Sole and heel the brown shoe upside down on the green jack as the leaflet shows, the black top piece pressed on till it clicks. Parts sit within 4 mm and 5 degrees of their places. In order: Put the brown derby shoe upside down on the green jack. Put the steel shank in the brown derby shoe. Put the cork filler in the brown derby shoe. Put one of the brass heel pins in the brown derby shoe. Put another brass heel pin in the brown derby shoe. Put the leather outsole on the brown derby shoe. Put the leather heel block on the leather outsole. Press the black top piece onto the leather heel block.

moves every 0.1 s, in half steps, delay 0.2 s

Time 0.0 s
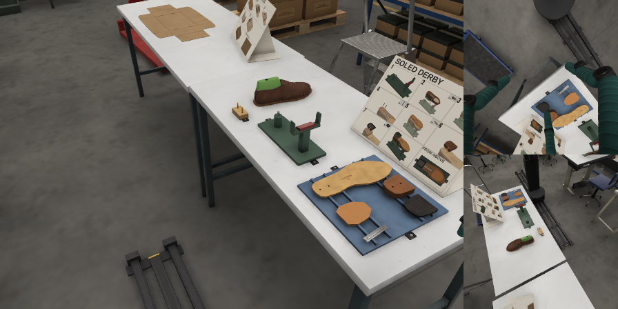C539 R616628366500600499411500454128e587533320

hold
B501500500
B504500499
B509500497
B514500496
B519500495
B523500493
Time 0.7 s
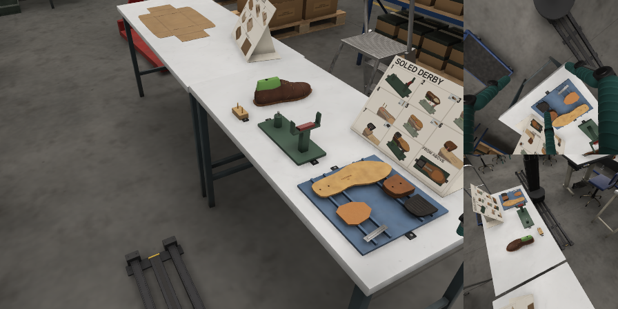C539 R616628367500600500411500454128e587533321

B527500492
B531500491
B535500489
B540501488
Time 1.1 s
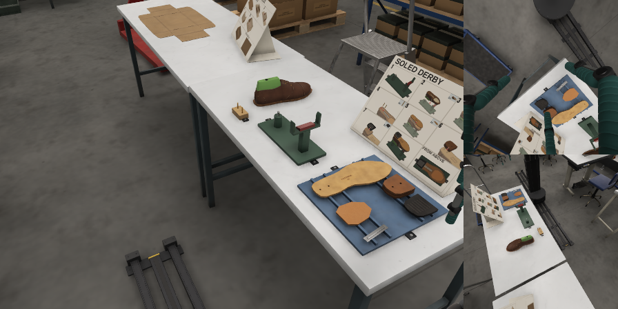C539 R614628374500600500410500456128e584533329

B544501487
B547501487
B550503485
B554503484
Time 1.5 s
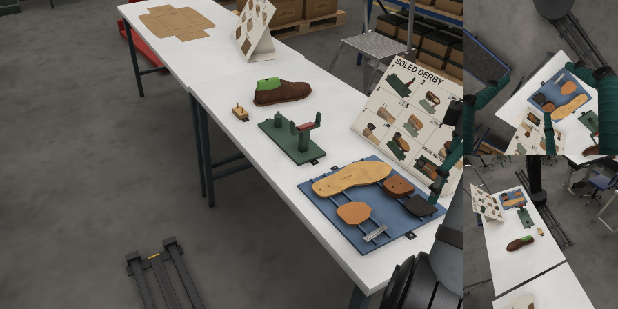C539 R610628389500600500409500459128e578533346

B558503483
B561505483
B563506482
B566507481
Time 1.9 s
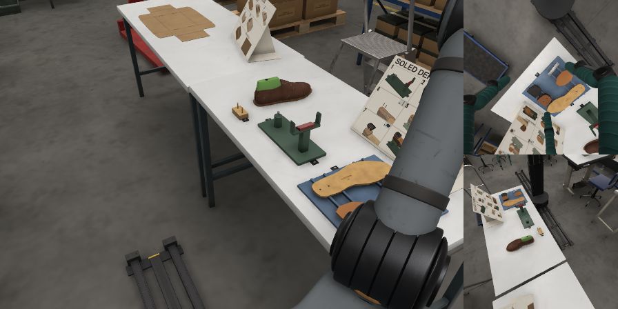C539 R606628406500600500407500464128e571533366

B567508480
B569509480
B572511479
B573512479
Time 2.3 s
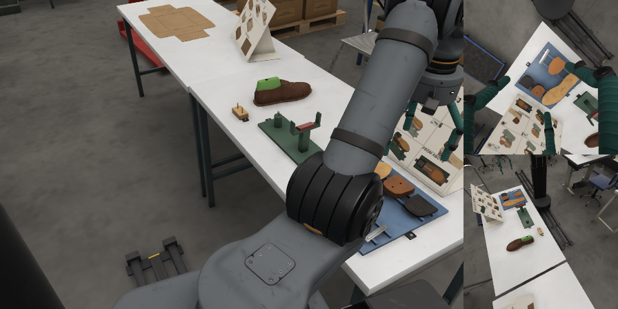C539 R600628427500600500405500469128e562533389

B573513479
B573515479
B574516478
B574517478
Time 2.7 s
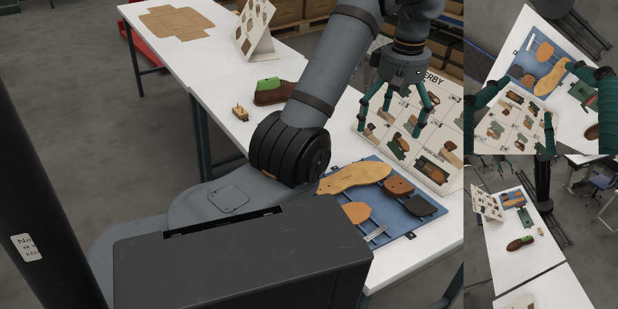C539 R593628449500600499403500475128e553533413

B573519478
B572520478
B571520479
B571521479
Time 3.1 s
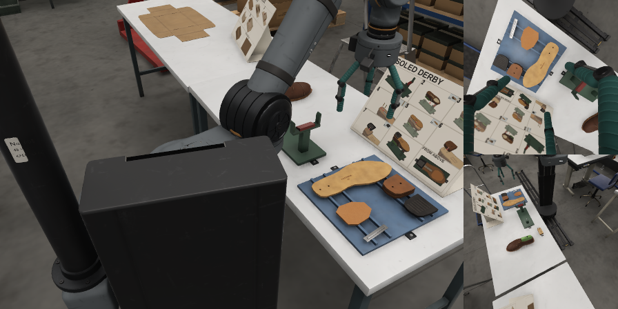C539 R586628469500600499402500481128e545533432

B569522479
B567523480
B564523481
B563523481
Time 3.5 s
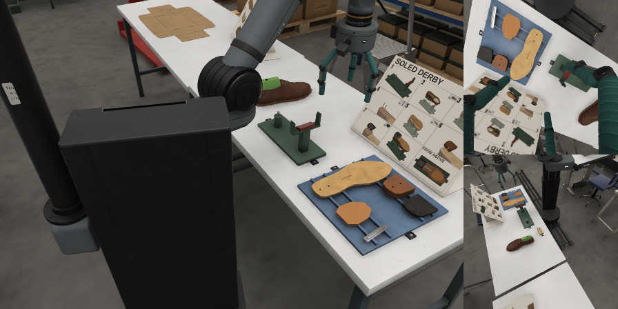C539 R578628490500600499401500487128e535533456

B559523481
B557523482
B553522483
B550522484
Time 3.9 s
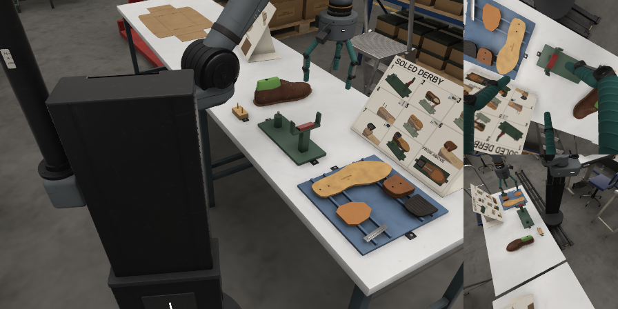C539 R571628509500600499400500493128e526533478

B547522485
B544521486
B540519487
B536518488
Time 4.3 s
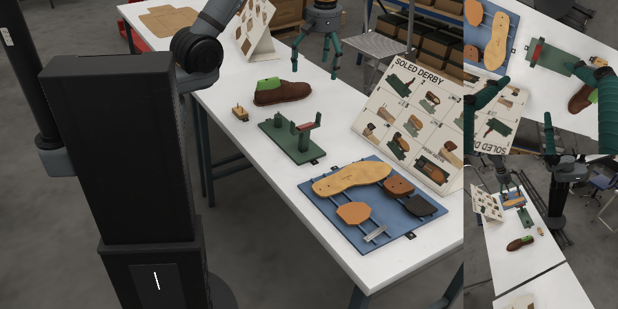C539 R564628526500600499400500498128e516533499

B532516489
B528514491
B525513492
B521511493
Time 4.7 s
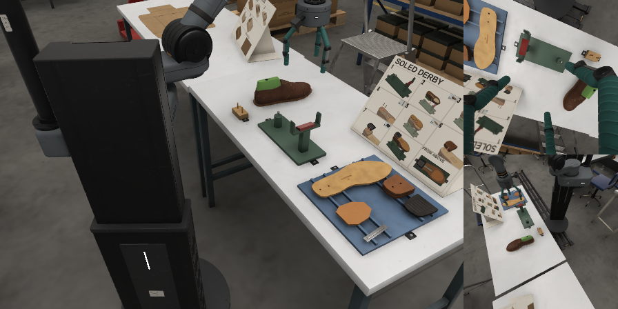C539 R559628537500600499400500502128e511533511

B516509494
B512507496
B509505497
hold
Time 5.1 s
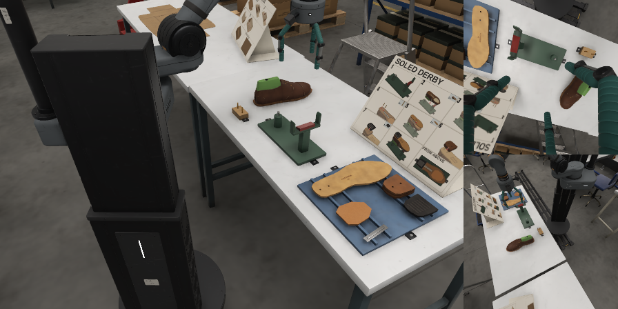C539 R556628543500600499400500504128e508533516

hold
hold
hold
hold
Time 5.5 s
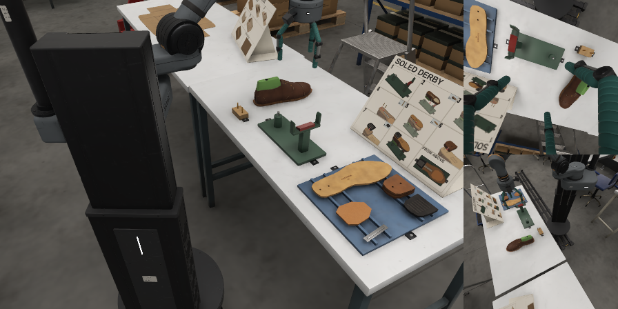C539 R556628544500600499400500504128e508533518

hold
hold
hold
hold
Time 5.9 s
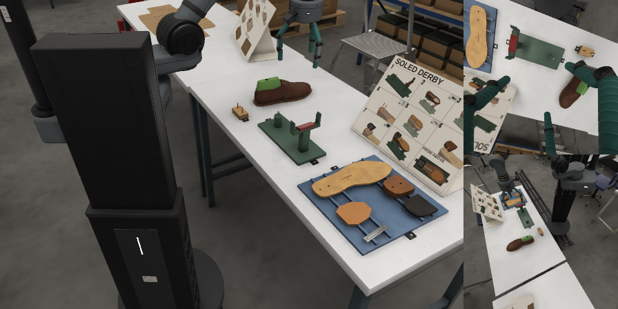C539 R556628544500600499400500504128e508533518

R500508500e500508500
R500520500e500520500
R500532500e500532500
R500544500e500540500
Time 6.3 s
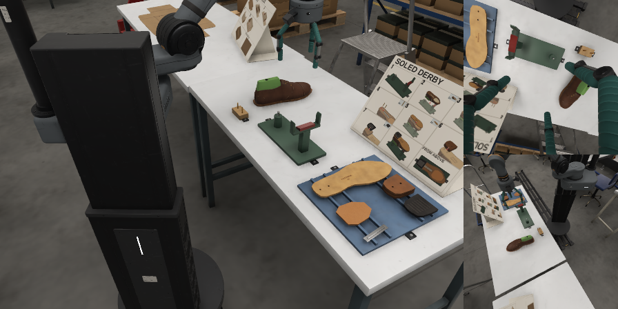C539 R556628544500600500400500504128e508533518

R500554500e503546500
R500552500e501546502
R500544500e500544500
R500542500e500542500
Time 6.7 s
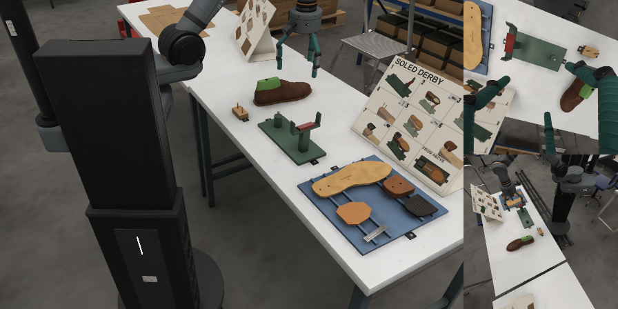C539 R556638544500600499400500504128e508542518

R500540500e500540500
R500538500e500540500
R500540500e500540500
R500540500e500542500
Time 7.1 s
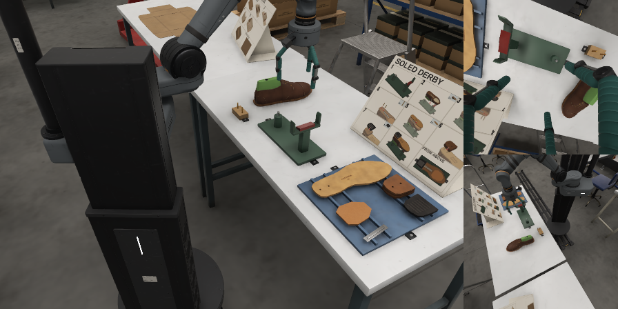C539 R556648544500600499400500504128e508553518

R500542500e500542500
R500540500e500542500
R500538500e500542500
R500530500e497540500
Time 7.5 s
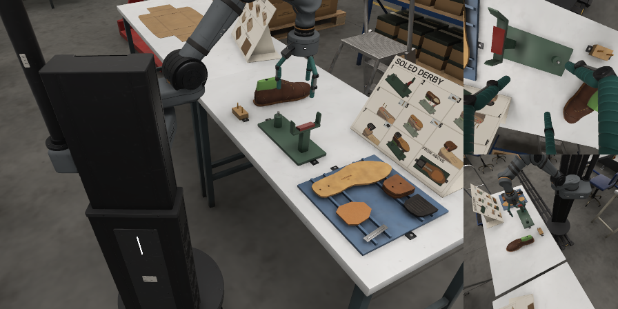C539 R556656544500600499400500504128e508560518

R500520500e497528500
hold
hold
hold
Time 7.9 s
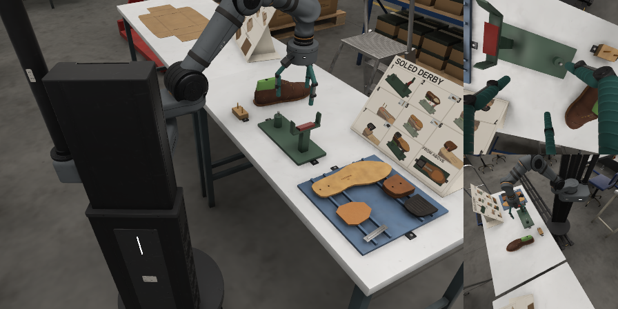C539 R556663544500600499400500504128e507568518

hold
hold
R494502518500492500500
R487502541500482497500
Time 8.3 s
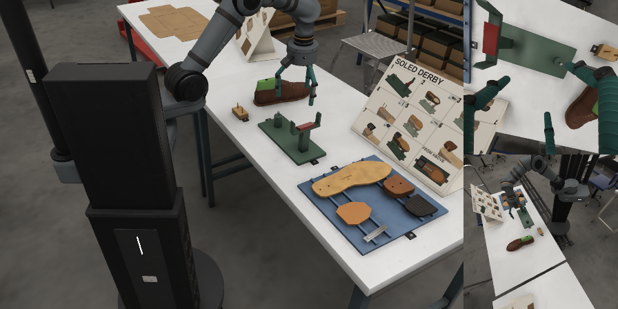C539 R556663544500600499400500504128e507568518

R478502569502472496500
R473502585501464494500
R470502600501456494500
R466502611501452494500
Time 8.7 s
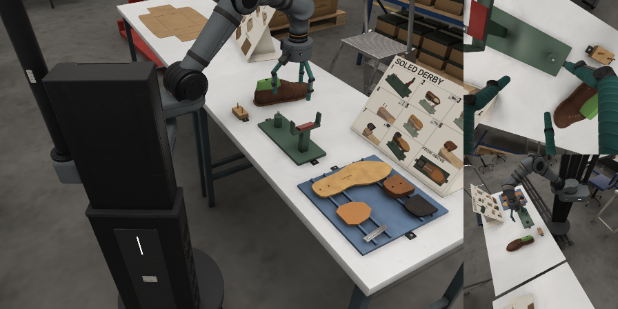C539 R552663557502600500401502485128e505569525

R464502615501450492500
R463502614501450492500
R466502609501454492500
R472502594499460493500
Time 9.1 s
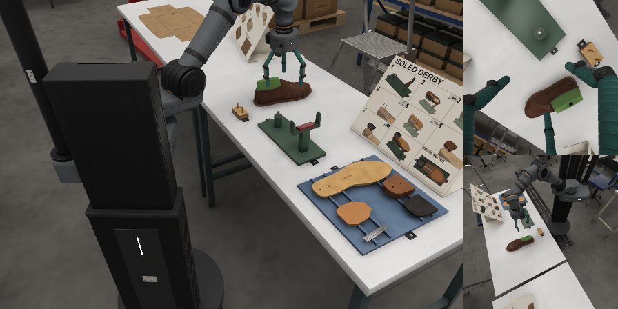C539 R544663581506600502414506450128e500574540

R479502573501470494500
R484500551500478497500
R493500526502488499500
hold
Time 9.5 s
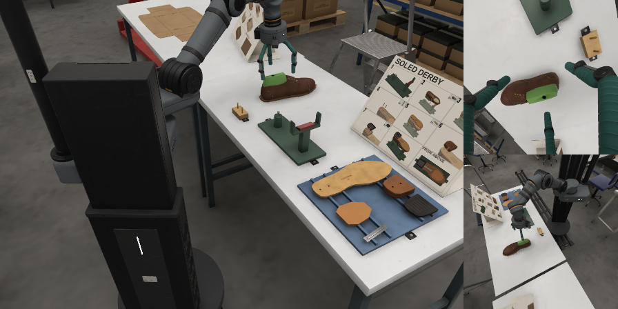C539 R539664598509600503429509431128e496580550

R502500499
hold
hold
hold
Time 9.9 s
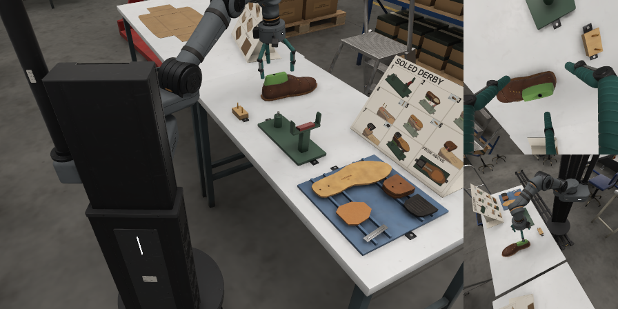C539 R539664599510599504430509429128e496580551

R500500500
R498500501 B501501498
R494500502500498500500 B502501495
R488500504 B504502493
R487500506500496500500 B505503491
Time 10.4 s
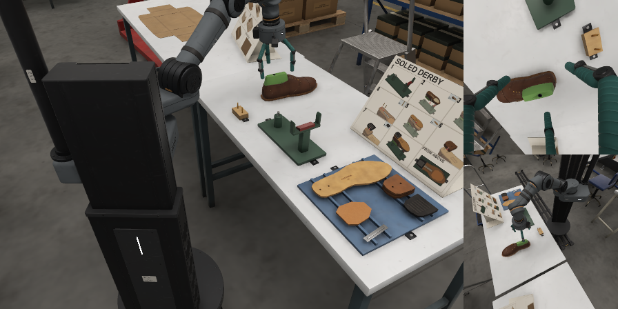C539 R539664598510599504429509430128e496580551

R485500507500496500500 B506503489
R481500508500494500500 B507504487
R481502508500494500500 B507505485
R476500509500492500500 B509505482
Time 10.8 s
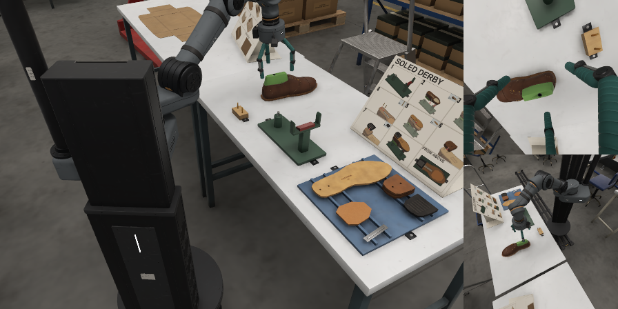C539 R539664599510599504430509430128e495578551

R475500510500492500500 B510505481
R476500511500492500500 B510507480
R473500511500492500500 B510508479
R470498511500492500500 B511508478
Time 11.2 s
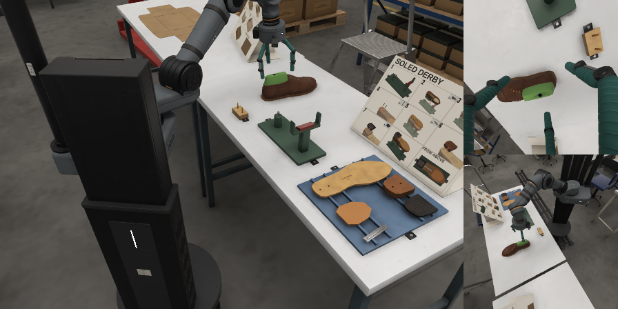C539 R539664599510599504430510429128e495576552

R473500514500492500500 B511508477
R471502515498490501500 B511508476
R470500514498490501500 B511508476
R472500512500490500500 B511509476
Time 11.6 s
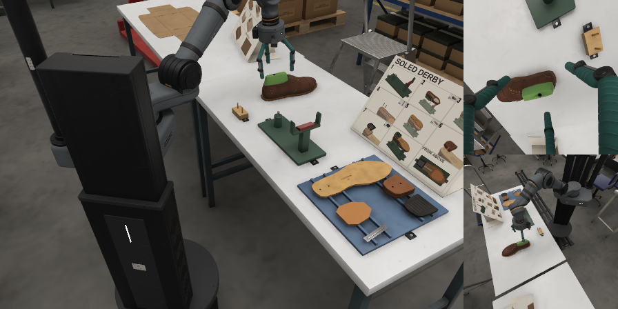C539 R539664599510599504430510430128e494574553

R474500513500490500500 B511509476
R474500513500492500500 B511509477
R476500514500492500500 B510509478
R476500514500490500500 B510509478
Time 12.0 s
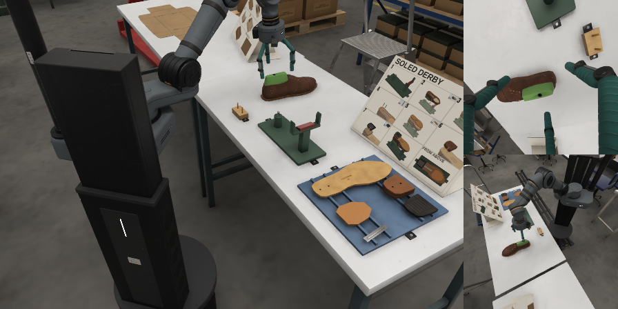C539 R539664599510599503430510429128e494573554

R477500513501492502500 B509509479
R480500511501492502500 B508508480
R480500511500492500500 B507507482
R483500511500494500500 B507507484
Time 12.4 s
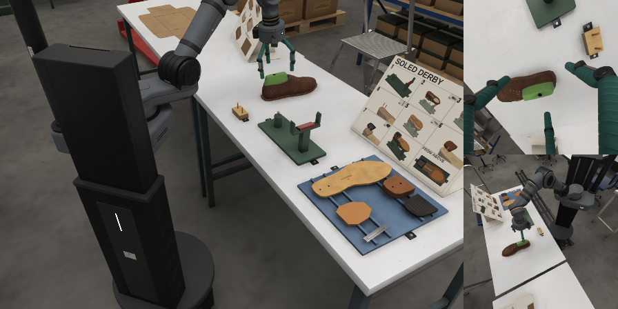C539 R539664599510599504430510430128e493572555

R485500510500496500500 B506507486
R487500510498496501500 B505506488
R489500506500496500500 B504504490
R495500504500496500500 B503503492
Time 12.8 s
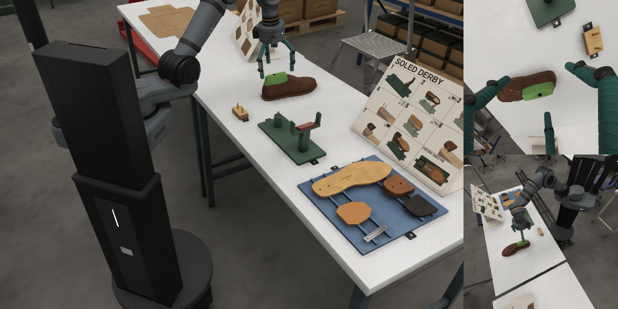C539 R539664599510599504430509430128e493571557

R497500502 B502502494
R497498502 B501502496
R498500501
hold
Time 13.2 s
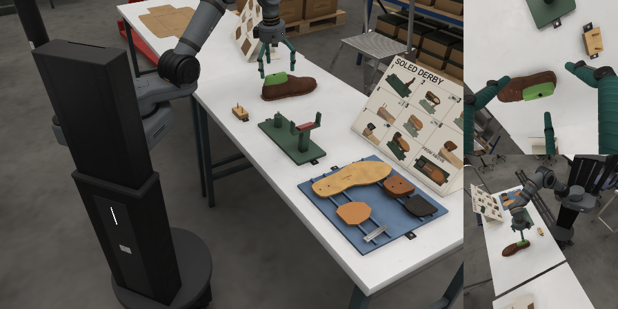C539 R539664599510599504430509430128e493571557

hold
R513498513
R524494527500498500500
R534494537500496500500
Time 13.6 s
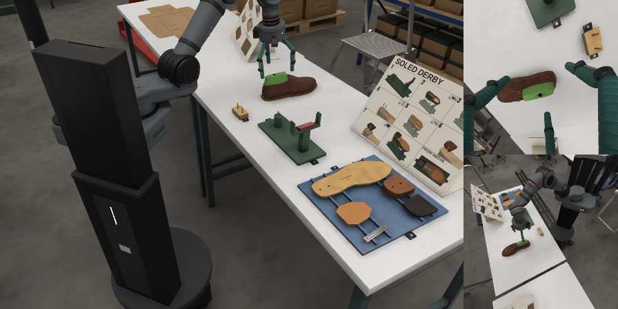C539 R539664599510599503429509430128e493571557

R540496540500496500500
R537494537500496500500
R530494532
R518498519
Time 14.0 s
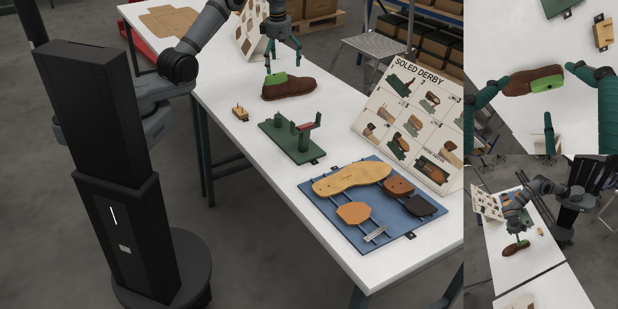C539 R547662607509600503431509428128e497578563

R508500507
hold
hold
hold
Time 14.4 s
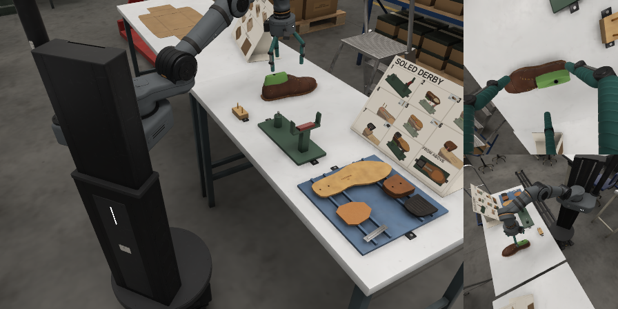C539 R550662610509600504432509428128e500585568

hold
R501518502
R504540502
R505566503
R508582504
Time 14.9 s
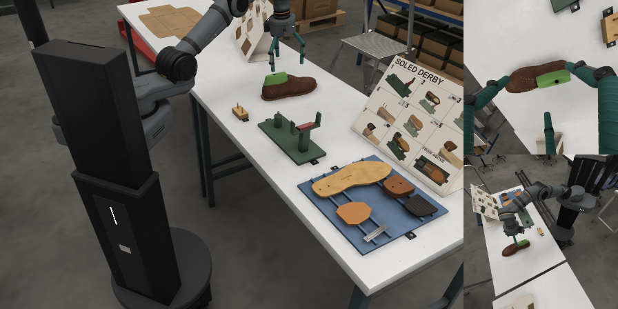C539 R550663610509599504432509428128e500585568

R509590505
R511590504
R508576504
R507558502500500497500
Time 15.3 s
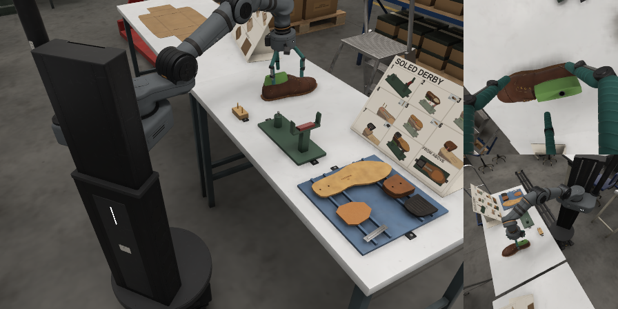C539 R552679611509600503432508427128e503592570

R504536502
R501520502
R503508500
hold
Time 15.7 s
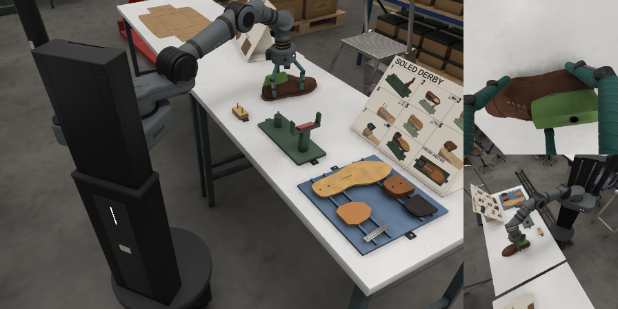C539 R553693611510599503432509427128e505600572

hold
R500500500
R500500500500498500460
R500500500500498500460
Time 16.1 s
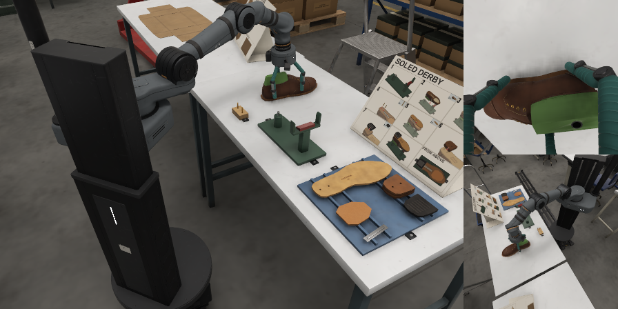C539 R553694611510599503432509427128e505600571

R500500500500500500460
R500500500500502500460
R500500500500500500460
R500500500500500500460
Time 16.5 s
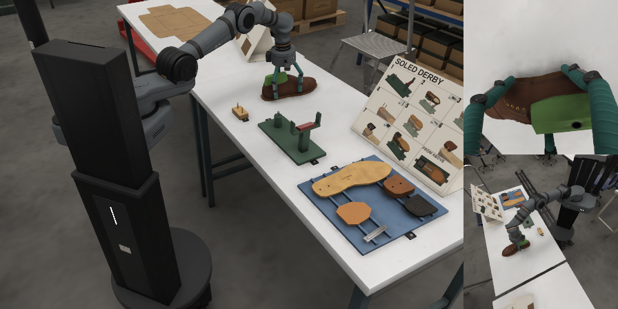C539 R553694611510599503432509427107e505600571

R502500499500500500460
R502500499500500500490
R502502499500500500490
R502502499500502500490
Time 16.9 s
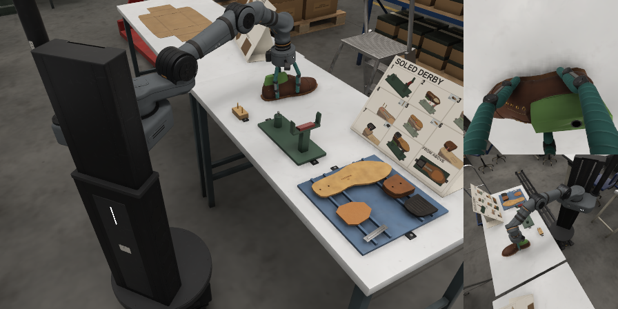C539 R553694612510599503432509427092e505600572

hold
hold
R500494500
R500486500
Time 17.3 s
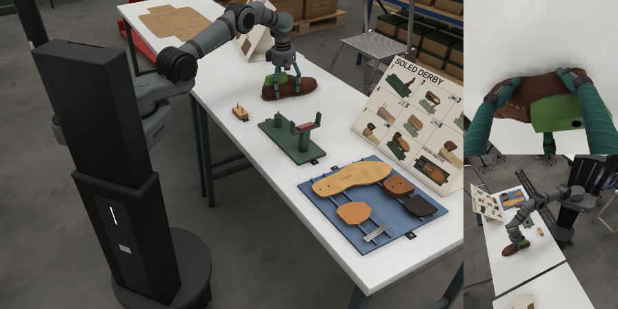C539 R553694611510599503432509427091e505600571

R498474501
R494462502
R477460503502502499500
R453462502502506499500
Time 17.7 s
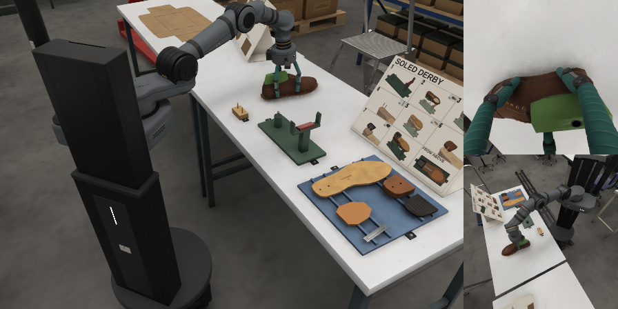C539 R553691611509600502432508428091e505599571

R427472502502508499500
R406484501503512500500
R388494500501514502500e447446494
R382496499500514503500
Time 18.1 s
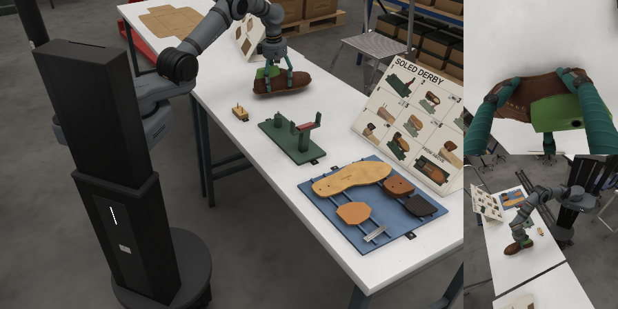C539 R538686612511599503427510432091e496585570

R378498497500514503500
R378498497501516502500
R376498499500516500500
R378498500500514500500
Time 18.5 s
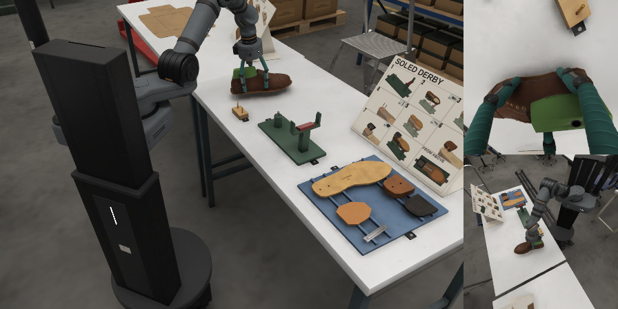C539 R513686612511599502420510441091e483575570

R378498500500514503500
R379500499500514503500
R379500499500516500500
R379498499502516499500
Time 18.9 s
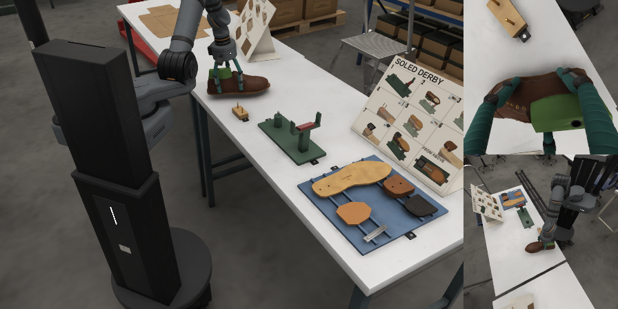C539 R487687612510599500414509451091e468570573

R388498500500514500500
R400498500501512502500
R425498498501508502500
R448496498500506500500
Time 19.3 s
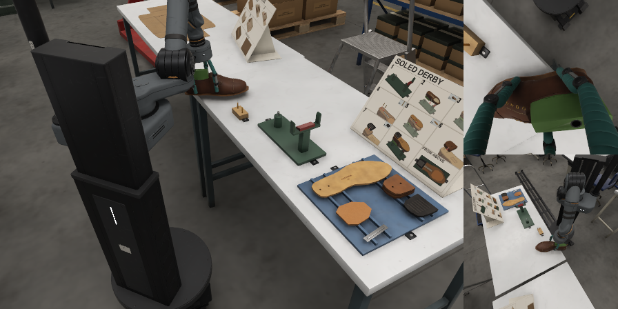C539 R465688612511599499409510459091e457568576

R474496500
R493496501
hold
R502494499
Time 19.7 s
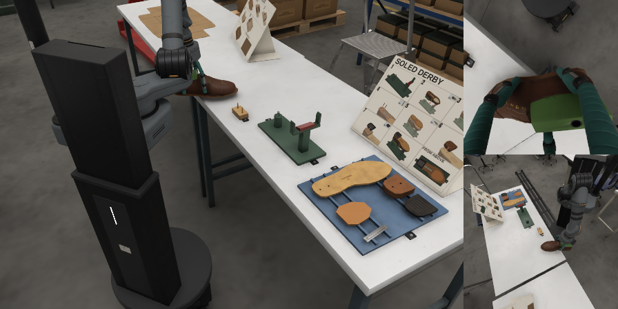C539 R456688612510599498408509463091e449568578

R500494500503500498500
hold
hold
hold
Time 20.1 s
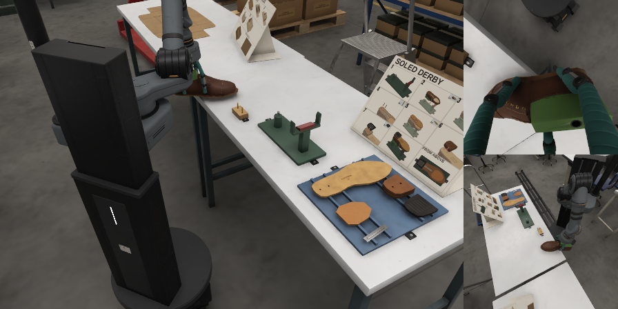C539 R456688612511599499408510463091e449568577

R499500498500500497500
R500508497
R500516497500500497500
R502518499
R500514500
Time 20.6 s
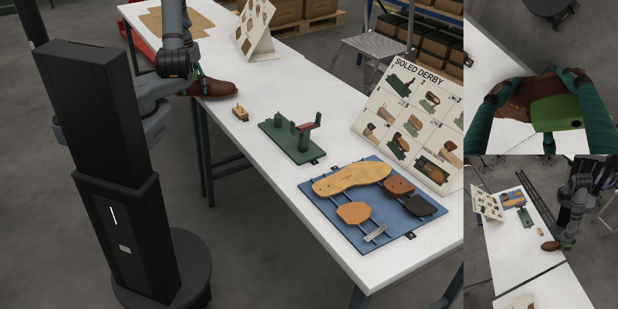C539 R456690612511599499408510463091e449569579

R502512499500500500537
hold
hold
R500502500
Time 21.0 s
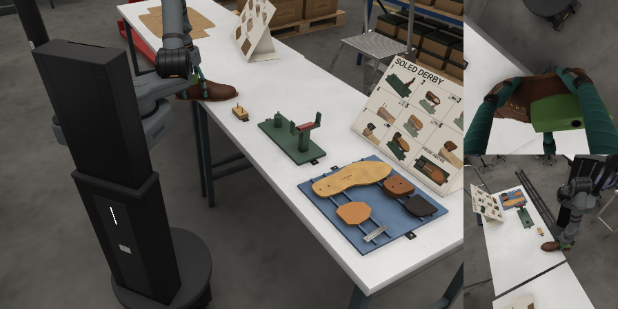C539 R456694612511599498408510463093e449571581

hold
hold
hold
hold
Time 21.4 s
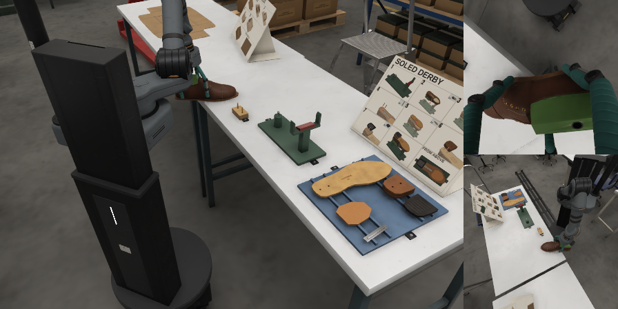C539 R456694612511599499408510463119e449571581

hold
hold
R497480500
R493462501500498497500
R484450502498492491500
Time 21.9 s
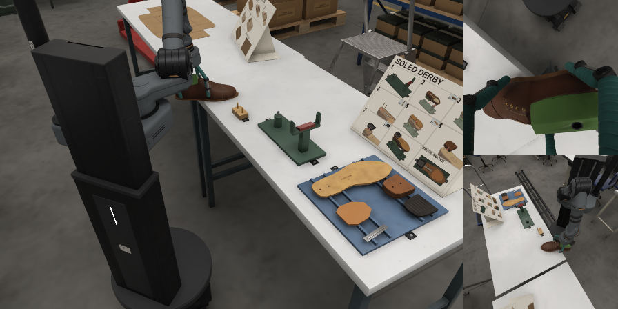C539 R456694612511599499408510463128e449571581

R476448501496484485500
R465456505493474478500
R458466505489468470500
R452480507485464466500
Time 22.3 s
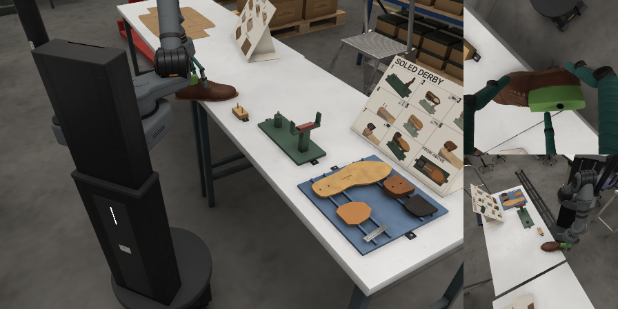C539 R451682612521598498414518452128e442565576

R451490506484462464500
R451498506481462464500e407532531
R451502506479462463500
R454508506476464463500
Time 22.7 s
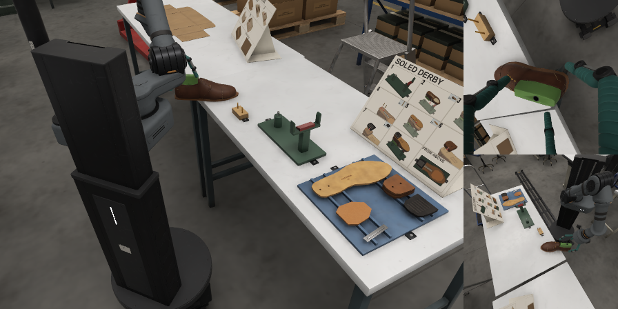C539 R441679614545589497437530429128e423568581

R454512506473466463464
R457514506471468464500
R460514504470470465500
R465518505469472464500
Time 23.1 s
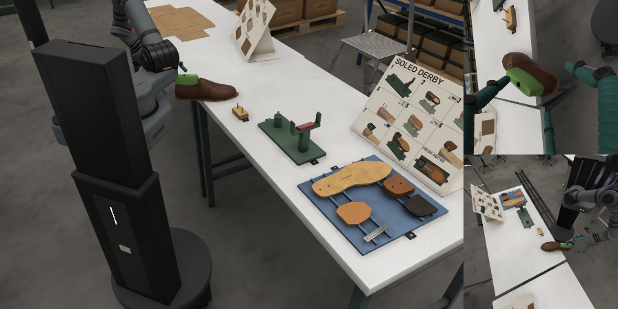C539 R432681615568573495465526410123e401580590

R471520505467472465500
R478524505465476466500
R485526504463478466500
R494528505461480467500
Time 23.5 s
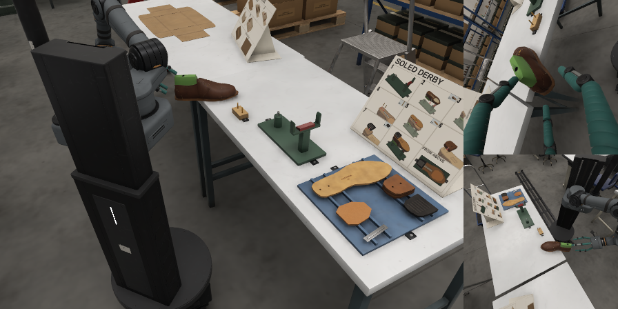C539 R425685616586551494488507401092e381597597

R499526506460482468500
R507522505460484468500
R508516504461486467500
R511510501461492467500
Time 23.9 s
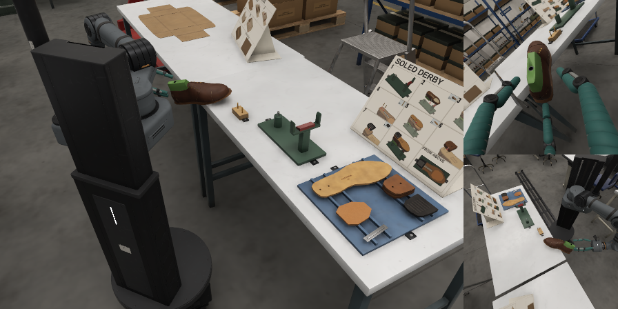C539 R424690617596526493499478402093e370619601

R511508504465494472500
R508506504473494478500
R504504502480496485500
R502502499491498492500
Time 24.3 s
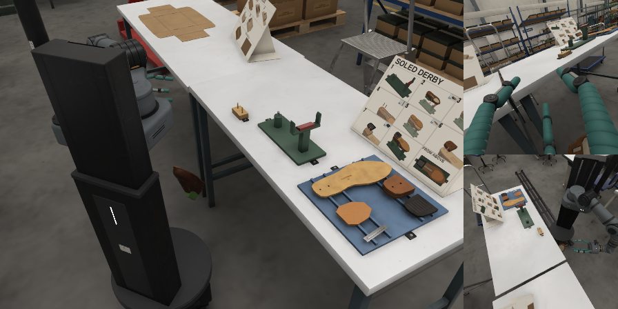C539 R426692618600504493496454411092e368636601

R502502499498498497500
R500500500
hold
hold
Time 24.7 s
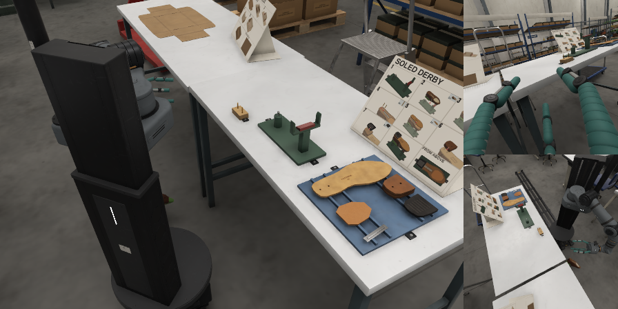C539 R427692618600500495495450414092e368639600

hold
hold
hold
hold
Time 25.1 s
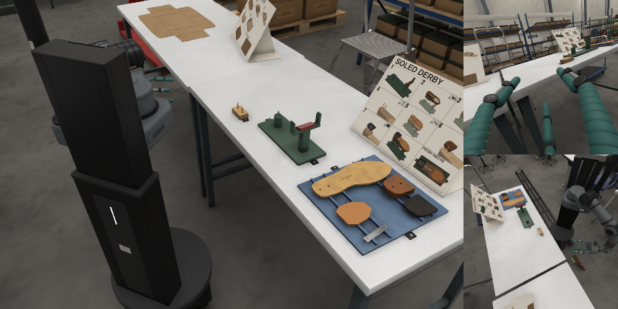C539 R426692618600500495495450413092e367639600

hold
hold
hold
hold
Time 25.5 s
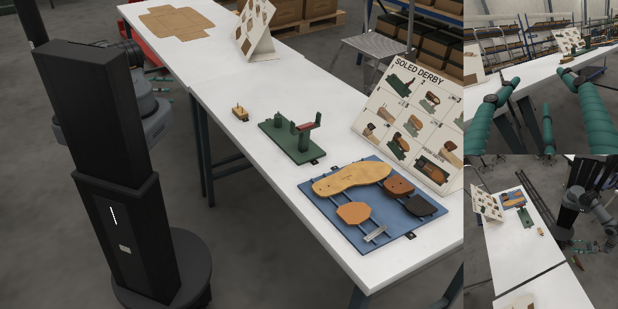C539 R426692618600500495495450413092e367639600

hold
R500502500499500506500
R498504501501500514500
R498504501501500524500
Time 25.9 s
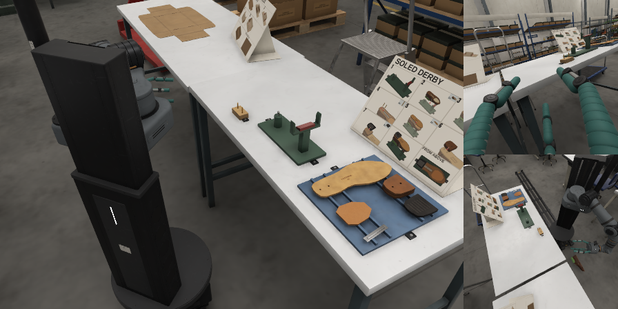C539 R426692618600500495496450413092e367639600

R496506498502500532500
R495508497501502537500
R493508498501502543500
R493508498502502544500
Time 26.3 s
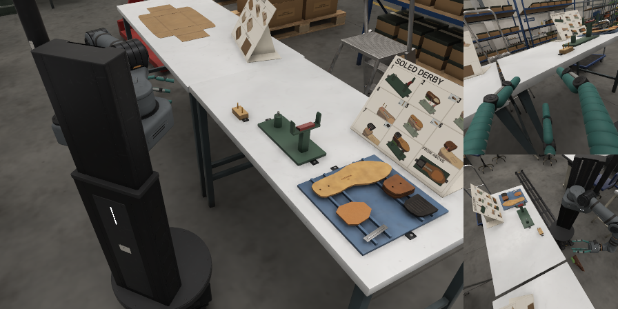C539 R426693618598519495505451413092e368628601

R492510496502502544500
R490510497501502543500
R492508499501500543500
R492508499502500544500
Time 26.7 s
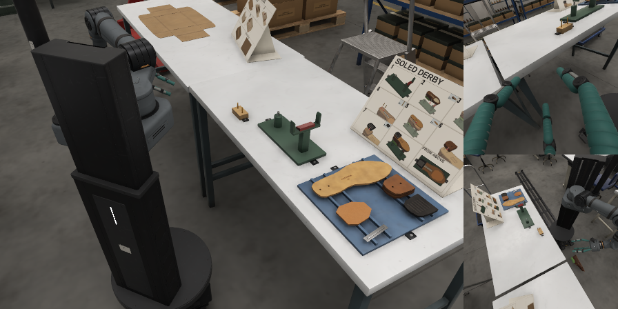C539 R424696617587549496520457412092e374608601

R492506499501502543500e570432485
R492506499501502540500
R494506499500502536500
R494504499501500527500
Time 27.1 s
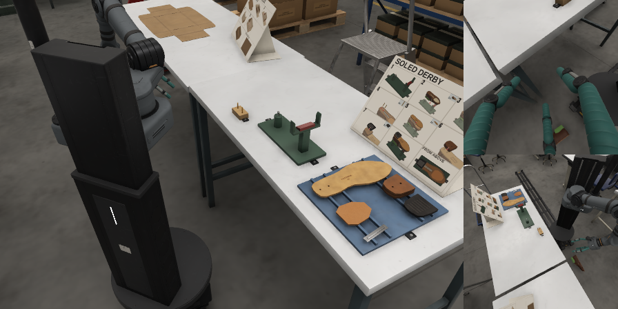C539 R422697616565576497533468411092e389588597

R493502501501500520500
hold
hold
hold
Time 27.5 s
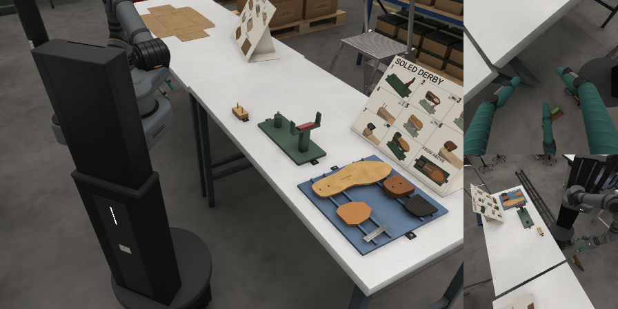C539 R421698616553585497538474411092e396583595

hold
hold
R494504502505510503536
R482506504511520507500
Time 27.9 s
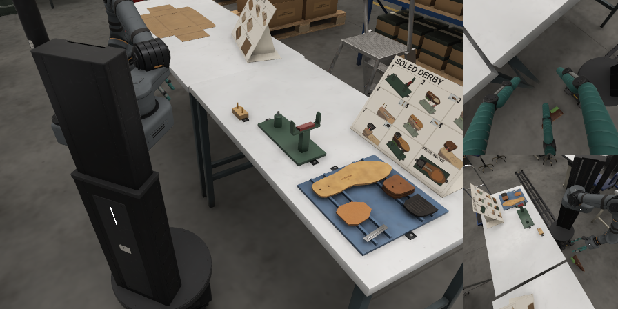C539 R421698616553585497538473411092e396583595

R471508508516532510500
R460510511521542514500
R454512513524550517500
R450514514525556519500
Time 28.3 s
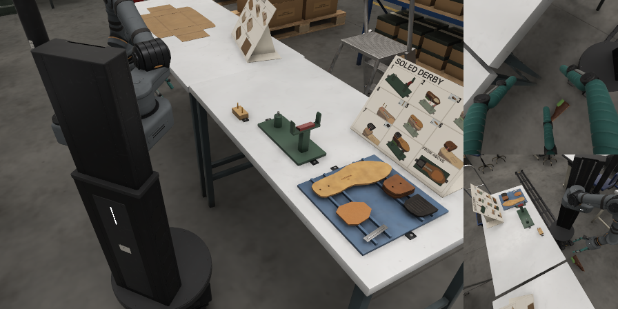C539 R415700618546589496518486403116e397583596

R450514514523558520500
R450512514521560519500
R449512513518560519500
R447514514516560518500
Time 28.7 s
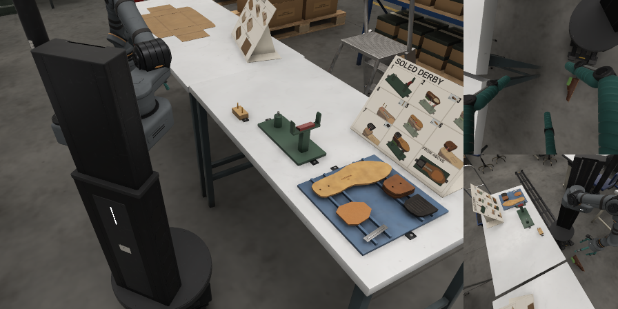C539 R405703621532594495475504403128e398584596

R447514514515560519500
R448512515512562518500
R450512514509562518500
R447512514508562519500
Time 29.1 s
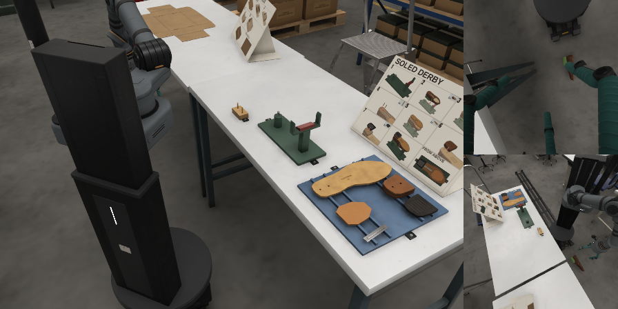C539 R393705624518598494433508426128e398586597

R449512513505562519500
R450512514502562519500
R450512514499562518500
R447512514498562517500
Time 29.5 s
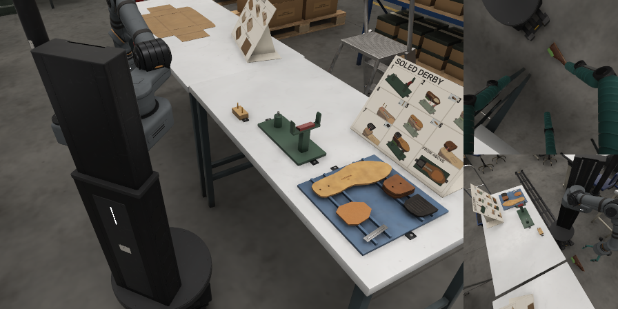C539 R384708627505600494408502460128e399588599

R447512514496564518500
R449512513494564518500
R450512514491562517500
R450512514488560517500
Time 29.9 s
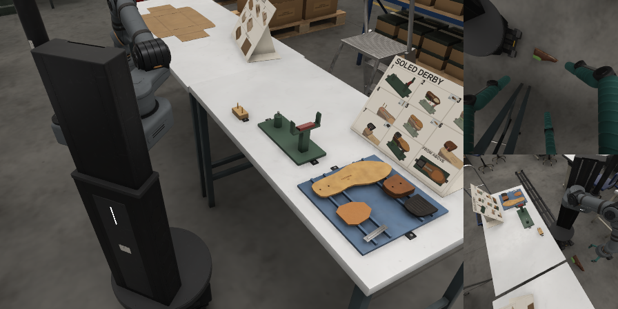C539 R372711630489599493401490507128e398591601

R452510513488556517500
R456508512487552516500
R468508508489540512500
R477506506493528508500
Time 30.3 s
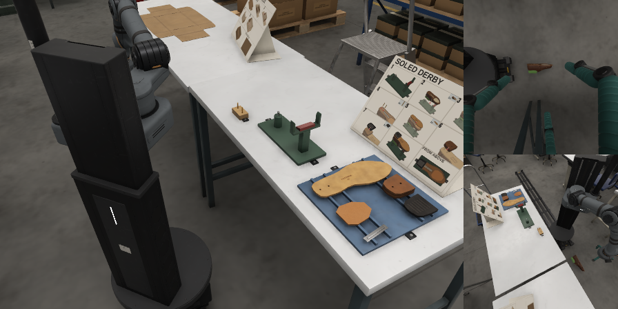C539 R361713633474596492418482554128e398597604

R488502504498514504500
hold
hold
hold
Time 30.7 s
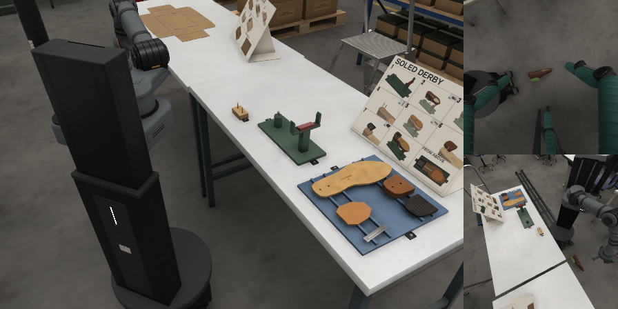C539 R357714634469595493427481565128e398599605

hold
R500506500e503510498
R500514500e503518498
R500522500e500522500
R499528498e498528501
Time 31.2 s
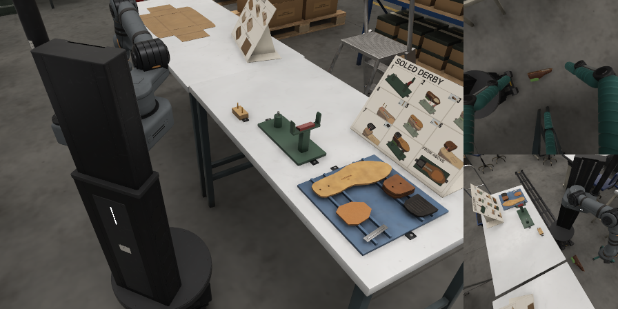C539 R358714634469595493426481565128e398599605

R499538498e498538501
R500544500e498542501
R501548502e500546503
R500542500e500542503
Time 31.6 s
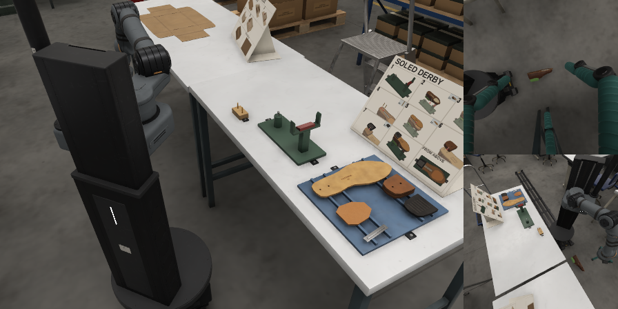C539 R357721634469595493426481565128e398606605

R500526500e500528500
R500528500e500530500
R500532500e500532500
R500530500e500532500
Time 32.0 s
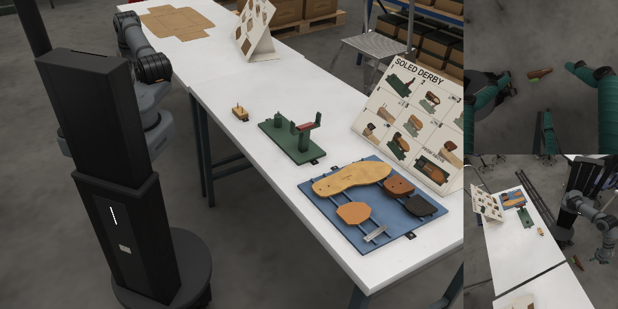C539 R358729634469595493426481565128e398614605

R500532500e500534500
R502536499e498536501
R500542500e500542500
R500542500e500542500
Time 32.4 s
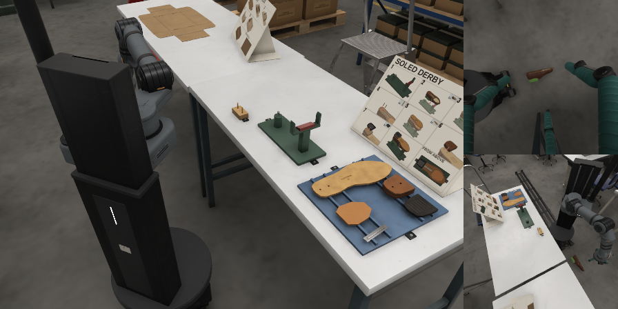C539 R358737634469595493426481565128e398623605

R500540500e502542499
R500540500e500540500
R500540500e500540500
R500538500e500538500
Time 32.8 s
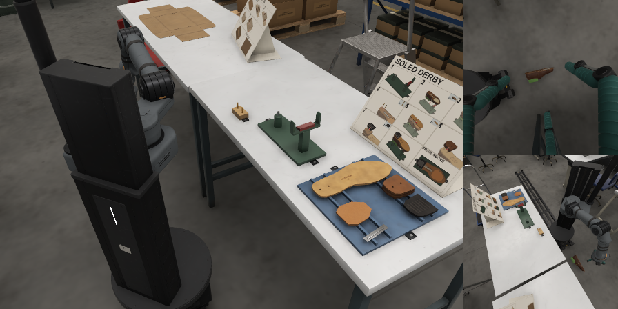C539 R358745634469595493426481565128e398630605

R500538500e498538501
R500538500e498538501
R500540500e500540500
R500540500e502542499
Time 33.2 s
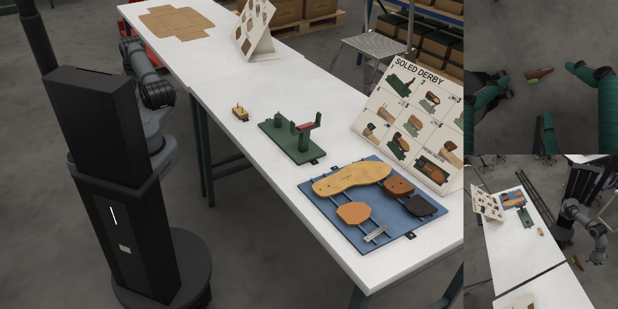C539 R358754634469595493426481565128e398638605

R500542500e502544499
R500542500e500542500
R500542500e498540501
R500540500e500540500
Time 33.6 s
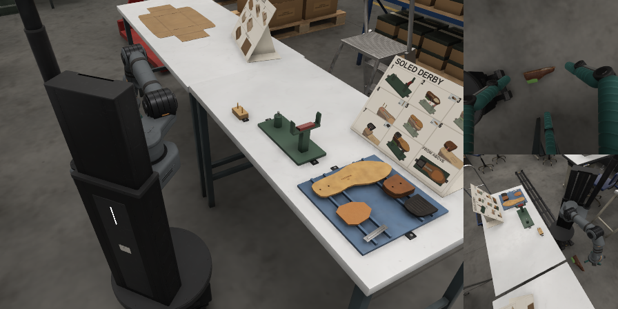C539 R358764634469595493426481565128e398649605

R500540500e500542500
R500542500e500544500
R500544500e500544500
R500542500e500542500
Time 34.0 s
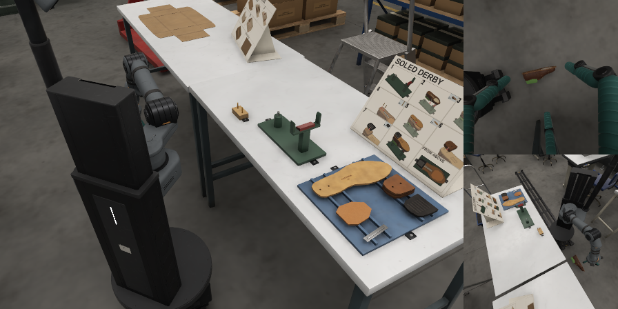C539 R358772634469595493426481565128e398658605

R500538500e502540499
R500534500e500536500
R500526500e500528500
R500516500e500518500
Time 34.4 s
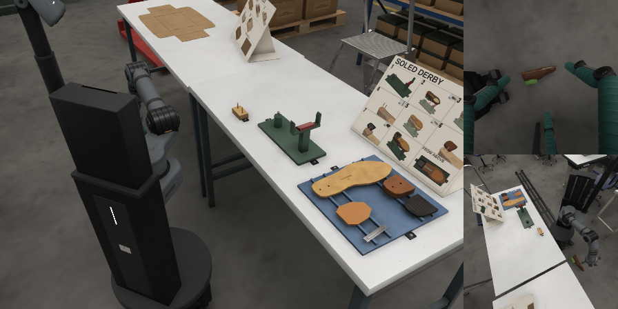C539 R358781634469595493426481565128e398667605

hold
hold
hold
hold
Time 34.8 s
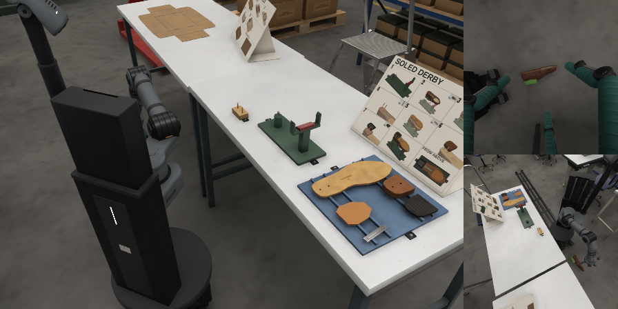C539 R358784634469595493426481565128e398669605

hold
R500504500e500506500
R500512500e500514500
R500522500e500522500
R500530500e500530500
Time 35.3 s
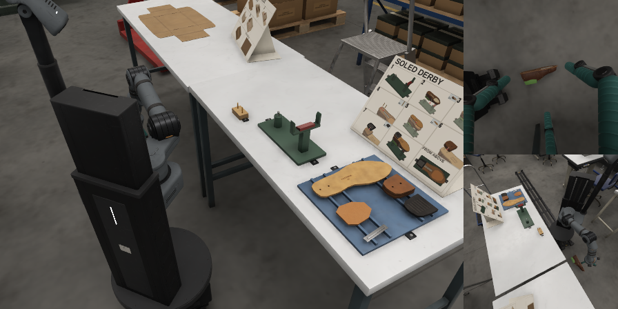C539 R358785634469595493426481565128e398670604

R500538500e500538500
R500544500e498542501
R500550500e498550504
R500550500e498548504
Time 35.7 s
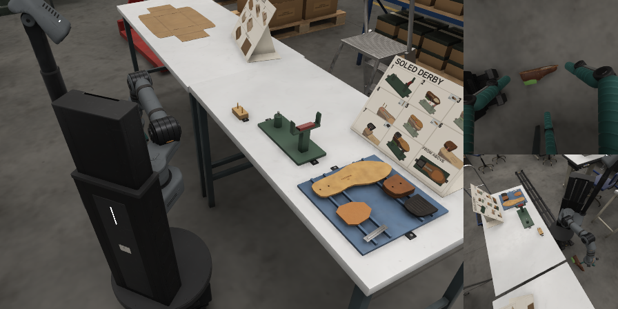C539 R358792634469595493426481565128e398678605

R500536500e500536500
R500534500e502536499
R500536500e500536500
R500534500e498534501
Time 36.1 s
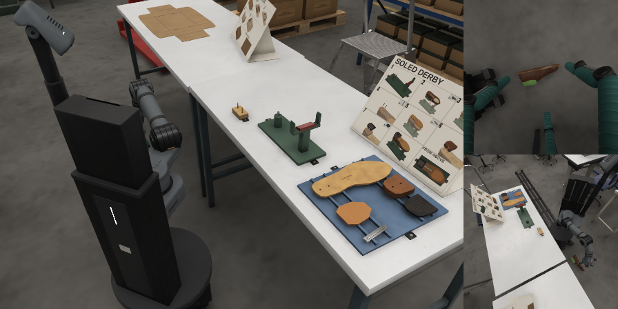C539 R357800634469595493426481565128e398685605

R500536500e500536500
R500534500e500536500
R500534500e500536500
R500540500e500540500
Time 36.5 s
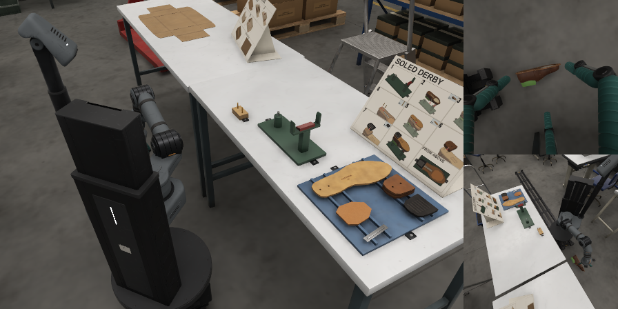C539 R357808634469595493426481565128e398693605

R500542500e500542500
R500540500e500540500
R500542500e500542500
R500542500e500542500
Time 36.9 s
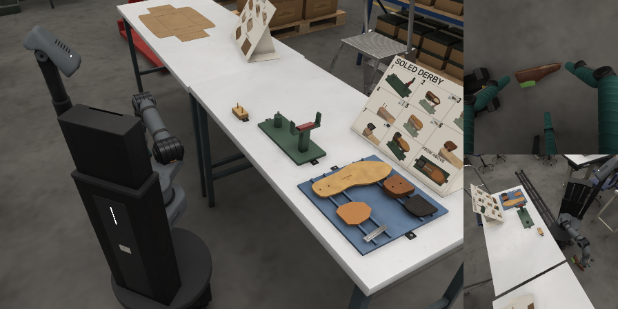C539 R358816634469595493426481565128e398701605

R500538500e500540500
R500540500e502542499
R500544500e500544500
R500542500e500542500
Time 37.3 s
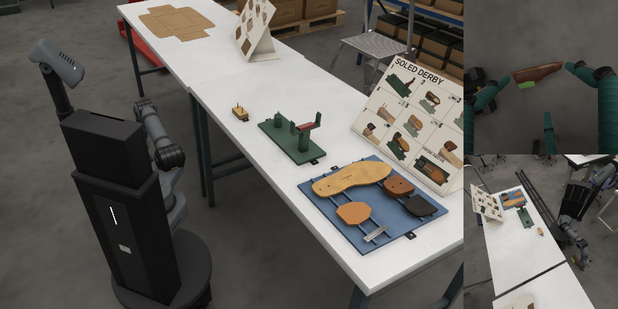C539 R357826634469595493426481565128e398712605

R500542500e500542500
R500544500e500544500
R500544500e500544500
R500544500e500544500
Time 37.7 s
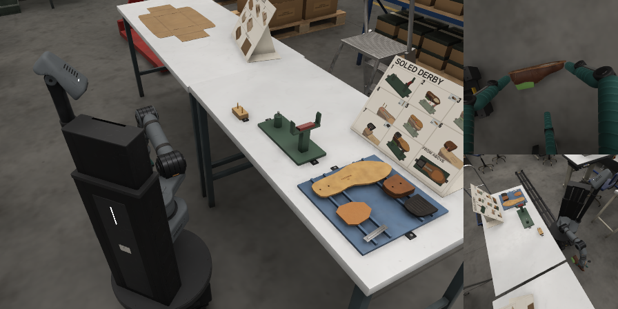C539 R358834634469595493426481565128e398719605

R500544500e500544500
R500542500e500542500
R500540500e498540501
R500538500e500540500
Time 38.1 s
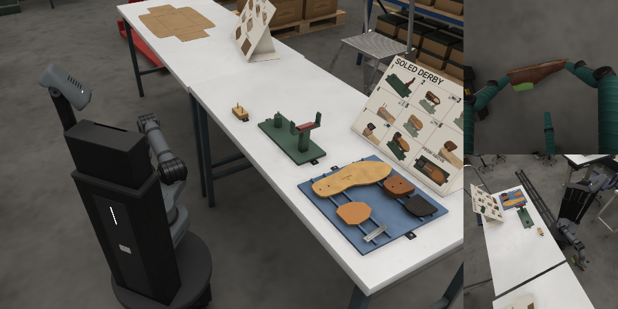C539 R358844634469595493426481565128e398728605

R500534500e500536500
R500526500e502530499
R500518500e500520500
hold
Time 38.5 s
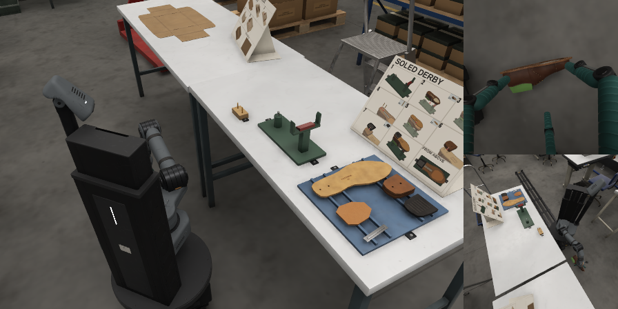C539 R358852634469595493426481565128e398738605

hold
hold
hold
hold
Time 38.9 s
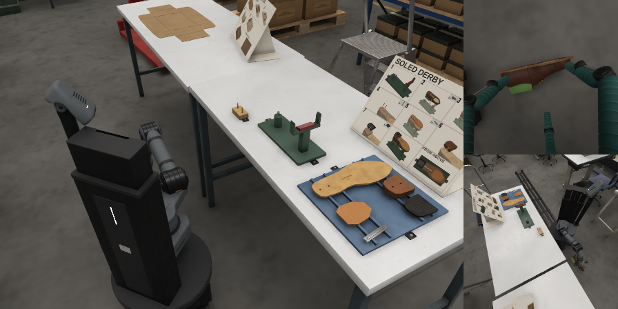C539 R358854634469595493426481565128e398739605

R491512502
R481524502500500497500
R472538504501500494500
R467550506503500495500
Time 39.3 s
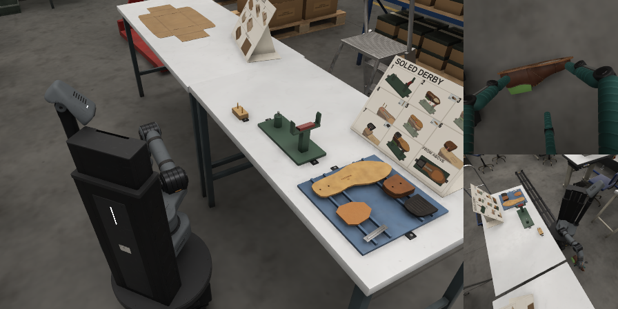C539 R356856634469595493426481565128e397740605

R463564504503502495500
R464572503503502495500
R470576501
R474576500503500498500
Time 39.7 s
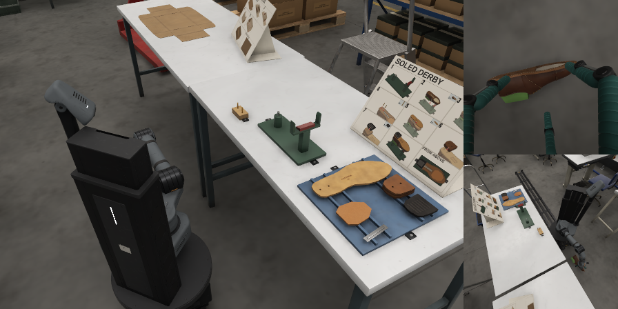C539 R349867635474596494426484565128e389749606

R479572499
R483564498503500500500
R487550500
R489540499
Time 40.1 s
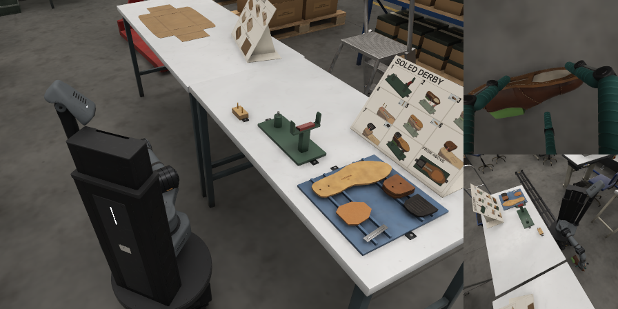C539 R344883634475597494425485565128e382764606

R493528501
R496518501
hold
R500504500
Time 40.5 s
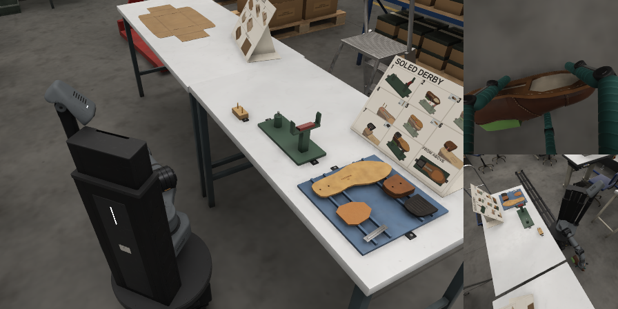C539 R342891634475597495426484565128e380774605

hold
hold
R500498500500500500460
R500500500500500500460
R500500500500500500460
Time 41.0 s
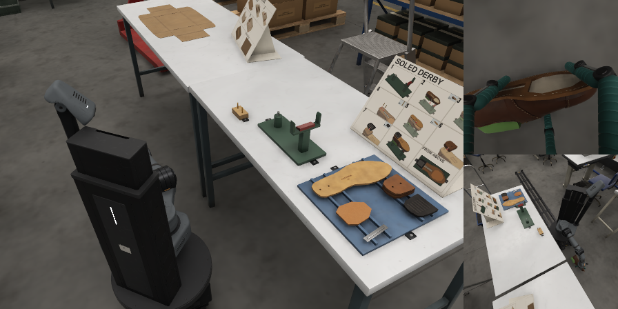C539 R342891634475597495426484565128e380774605

R500500500500500500460
R500500500500500500460
R500500500500500500460
R500500500500500500460
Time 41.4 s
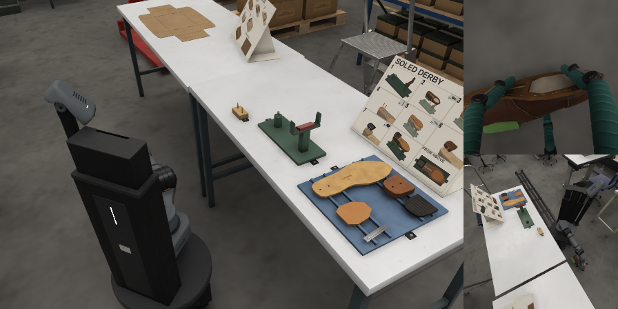C539 R342891634475597495426484565102e380774605

R500500500500500500460
R502502499500500500490
R502502499500500500490
R502502499500500500490
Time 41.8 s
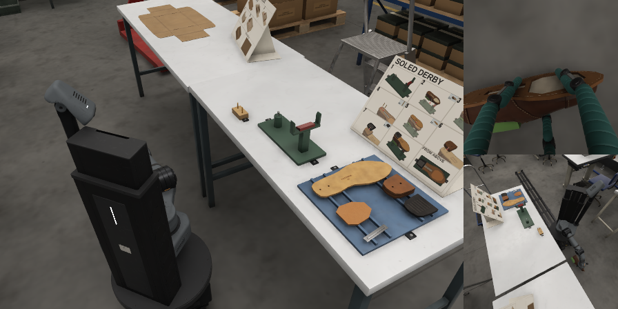C539 R342891634475597495426484565085e380774605

hold
hold
hold
R502492499
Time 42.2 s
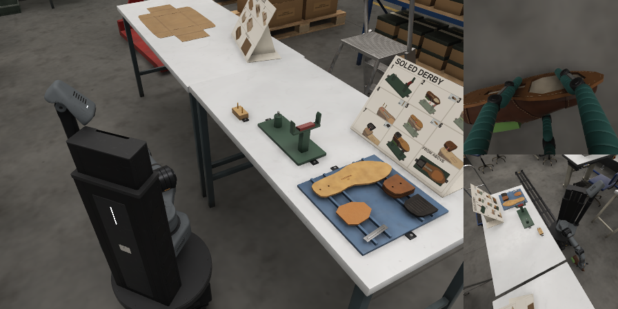C539 R342891634475597495426484565084e380774605

R502482499
R503462500
R505444496
R509428493
R513414490
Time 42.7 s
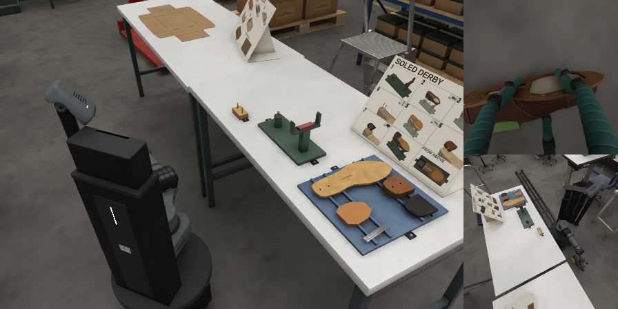C539 R342887634474597497426482565084e381767605

R517404489
R519404485
R519406482
R520406484
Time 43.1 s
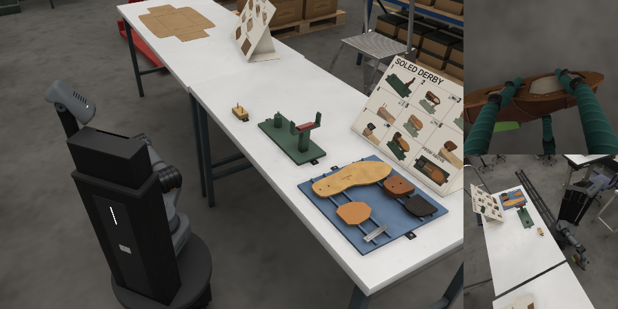C539 R345872632474597497426482565084e384753605

R519410485
R516420488
R513438490
R509456493
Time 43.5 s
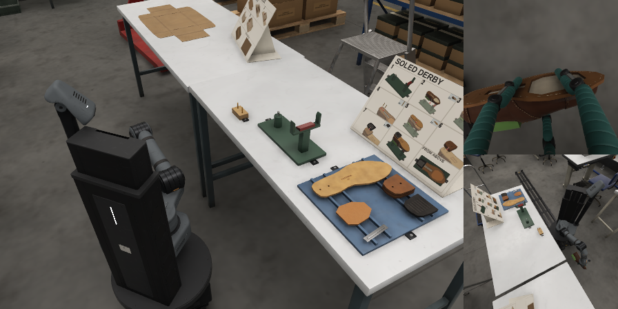C539 R349851629474597497426482565083e390732600

R503476495
hold
hold
hold
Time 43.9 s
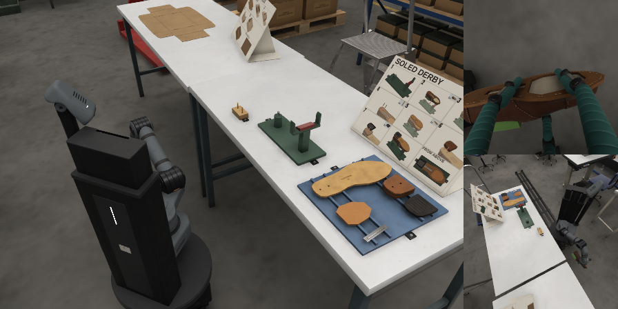C539 R351844628474597496426483565083e391728598

R500494500496500498500
hold
hold
hold
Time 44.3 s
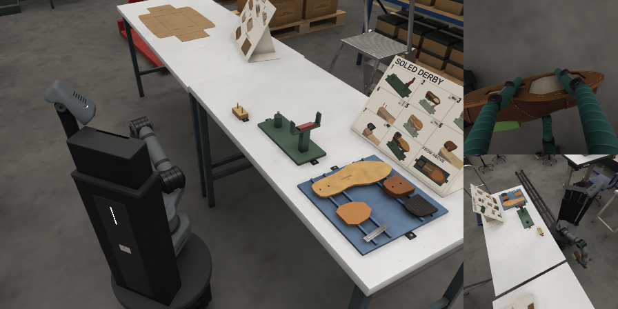C539 R351844628474597496426483565083e391728598

R502490499
R502482499e505488496
R502474499e503478498
R502466499e500468500
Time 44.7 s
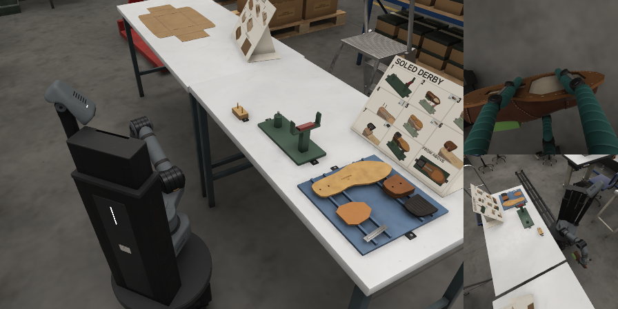C539 R351843628475597495426483565083e391727598

R502460499e500460500
R502452499e500452500
R502444499e499446498
R500440500e500446497
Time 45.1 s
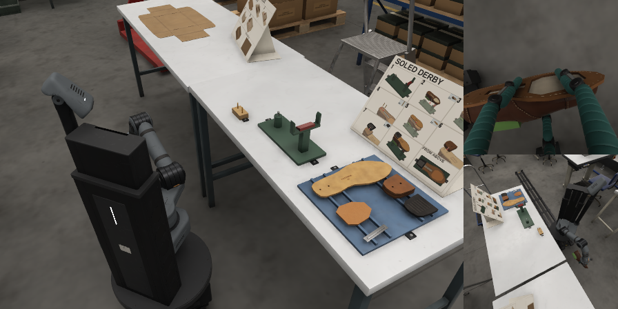C539 R351835628474597496426483565083e392719598

R502444499e500448497
R502450499e500452497
R502460499e500460500
R502460499e500460500
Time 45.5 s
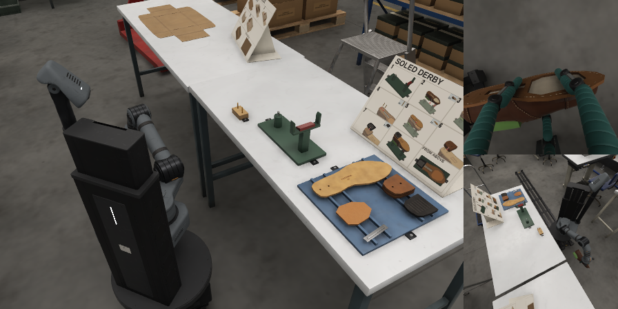C539 R351825628474597496426483565083e392711598

R502454499e500456500
R502454499e498454501
R502452499e500456500
R499450498e499454498
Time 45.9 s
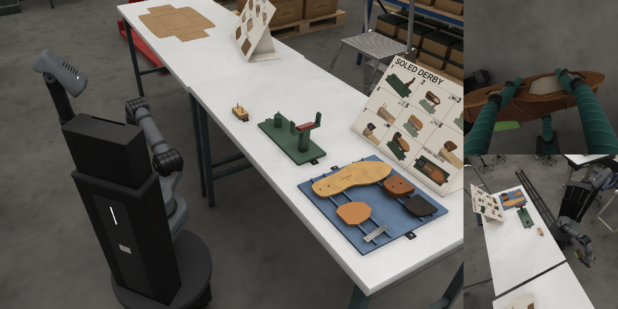C539 R351816628474597496426483565083e392703598

R500452500e499454498
R502456499e498458501
R502458499e500458500
R500454497e499454498
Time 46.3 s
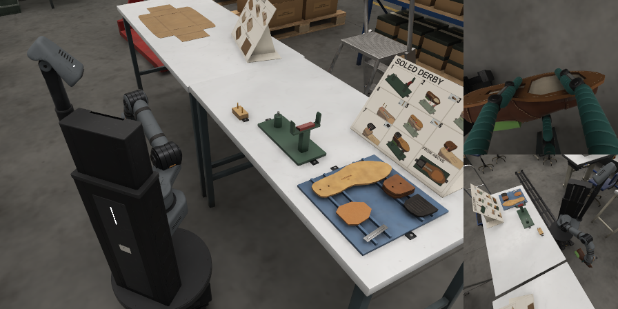C539 R351807628474597496426483565083e392693597

R502454499e498454501
R502452499e500454500
R502452499e500454500
R500450497e499452498
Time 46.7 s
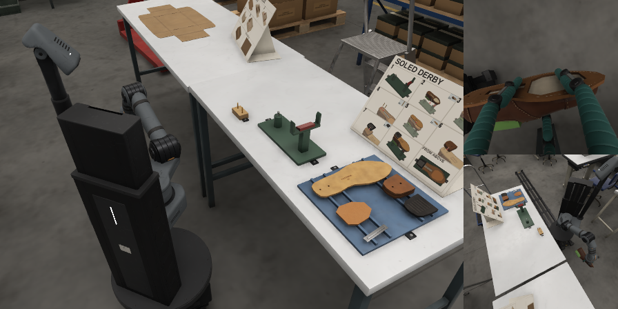C539 R351798628474597496426483565083e392685598

R502452499e500452500
R502450499e500452500
R502452499e500454500
R500450500e499452498
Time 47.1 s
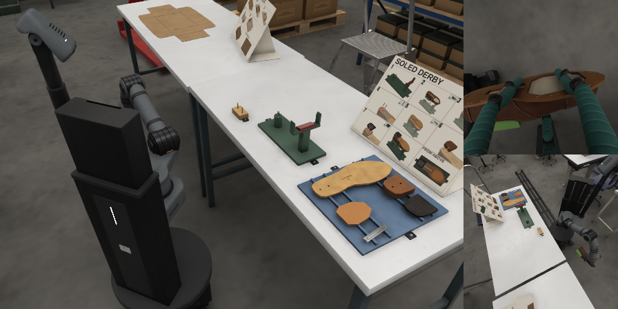C539 R351788628474597496426483565083e392673598

R502458499e497458500
R502464499e500464500
R500460497e500462500
R502458499e498458501
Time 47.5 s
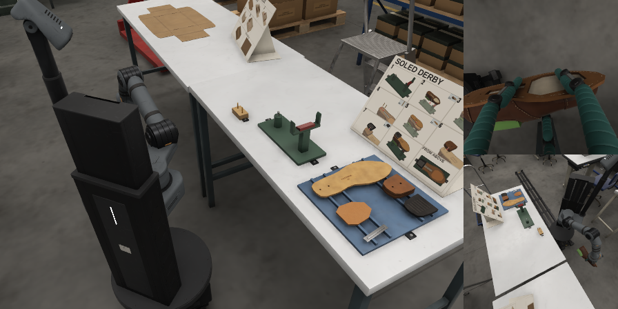C539 R351780628474597495426483565083e392666598

R502464499e497462502
R502472499e498472501
R502480499e500482500
Re498492501
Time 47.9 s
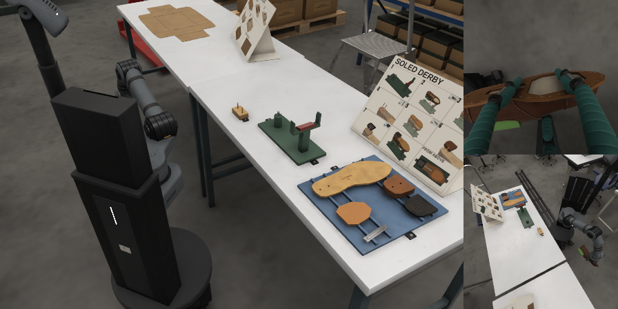C539 R351773628474597495426483565083e391658598

hold
hold
hold
hold
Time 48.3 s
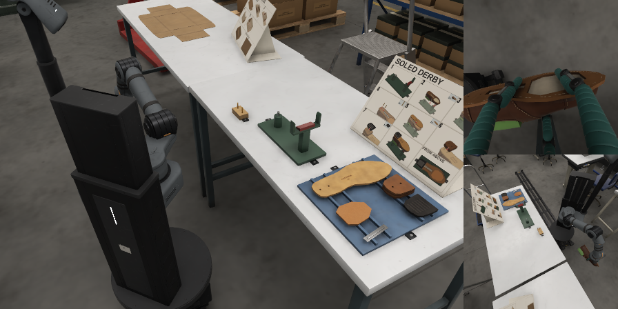C539 R351772628474597495426483565083e391657598

hold
R500490497
R500482497e499482498
R502472499e498474501
R502464499e498466501
R502458499e500460500
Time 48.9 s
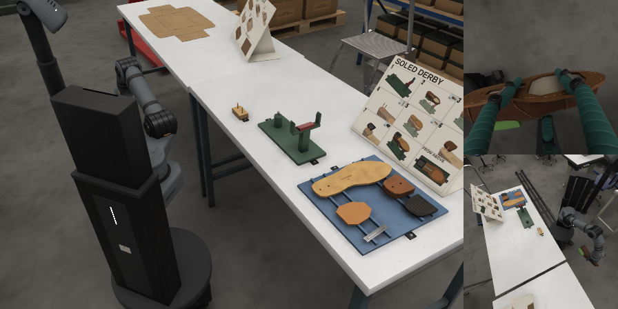C539 R351770628474597496426483565083e391654598

R502450499e500450500
R502442499e499446498
R500442497e502448496
R500446497e500450497
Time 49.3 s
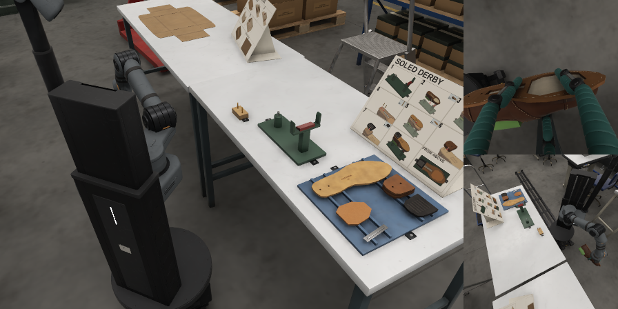C539 R351761628474597496426483565083e392644598

R502448499e499450498
R500456500e500458500
R502458499e500460500
R502454499e498454501
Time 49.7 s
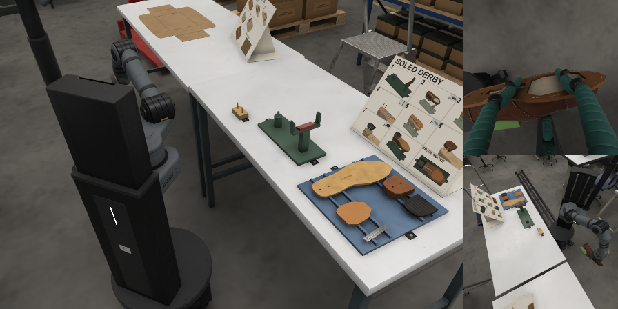C539 R351752628474597496426483565083e392637597

R502450499e500450500
R500450497e499452498
R500452497e499454498
R502456499e500456500
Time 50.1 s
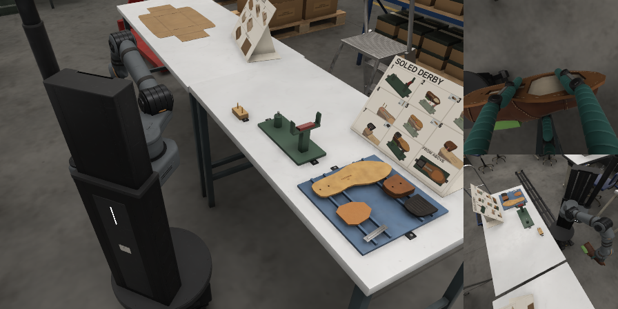C539 R351742628474597496426483565083e392626597

R502452499e500454500
R502450499e500452500
R502448499e499450498
R500456497e499458498
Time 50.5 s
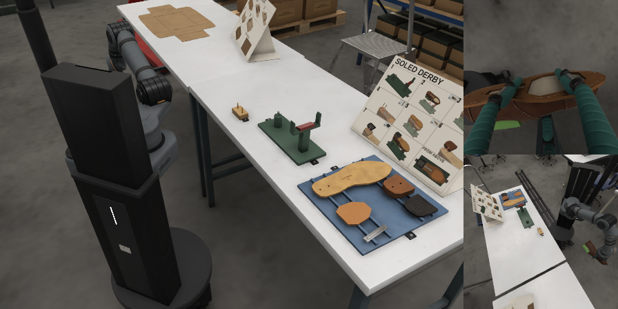C539 R351733628474597496426483565083e392616598

R500460497e499462498
R502464499e498464501
R502458499e500460500
R500458497e500460500
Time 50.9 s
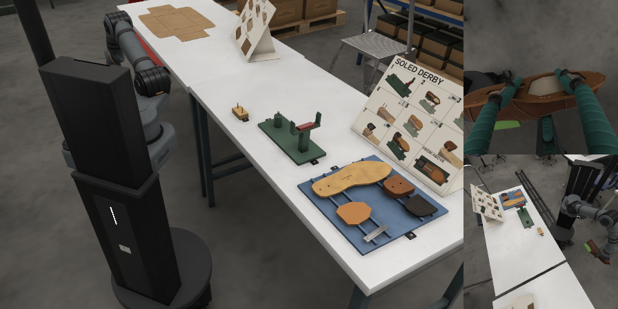C539 R351725628474597495426483565083e392610597

R502454499e498456501
R502450499e500452500
R502448499e499450498
R502456499e499458498
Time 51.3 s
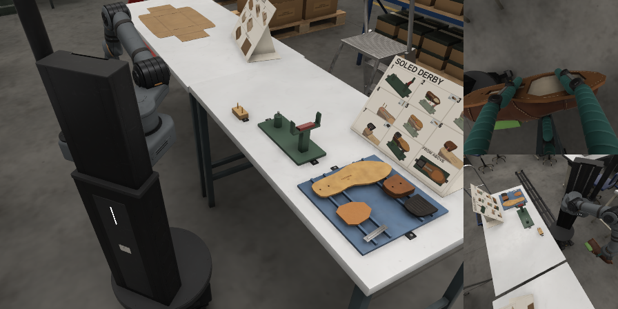C539 R351717628474597496426483565083e392602598

R502464499e500464500
R500460497e500460500
R500454497e500454500
R503458498e497456502
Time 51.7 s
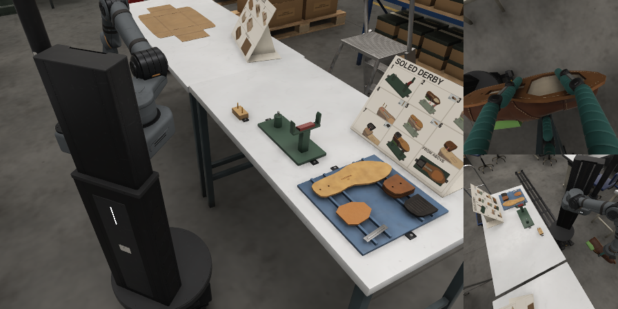C539 R351708628474597496426483565083e392591598

R502468499e497466502
R502476499e498476501
hold
hold
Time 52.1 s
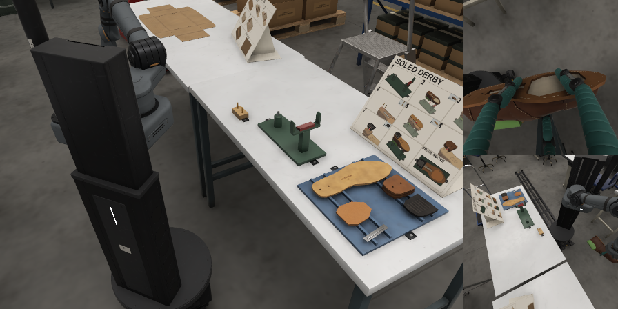C539 R351701628474597496426483565083e391586598

hold
R502492499
hold
hold
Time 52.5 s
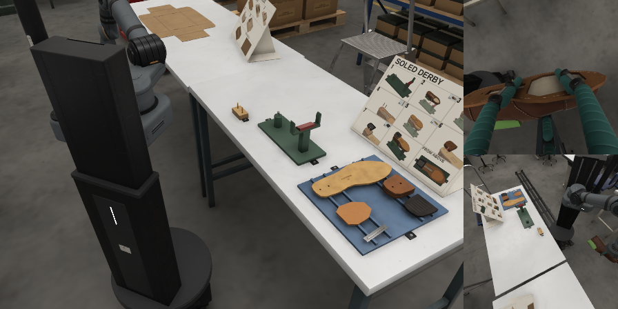C539 R351700628474597495426483565083e391584598

B499499500
B496495500
B491489500
B486483500
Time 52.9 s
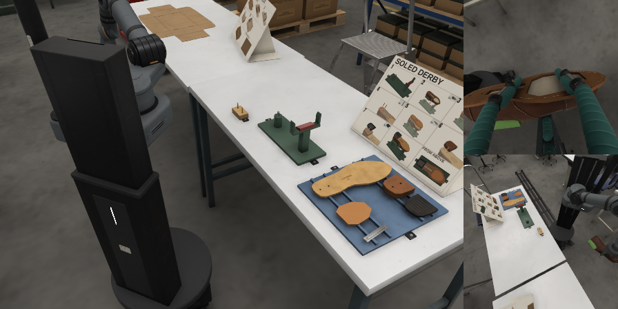C539 R351700628474597495426483565083e391584598

B481477500
B476472500
B472467500
B469462499
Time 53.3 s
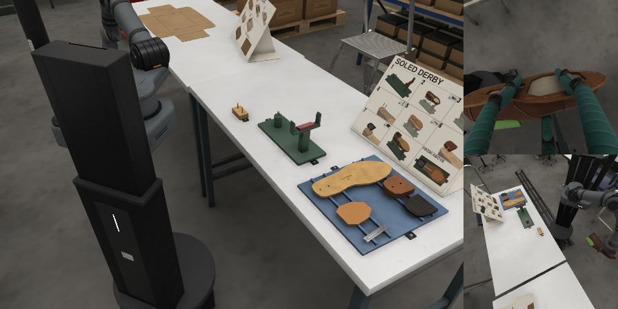C539 R357700617474597495426484565083e397584586

B466458499
B462455500
B459452500
R499494496498500497500 B458449500
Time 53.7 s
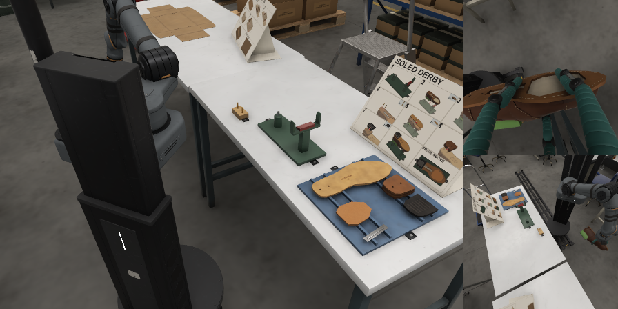C539 R366700599474597495426483565083e405584572

B456447499
B454445499
B453444500
B454445500
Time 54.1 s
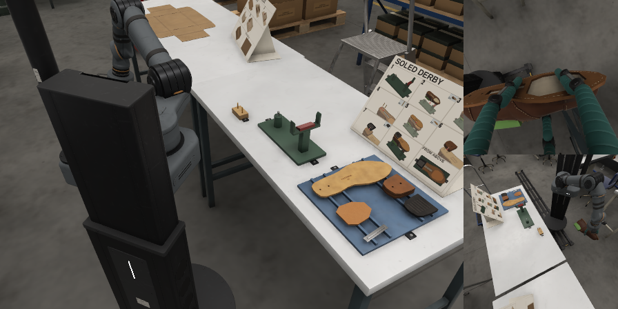C539 R379700574475597495426484565083e417584547

B454444500
B455446499
B456447499
B458449500
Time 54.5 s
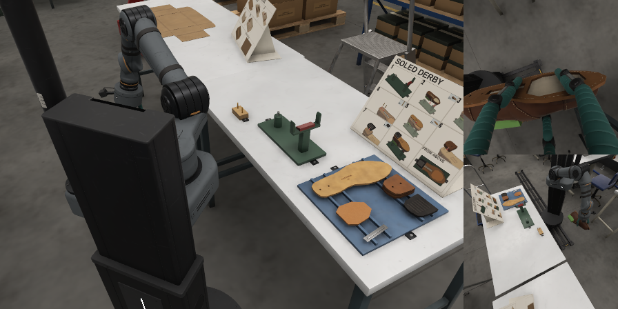C539 R393700546475597495426484565083e432584519

B460452500
B463456500
B467460500
B470464500
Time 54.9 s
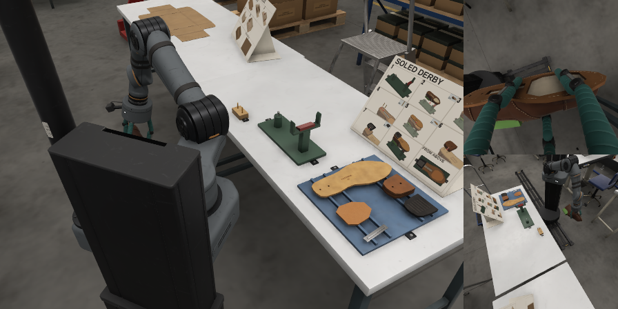C539 R407700518475597496426484565083e447584488

B474469499
B478474499
B483479500
B487484500
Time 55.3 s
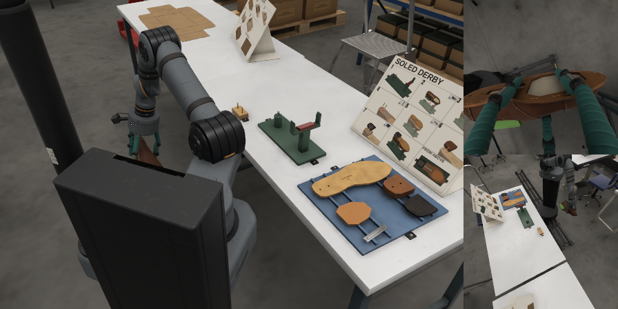C539 R415699503475597496426484565083e454584475

B492490500
hold
hold
hold
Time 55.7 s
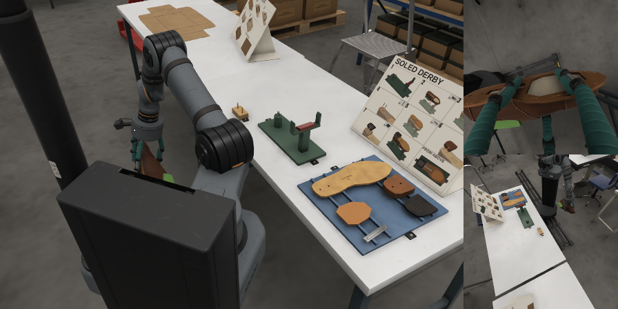C539 R419699496475597496426484565083e459584466

hold
hold
hold
hold
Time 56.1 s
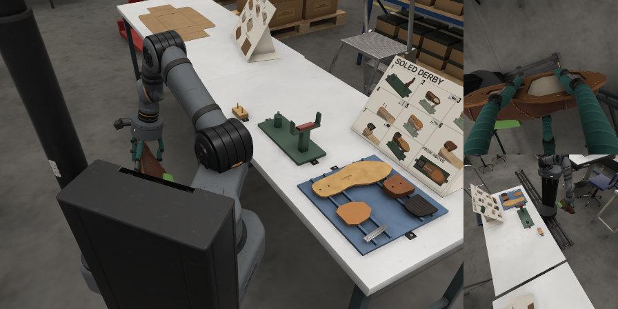C539 R418700497475597495426484565083e458584467

R512490503501492494500
R527484504507482489500
R543476506512472486500
R556472506516462482500
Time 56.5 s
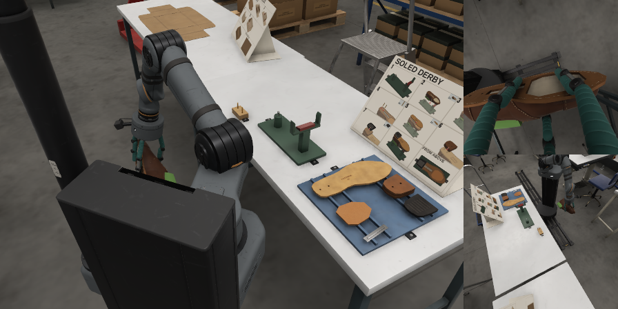C539 R421699498478598497421485560083e459583466

R567468511517456476500
R573466511516452472500
R575464514515450470500
R574464513514450469500
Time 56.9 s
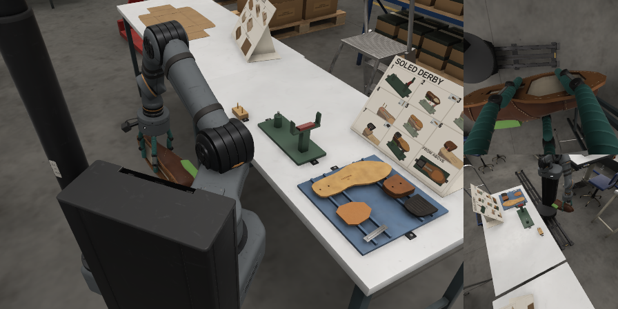C539 R432694499491599504407490535083e461577463

R577462513512450467500
R574464513510450467500
R574464513507450464500
R575464514506450462500
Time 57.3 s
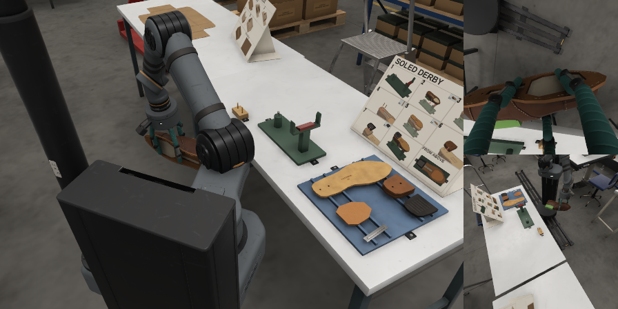C539 R448687502508599515400509497083e463571459

R575462514503452462500
R576462512500452459500
R574462513499454457500
R574462513498456456500
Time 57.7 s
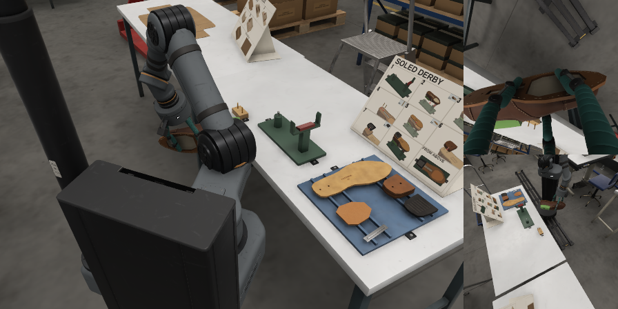C539 R464680506525594524414533462083e466567456

R574462513495456455500
R577462513492456455500
R577462513490460455500
R574462513490462452500
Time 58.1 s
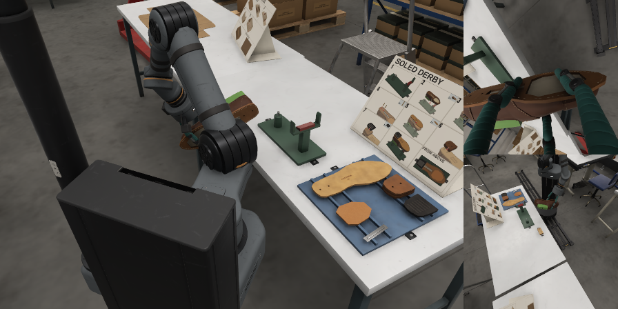C539 R482672509544583534450554432083e469564453

R571462512488464453500
R571462512487464452500
R576460512484468451500
R576460512483470450500
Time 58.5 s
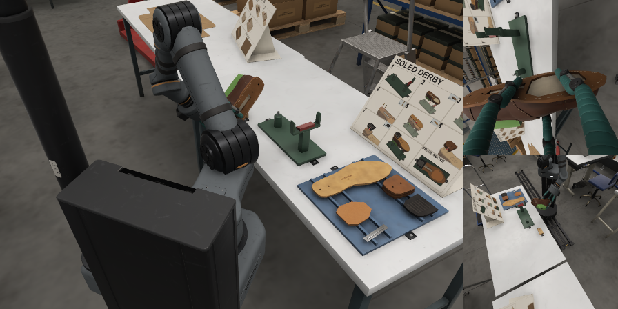C539 R496666511557571540486557419083e470564454

R574460513483472450500
R573460511480474449500
R573460511479476448500
R576460512479478448500
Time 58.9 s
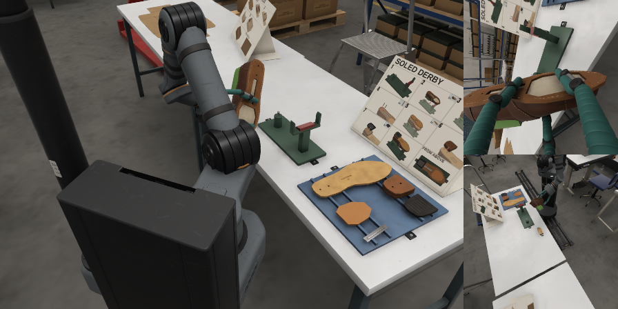C539 R512659514570555546525542413083e473565456

R576462512477482449500
R573464511476484450500
R573468511476486447500
R574476510476488447500
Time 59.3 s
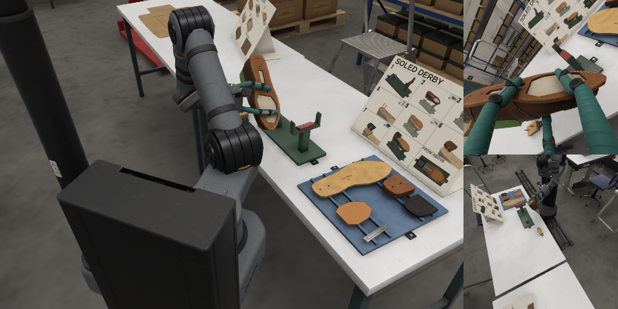C539 R527651517579536549550509414083e476569460

R574488510475492449500
R571496510474494451500
R560500508480496459500
R549502504485498468500
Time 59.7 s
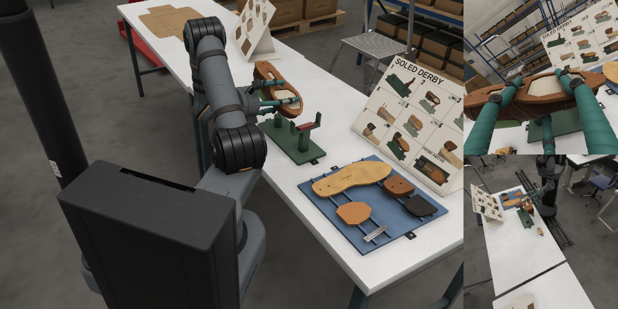C539 R545648520585514551553466422083e485580470

R530502502492500481500
R516500500498500491500
R503498500502498496500
hold
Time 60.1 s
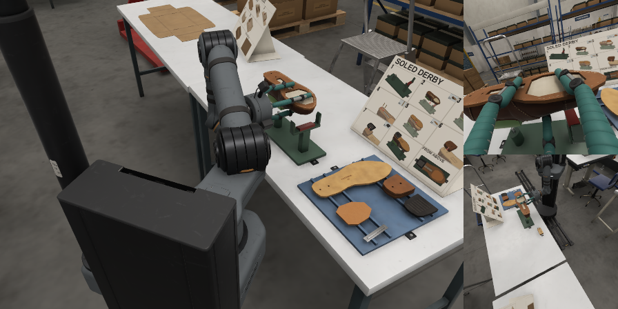C539 R552650521586504551547450427083e490588474

R500496497504500502500
R500496497505502503500
hold
R499496498506500501500
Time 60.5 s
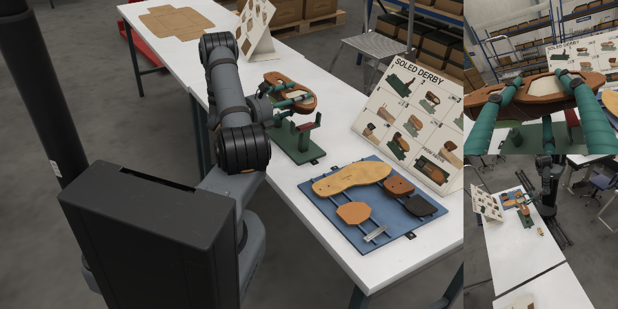C539 R552650521586504552546450427083e490588475

hold
R500496500504500502500
hold
hold
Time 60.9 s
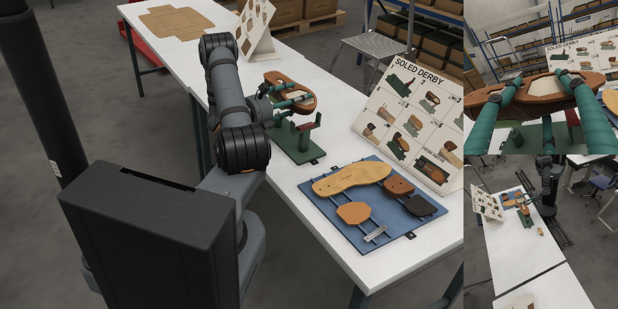C539 R552650521586503551546452426083e490589475

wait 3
R499496496
hold
R499494498
hold
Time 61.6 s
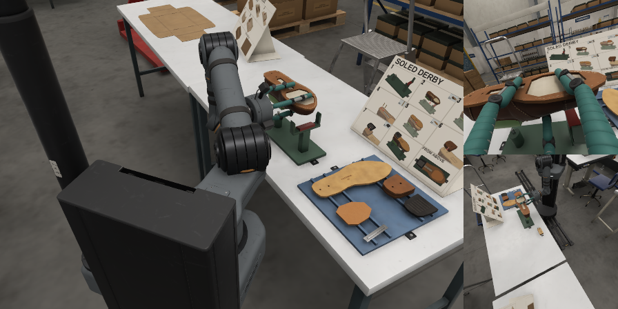C539 R552650521586503551546452426083e490588475

hold
R503502500
R507508502
R512514503
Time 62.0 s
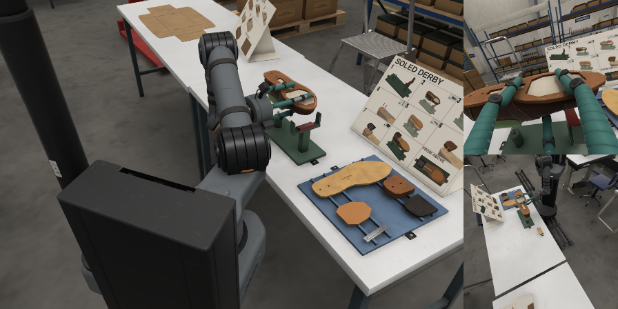C539 R552649521586504551546452426083e490588475

R512518503
R510522503
R504522502
R502516499
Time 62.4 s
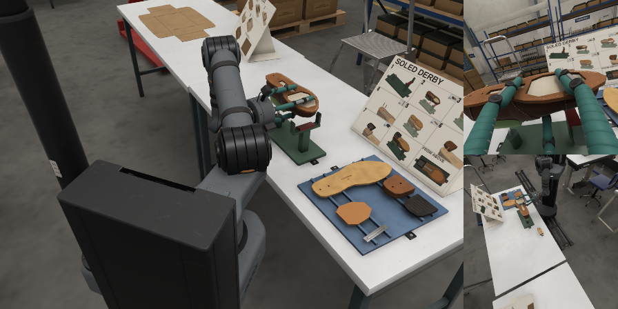C539 R555654522586503551546452425083e492593477

R502510499
hold
R499498498
hold
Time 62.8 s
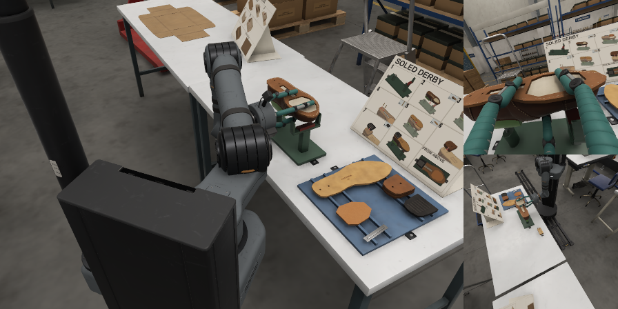C539 R555658522586503551546452426083e492596478

hold
hold
hold
hold
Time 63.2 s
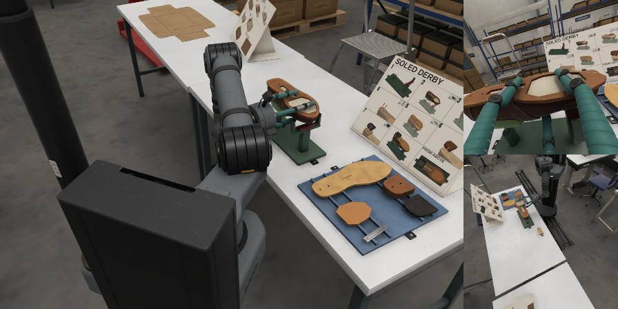C539 R555658522586504551546452426083e492596478

R499500498
R499502498
R500506500
R500508500
R500508497
R499508498
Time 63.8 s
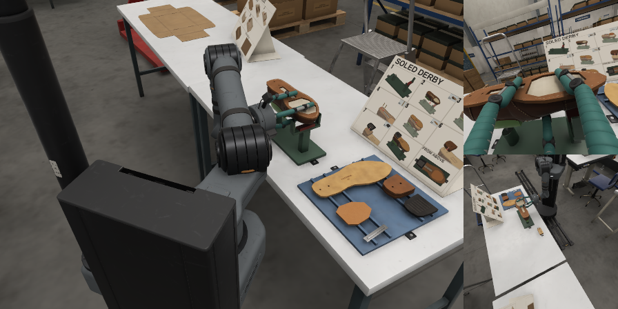C539 R555659523586503551546453425083e492598478

hold
R498504501
hold
hold
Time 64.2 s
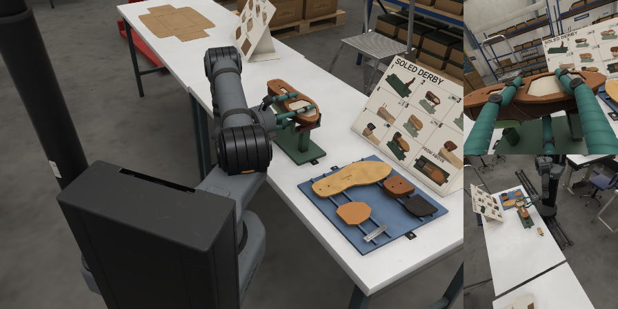C539 R555660522586503551547455424083e492599478

R498500501
R498496501
R499492498
R499490498
R500486497
R500486497
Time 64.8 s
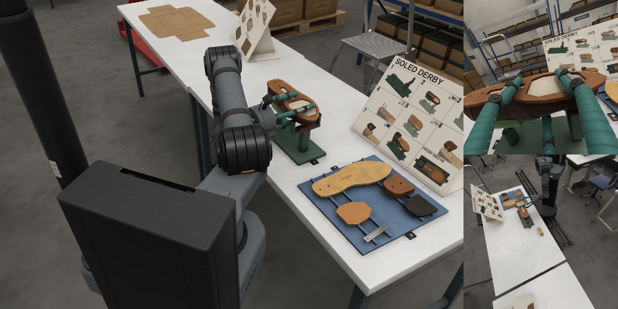C539 R555660522586503551547454425083e492598478

R500488497
hold
hold
hold
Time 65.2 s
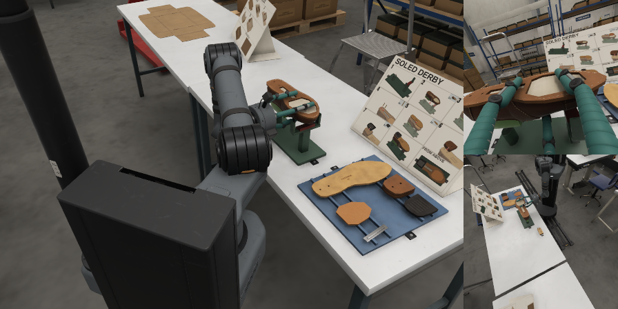C539 R555658522586504551547452426083e492596478

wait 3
R500496497
hold
R500498497
R500502500
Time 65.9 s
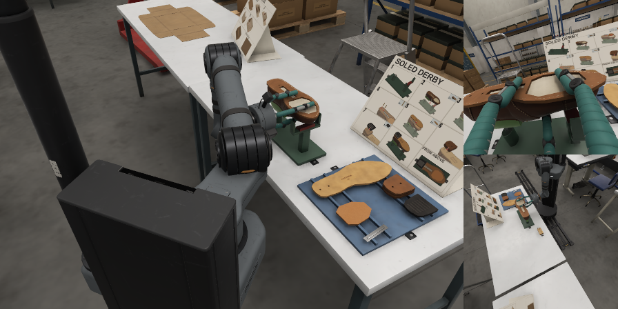C539 R555658522586504551546452426083e492597478

R500504500
R500504500
R499504498
R499504498
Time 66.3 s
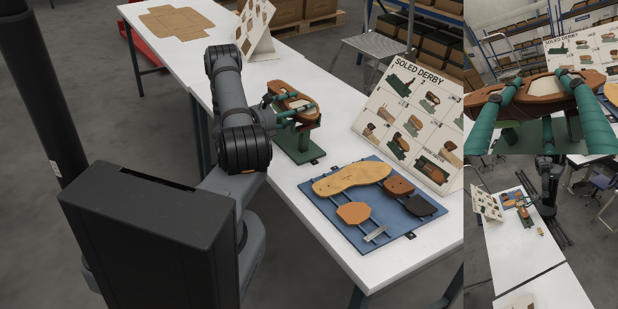C539 R555659522586503551546452425083e492598478

hold
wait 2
R497500502
hold
hold
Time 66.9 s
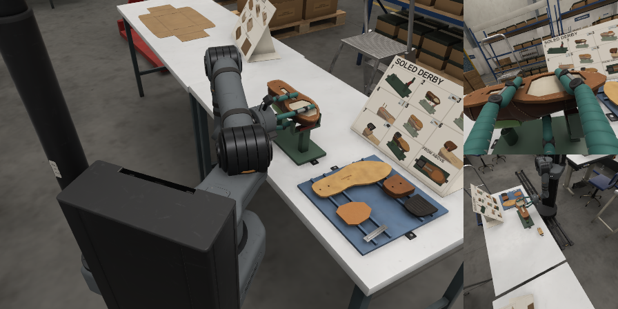C539 R555660521586503551546454425083e492599478

R497502502
hold
R495504504
R495504504
R495504504
hold
R495504504
hold
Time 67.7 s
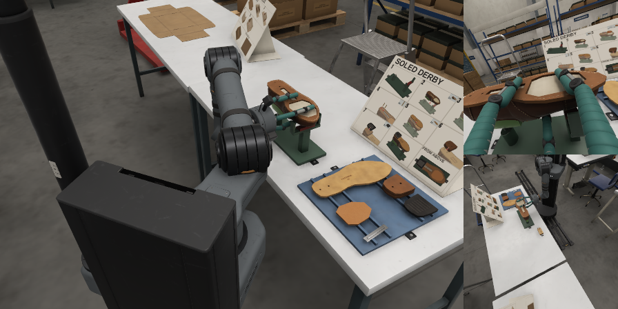C539 R555660521586503551546454424083e492599478

hold
R497500505
R497498505
R495496504
R494496502
R494496502
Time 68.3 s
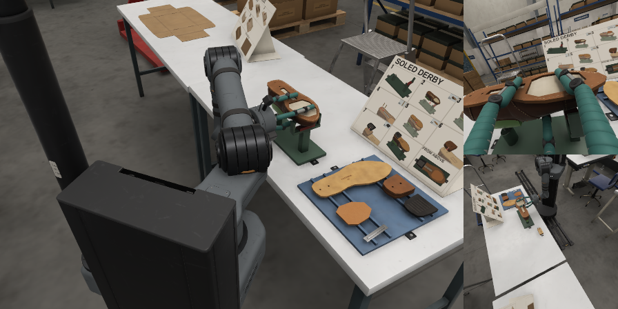C539 R555660521586503551546453425083e492599478

R495496504
R497498502
R497502502
R497504502
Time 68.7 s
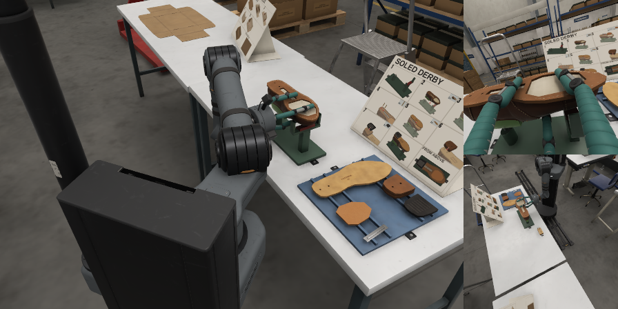C539 R555659521586503551546452425083e492598478

R497506502
R495506504
hold
R497504505
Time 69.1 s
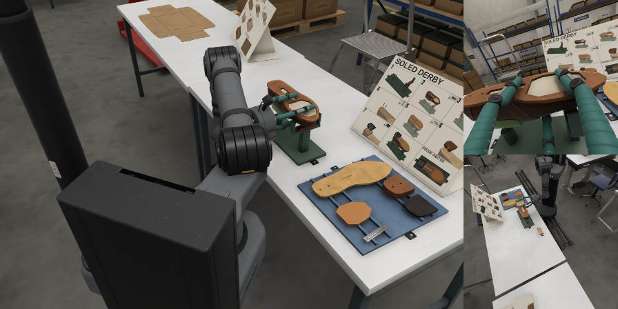C539 R555660521586503551546454424083e492599478

hold
hold
hold
R495502504
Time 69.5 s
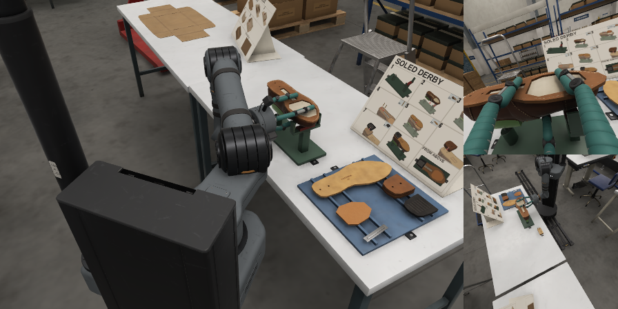C539 R555660521586503551546454424083e492599478

R497502502
R498502501
R500502500
R500504500
R500500500
R500498497
R500496497
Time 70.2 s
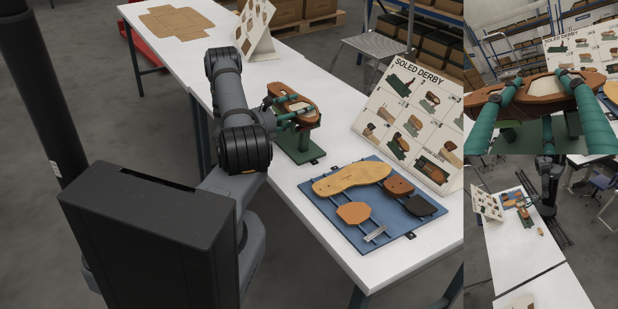C539 R555662521586504551547452426083e492600478

hold
hold
hold
R499498498
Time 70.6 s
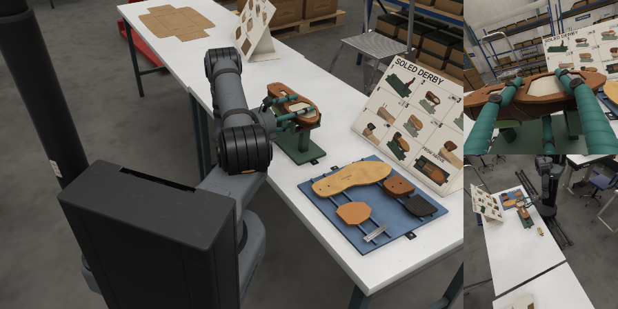C539 R555662521586504551547452426083e492600478

R499502498
R499504498
R500502497
R500502497
R502502499
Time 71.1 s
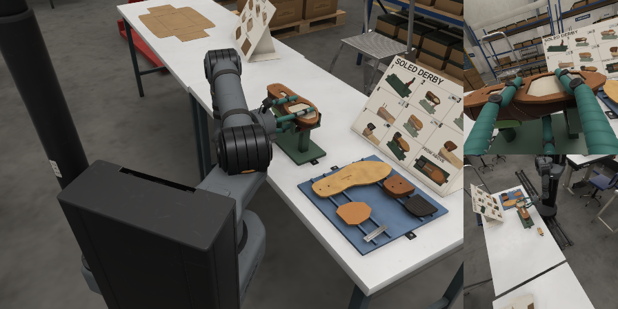C539 R555663521586503551547452426083e492601479

hold
hold
hold
R499498498500500500539
hold
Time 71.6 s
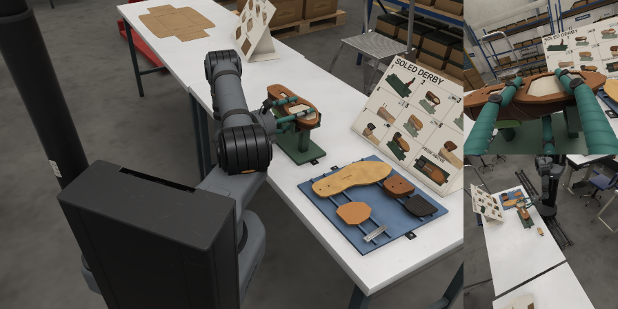C539 R555664521586504552547452426083e492602479

R499500498
hold
hold
hold
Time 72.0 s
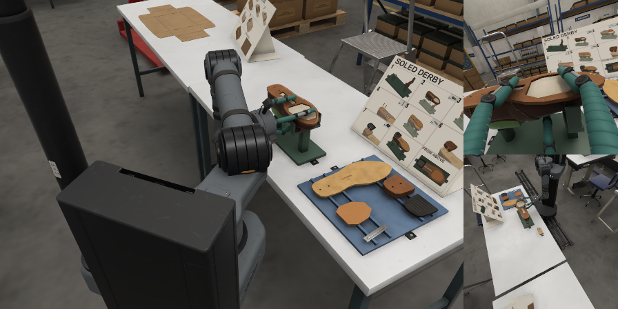C539 R555663521586504551547452426105e492602479

hold
hold
hold
hold
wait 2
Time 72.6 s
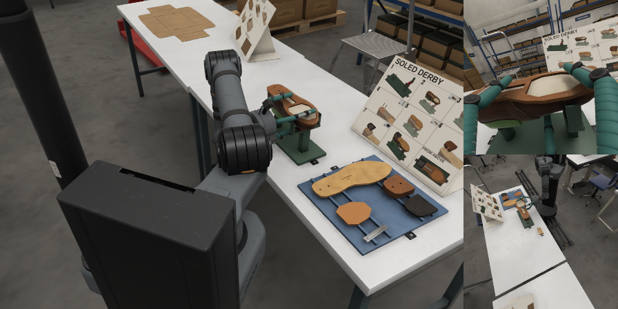C539 R555663521586504552547452426122e492602479

R501502502
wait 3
R487498493
R472498484
R456498474
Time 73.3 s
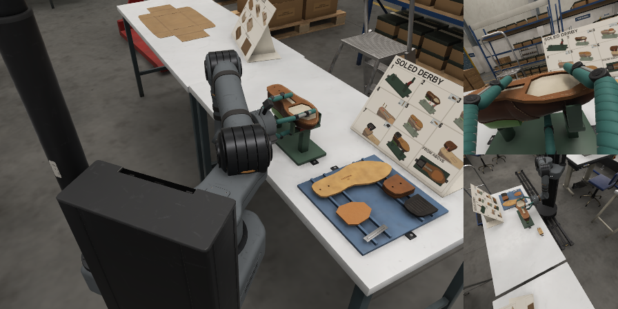C539 R555664521586504551547452426122e492602479

R445498467
R439496462501502502500
R436494461501502504500
R443492466503502513500
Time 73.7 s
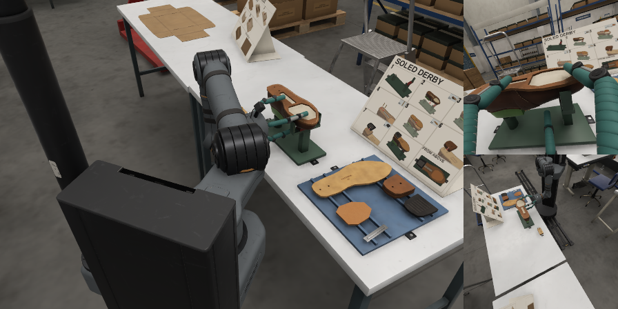C539 R545663515585504552547452426122e479601477

R453488476503504523500
R469484484505506532500
R477480490505506539500
R484478492506508543500
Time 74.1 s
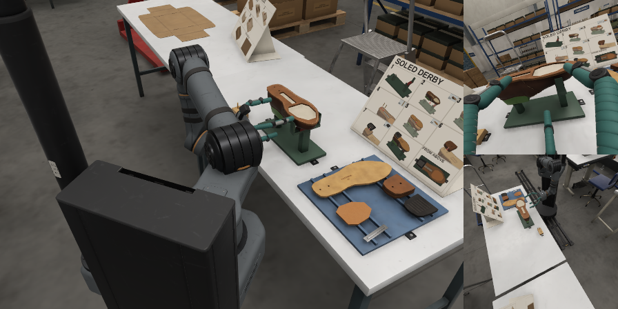C539 R535662509585511552551458425122e470595474

R488478494506510546460
R494480492506512546460
R501480489505512545460
R509480485504514543460
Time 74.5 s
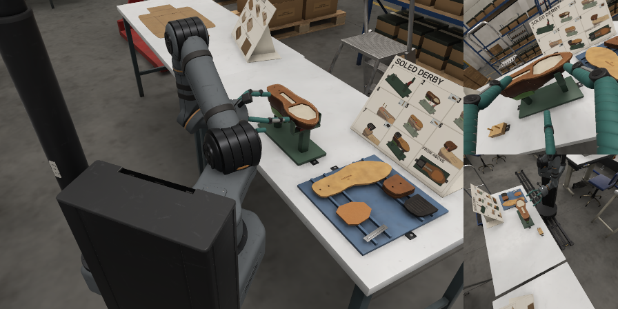C539 R530656507580537548557482420121e477569461

R515480480504516543460
R517478479502518542460
R517478479502520542465
R515480480500520541500
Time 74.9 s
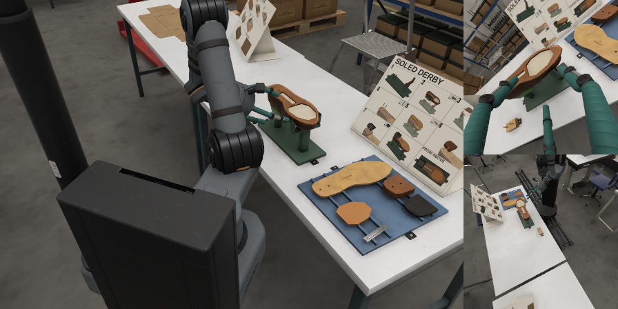C539 R532652504569560541550502413090e490554445

R517482479498522540500
R521484478498522540500
R527488473498524540500
R532494467497526538500
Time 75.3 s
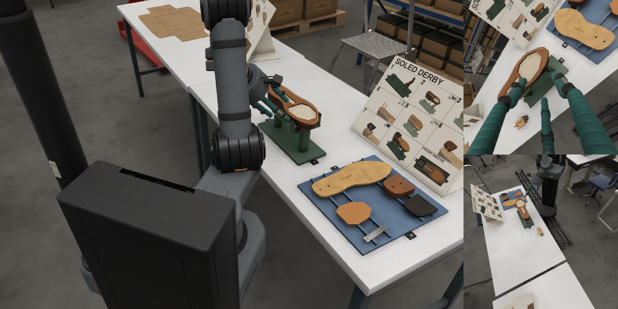C539 R535648499556576533535514407059e498549435

R535498464493526536500
R537500463490526536500
R537502460490528536500
R536502459489530534500
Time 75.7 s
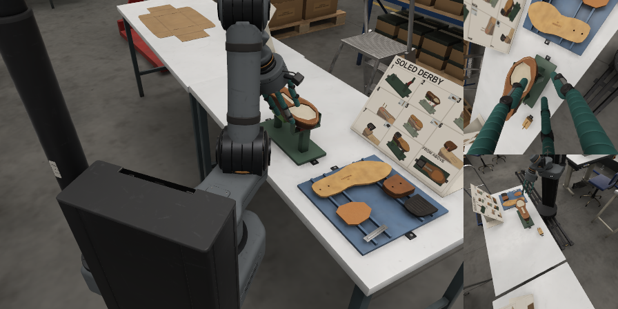C539 R542646492535591521510518402060e510547427

R536502459487530536500
R533502464488526533500
R531502468488524527500
R523500474489520519500
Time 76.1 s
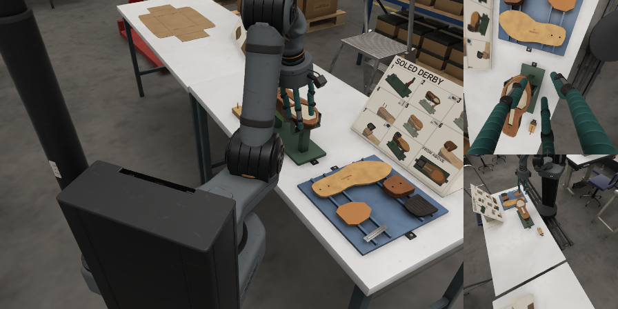C539 R549646484516598509487511401060e519549427

R516500482493514513500
R508502491496506508500
hold
hold
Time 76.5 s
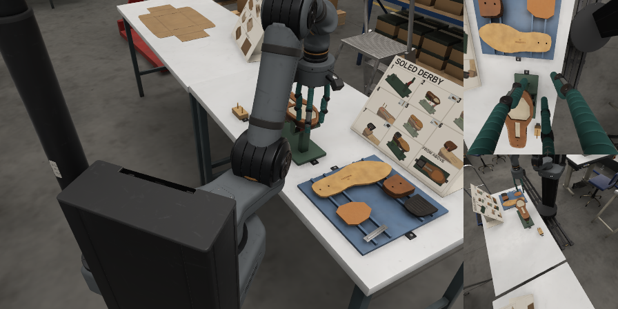C539 R554646479501600501472501404060e527551429

hold
B500501499
B504505492
B510512479
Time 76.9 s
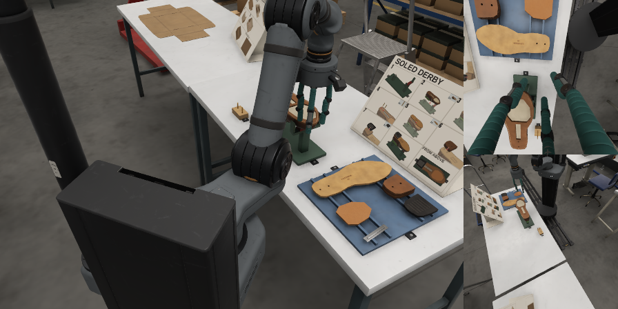C539 R555646478499600500471500404060e528552430

B517522464
B524530451
B528537441
B529544432
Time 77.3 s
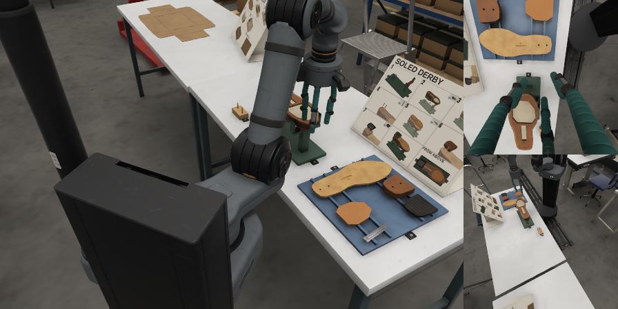C539 R560646479500600501464501407060e530551434

B529548428
B527550427
R500500500 B523550429
B519547435
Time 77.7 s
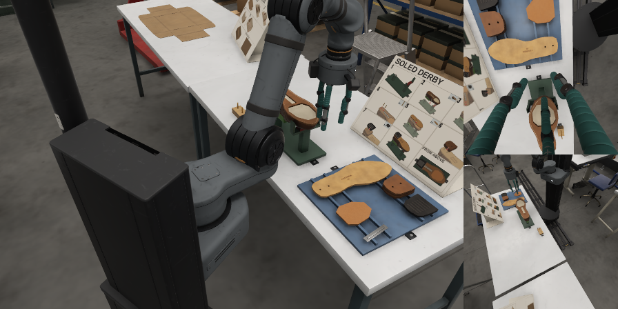C539 R570646481500600501446500416060e532551442

B514541443
B509532455
B506522469
B503511484
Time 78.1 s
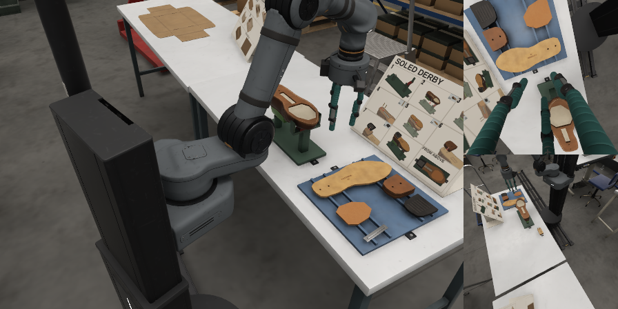C539 R576646479500600501433500426060e531551446

hold
hold
hold
hold
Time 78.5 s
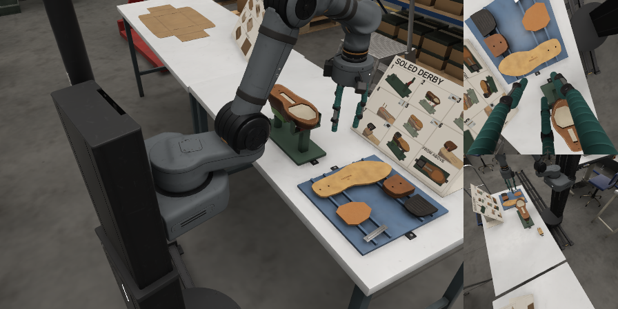C539 R577646477500600501428500430060e530551447

hold
hold
hold
R505508483500506500486
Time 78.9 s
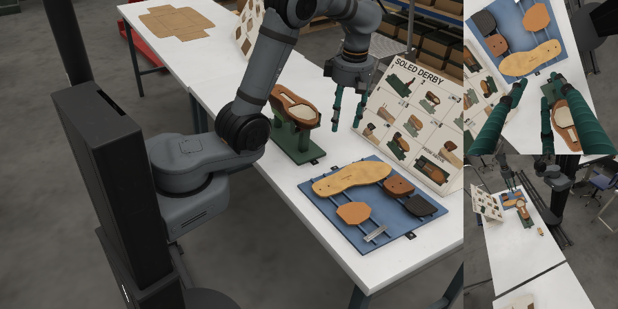C539 R577646477500600501428500430060e530551447

R508520465500512500500
R514532443500518500500
R518540427500522500500
R523548413500528500500
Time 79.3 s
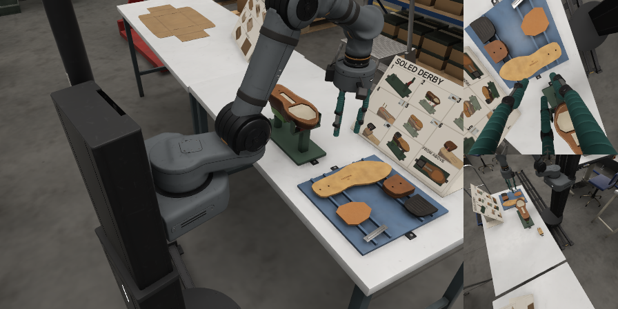C539 R578649472500600500424500435051e531551446

R525554403500532500500
R524556399500532500500
R523554397500532500500
R524554399500534500500
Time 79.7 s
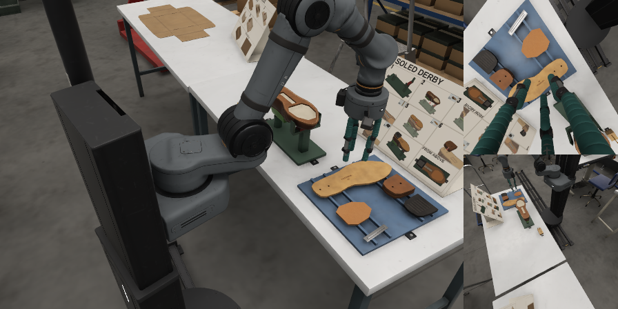C539 R584662450500600501411500455046e538553435

R524556399500534500500
R525554403499530498500
R522552409499528498500
R517546425499524498500
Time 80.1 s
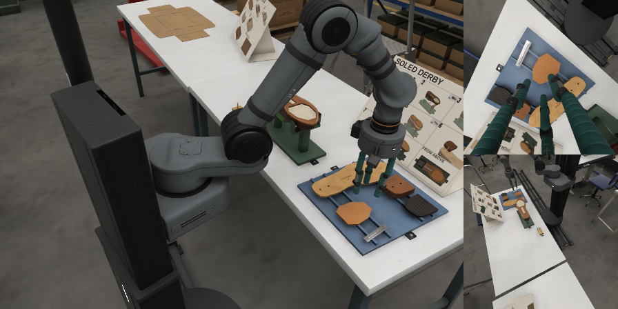C539 R588672431499600501403499475046e545556427

R514538443499518498500
R510528467499512498500
R505522483
R501514494
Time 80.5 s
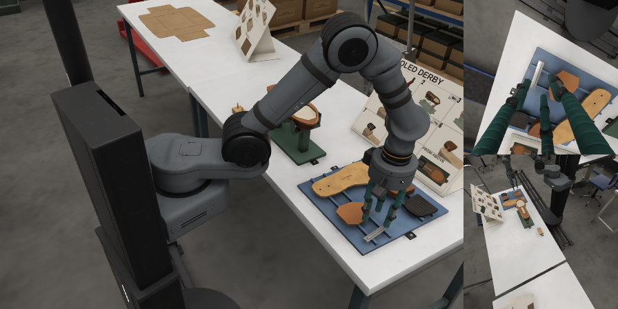C539 R591682417499600501400500491046e553562418

R500508500
R500504500
hold
R500500500
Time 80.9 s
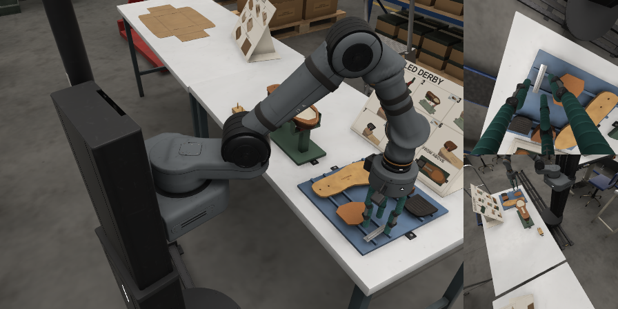C539 R592685415500600501400500492046e555564416

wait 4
R500506500
R498514501498502501500
R498520501
R500522503
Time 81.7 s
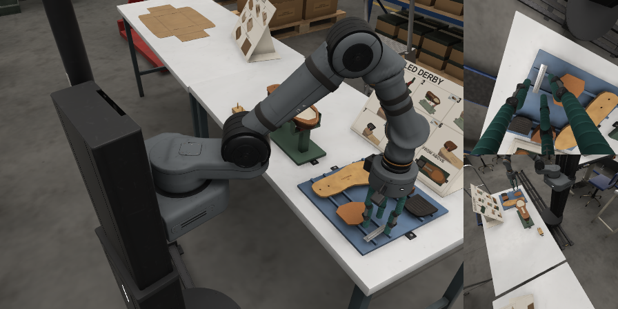C539 R591685415500600500400500492046e556565417

R498522501
R500520500
R500514500
R500510500
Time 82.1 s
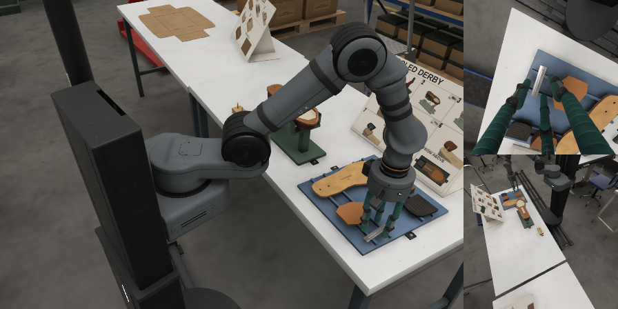C539 R591690416499600500400499493046e559568417

hold
R500502500
hold
R500502500500502500460
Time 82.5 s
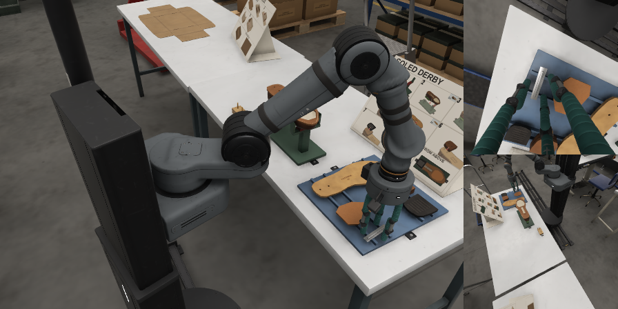C539 R591692416500600500400500493046e559568417

R500502500500502500460
R500502500500500500490
R503502500500500500460
R503502500500500500465
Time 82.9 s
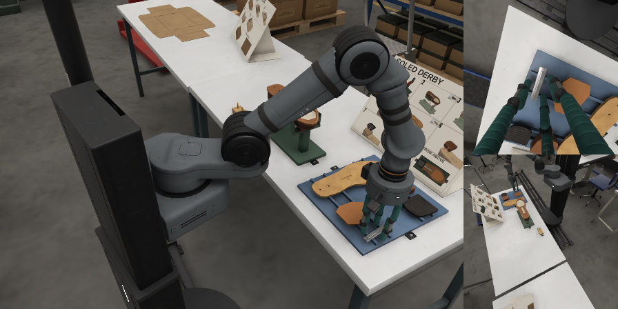C539 R591692416500600500400500494035e559568417

hold
hold
hold
hold
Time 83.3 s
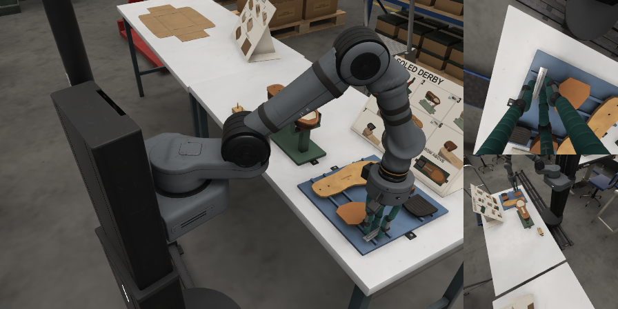C539 R591692416499600500400499494026e560568417

hold
hold
hold
hold
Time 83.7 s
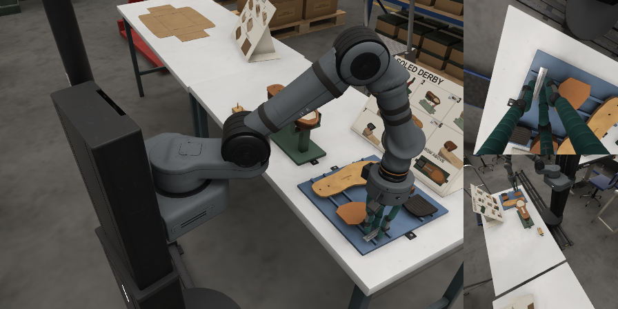C539 R591692416499600500400499494024e560568417

R500494500
R500488500
R500478503
R496472508500502500500
R491464525500510500500
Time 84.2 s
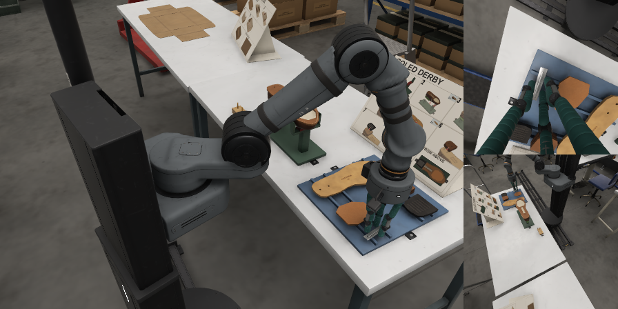C539 R591689416500600500400500494024e558567417

R482460545500518500500
R473454570498530501500
R466452589500538503500
R461452602501542502500
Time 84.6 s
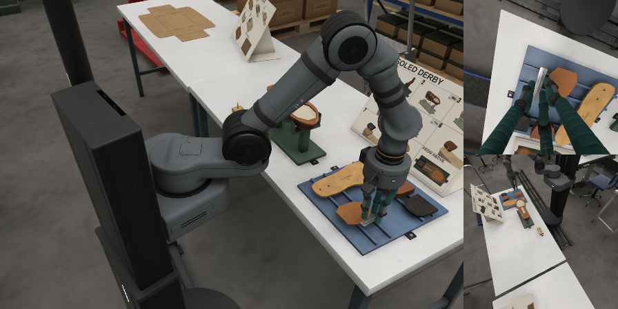C539 R589682423500600500400500504024e553562420

R459452606501542502500
R458452608501544502500
R458452608501546502500
R459452609501546502500
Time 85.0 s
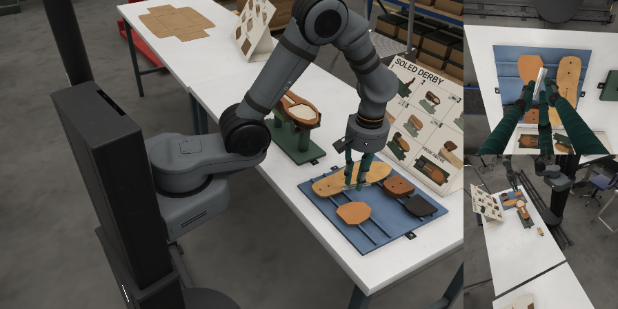C539 R580670447500600500408500538024e539554438

R461450608501544502500
R459452606501544502500
R458452608503544500500
R459458609503544500500
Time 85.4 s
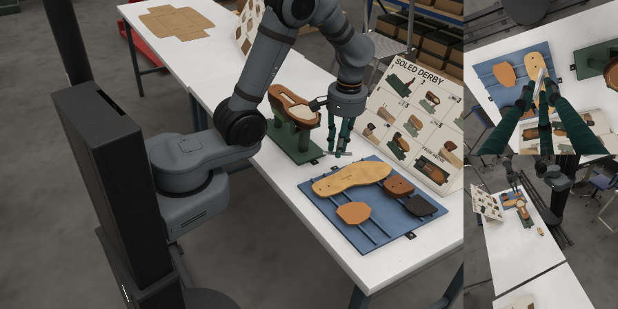C539 R572661468500600500423500564024e530551447

R457464610501546502500
R457472613501546502500
R458480615501544502500
R457488616500544500500
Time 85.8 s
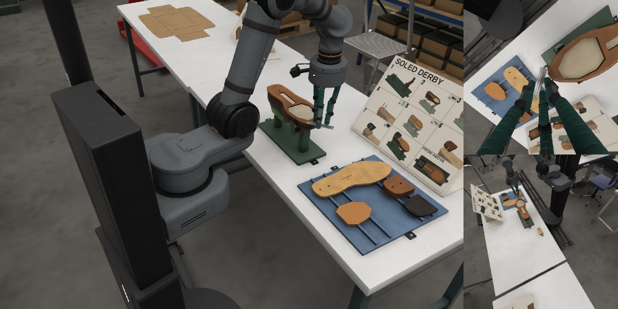C539 R562651495500600500452500588024e520551463

R455490617502544499500
R455492617502544499500
R459492609503542500500
R465496594503536500500
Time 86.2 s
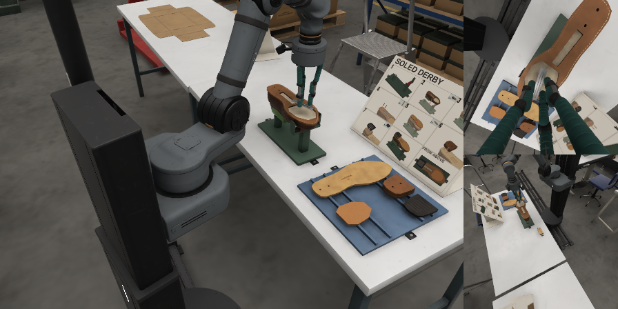C539 R554649517500600499479501598024e517554474

R472502574503528500500
R482508545502518499500
R493512523502510499500
R499510508
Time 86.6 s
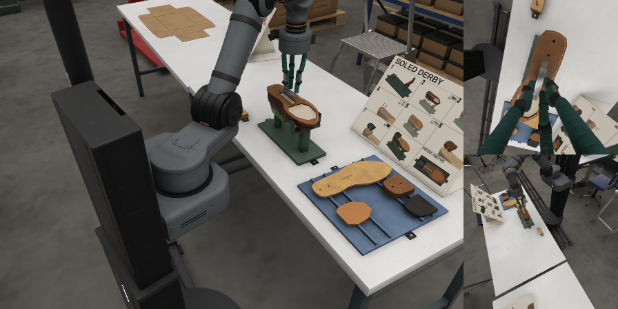C539 R547649535500600500504500600024e514559488

R501508502
R500504500
hold
hold
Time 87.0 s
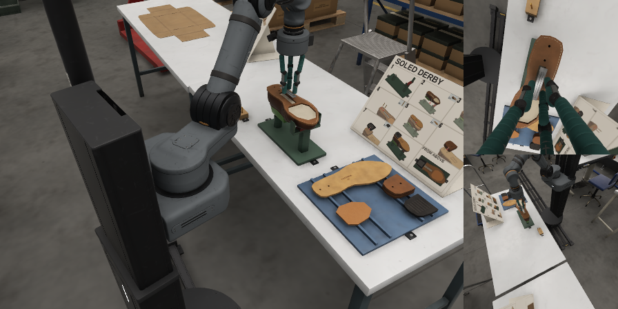C539 R547651537500600500507500600024e514561490

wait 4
R502502499
R500506497
R500510497
R500512497
R500514497
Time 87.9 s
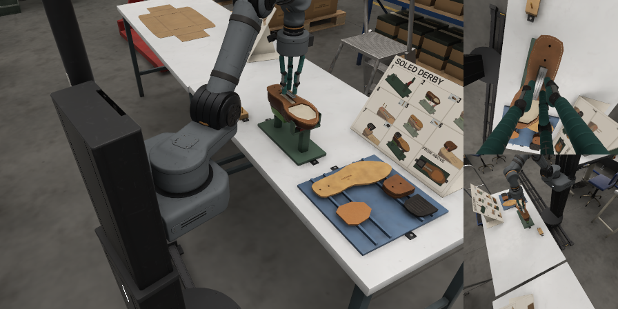C539 R546652537500600500507500600024e514561490

R499516498
R499512498
R499508498
R500504500
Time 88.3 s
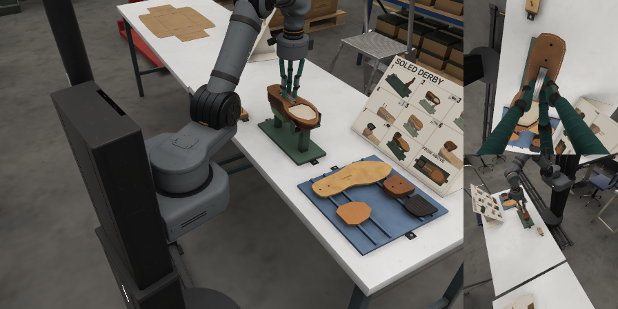C539 R546655536500600500507500600024e514561491

R500502500498500501512
hold
R500500500500500500500
R500500500
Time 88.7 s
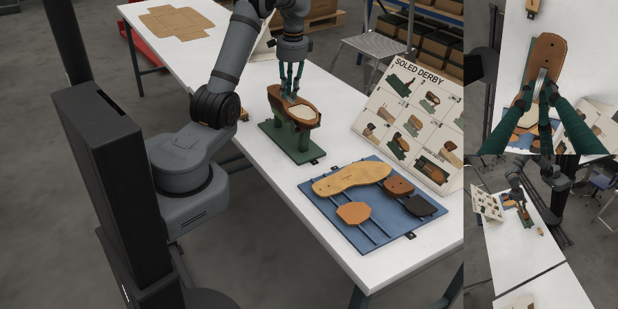C539 R546656536500600500507500600025e514561491

hold
hold
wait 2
R500496500
R502490499
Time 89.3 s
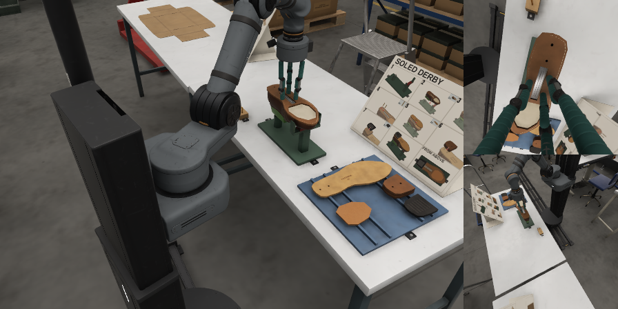C539 R546656536500600500507500600036e514561491

R500484497
R502482493500500500540
R509482475500500500540
R516486456500500500540
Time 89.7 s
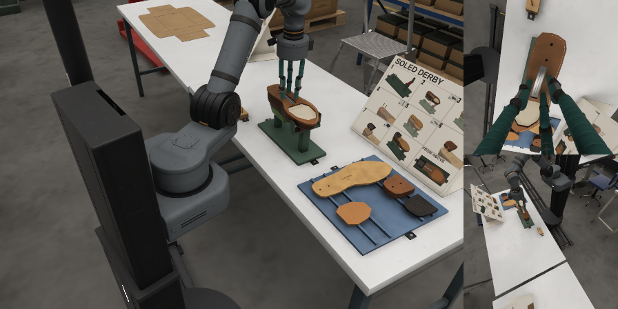C539 R546653536500600500507500600036e514560490

R525490429500500500540
R533494407500498500540
R538498393500498500540
R540502386498500501532
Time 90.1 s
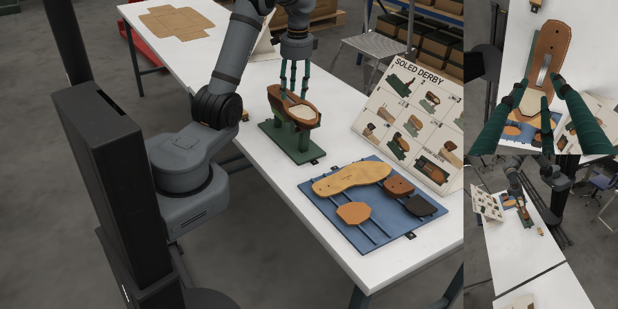C539 R551651524501600500506500600065e515555480

R542502385498500501500
R540504386
R540508386
R540516386
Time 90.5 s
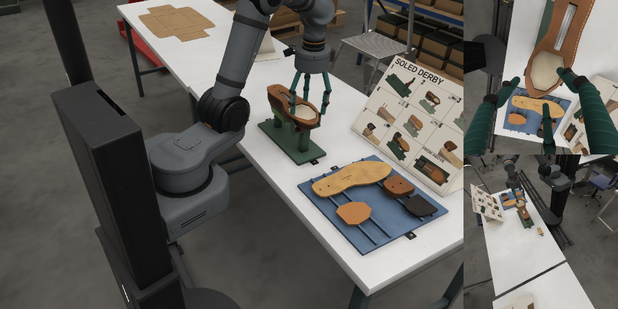C539 R558651503500600501506499600096e517551468

R538528391
R536540395497498500500
R538550396
R536558397
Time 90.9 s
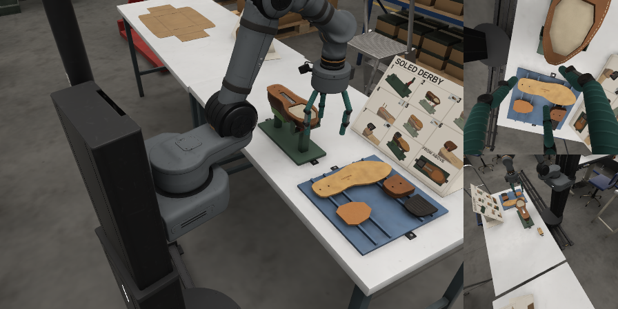C539 R566654479500600501505499600101e521549456

R534560399
R534560399
R534558401
R533556407
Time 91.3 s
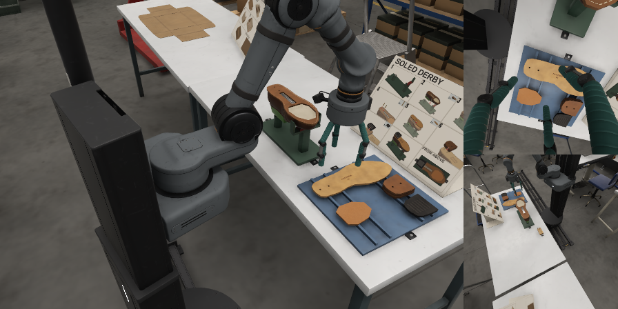C539 R573666457499600500504500600101e532552446

R527550422499498498500
R521544440
R514534463
R508524481
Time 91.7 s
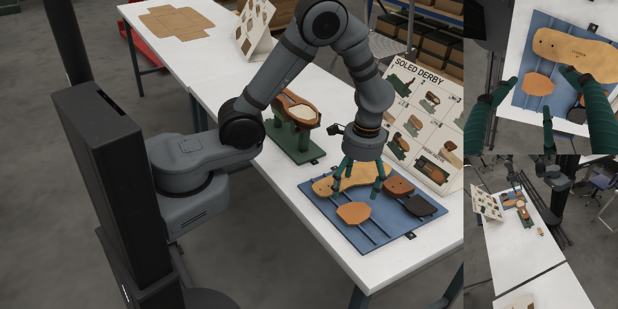C539 R580678437499600500504500600101e545557435

R502514493
R502508499
R500504500
hold
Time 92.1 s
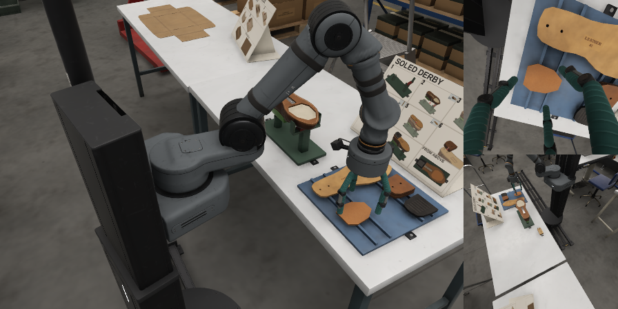C539 R582684432500600500503500600101e550561432

hold
hold
hold
R498506501
R498514501
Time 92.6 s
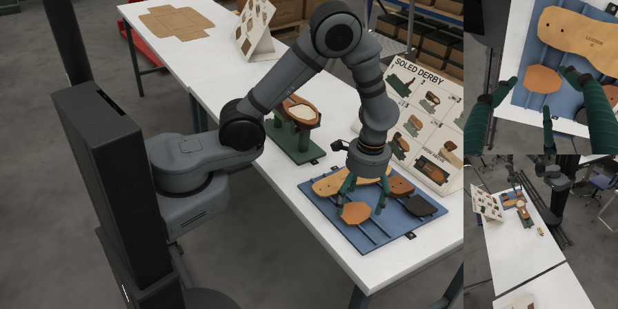C539 R582685432500600500503500600101e550561432

R498520501
R498522501
R500522503500498500500
R498520501
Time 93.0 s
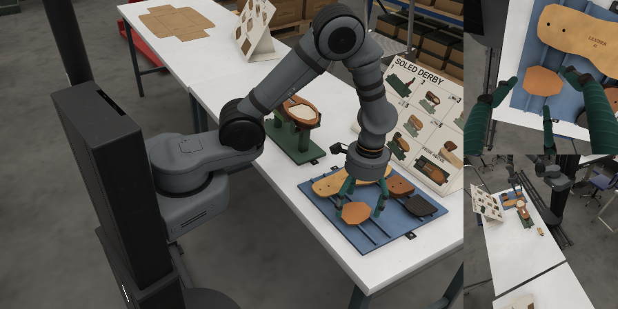C539 R582689432500600500503500600101e552563432

R500514500
R500510500
hold
R500502500
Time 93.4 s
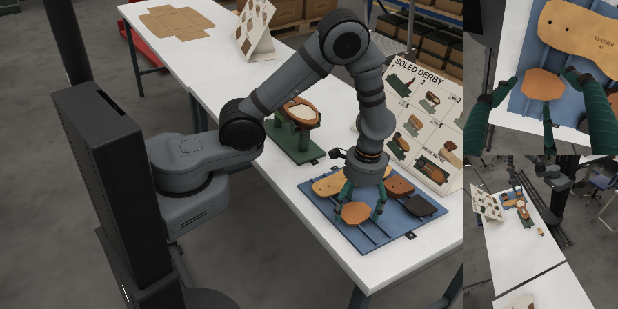C539 R581692432500600500502500600101e554565433

R500500500500500500460
R500500500500500500460
R500500500500500500460
R500500500500500500460
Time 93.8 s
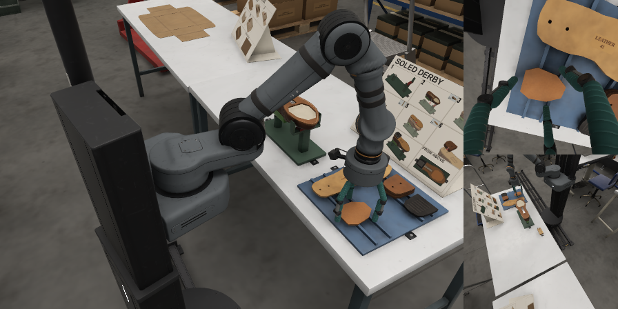C539 R581692432500600500502500600100e555566433

R500500500500500500460
R500500500500500500460
R500500500500500500490
R500500500500500500490
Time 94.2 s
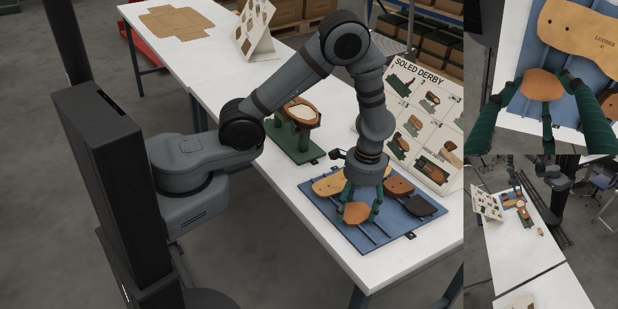C539 R581692432500600500502500600082e555566433

R500500500500500500490
hold
hold
hold
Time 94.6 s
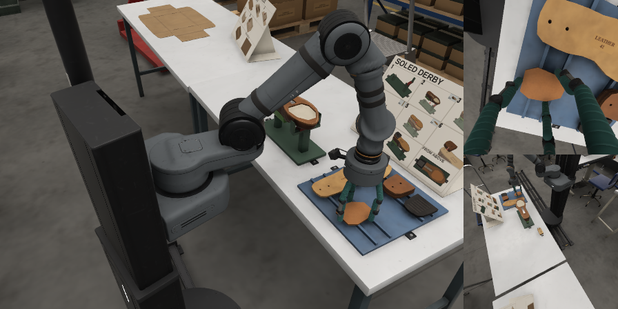C539 R581692432500600500502500600081e555566433

hold
R500494500
R500486500
R498478501500502500500
R496470508500504500500
R491460525500514500500
R487452541500524500500
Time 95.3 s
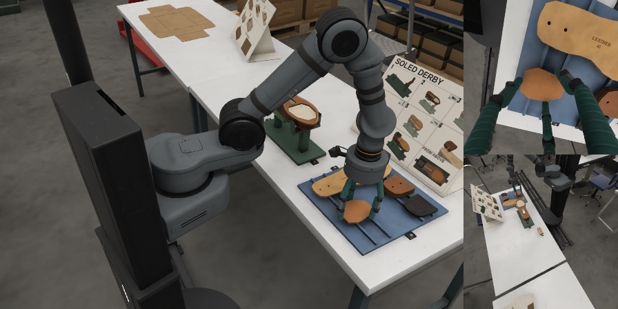C539 R581689433500600500503500600081e551562433

R479444563500538503500
R471436582501550502500
R469434593500556500500
R466434599501558502500
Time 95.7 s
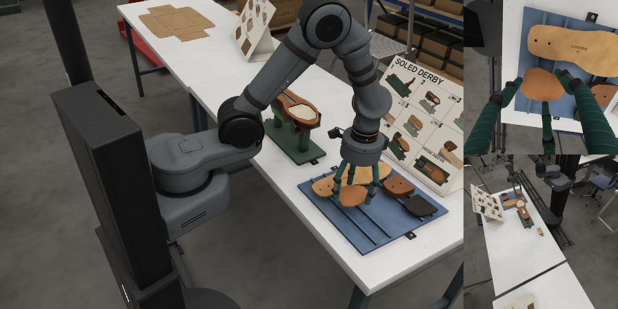C539 R579679441500600500521500598081e544557439

R467432600501560502500
R467432600501560502500
R466436601501560502500
R464444605501560502500
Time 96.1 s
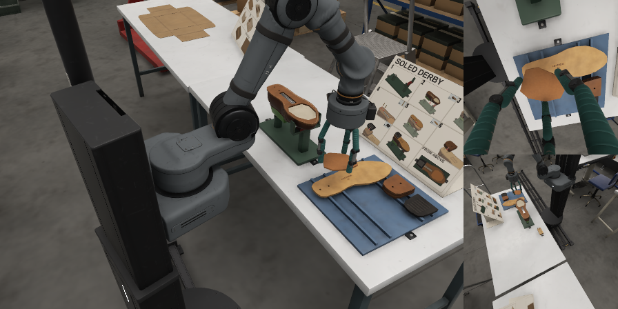C539 R571663464501600500565500576081e525551453

R465456610501560502500
R463466614501560502500
R461478615500558500500
R463486611500556500500
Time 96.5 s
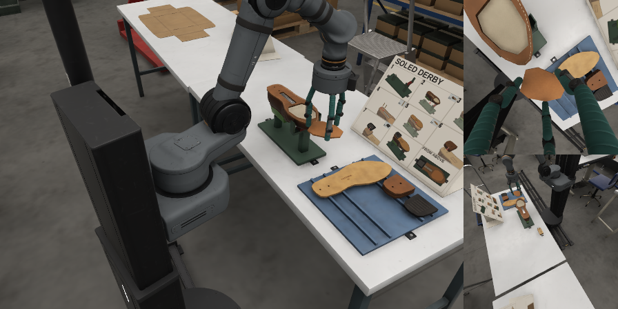C539 R565652484500600500589500545081e518550461

R469494596503548500500
R476500575503538500500
R485506545503524500500
R493510523502512499500
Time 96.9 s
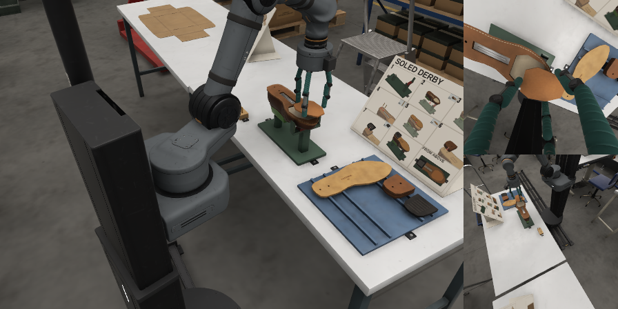C539 R556649509500600500600500502081e513553476

R497510510
R500508503500502500500
hold
hold
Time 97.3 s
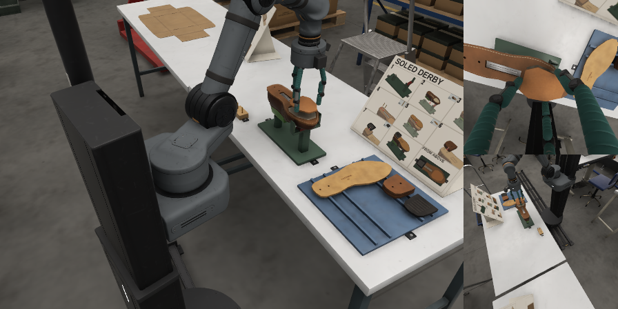C539 R555650514500600500600500494081e513554478

hold
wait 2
R500502500
hold
R500500500
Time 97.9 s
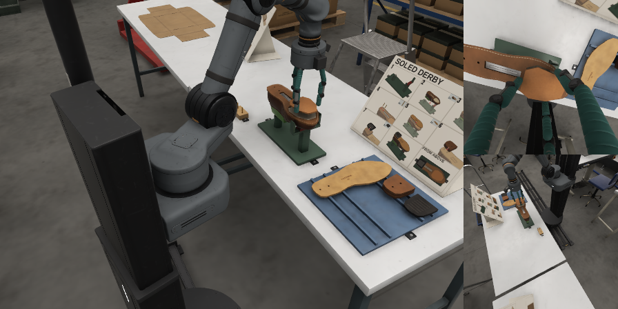C539 R555651514500600500600500493081e513555478

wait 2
R500502500
R500506500500498500500
R500512500
R500514500
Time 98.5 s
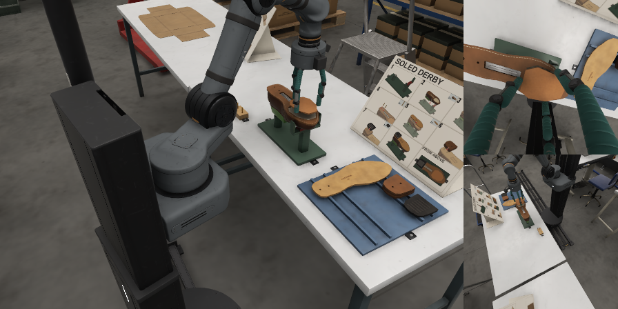C539 R555652514500600500600500494081e513555479

R497516500
R498516501
R500512500
R502508499
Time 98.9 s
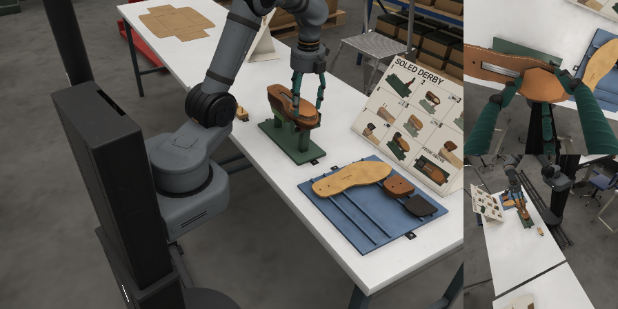C539 R555655514500600500600500494081e514555479

hold
R500502500500500500513
hold
R500500500
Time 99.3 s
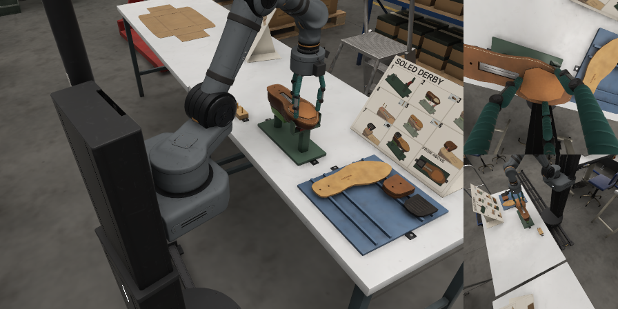C539 R555656514500600500600500494081e514556480

hold
hold
hold
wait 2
R500494500
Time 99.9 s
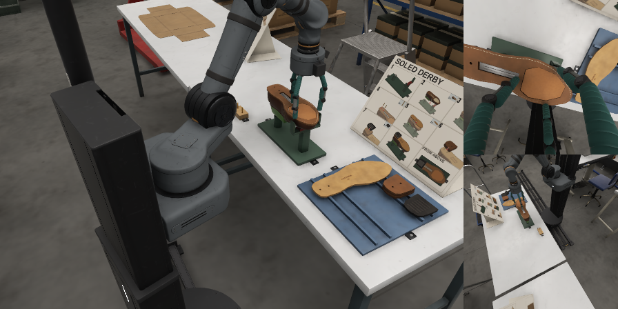C539 R555656514500600500600500494094e514556480

R500488500
R498480501
R495476507500500500460
R482476519500500500460
R467480536500498500460
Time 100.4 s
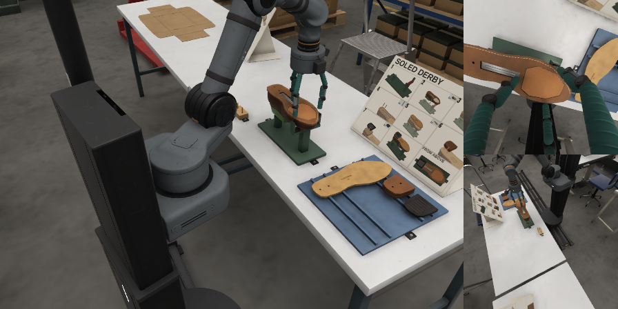C539 R555654514500600500600500494094e513555479

R448486557500498500460
R433492573500500500460
R423498584498500501460
R420500589500500500462
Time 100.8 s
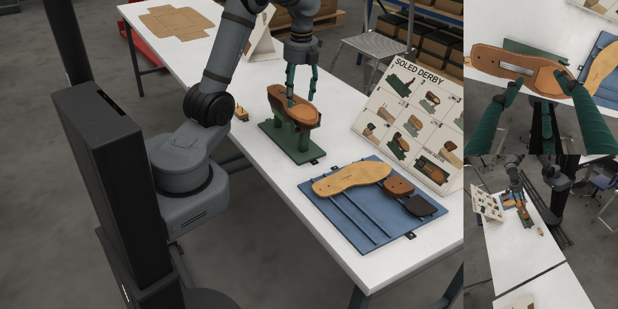C539 R546649523500600500600500495066e507555484

R418502590
R418502590
R418506590501500502500
R425514585
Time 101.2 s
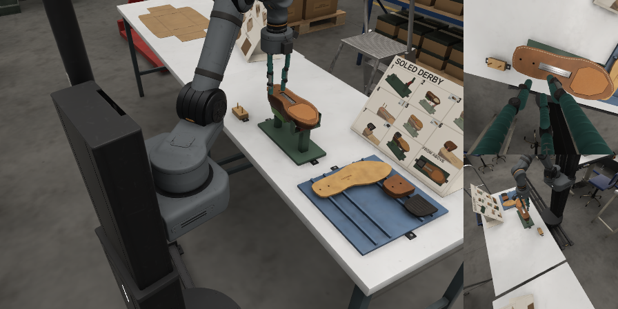C539 R532649540501600499600499494035e500558493

R433532576
R440554566
R453578553
R464592541
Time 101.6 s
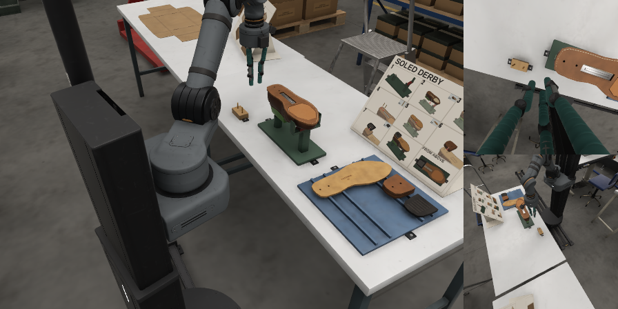C539 R515652558500600499600500494024e493565506

R475588530
R485576522
R491556515
R496538508
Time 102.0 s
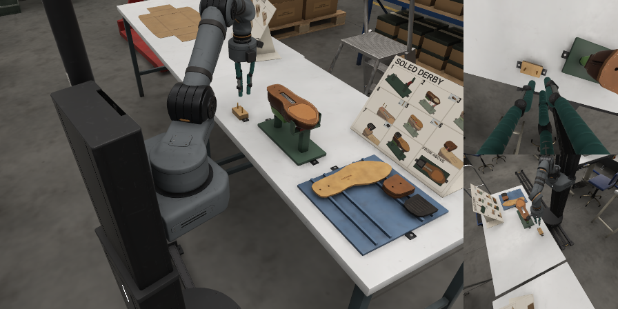C539 R507670568500600499600500494024e490576516

R501522502
R502514499
hold
hold
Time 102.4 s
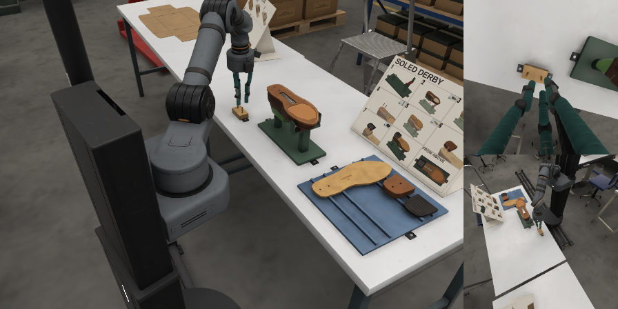C539 R505680570500600500600500495024e489581519

hold
hold
hold
R503508500
R503516500
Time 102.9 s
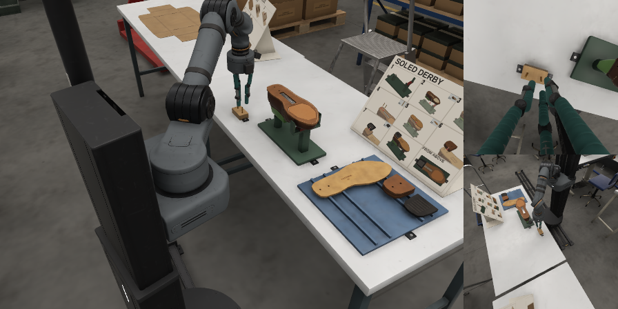C539 R505680570500600500600500495024e489581519

R504522502
R504526502
R503528500
R501526502
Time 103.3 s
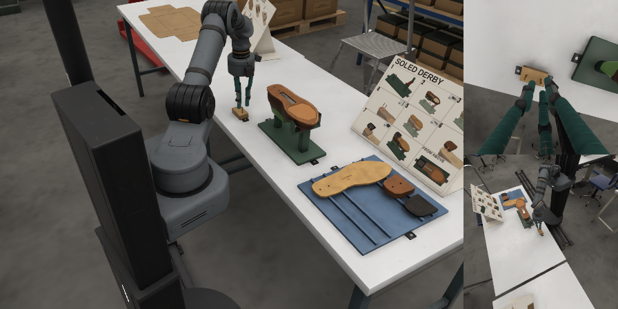C539 R506684570500600500600500495024e490582520

R500520500
R500516500
hold
hold
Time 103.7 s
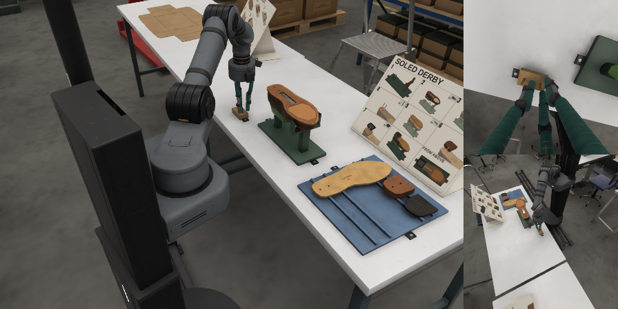C539 R506689570500600500600500494024e490585521

hold
R500500500500500500476
hold
hold
hold
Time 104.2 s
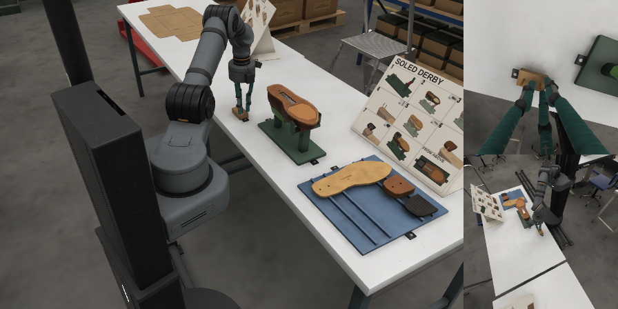C539 R506690570500600500600500494022e491586521

hold
hold
hold
hold
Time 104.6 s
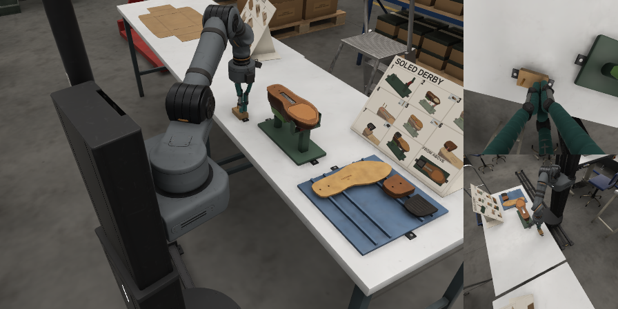C539 R506690570500600500600500494003e491586521

hold
hold
hold
hold
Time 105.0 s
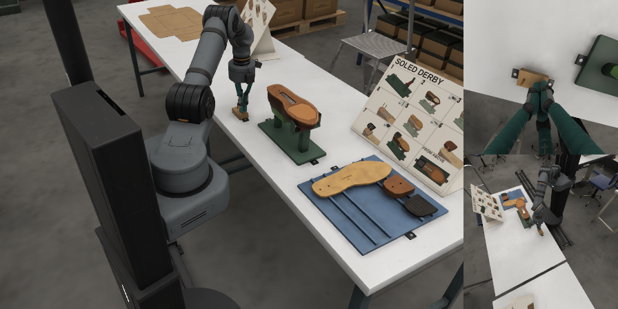C539 R506690570500600500600500494003e491586521

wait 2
R502488499
R502474499
R503456498
R505442496
R513428490
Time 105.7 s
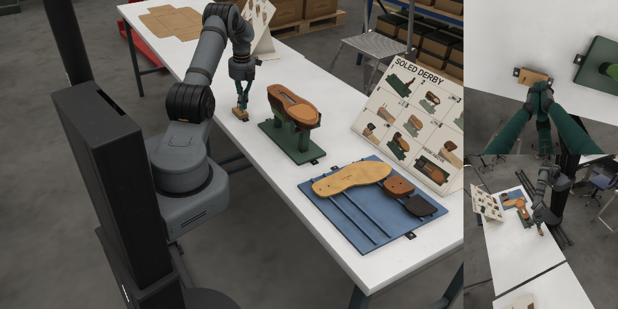C539 R506686570500600500600500495003e491584520

R523420484
R539412475
R551406467
R560408460
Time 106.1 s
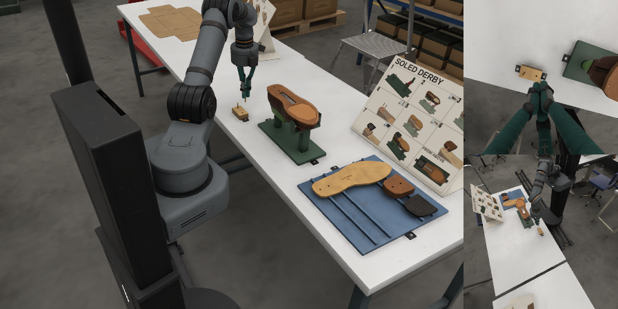C539 R510670567500600501600500495003e491576516

R568414457
R575428450
R579446448
R572468453
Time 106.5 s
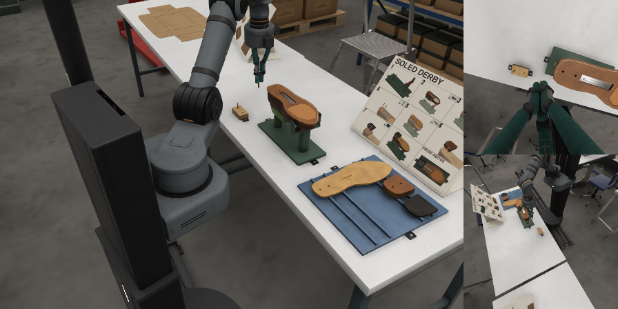C539 R525649557500600501600500494003e500566504

R560488463
R540502476
R520510487
R506510495
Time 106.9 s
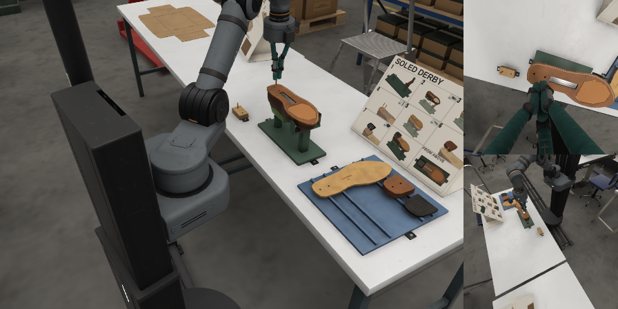C539 R538645549500600500600500494003e506565500

R502508499
hold
R500502500
hold
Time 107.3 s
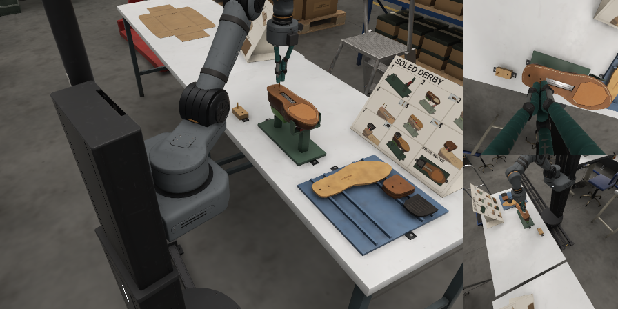C539 R539647548500600500600500494003e507565499

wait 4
R500502500
hold
R501504502
R501506502
R501510502
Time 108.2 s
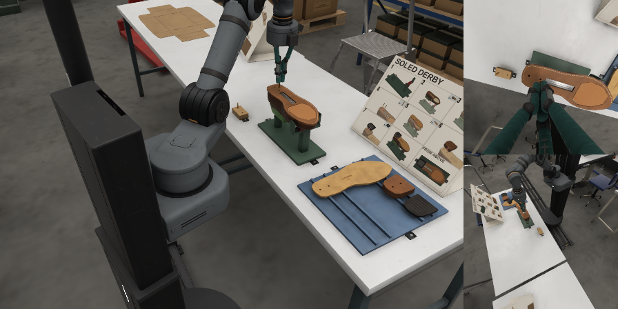C539 R539647548500600500600500494003e507565499

R500512500
R498512501
R498512501
R500510500
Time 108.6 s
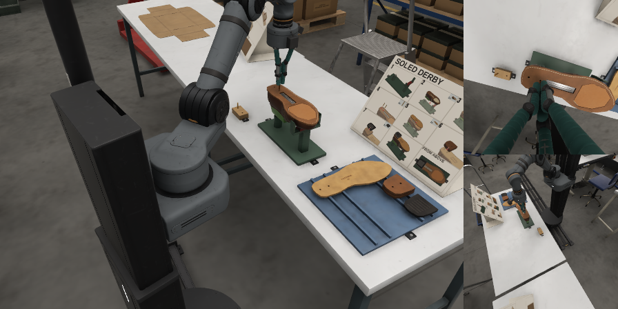C539 R539650549500600500600500494003e508566500

R500508500
hold
R500502500
hold
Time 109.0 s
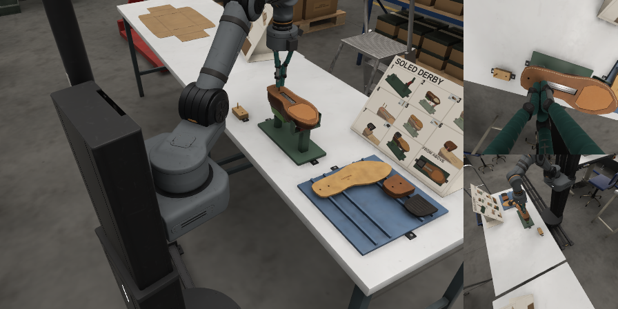C539 R539651549500600500600500494003e508566500

hold
R501502502
R501504502
R500506500
R500508500
R500508500
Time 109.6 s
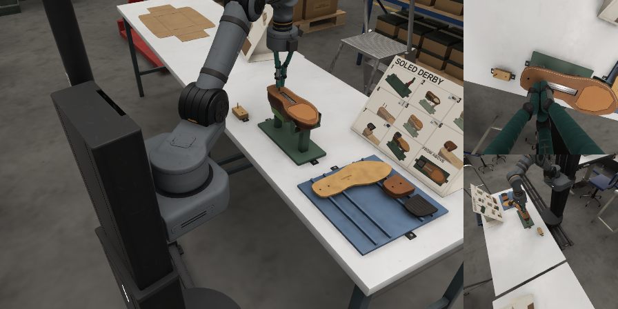C539 R539652549500600500600500494003e508566500

R500506500499500498511
R500504500
hold
hold
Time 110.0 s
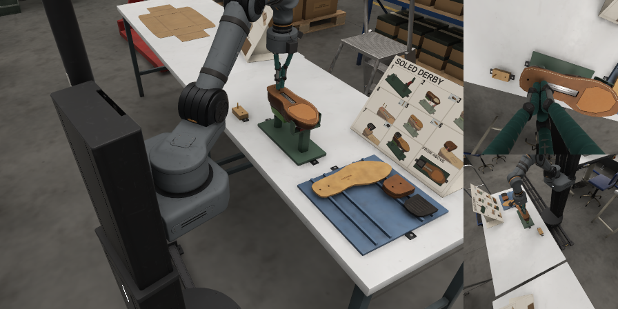C539 R539653549501600500600499494007e507566501

hold
hold
R500490500
R500480500
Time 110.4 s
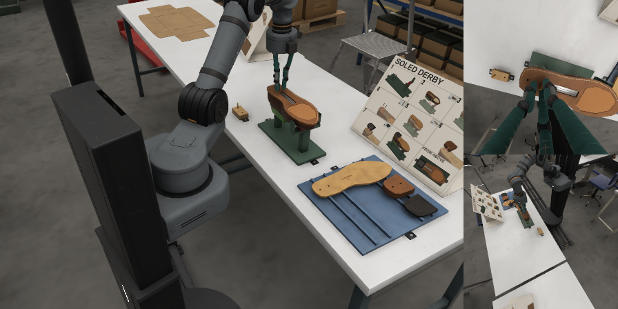C539 R539654549501600499600499494017e507566501

R498468501
R495462504500500500507
R483464514
R467472526
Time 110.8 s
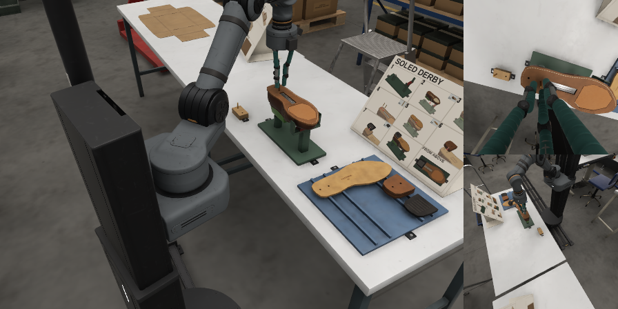C539 R539648549501600500600499494017e507565500

R447494542
R434516552
R428542557
R428558557501500502500
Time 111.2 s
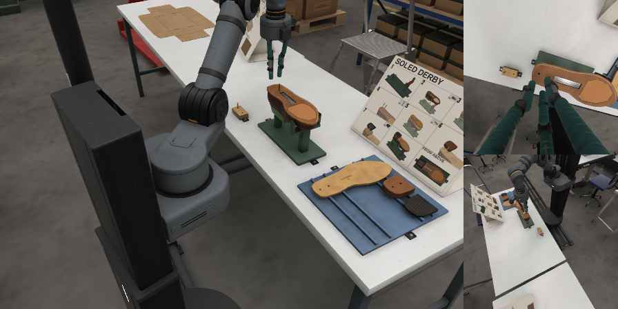C539 R532644554501600500600499494024e504566502

R431574555
R434582555
R437582553
R439580548
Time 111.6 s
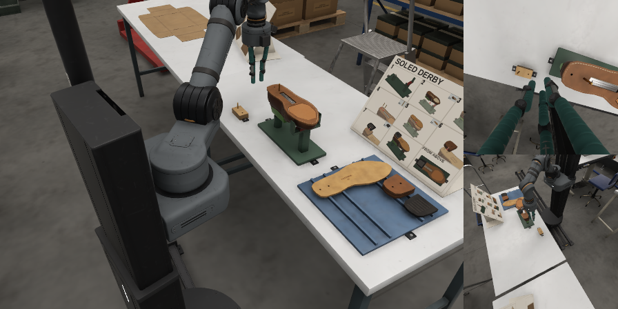C539 R517656566500600499600500494024e496573512

R451570539
R464560531
R479544522
R490532510
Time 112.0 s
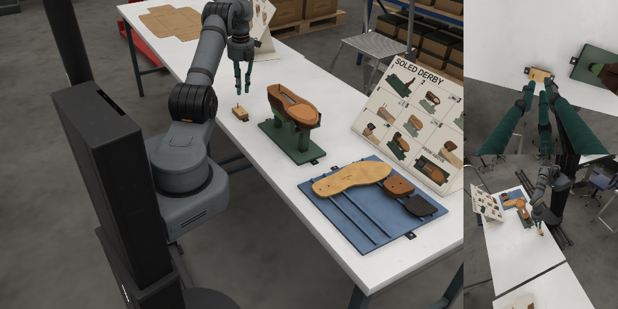C539 R504674577500600499600500494024e489587523

R498520504
R498512501
hold
hold
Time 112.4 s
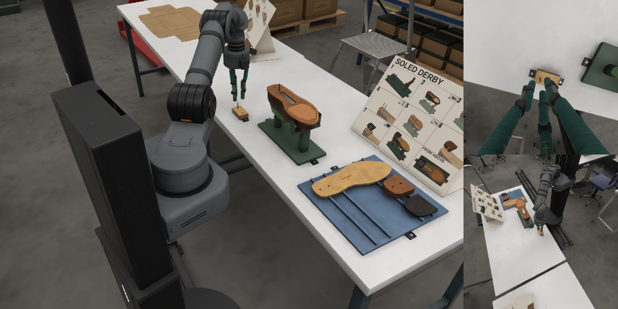C539 R502681579500600500600500494024e488590524

hold
hold
hold
R500506500
R501514502
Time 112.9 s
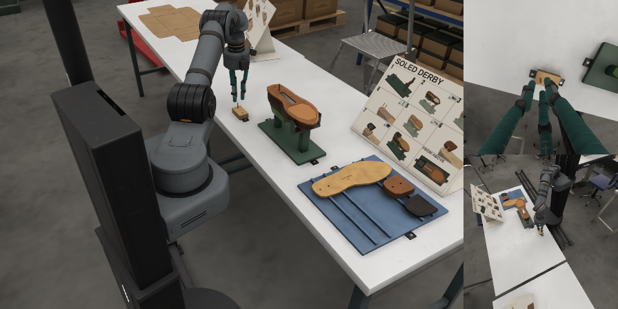C539 R502681579500600500600500494024e488590524

R501522502
R500524500
R500526500
R500524500
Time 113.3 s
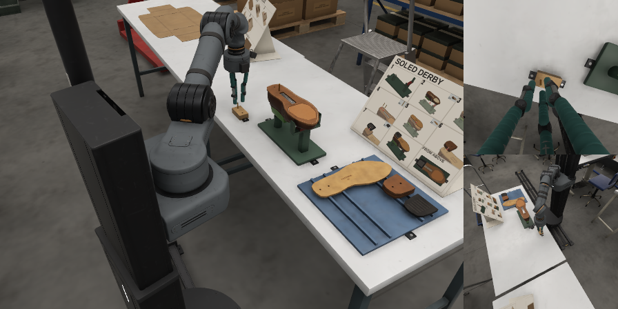C539 R502685579500600500600500494024e488592525

R500520500
R501514502
hold
hold
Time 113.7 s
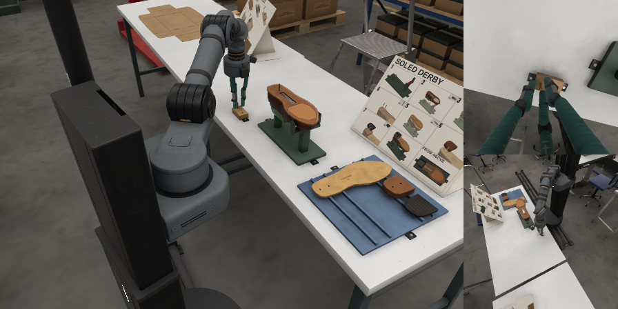C539 R502689579500600500600500495024e488594526

R500500500500500500476
hold
hold
hold
hold
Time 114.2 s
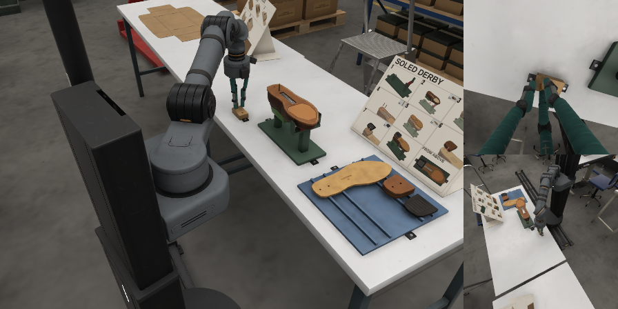C539 R502690579500600500600500494018e488595526

hold
hold
hold
hold
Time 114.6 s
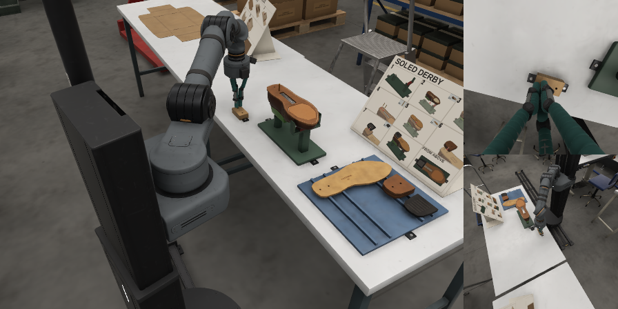C539 R502690579500600500600500495003e488595526

hold
R502488499
R502476499
R502460499
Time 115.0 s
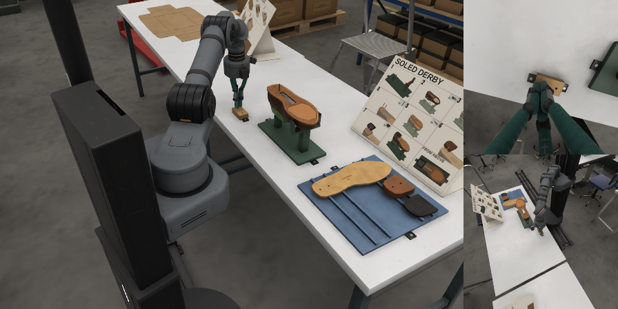C539 R502689579500600500600500495003e488594525

R503448498
R509436493
R519426485498500501500
R533418477
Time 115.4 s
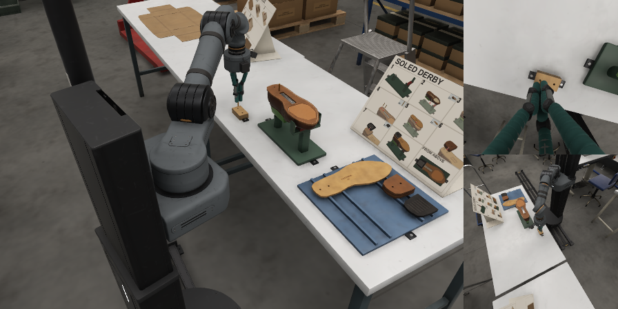C539 R502682579500600500600500494003e488590524

R546414468
R554410462
R559410458
R560412457
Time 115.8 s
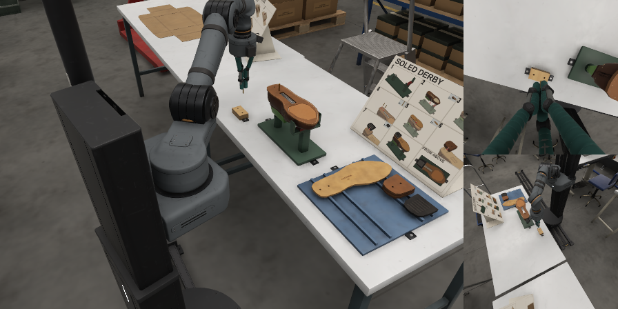C539 R510662573500600501600500494003e494578516

R564414455
R566426455
R566444455
R559474461
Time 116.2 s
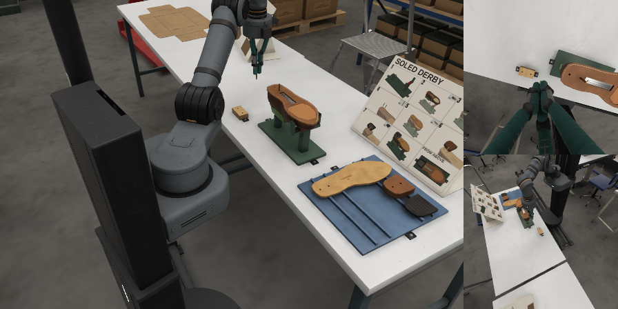C539 R521645566500600501600500494003e499573510

R548502467
R528528480499500498500
R515542490
R505540496
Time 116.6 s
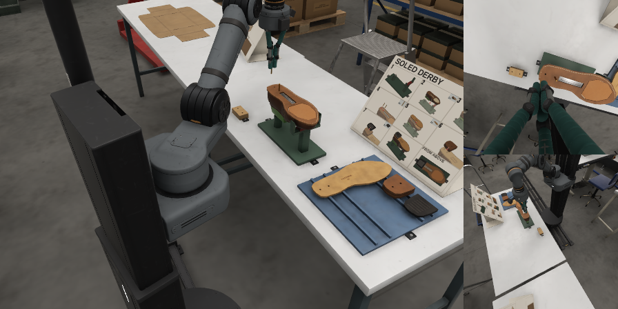C539 R535639556499600500600501494003e507570505

R500528500
R500514500
hold
hold
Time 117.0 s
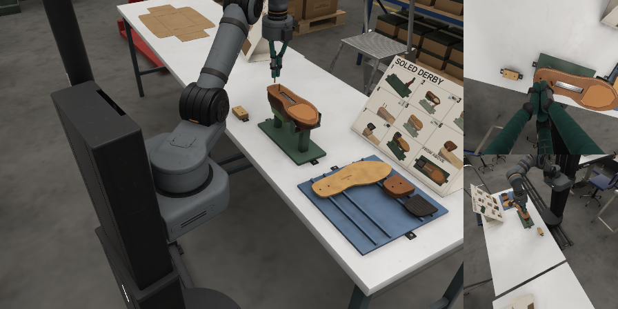C539 R536646556500600499600500494002e507570505

R500500500
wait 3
R500502500
hold
R501506502
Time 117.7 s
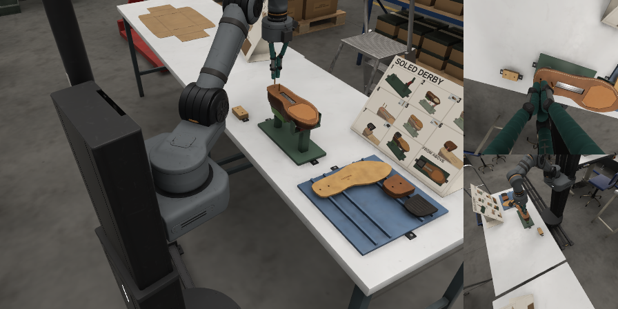C539 R536647556500600500600500494003e507569504

R501508502
R500510500
R500512500
R500512500
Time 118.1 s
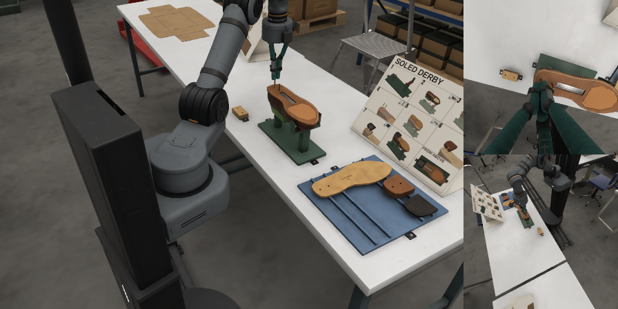C539 R536648556500600500600500494003e507570505

R500512500
R500510500
R501508502
R503504500
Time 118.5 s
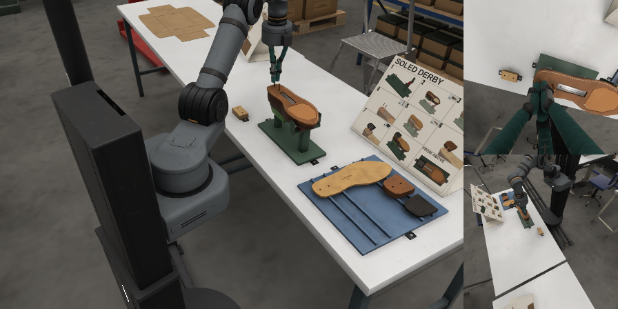C539 R536651556500600500600500494003e507570505

hold
hold
hold
R501502502
R501504502
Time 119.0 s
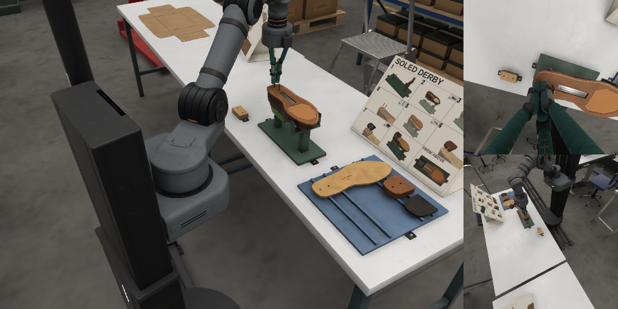C539 R536652556500600500600500494003e507570505

R501506502
R500508500
R500508500
R500506500499500498511
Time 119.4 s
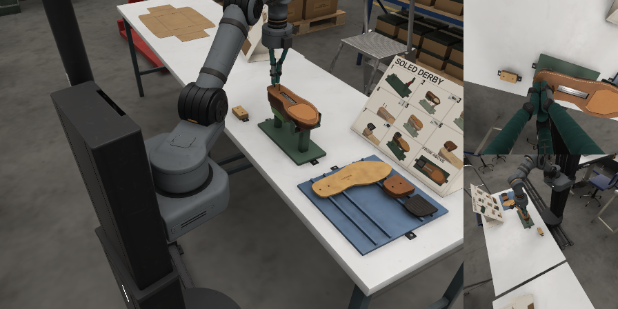C539 R536652556500600500600500494003e507570505

R500504500
R500502500500500500500
hold
R500500500
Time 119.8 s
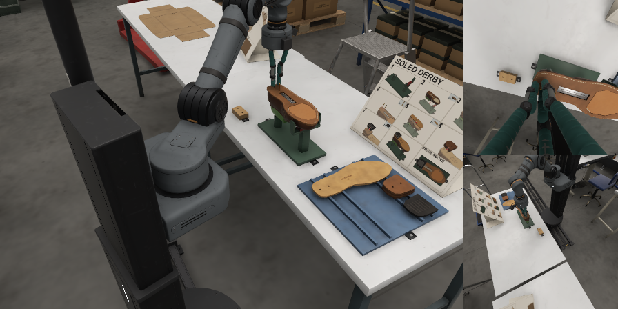C539 R536654556500600499600500494017e507571505

hold
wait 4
R498500501
hold
hold
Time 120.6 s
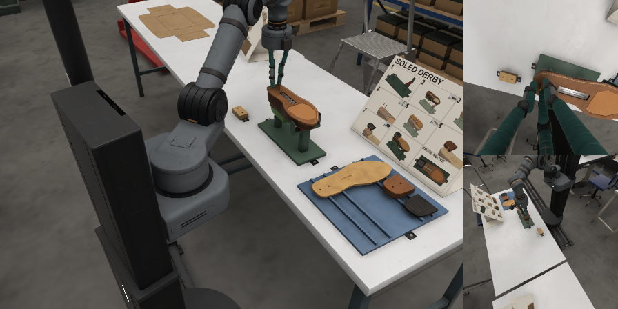C539 R536654556500600499600500494017e507571505

hold
R500490500
R499480498
R500468497
R505458493500498500540
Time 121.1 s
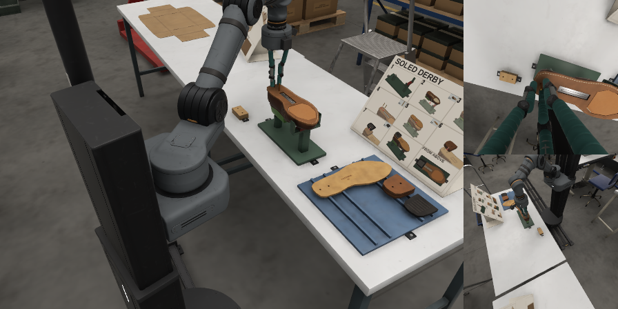C539 R536653556500600499600500494017e506571505

R514460479500492500540
R525466460500486500540
R536478436498480501540
R548490416498474501540
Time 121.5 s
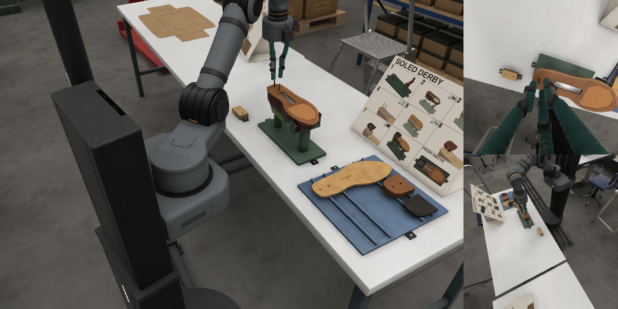C539 R537645554501600500600499497021e507568503

R555504402500470500540
R559510397500468500540
R559512394498466501540
R558514396497466500540
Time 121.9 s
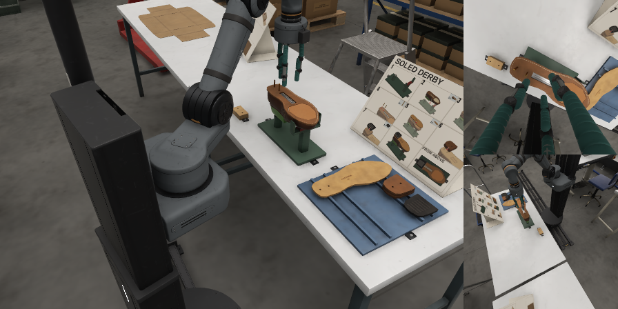C539 R546643537500600500599500515054e510560491

R560516396497466500540
R559516397498466501540
R559516397500466500537
R559520397499466498500
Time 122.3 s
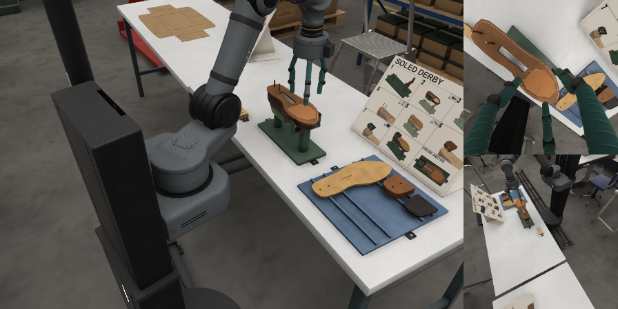C539 R560646512500600500590500543095e518554474

R554532404497468500500
R550548412497466500500
R544568424500466500500
R536584436500468500500
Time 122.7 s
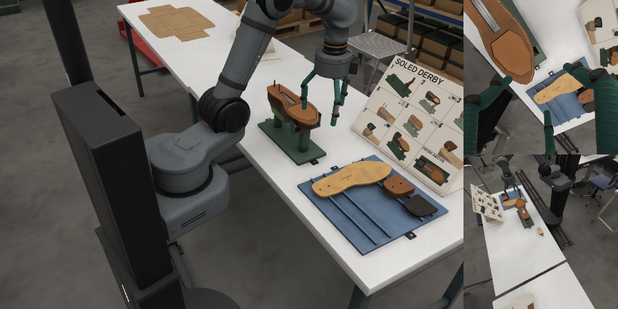C539 R572652490500600500576500565127e526554464

R531594445499468498500
R526596456499470498500
R521586465499474498500
R516572472500480500500
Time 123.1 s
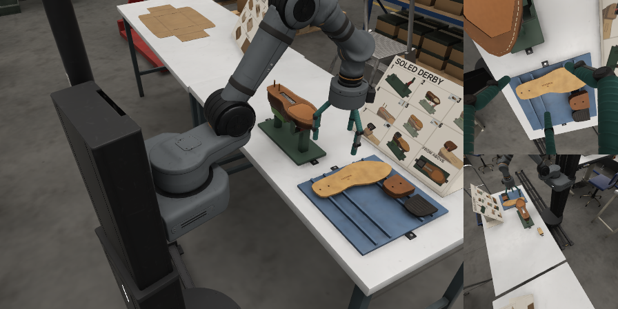C539 R579670477500600499558501582127e539560461

R510548484502488499500
R505532493500494497500
R500518497
R500510500
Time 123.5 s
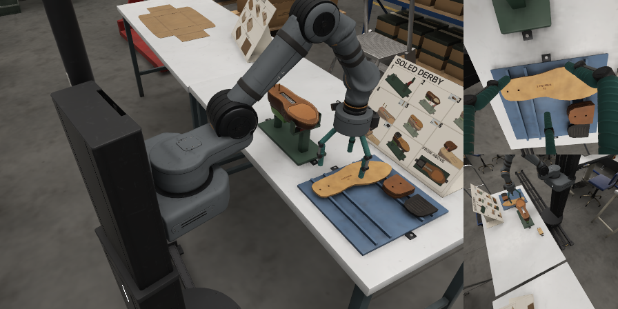C539 R582684472500600500547500588127e546566460

R500504500
hold
hold
hold
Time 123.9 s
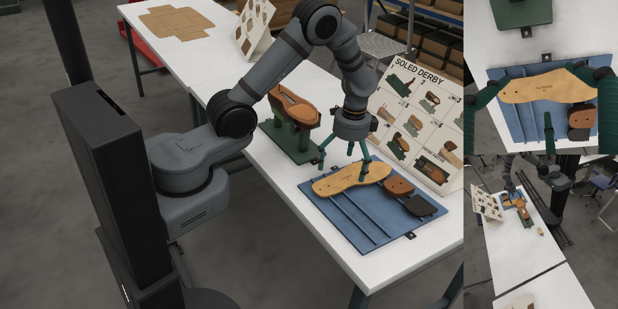C539 R582686472500600499546500589127e547566460

hold
R500506500
R502514499
R503520500501498502500
R503522500
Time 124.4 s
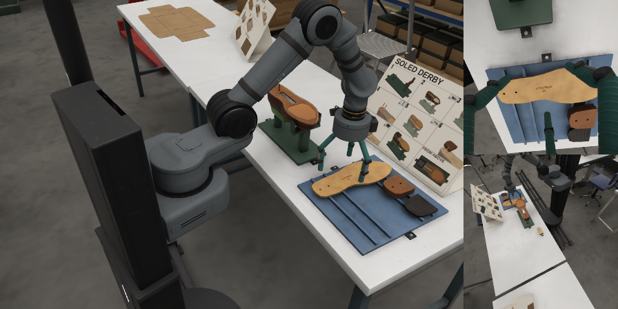C539 R582687472500600499546500589127e547567461

R500522500
R500520500
R500514500
R502510499
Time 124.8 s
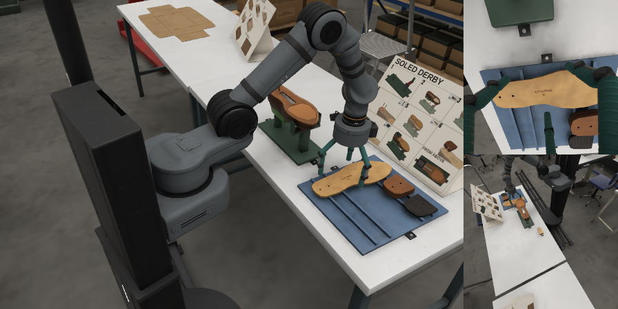C539 R583692472500600500545500589127e550570461

hold
hold
hold
R498500501500498500460
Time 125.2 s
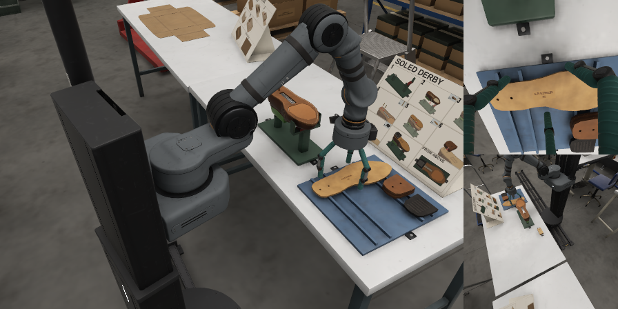C539 R583694471500600500545500589127e551571461

R498500501500498500460
R500500500500500500460
R500500500500500500460
R500500500500500500460
R500500500500500500490
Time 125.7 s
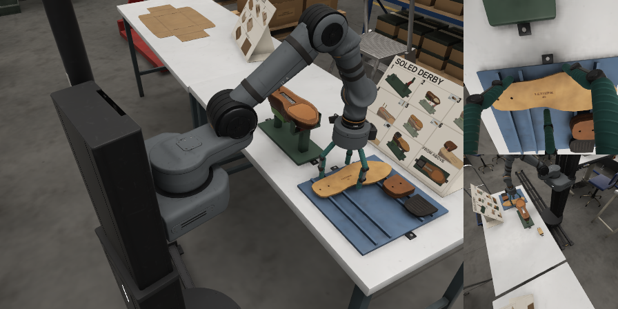C539 R583694472500600500545500589112e551571461

R500500500500500500490
R500500500500500500490
hold
hold
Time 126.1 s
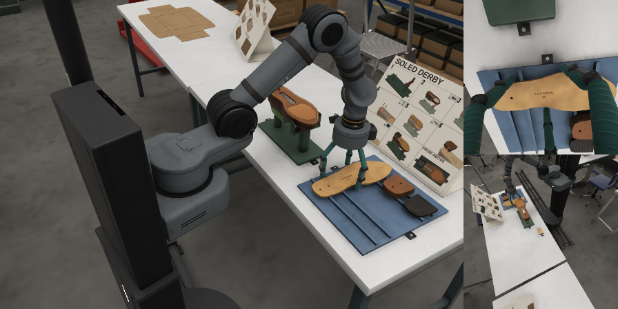C539 R583694472500600500545500589111e551571461

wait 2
R500492500
R500480500
R500464500500502500500
R500450503500506500500
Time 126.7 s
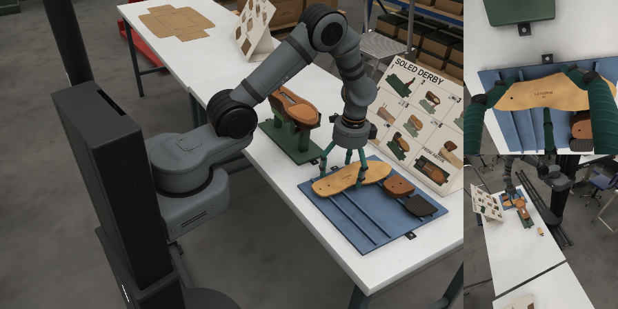C539 R583693472500600500545500589110e550571461

R495434507500516500500
R490420513500528500500
R485404520500544500500
R480396526500556500500
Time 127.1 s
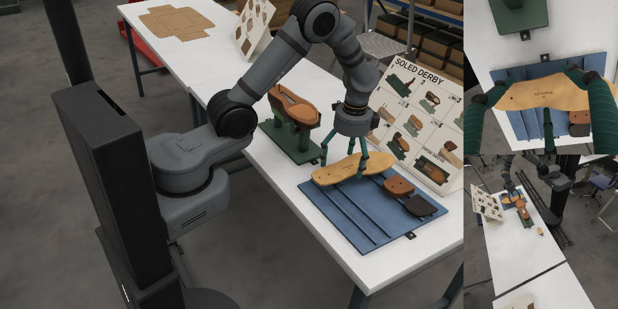C539 R582681473500600500552500585111e545565460

R475398536498562501500
R469406545498566501500
R458424559500570500500
R448444572501570502500
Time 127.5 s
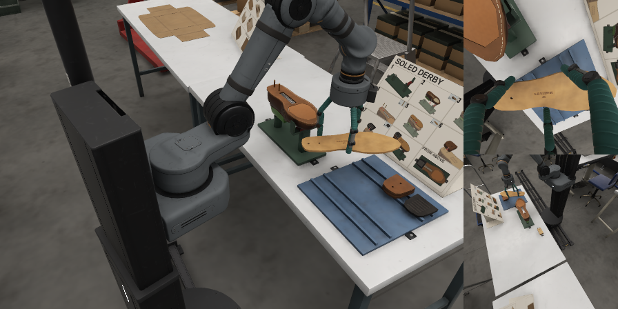C539 R577659479500600500583500556110e532555460

R437462585500570500500
R431476593500568500500
R431482596500566500500
R432482592501564502500
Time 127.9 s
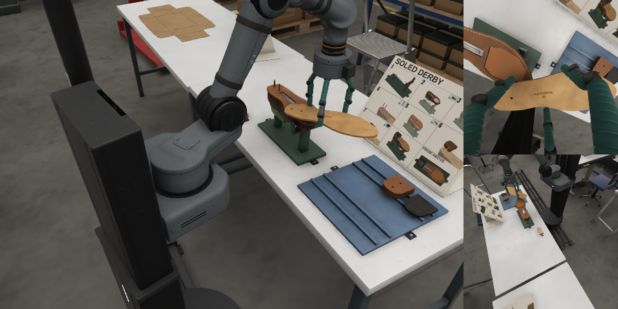C539 R566648495501600500600499506110e519552466

R443488576501554502500
R455494559500542500500
R471500538500526500500
R486504521503514500500
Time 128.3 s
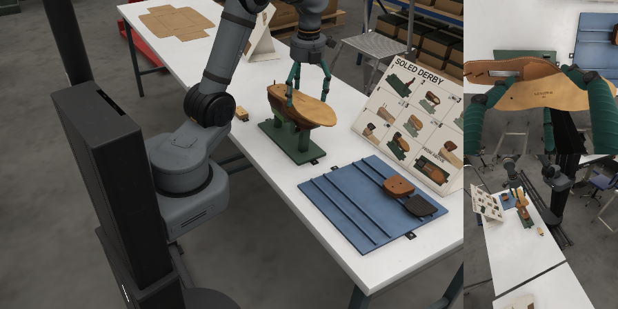C539 R553645513501600499593499463110e510553476

R496508508
R500506500
R500502500
hold
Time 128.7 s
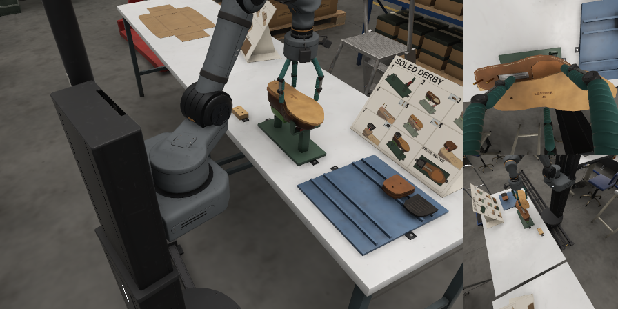C539 R550646517500600500589500454110e508553479

hold
hold
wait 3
R499500518497502500500
R501502540
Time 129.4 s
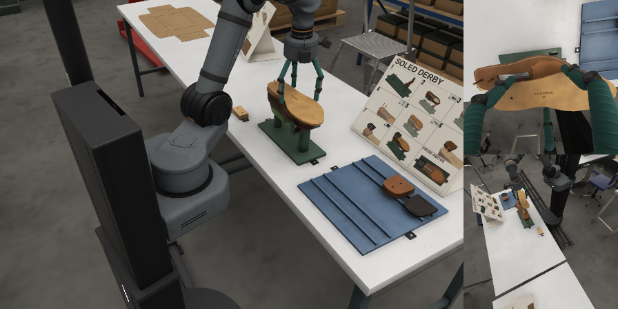C539 R550646517501600500589500454110e508553480

R502504560
R502504567
R503504559500500500500
R502506547
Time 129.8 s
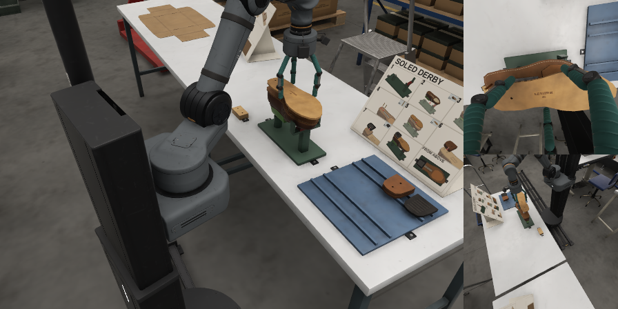C539 R550647528500600498588499453110e511559488

R501510527
R500512510
R500512500
R500512497
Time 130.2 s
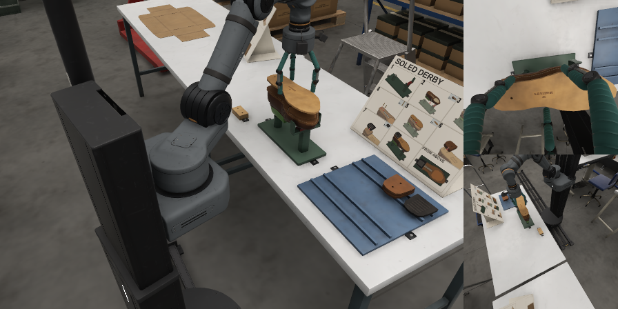C539 R551649535500600498588499453110e512563493

R500510500
R500508500
hold
hold
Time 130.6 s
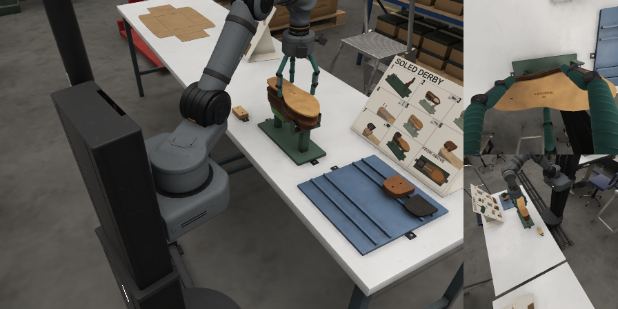C539 R551651535500600499588499453110e513563493

hold
R500504500
R500508500
R500512500
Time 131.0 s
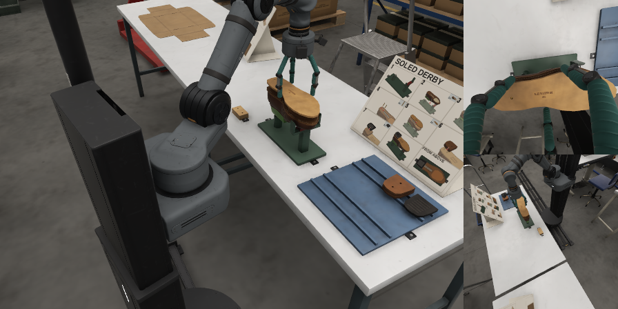C539 R551652535500600499588499453110e513563493

R500516500
R500518500
R500516500
R498512501
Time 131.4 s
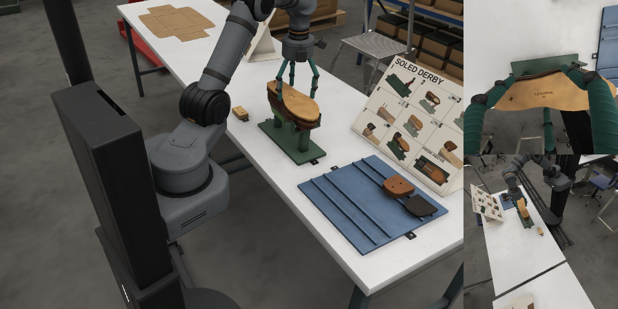C539 R551655535500600499588499453110e513564494

R498510501500500500514
hold
hold
hold
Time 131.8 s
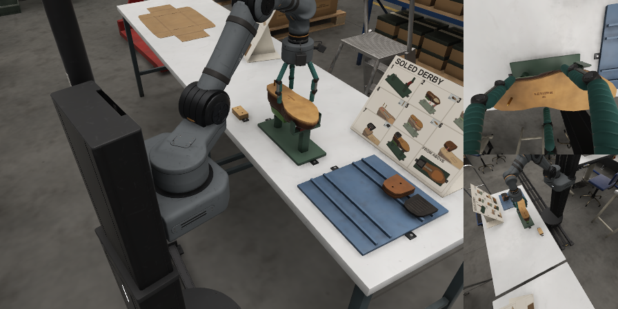C539 R551657535500600499588499453114e513564494

hold
hold
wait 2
R500494500
R500488500
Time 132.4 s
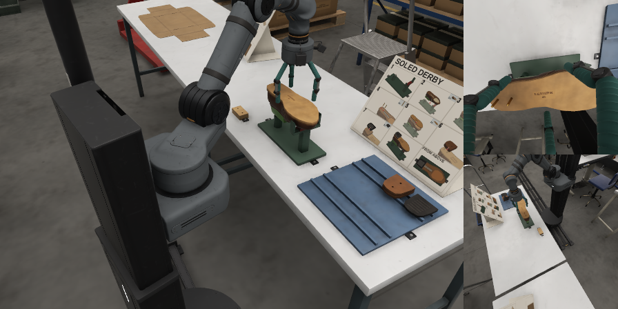C539 R551657535500600499588499453125e513564494

R502480499500498500500
R503476495500496500468
R512476486500486500500
R523478474500474500500
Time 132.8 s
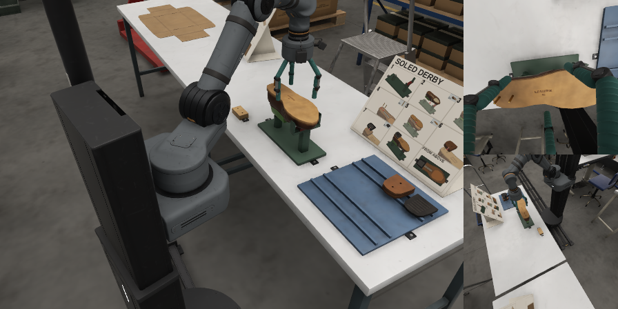C539 R551654535501600499589499455124e513563493

R536486459500460500500
R546494448498448501500
R552498441498438501500
R557500437500434500500
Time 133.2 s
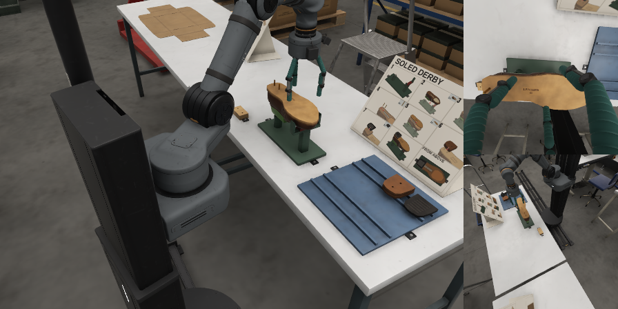C539 R558650527501600499598499482095e517561487

R557500434500434500500
R557500434498434501500
R557500434498432501500
R557500434500432500500
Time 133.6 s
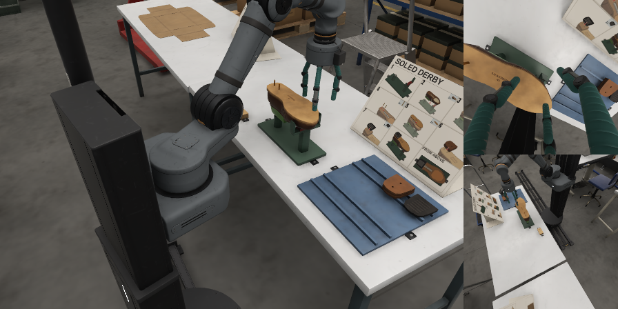C539 R570650513501600499595500531093e525560479

R556504435500432500500
R557508437500432500500
R557516437500432500500
R554522439500434500500
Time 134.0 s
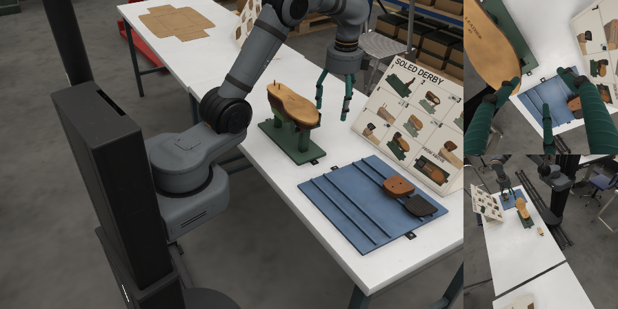C539 R582651499500600499568500574093e533560470

R552530441500432500500
R552536441499432498500
R551540442499432498500
R549540443500432500500
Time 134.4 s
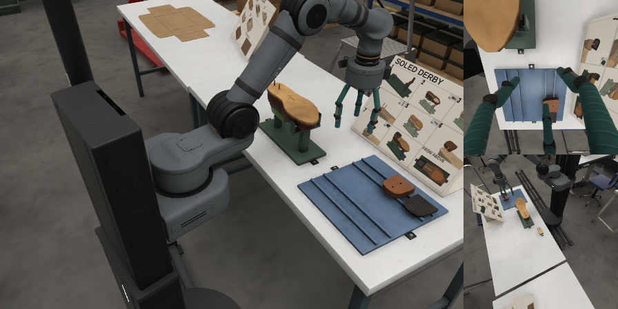C539 R593657485500600499523501597093e543563463

R552540443502434499500
R552540443502434499500
R551540442500432500500
R549540443500432500500
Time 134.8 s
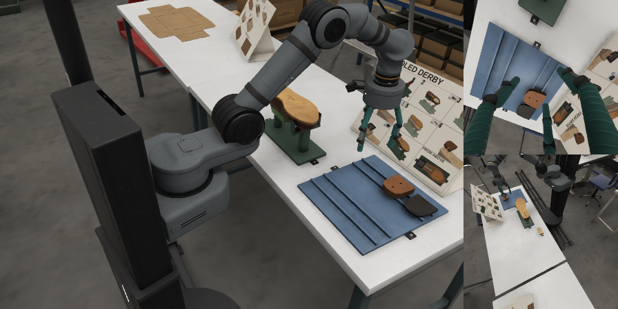C539 R604666473500600500473500596093e553569455

R549540443499434498500
R547538447500438497500
R539534456502448499500
R531532465502460499500
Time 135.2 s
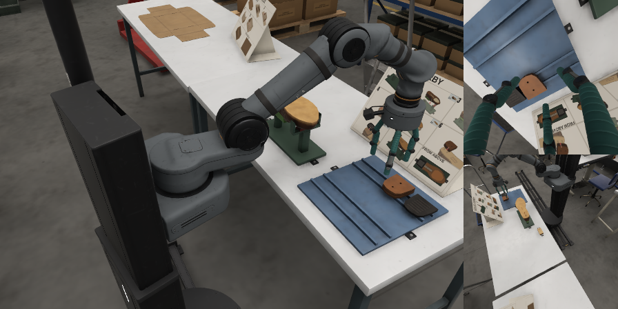C539 R613674462500600500435500576093e560575449

R519526479499476498500
R510520490499488498500
R504514499
R502510499502498499500
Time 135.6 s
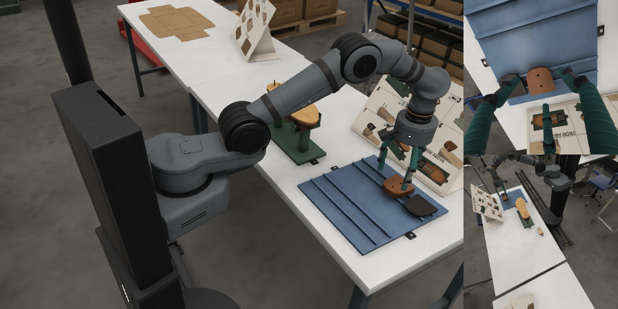C539 R619681456500600500417500556093e567582444

hold
R500500500500500500500
hold
hold
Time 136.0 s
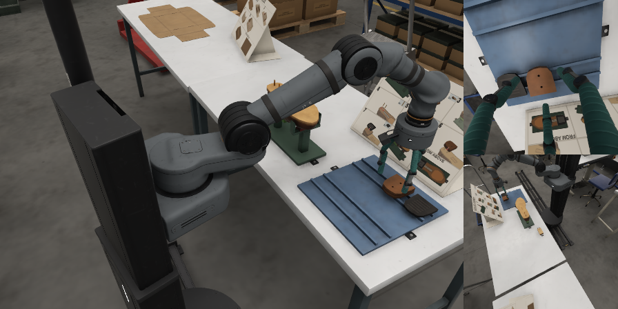C539 R619682455500600501416500555093e567583443

hold
hold
R502506499
R502514499
R502520499
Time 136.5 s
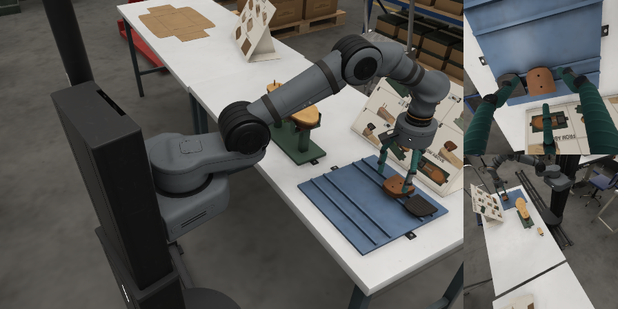C539 R619682456500600500417500555093e567583444

R500522500
R499522498
R500520500500498500500
R500516500
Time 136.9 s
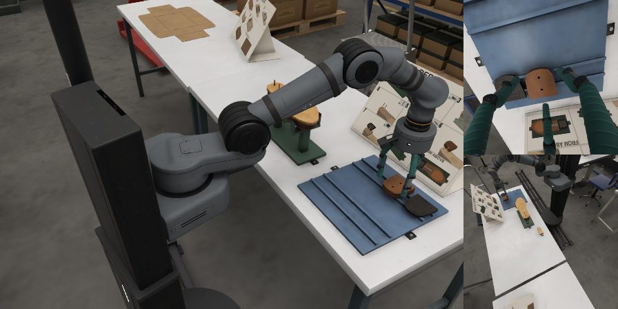C539 R619687455500600500416500555093e568585444

R500510500
R500506500
hold
hold
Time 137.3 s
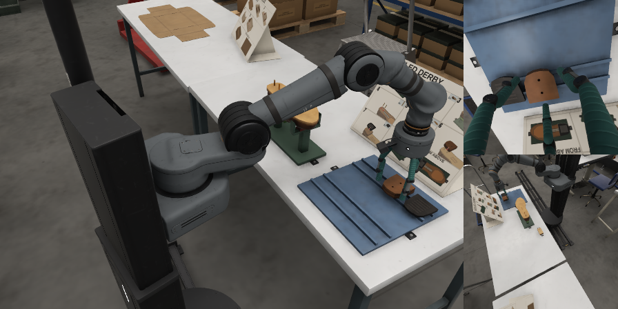C539 R619689455500600500416500554093e569587444

R500498500500500500460
R500498500500500500460
R500500500500500500460
R500500500500500500460
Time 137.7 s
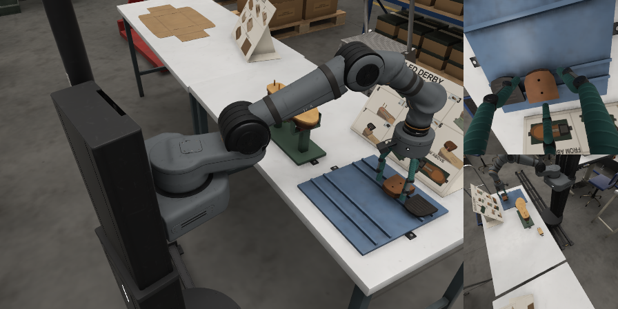C539 R619689455500600500416500554086e569587444

R500500500500500500460
R500500500500500500490
R500500500500500500490
R500500500500500500490
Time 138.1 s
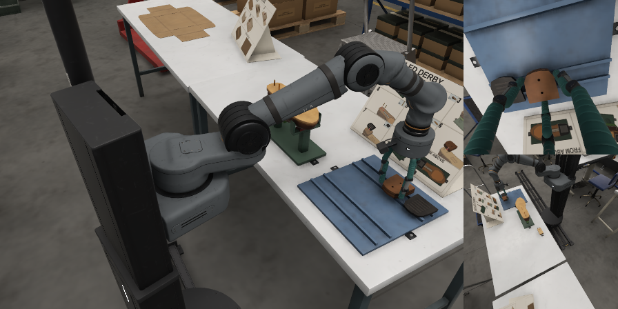C539 R619689455500600500416500554073e569587444

hold
hold
R500494500
R500486500
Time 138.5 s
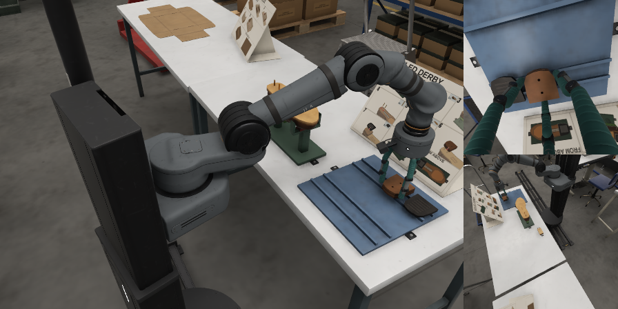C539 R619689455500600500416500554073e569587444

R498476501500502500500
R494468505500504500500
R482458519500510500500
R468450533500520500500
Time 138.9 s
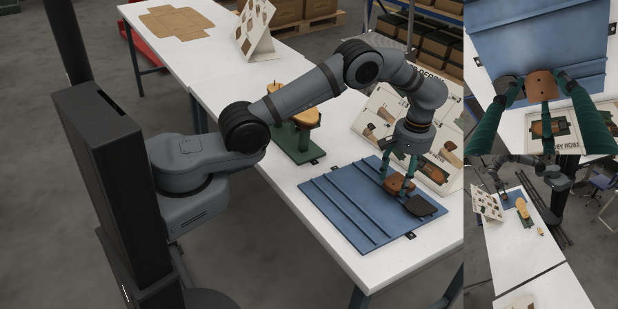C539 R619686456500600501417500555073e568585444

R450442550498530501500
R437436563498538501500
R429432572498542501500
R426430574500544503500
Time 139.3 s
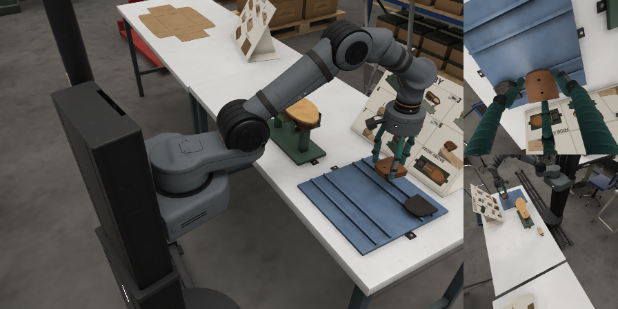C539 R611674464501600500428500569073e561576448

R424430575500546503500
R426430577501546502500
R424436578501546502500
R421442578500546503500
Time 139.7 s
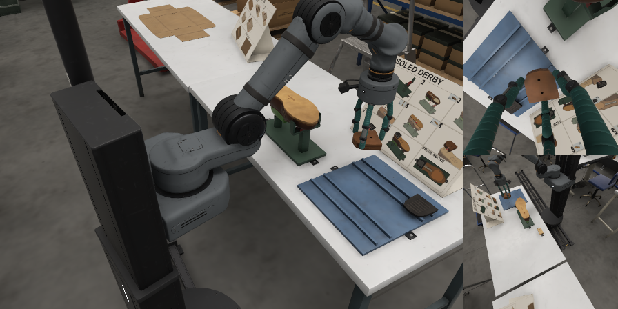C539 R596659480501600500455501589073e547564457

R419454582500546503500
R418466586501544502500
R413478590500546500500
R413484590500546500500
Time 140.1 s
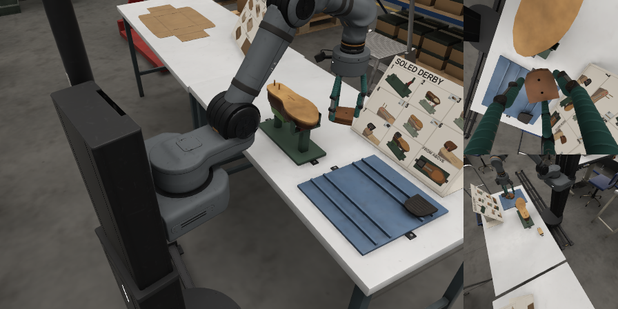C539 R577647500501600500492500600073e530556467

R411486591501546502500
R413486590501544502500
R413488587500544500500
R415490586500544500500
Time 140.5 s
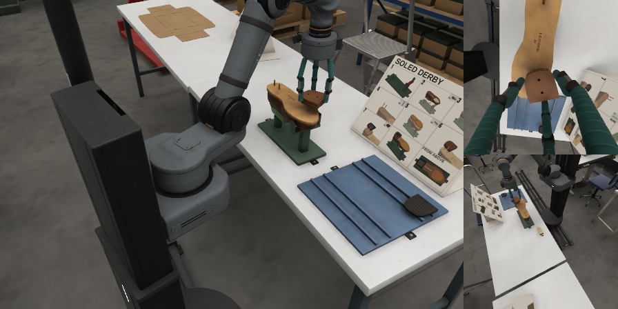C539 R558644519501600499526500597073e518556478

R426492574501538502500
R444494558501530502500
R466496537503520500500
R482498519502510499500
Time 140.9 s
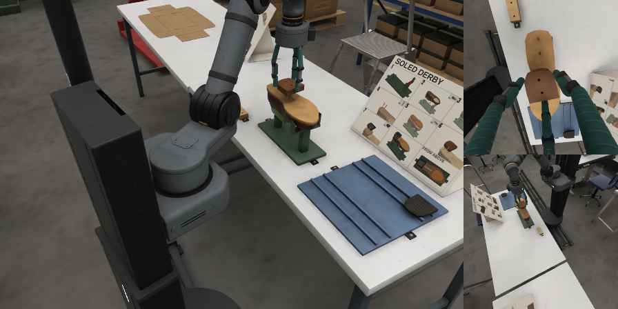C539 R544642534501600499550501587073e511557486

R493500508
hold
hold
hold
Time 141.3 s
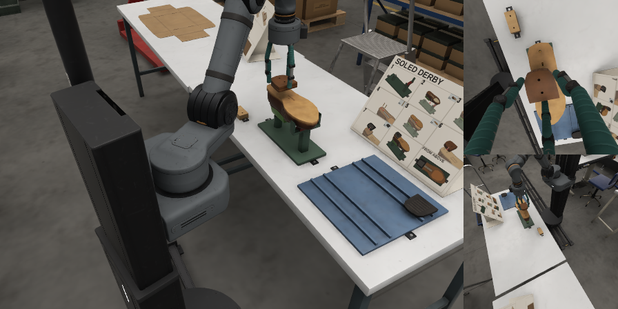C539 R540642538501600499556500583073e508558489

hold
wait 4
R495500517
R492500535501502502500
R490504549
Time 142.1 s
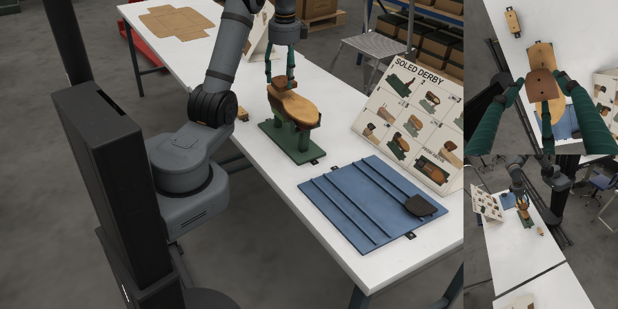C539 R540642539501600500556500583073e508558490

R490504551
R491506543500500500500
R493506533
R498510520
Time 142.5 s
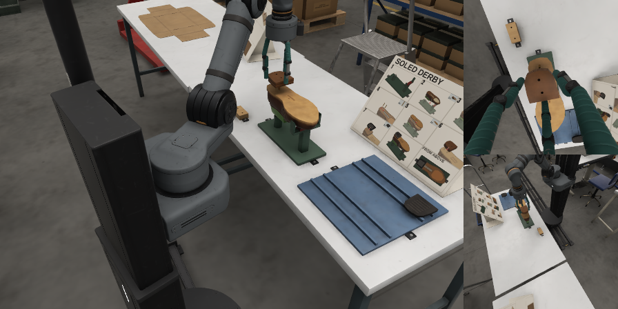C539 R538643549500600499556501583073e509564498

R501512507
R500512500
R499512498
R500510500
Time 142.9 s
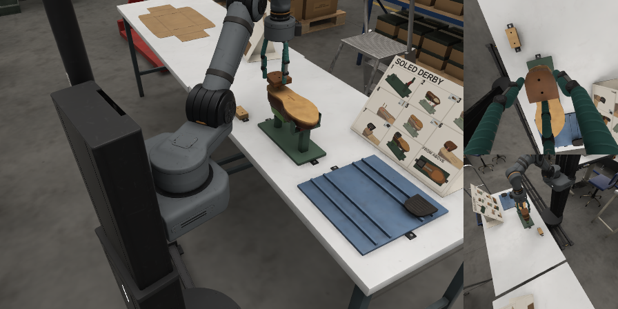C539 R538646552500600499556500583073e509566500

R500508500
hold
hold
hold
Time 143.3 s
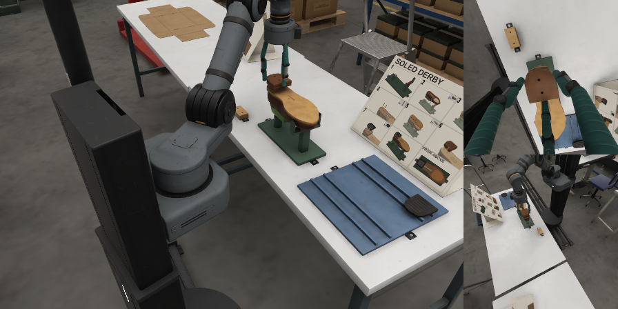C539 R537648552500600500556500583073e509566501

R500504500
R500510500
R500514500
R500516500
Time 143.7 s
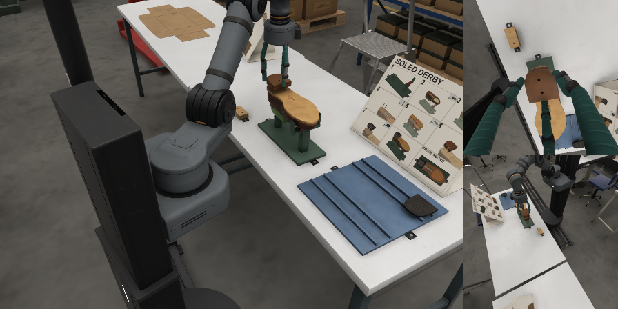C539 R537648552500600500556500583073e509567501

R500514500
R500512500500500500514
hold
hold
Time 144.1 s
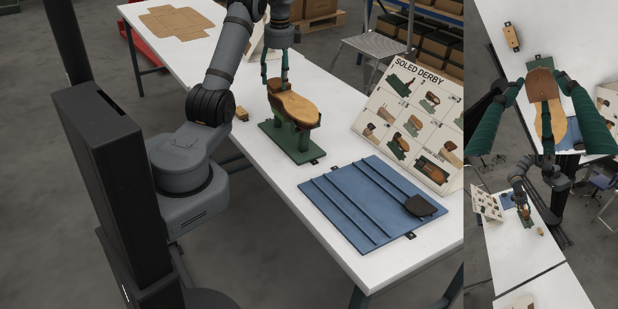C539 R537651552500600500556500583073e509567501

hold
hold
hold
R500494500
R500488500
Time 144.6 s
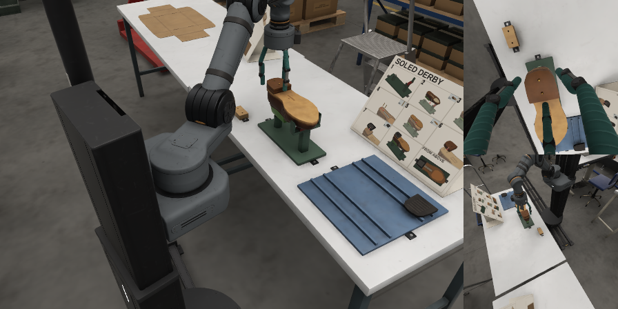C539 R537652552500600500556500583087e509567501

R503480498
R507474492500498500505
R520476477500490500500
R535482457500484500500
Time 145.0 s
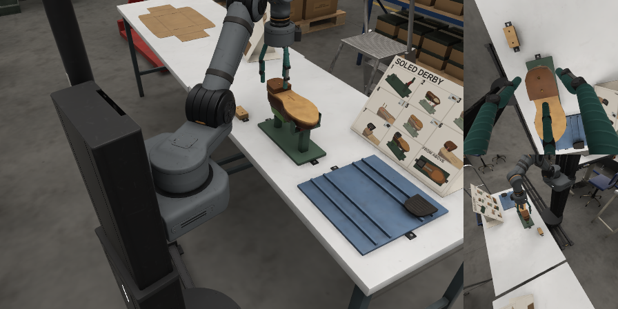C539 R538648551501600500556500583088e509566500

R553490435500476500500
R568498415498470501500
R576506406498466501500
R579510404500462500500
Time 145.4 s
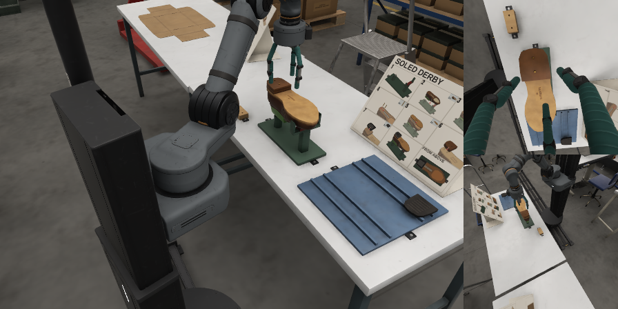C539 R546645541501600500543500590092e512562494

R579512404500462500500
R580514401498462501500
R578516402498464501500
R578518402499464498500
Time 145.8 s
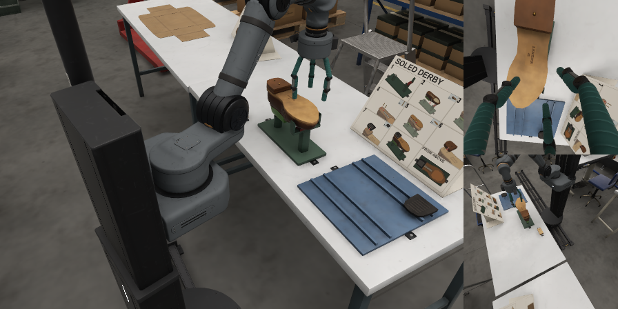C539 R565648517500600500513500599092e524558478

R578522402499464498500
R578526405499462498500
R576536406500462500500
R576542406500462500500
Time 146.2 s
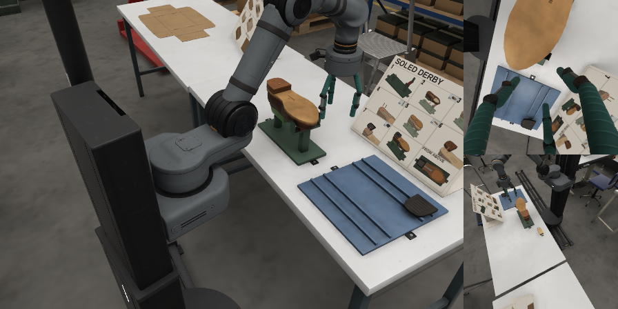C539 R580652498500600500489500599092e532558469

R576544406499464498500
R575544408499464498500
R576544409499462498500
R576544409499462498500
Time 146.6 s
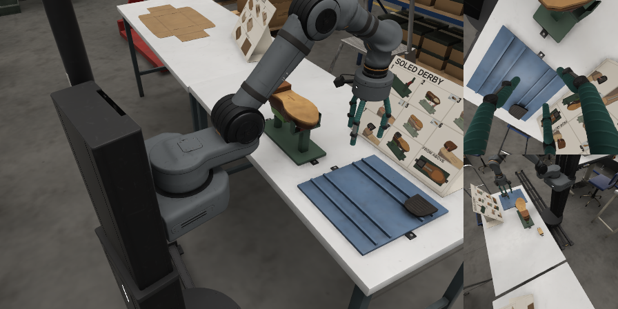C539 R596661478500600500462500592092e545562458

R575544408499464498500
R575544408500464497500
R576544409500462497500
R571542413502464499500
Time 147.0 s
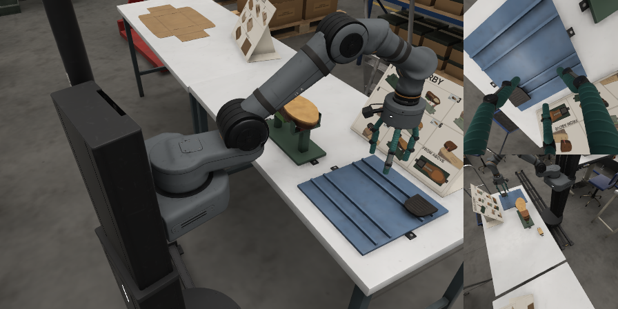C539 R612671458499600499437500578092e558571447

R561540426499470498500
R550536440499476498500
R532528467500484497500
R518522484500492497500
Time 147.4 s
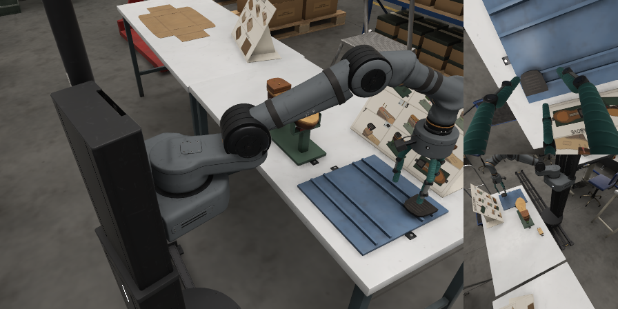C539 R627681439499600500419499559092e572588433

R508516494
R504510499
hold
hold
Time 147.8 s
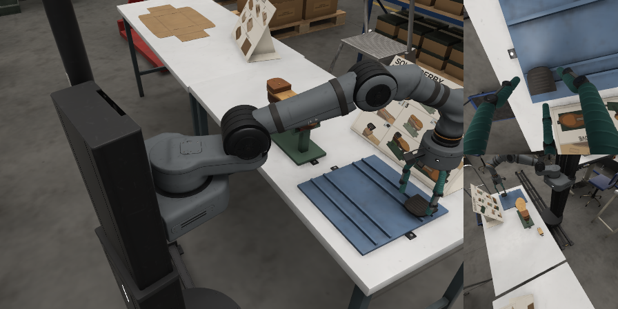C539 R629685436500600500417500556092e573592431

hold
hold
R500500500
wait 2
R500506500
R499514498500498500500
R499520498
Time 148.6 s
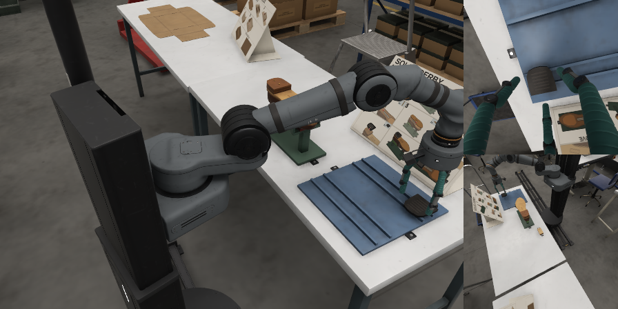C539 R629685437500600500417500556092e573592432

R500524500
R500524500
R500520500
R500516500
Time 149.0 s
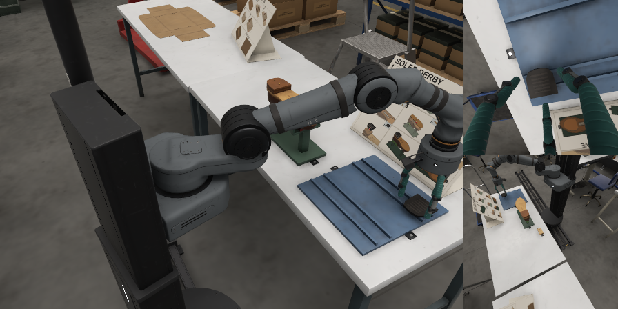C539 R629689436500600500416500555092e574595432

R500512500
hold
hold
hold
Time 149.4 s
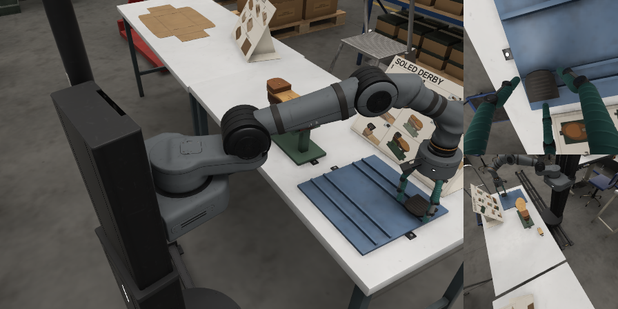C539 R629692436500600500416500555092e574596432

R500500500500498500460
R500500500500498500460
R500500500500500500460
R500500500500500500460
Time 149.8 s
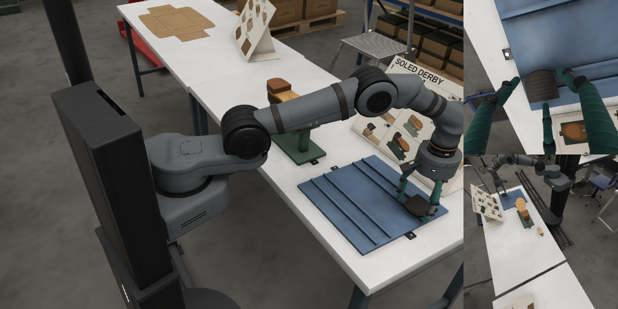C539 R629692436500600500416500554091e574596432

R500500500500500500460
R500500500500500500460
R500500500500500500490
R500500500500500500490
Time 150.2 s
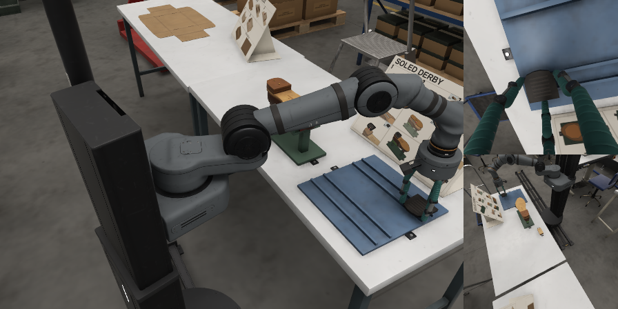C539 R629692436500600500416500554074e574596432

R500500500500500500490
hold
hold
hold
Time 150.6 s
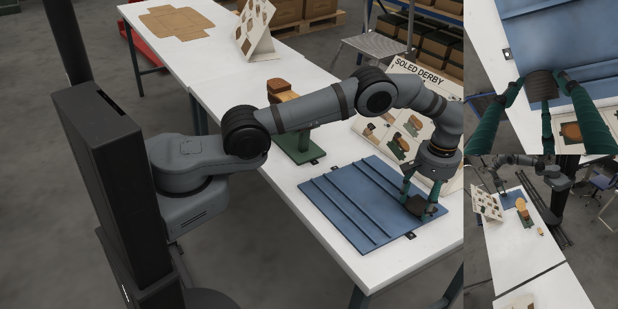C539 R629692436500600500416500554073e574596432

R500494500
R500488500
R498478501500502500500
R494472505
R484464518500508500500
R473458534500516500500
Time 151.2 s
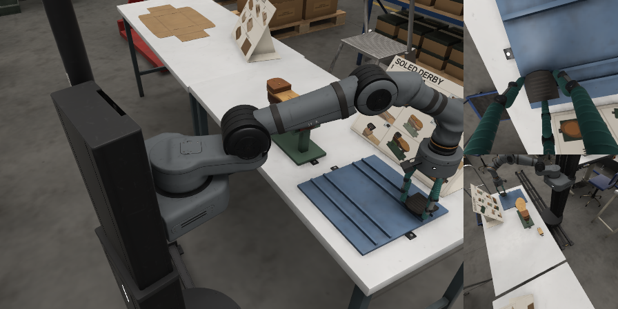C539 R629689437500600500416500555073e573593432

R455452553500524503500
R442450569500530503500
R434448578498534501500
R429446582501536502500
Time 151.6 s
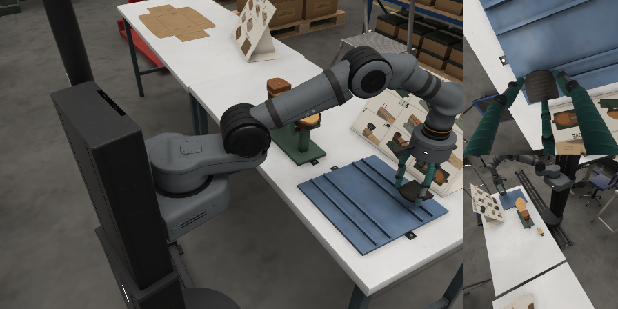C539 R622680445500600500425500566073e566580439

R428446586501538502500
R428446586500540503500
R429448584500538503500
R428448586500538503500
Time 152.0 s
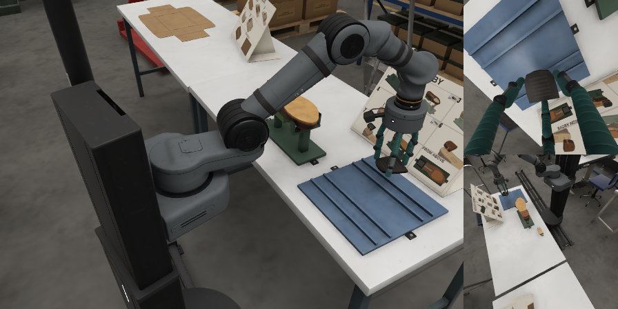C539 R607668463501600500446501584073e553567450

R428446586500538503500
R428448586501538502500
R428456586501538502500
R424464588501538502500
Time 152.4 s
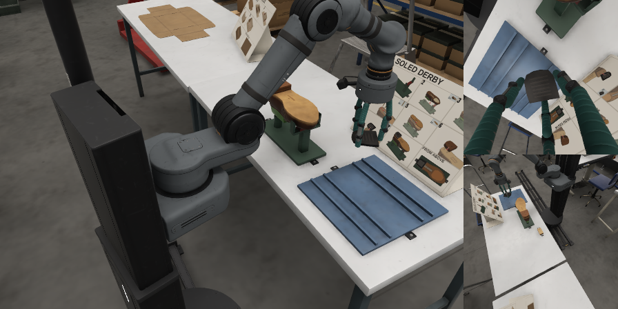C539 R592656481501600500472501596073e540560459

R422472592500538503500
R425480592500538503500
R424486594500538500500
R422488592500538500500
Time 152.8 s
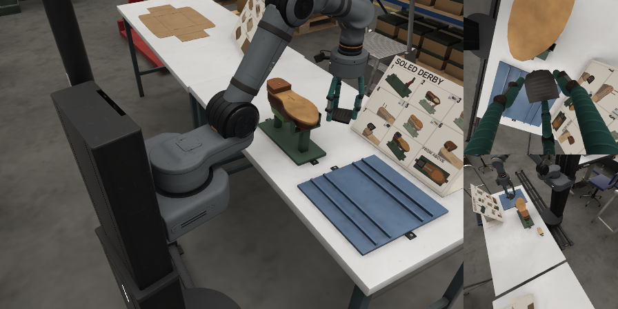C539 R576649501500600500501500600073e529557470

R419488595503538500500
R421488593503538500500
R426490590500536500500
R428490586500536500500
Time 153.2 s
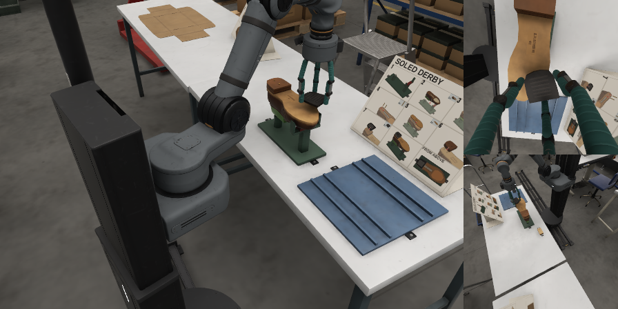C539 R561647519500600500526500597073e521557479

R439494574501530502500
R452496556501522502500
R472498535503514500500
R486500518502508499500
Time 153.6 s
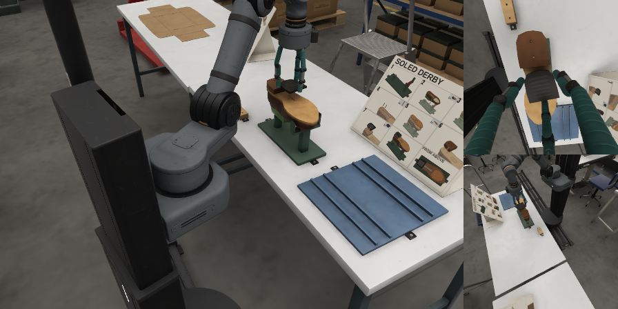C539 R546645537500600499550501587073e513560490

R495502507
hold
hold
hold
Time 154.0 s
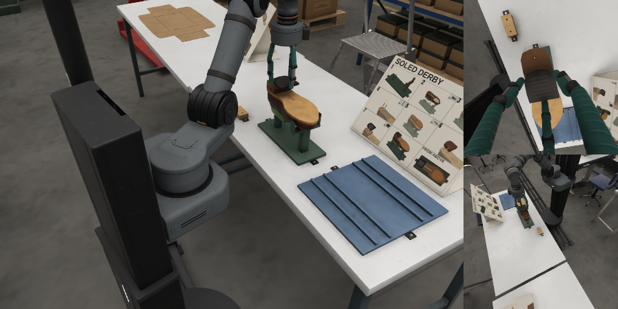C539 R542645542501600500556500583073e510561493

hold
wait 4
R493500513
R486500527
R480504536
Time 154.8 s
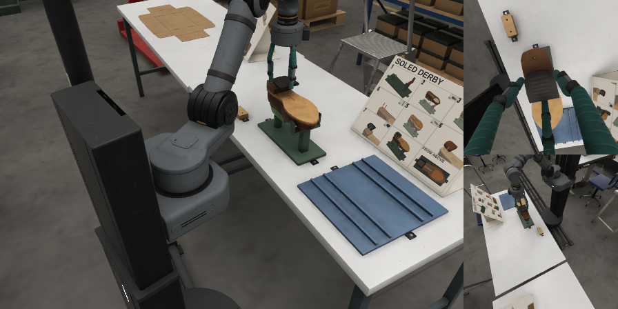C539 R542645543500600500556500583073e510561494

R481504538
R484506531
R487508523
R493510513501500502500
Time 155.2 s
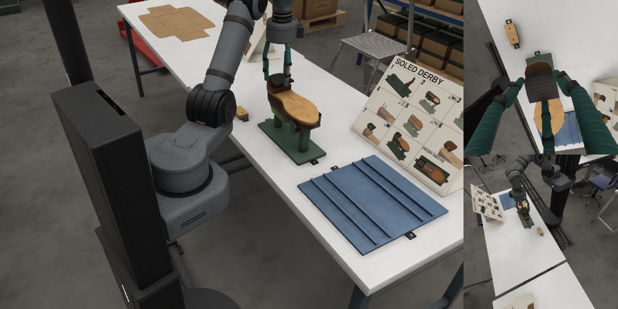C539 R539646550501600499556500583073e509565498

R499512506
R503514500
R502514499
R500512500
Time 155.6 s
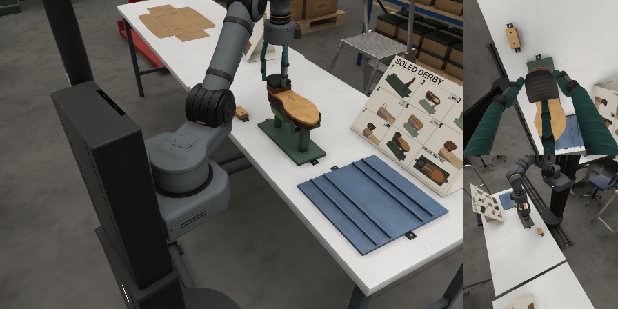C539 R537649552500600500556500583073e509567501

R498510501
R498512501
R498514501
hold
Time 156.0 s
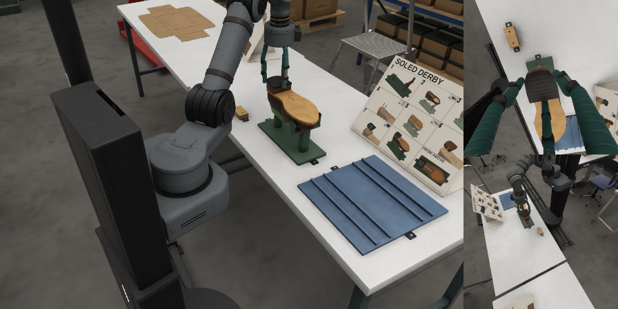C539 R537649552500600500556500583073e509567501

hold
R500512503
R500510503
R498506501
R498502501
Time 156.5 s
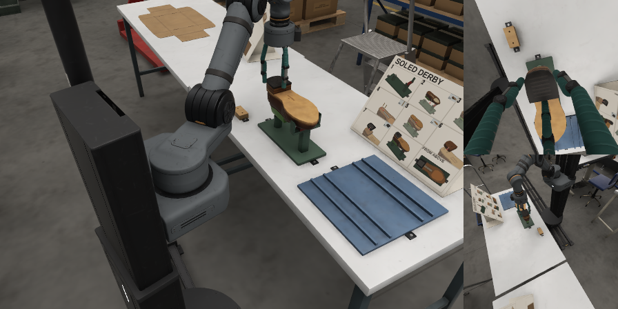C539 R537649552500600500556500583073e509567501

R498500501
R498496501
R498494501
R498492501
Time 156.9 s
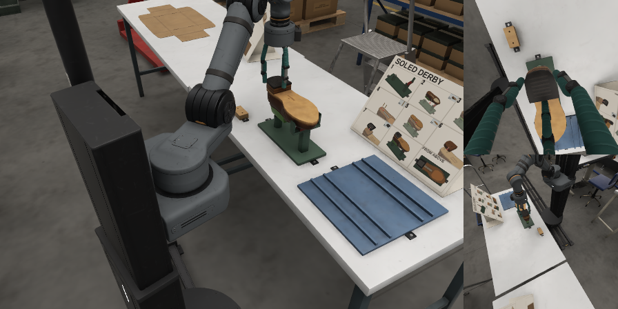C539 R537649552500600499556500583073e509567501

hold
hold
R500496500
R500498500500500500520
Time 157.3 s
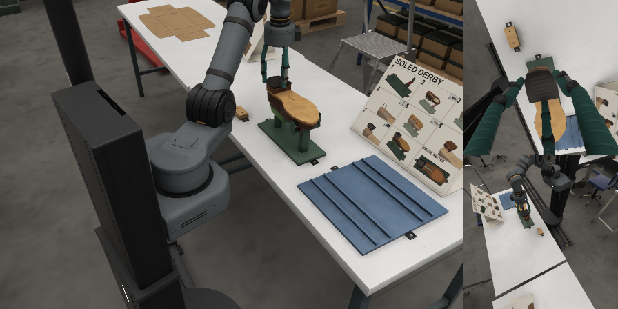C539 R537649552500600499556501583073e509567501

R500500500
hold
hold
hold
hold
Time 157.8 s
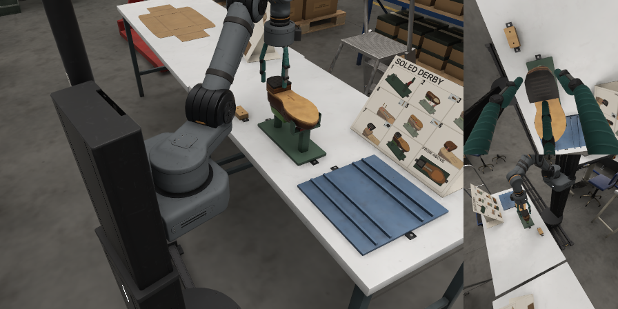C539 R537649552500600499556500583085e509567501

R500498500500500500535
R500488500
R496474498
R488456494
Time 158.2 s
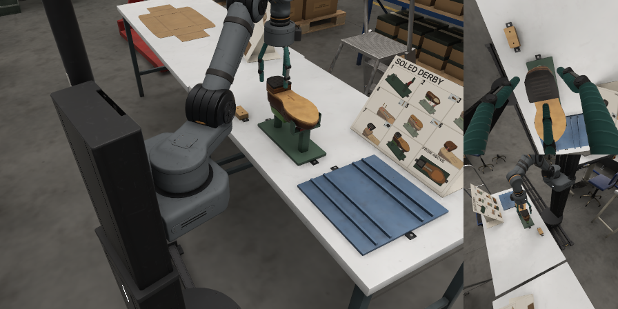C539 R537648552500600499556501583099e509567501

R477442487
R461434480
R452434475
R453446476
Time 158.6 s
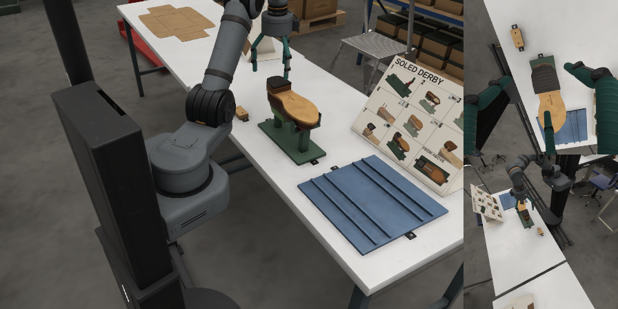C539 R533637550500600500556500583128e506562497

R464462483
R480482491
hold
hold
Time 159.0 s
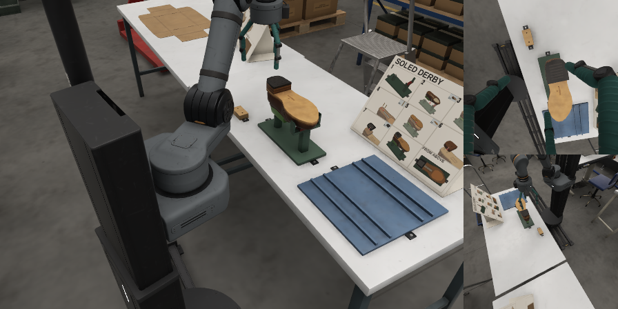C539 R525628546500600500556500583128e500557492

R500502500
hold
hold
hold
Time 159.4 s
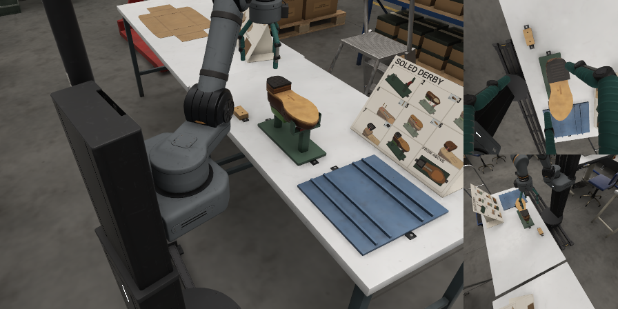C539 R525628546500600500556500583128e500557493

hold
hold
hold
hold
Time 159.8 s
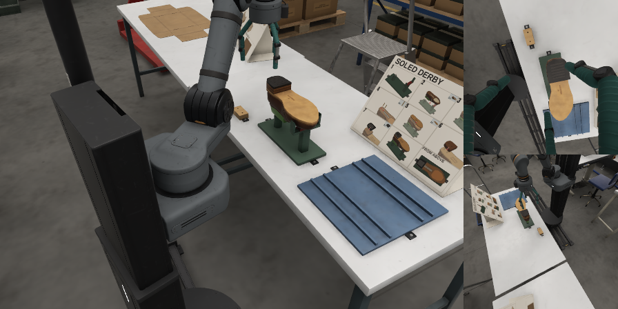C539 R525628546500600499556500583128e500557493

hold
hold
hold
hold
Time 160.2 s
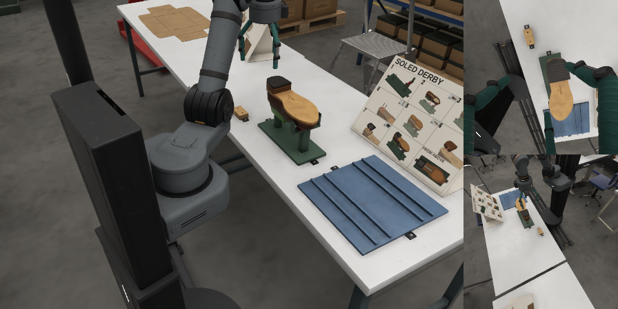C539 R525628546500600499556500583128e500557493

done
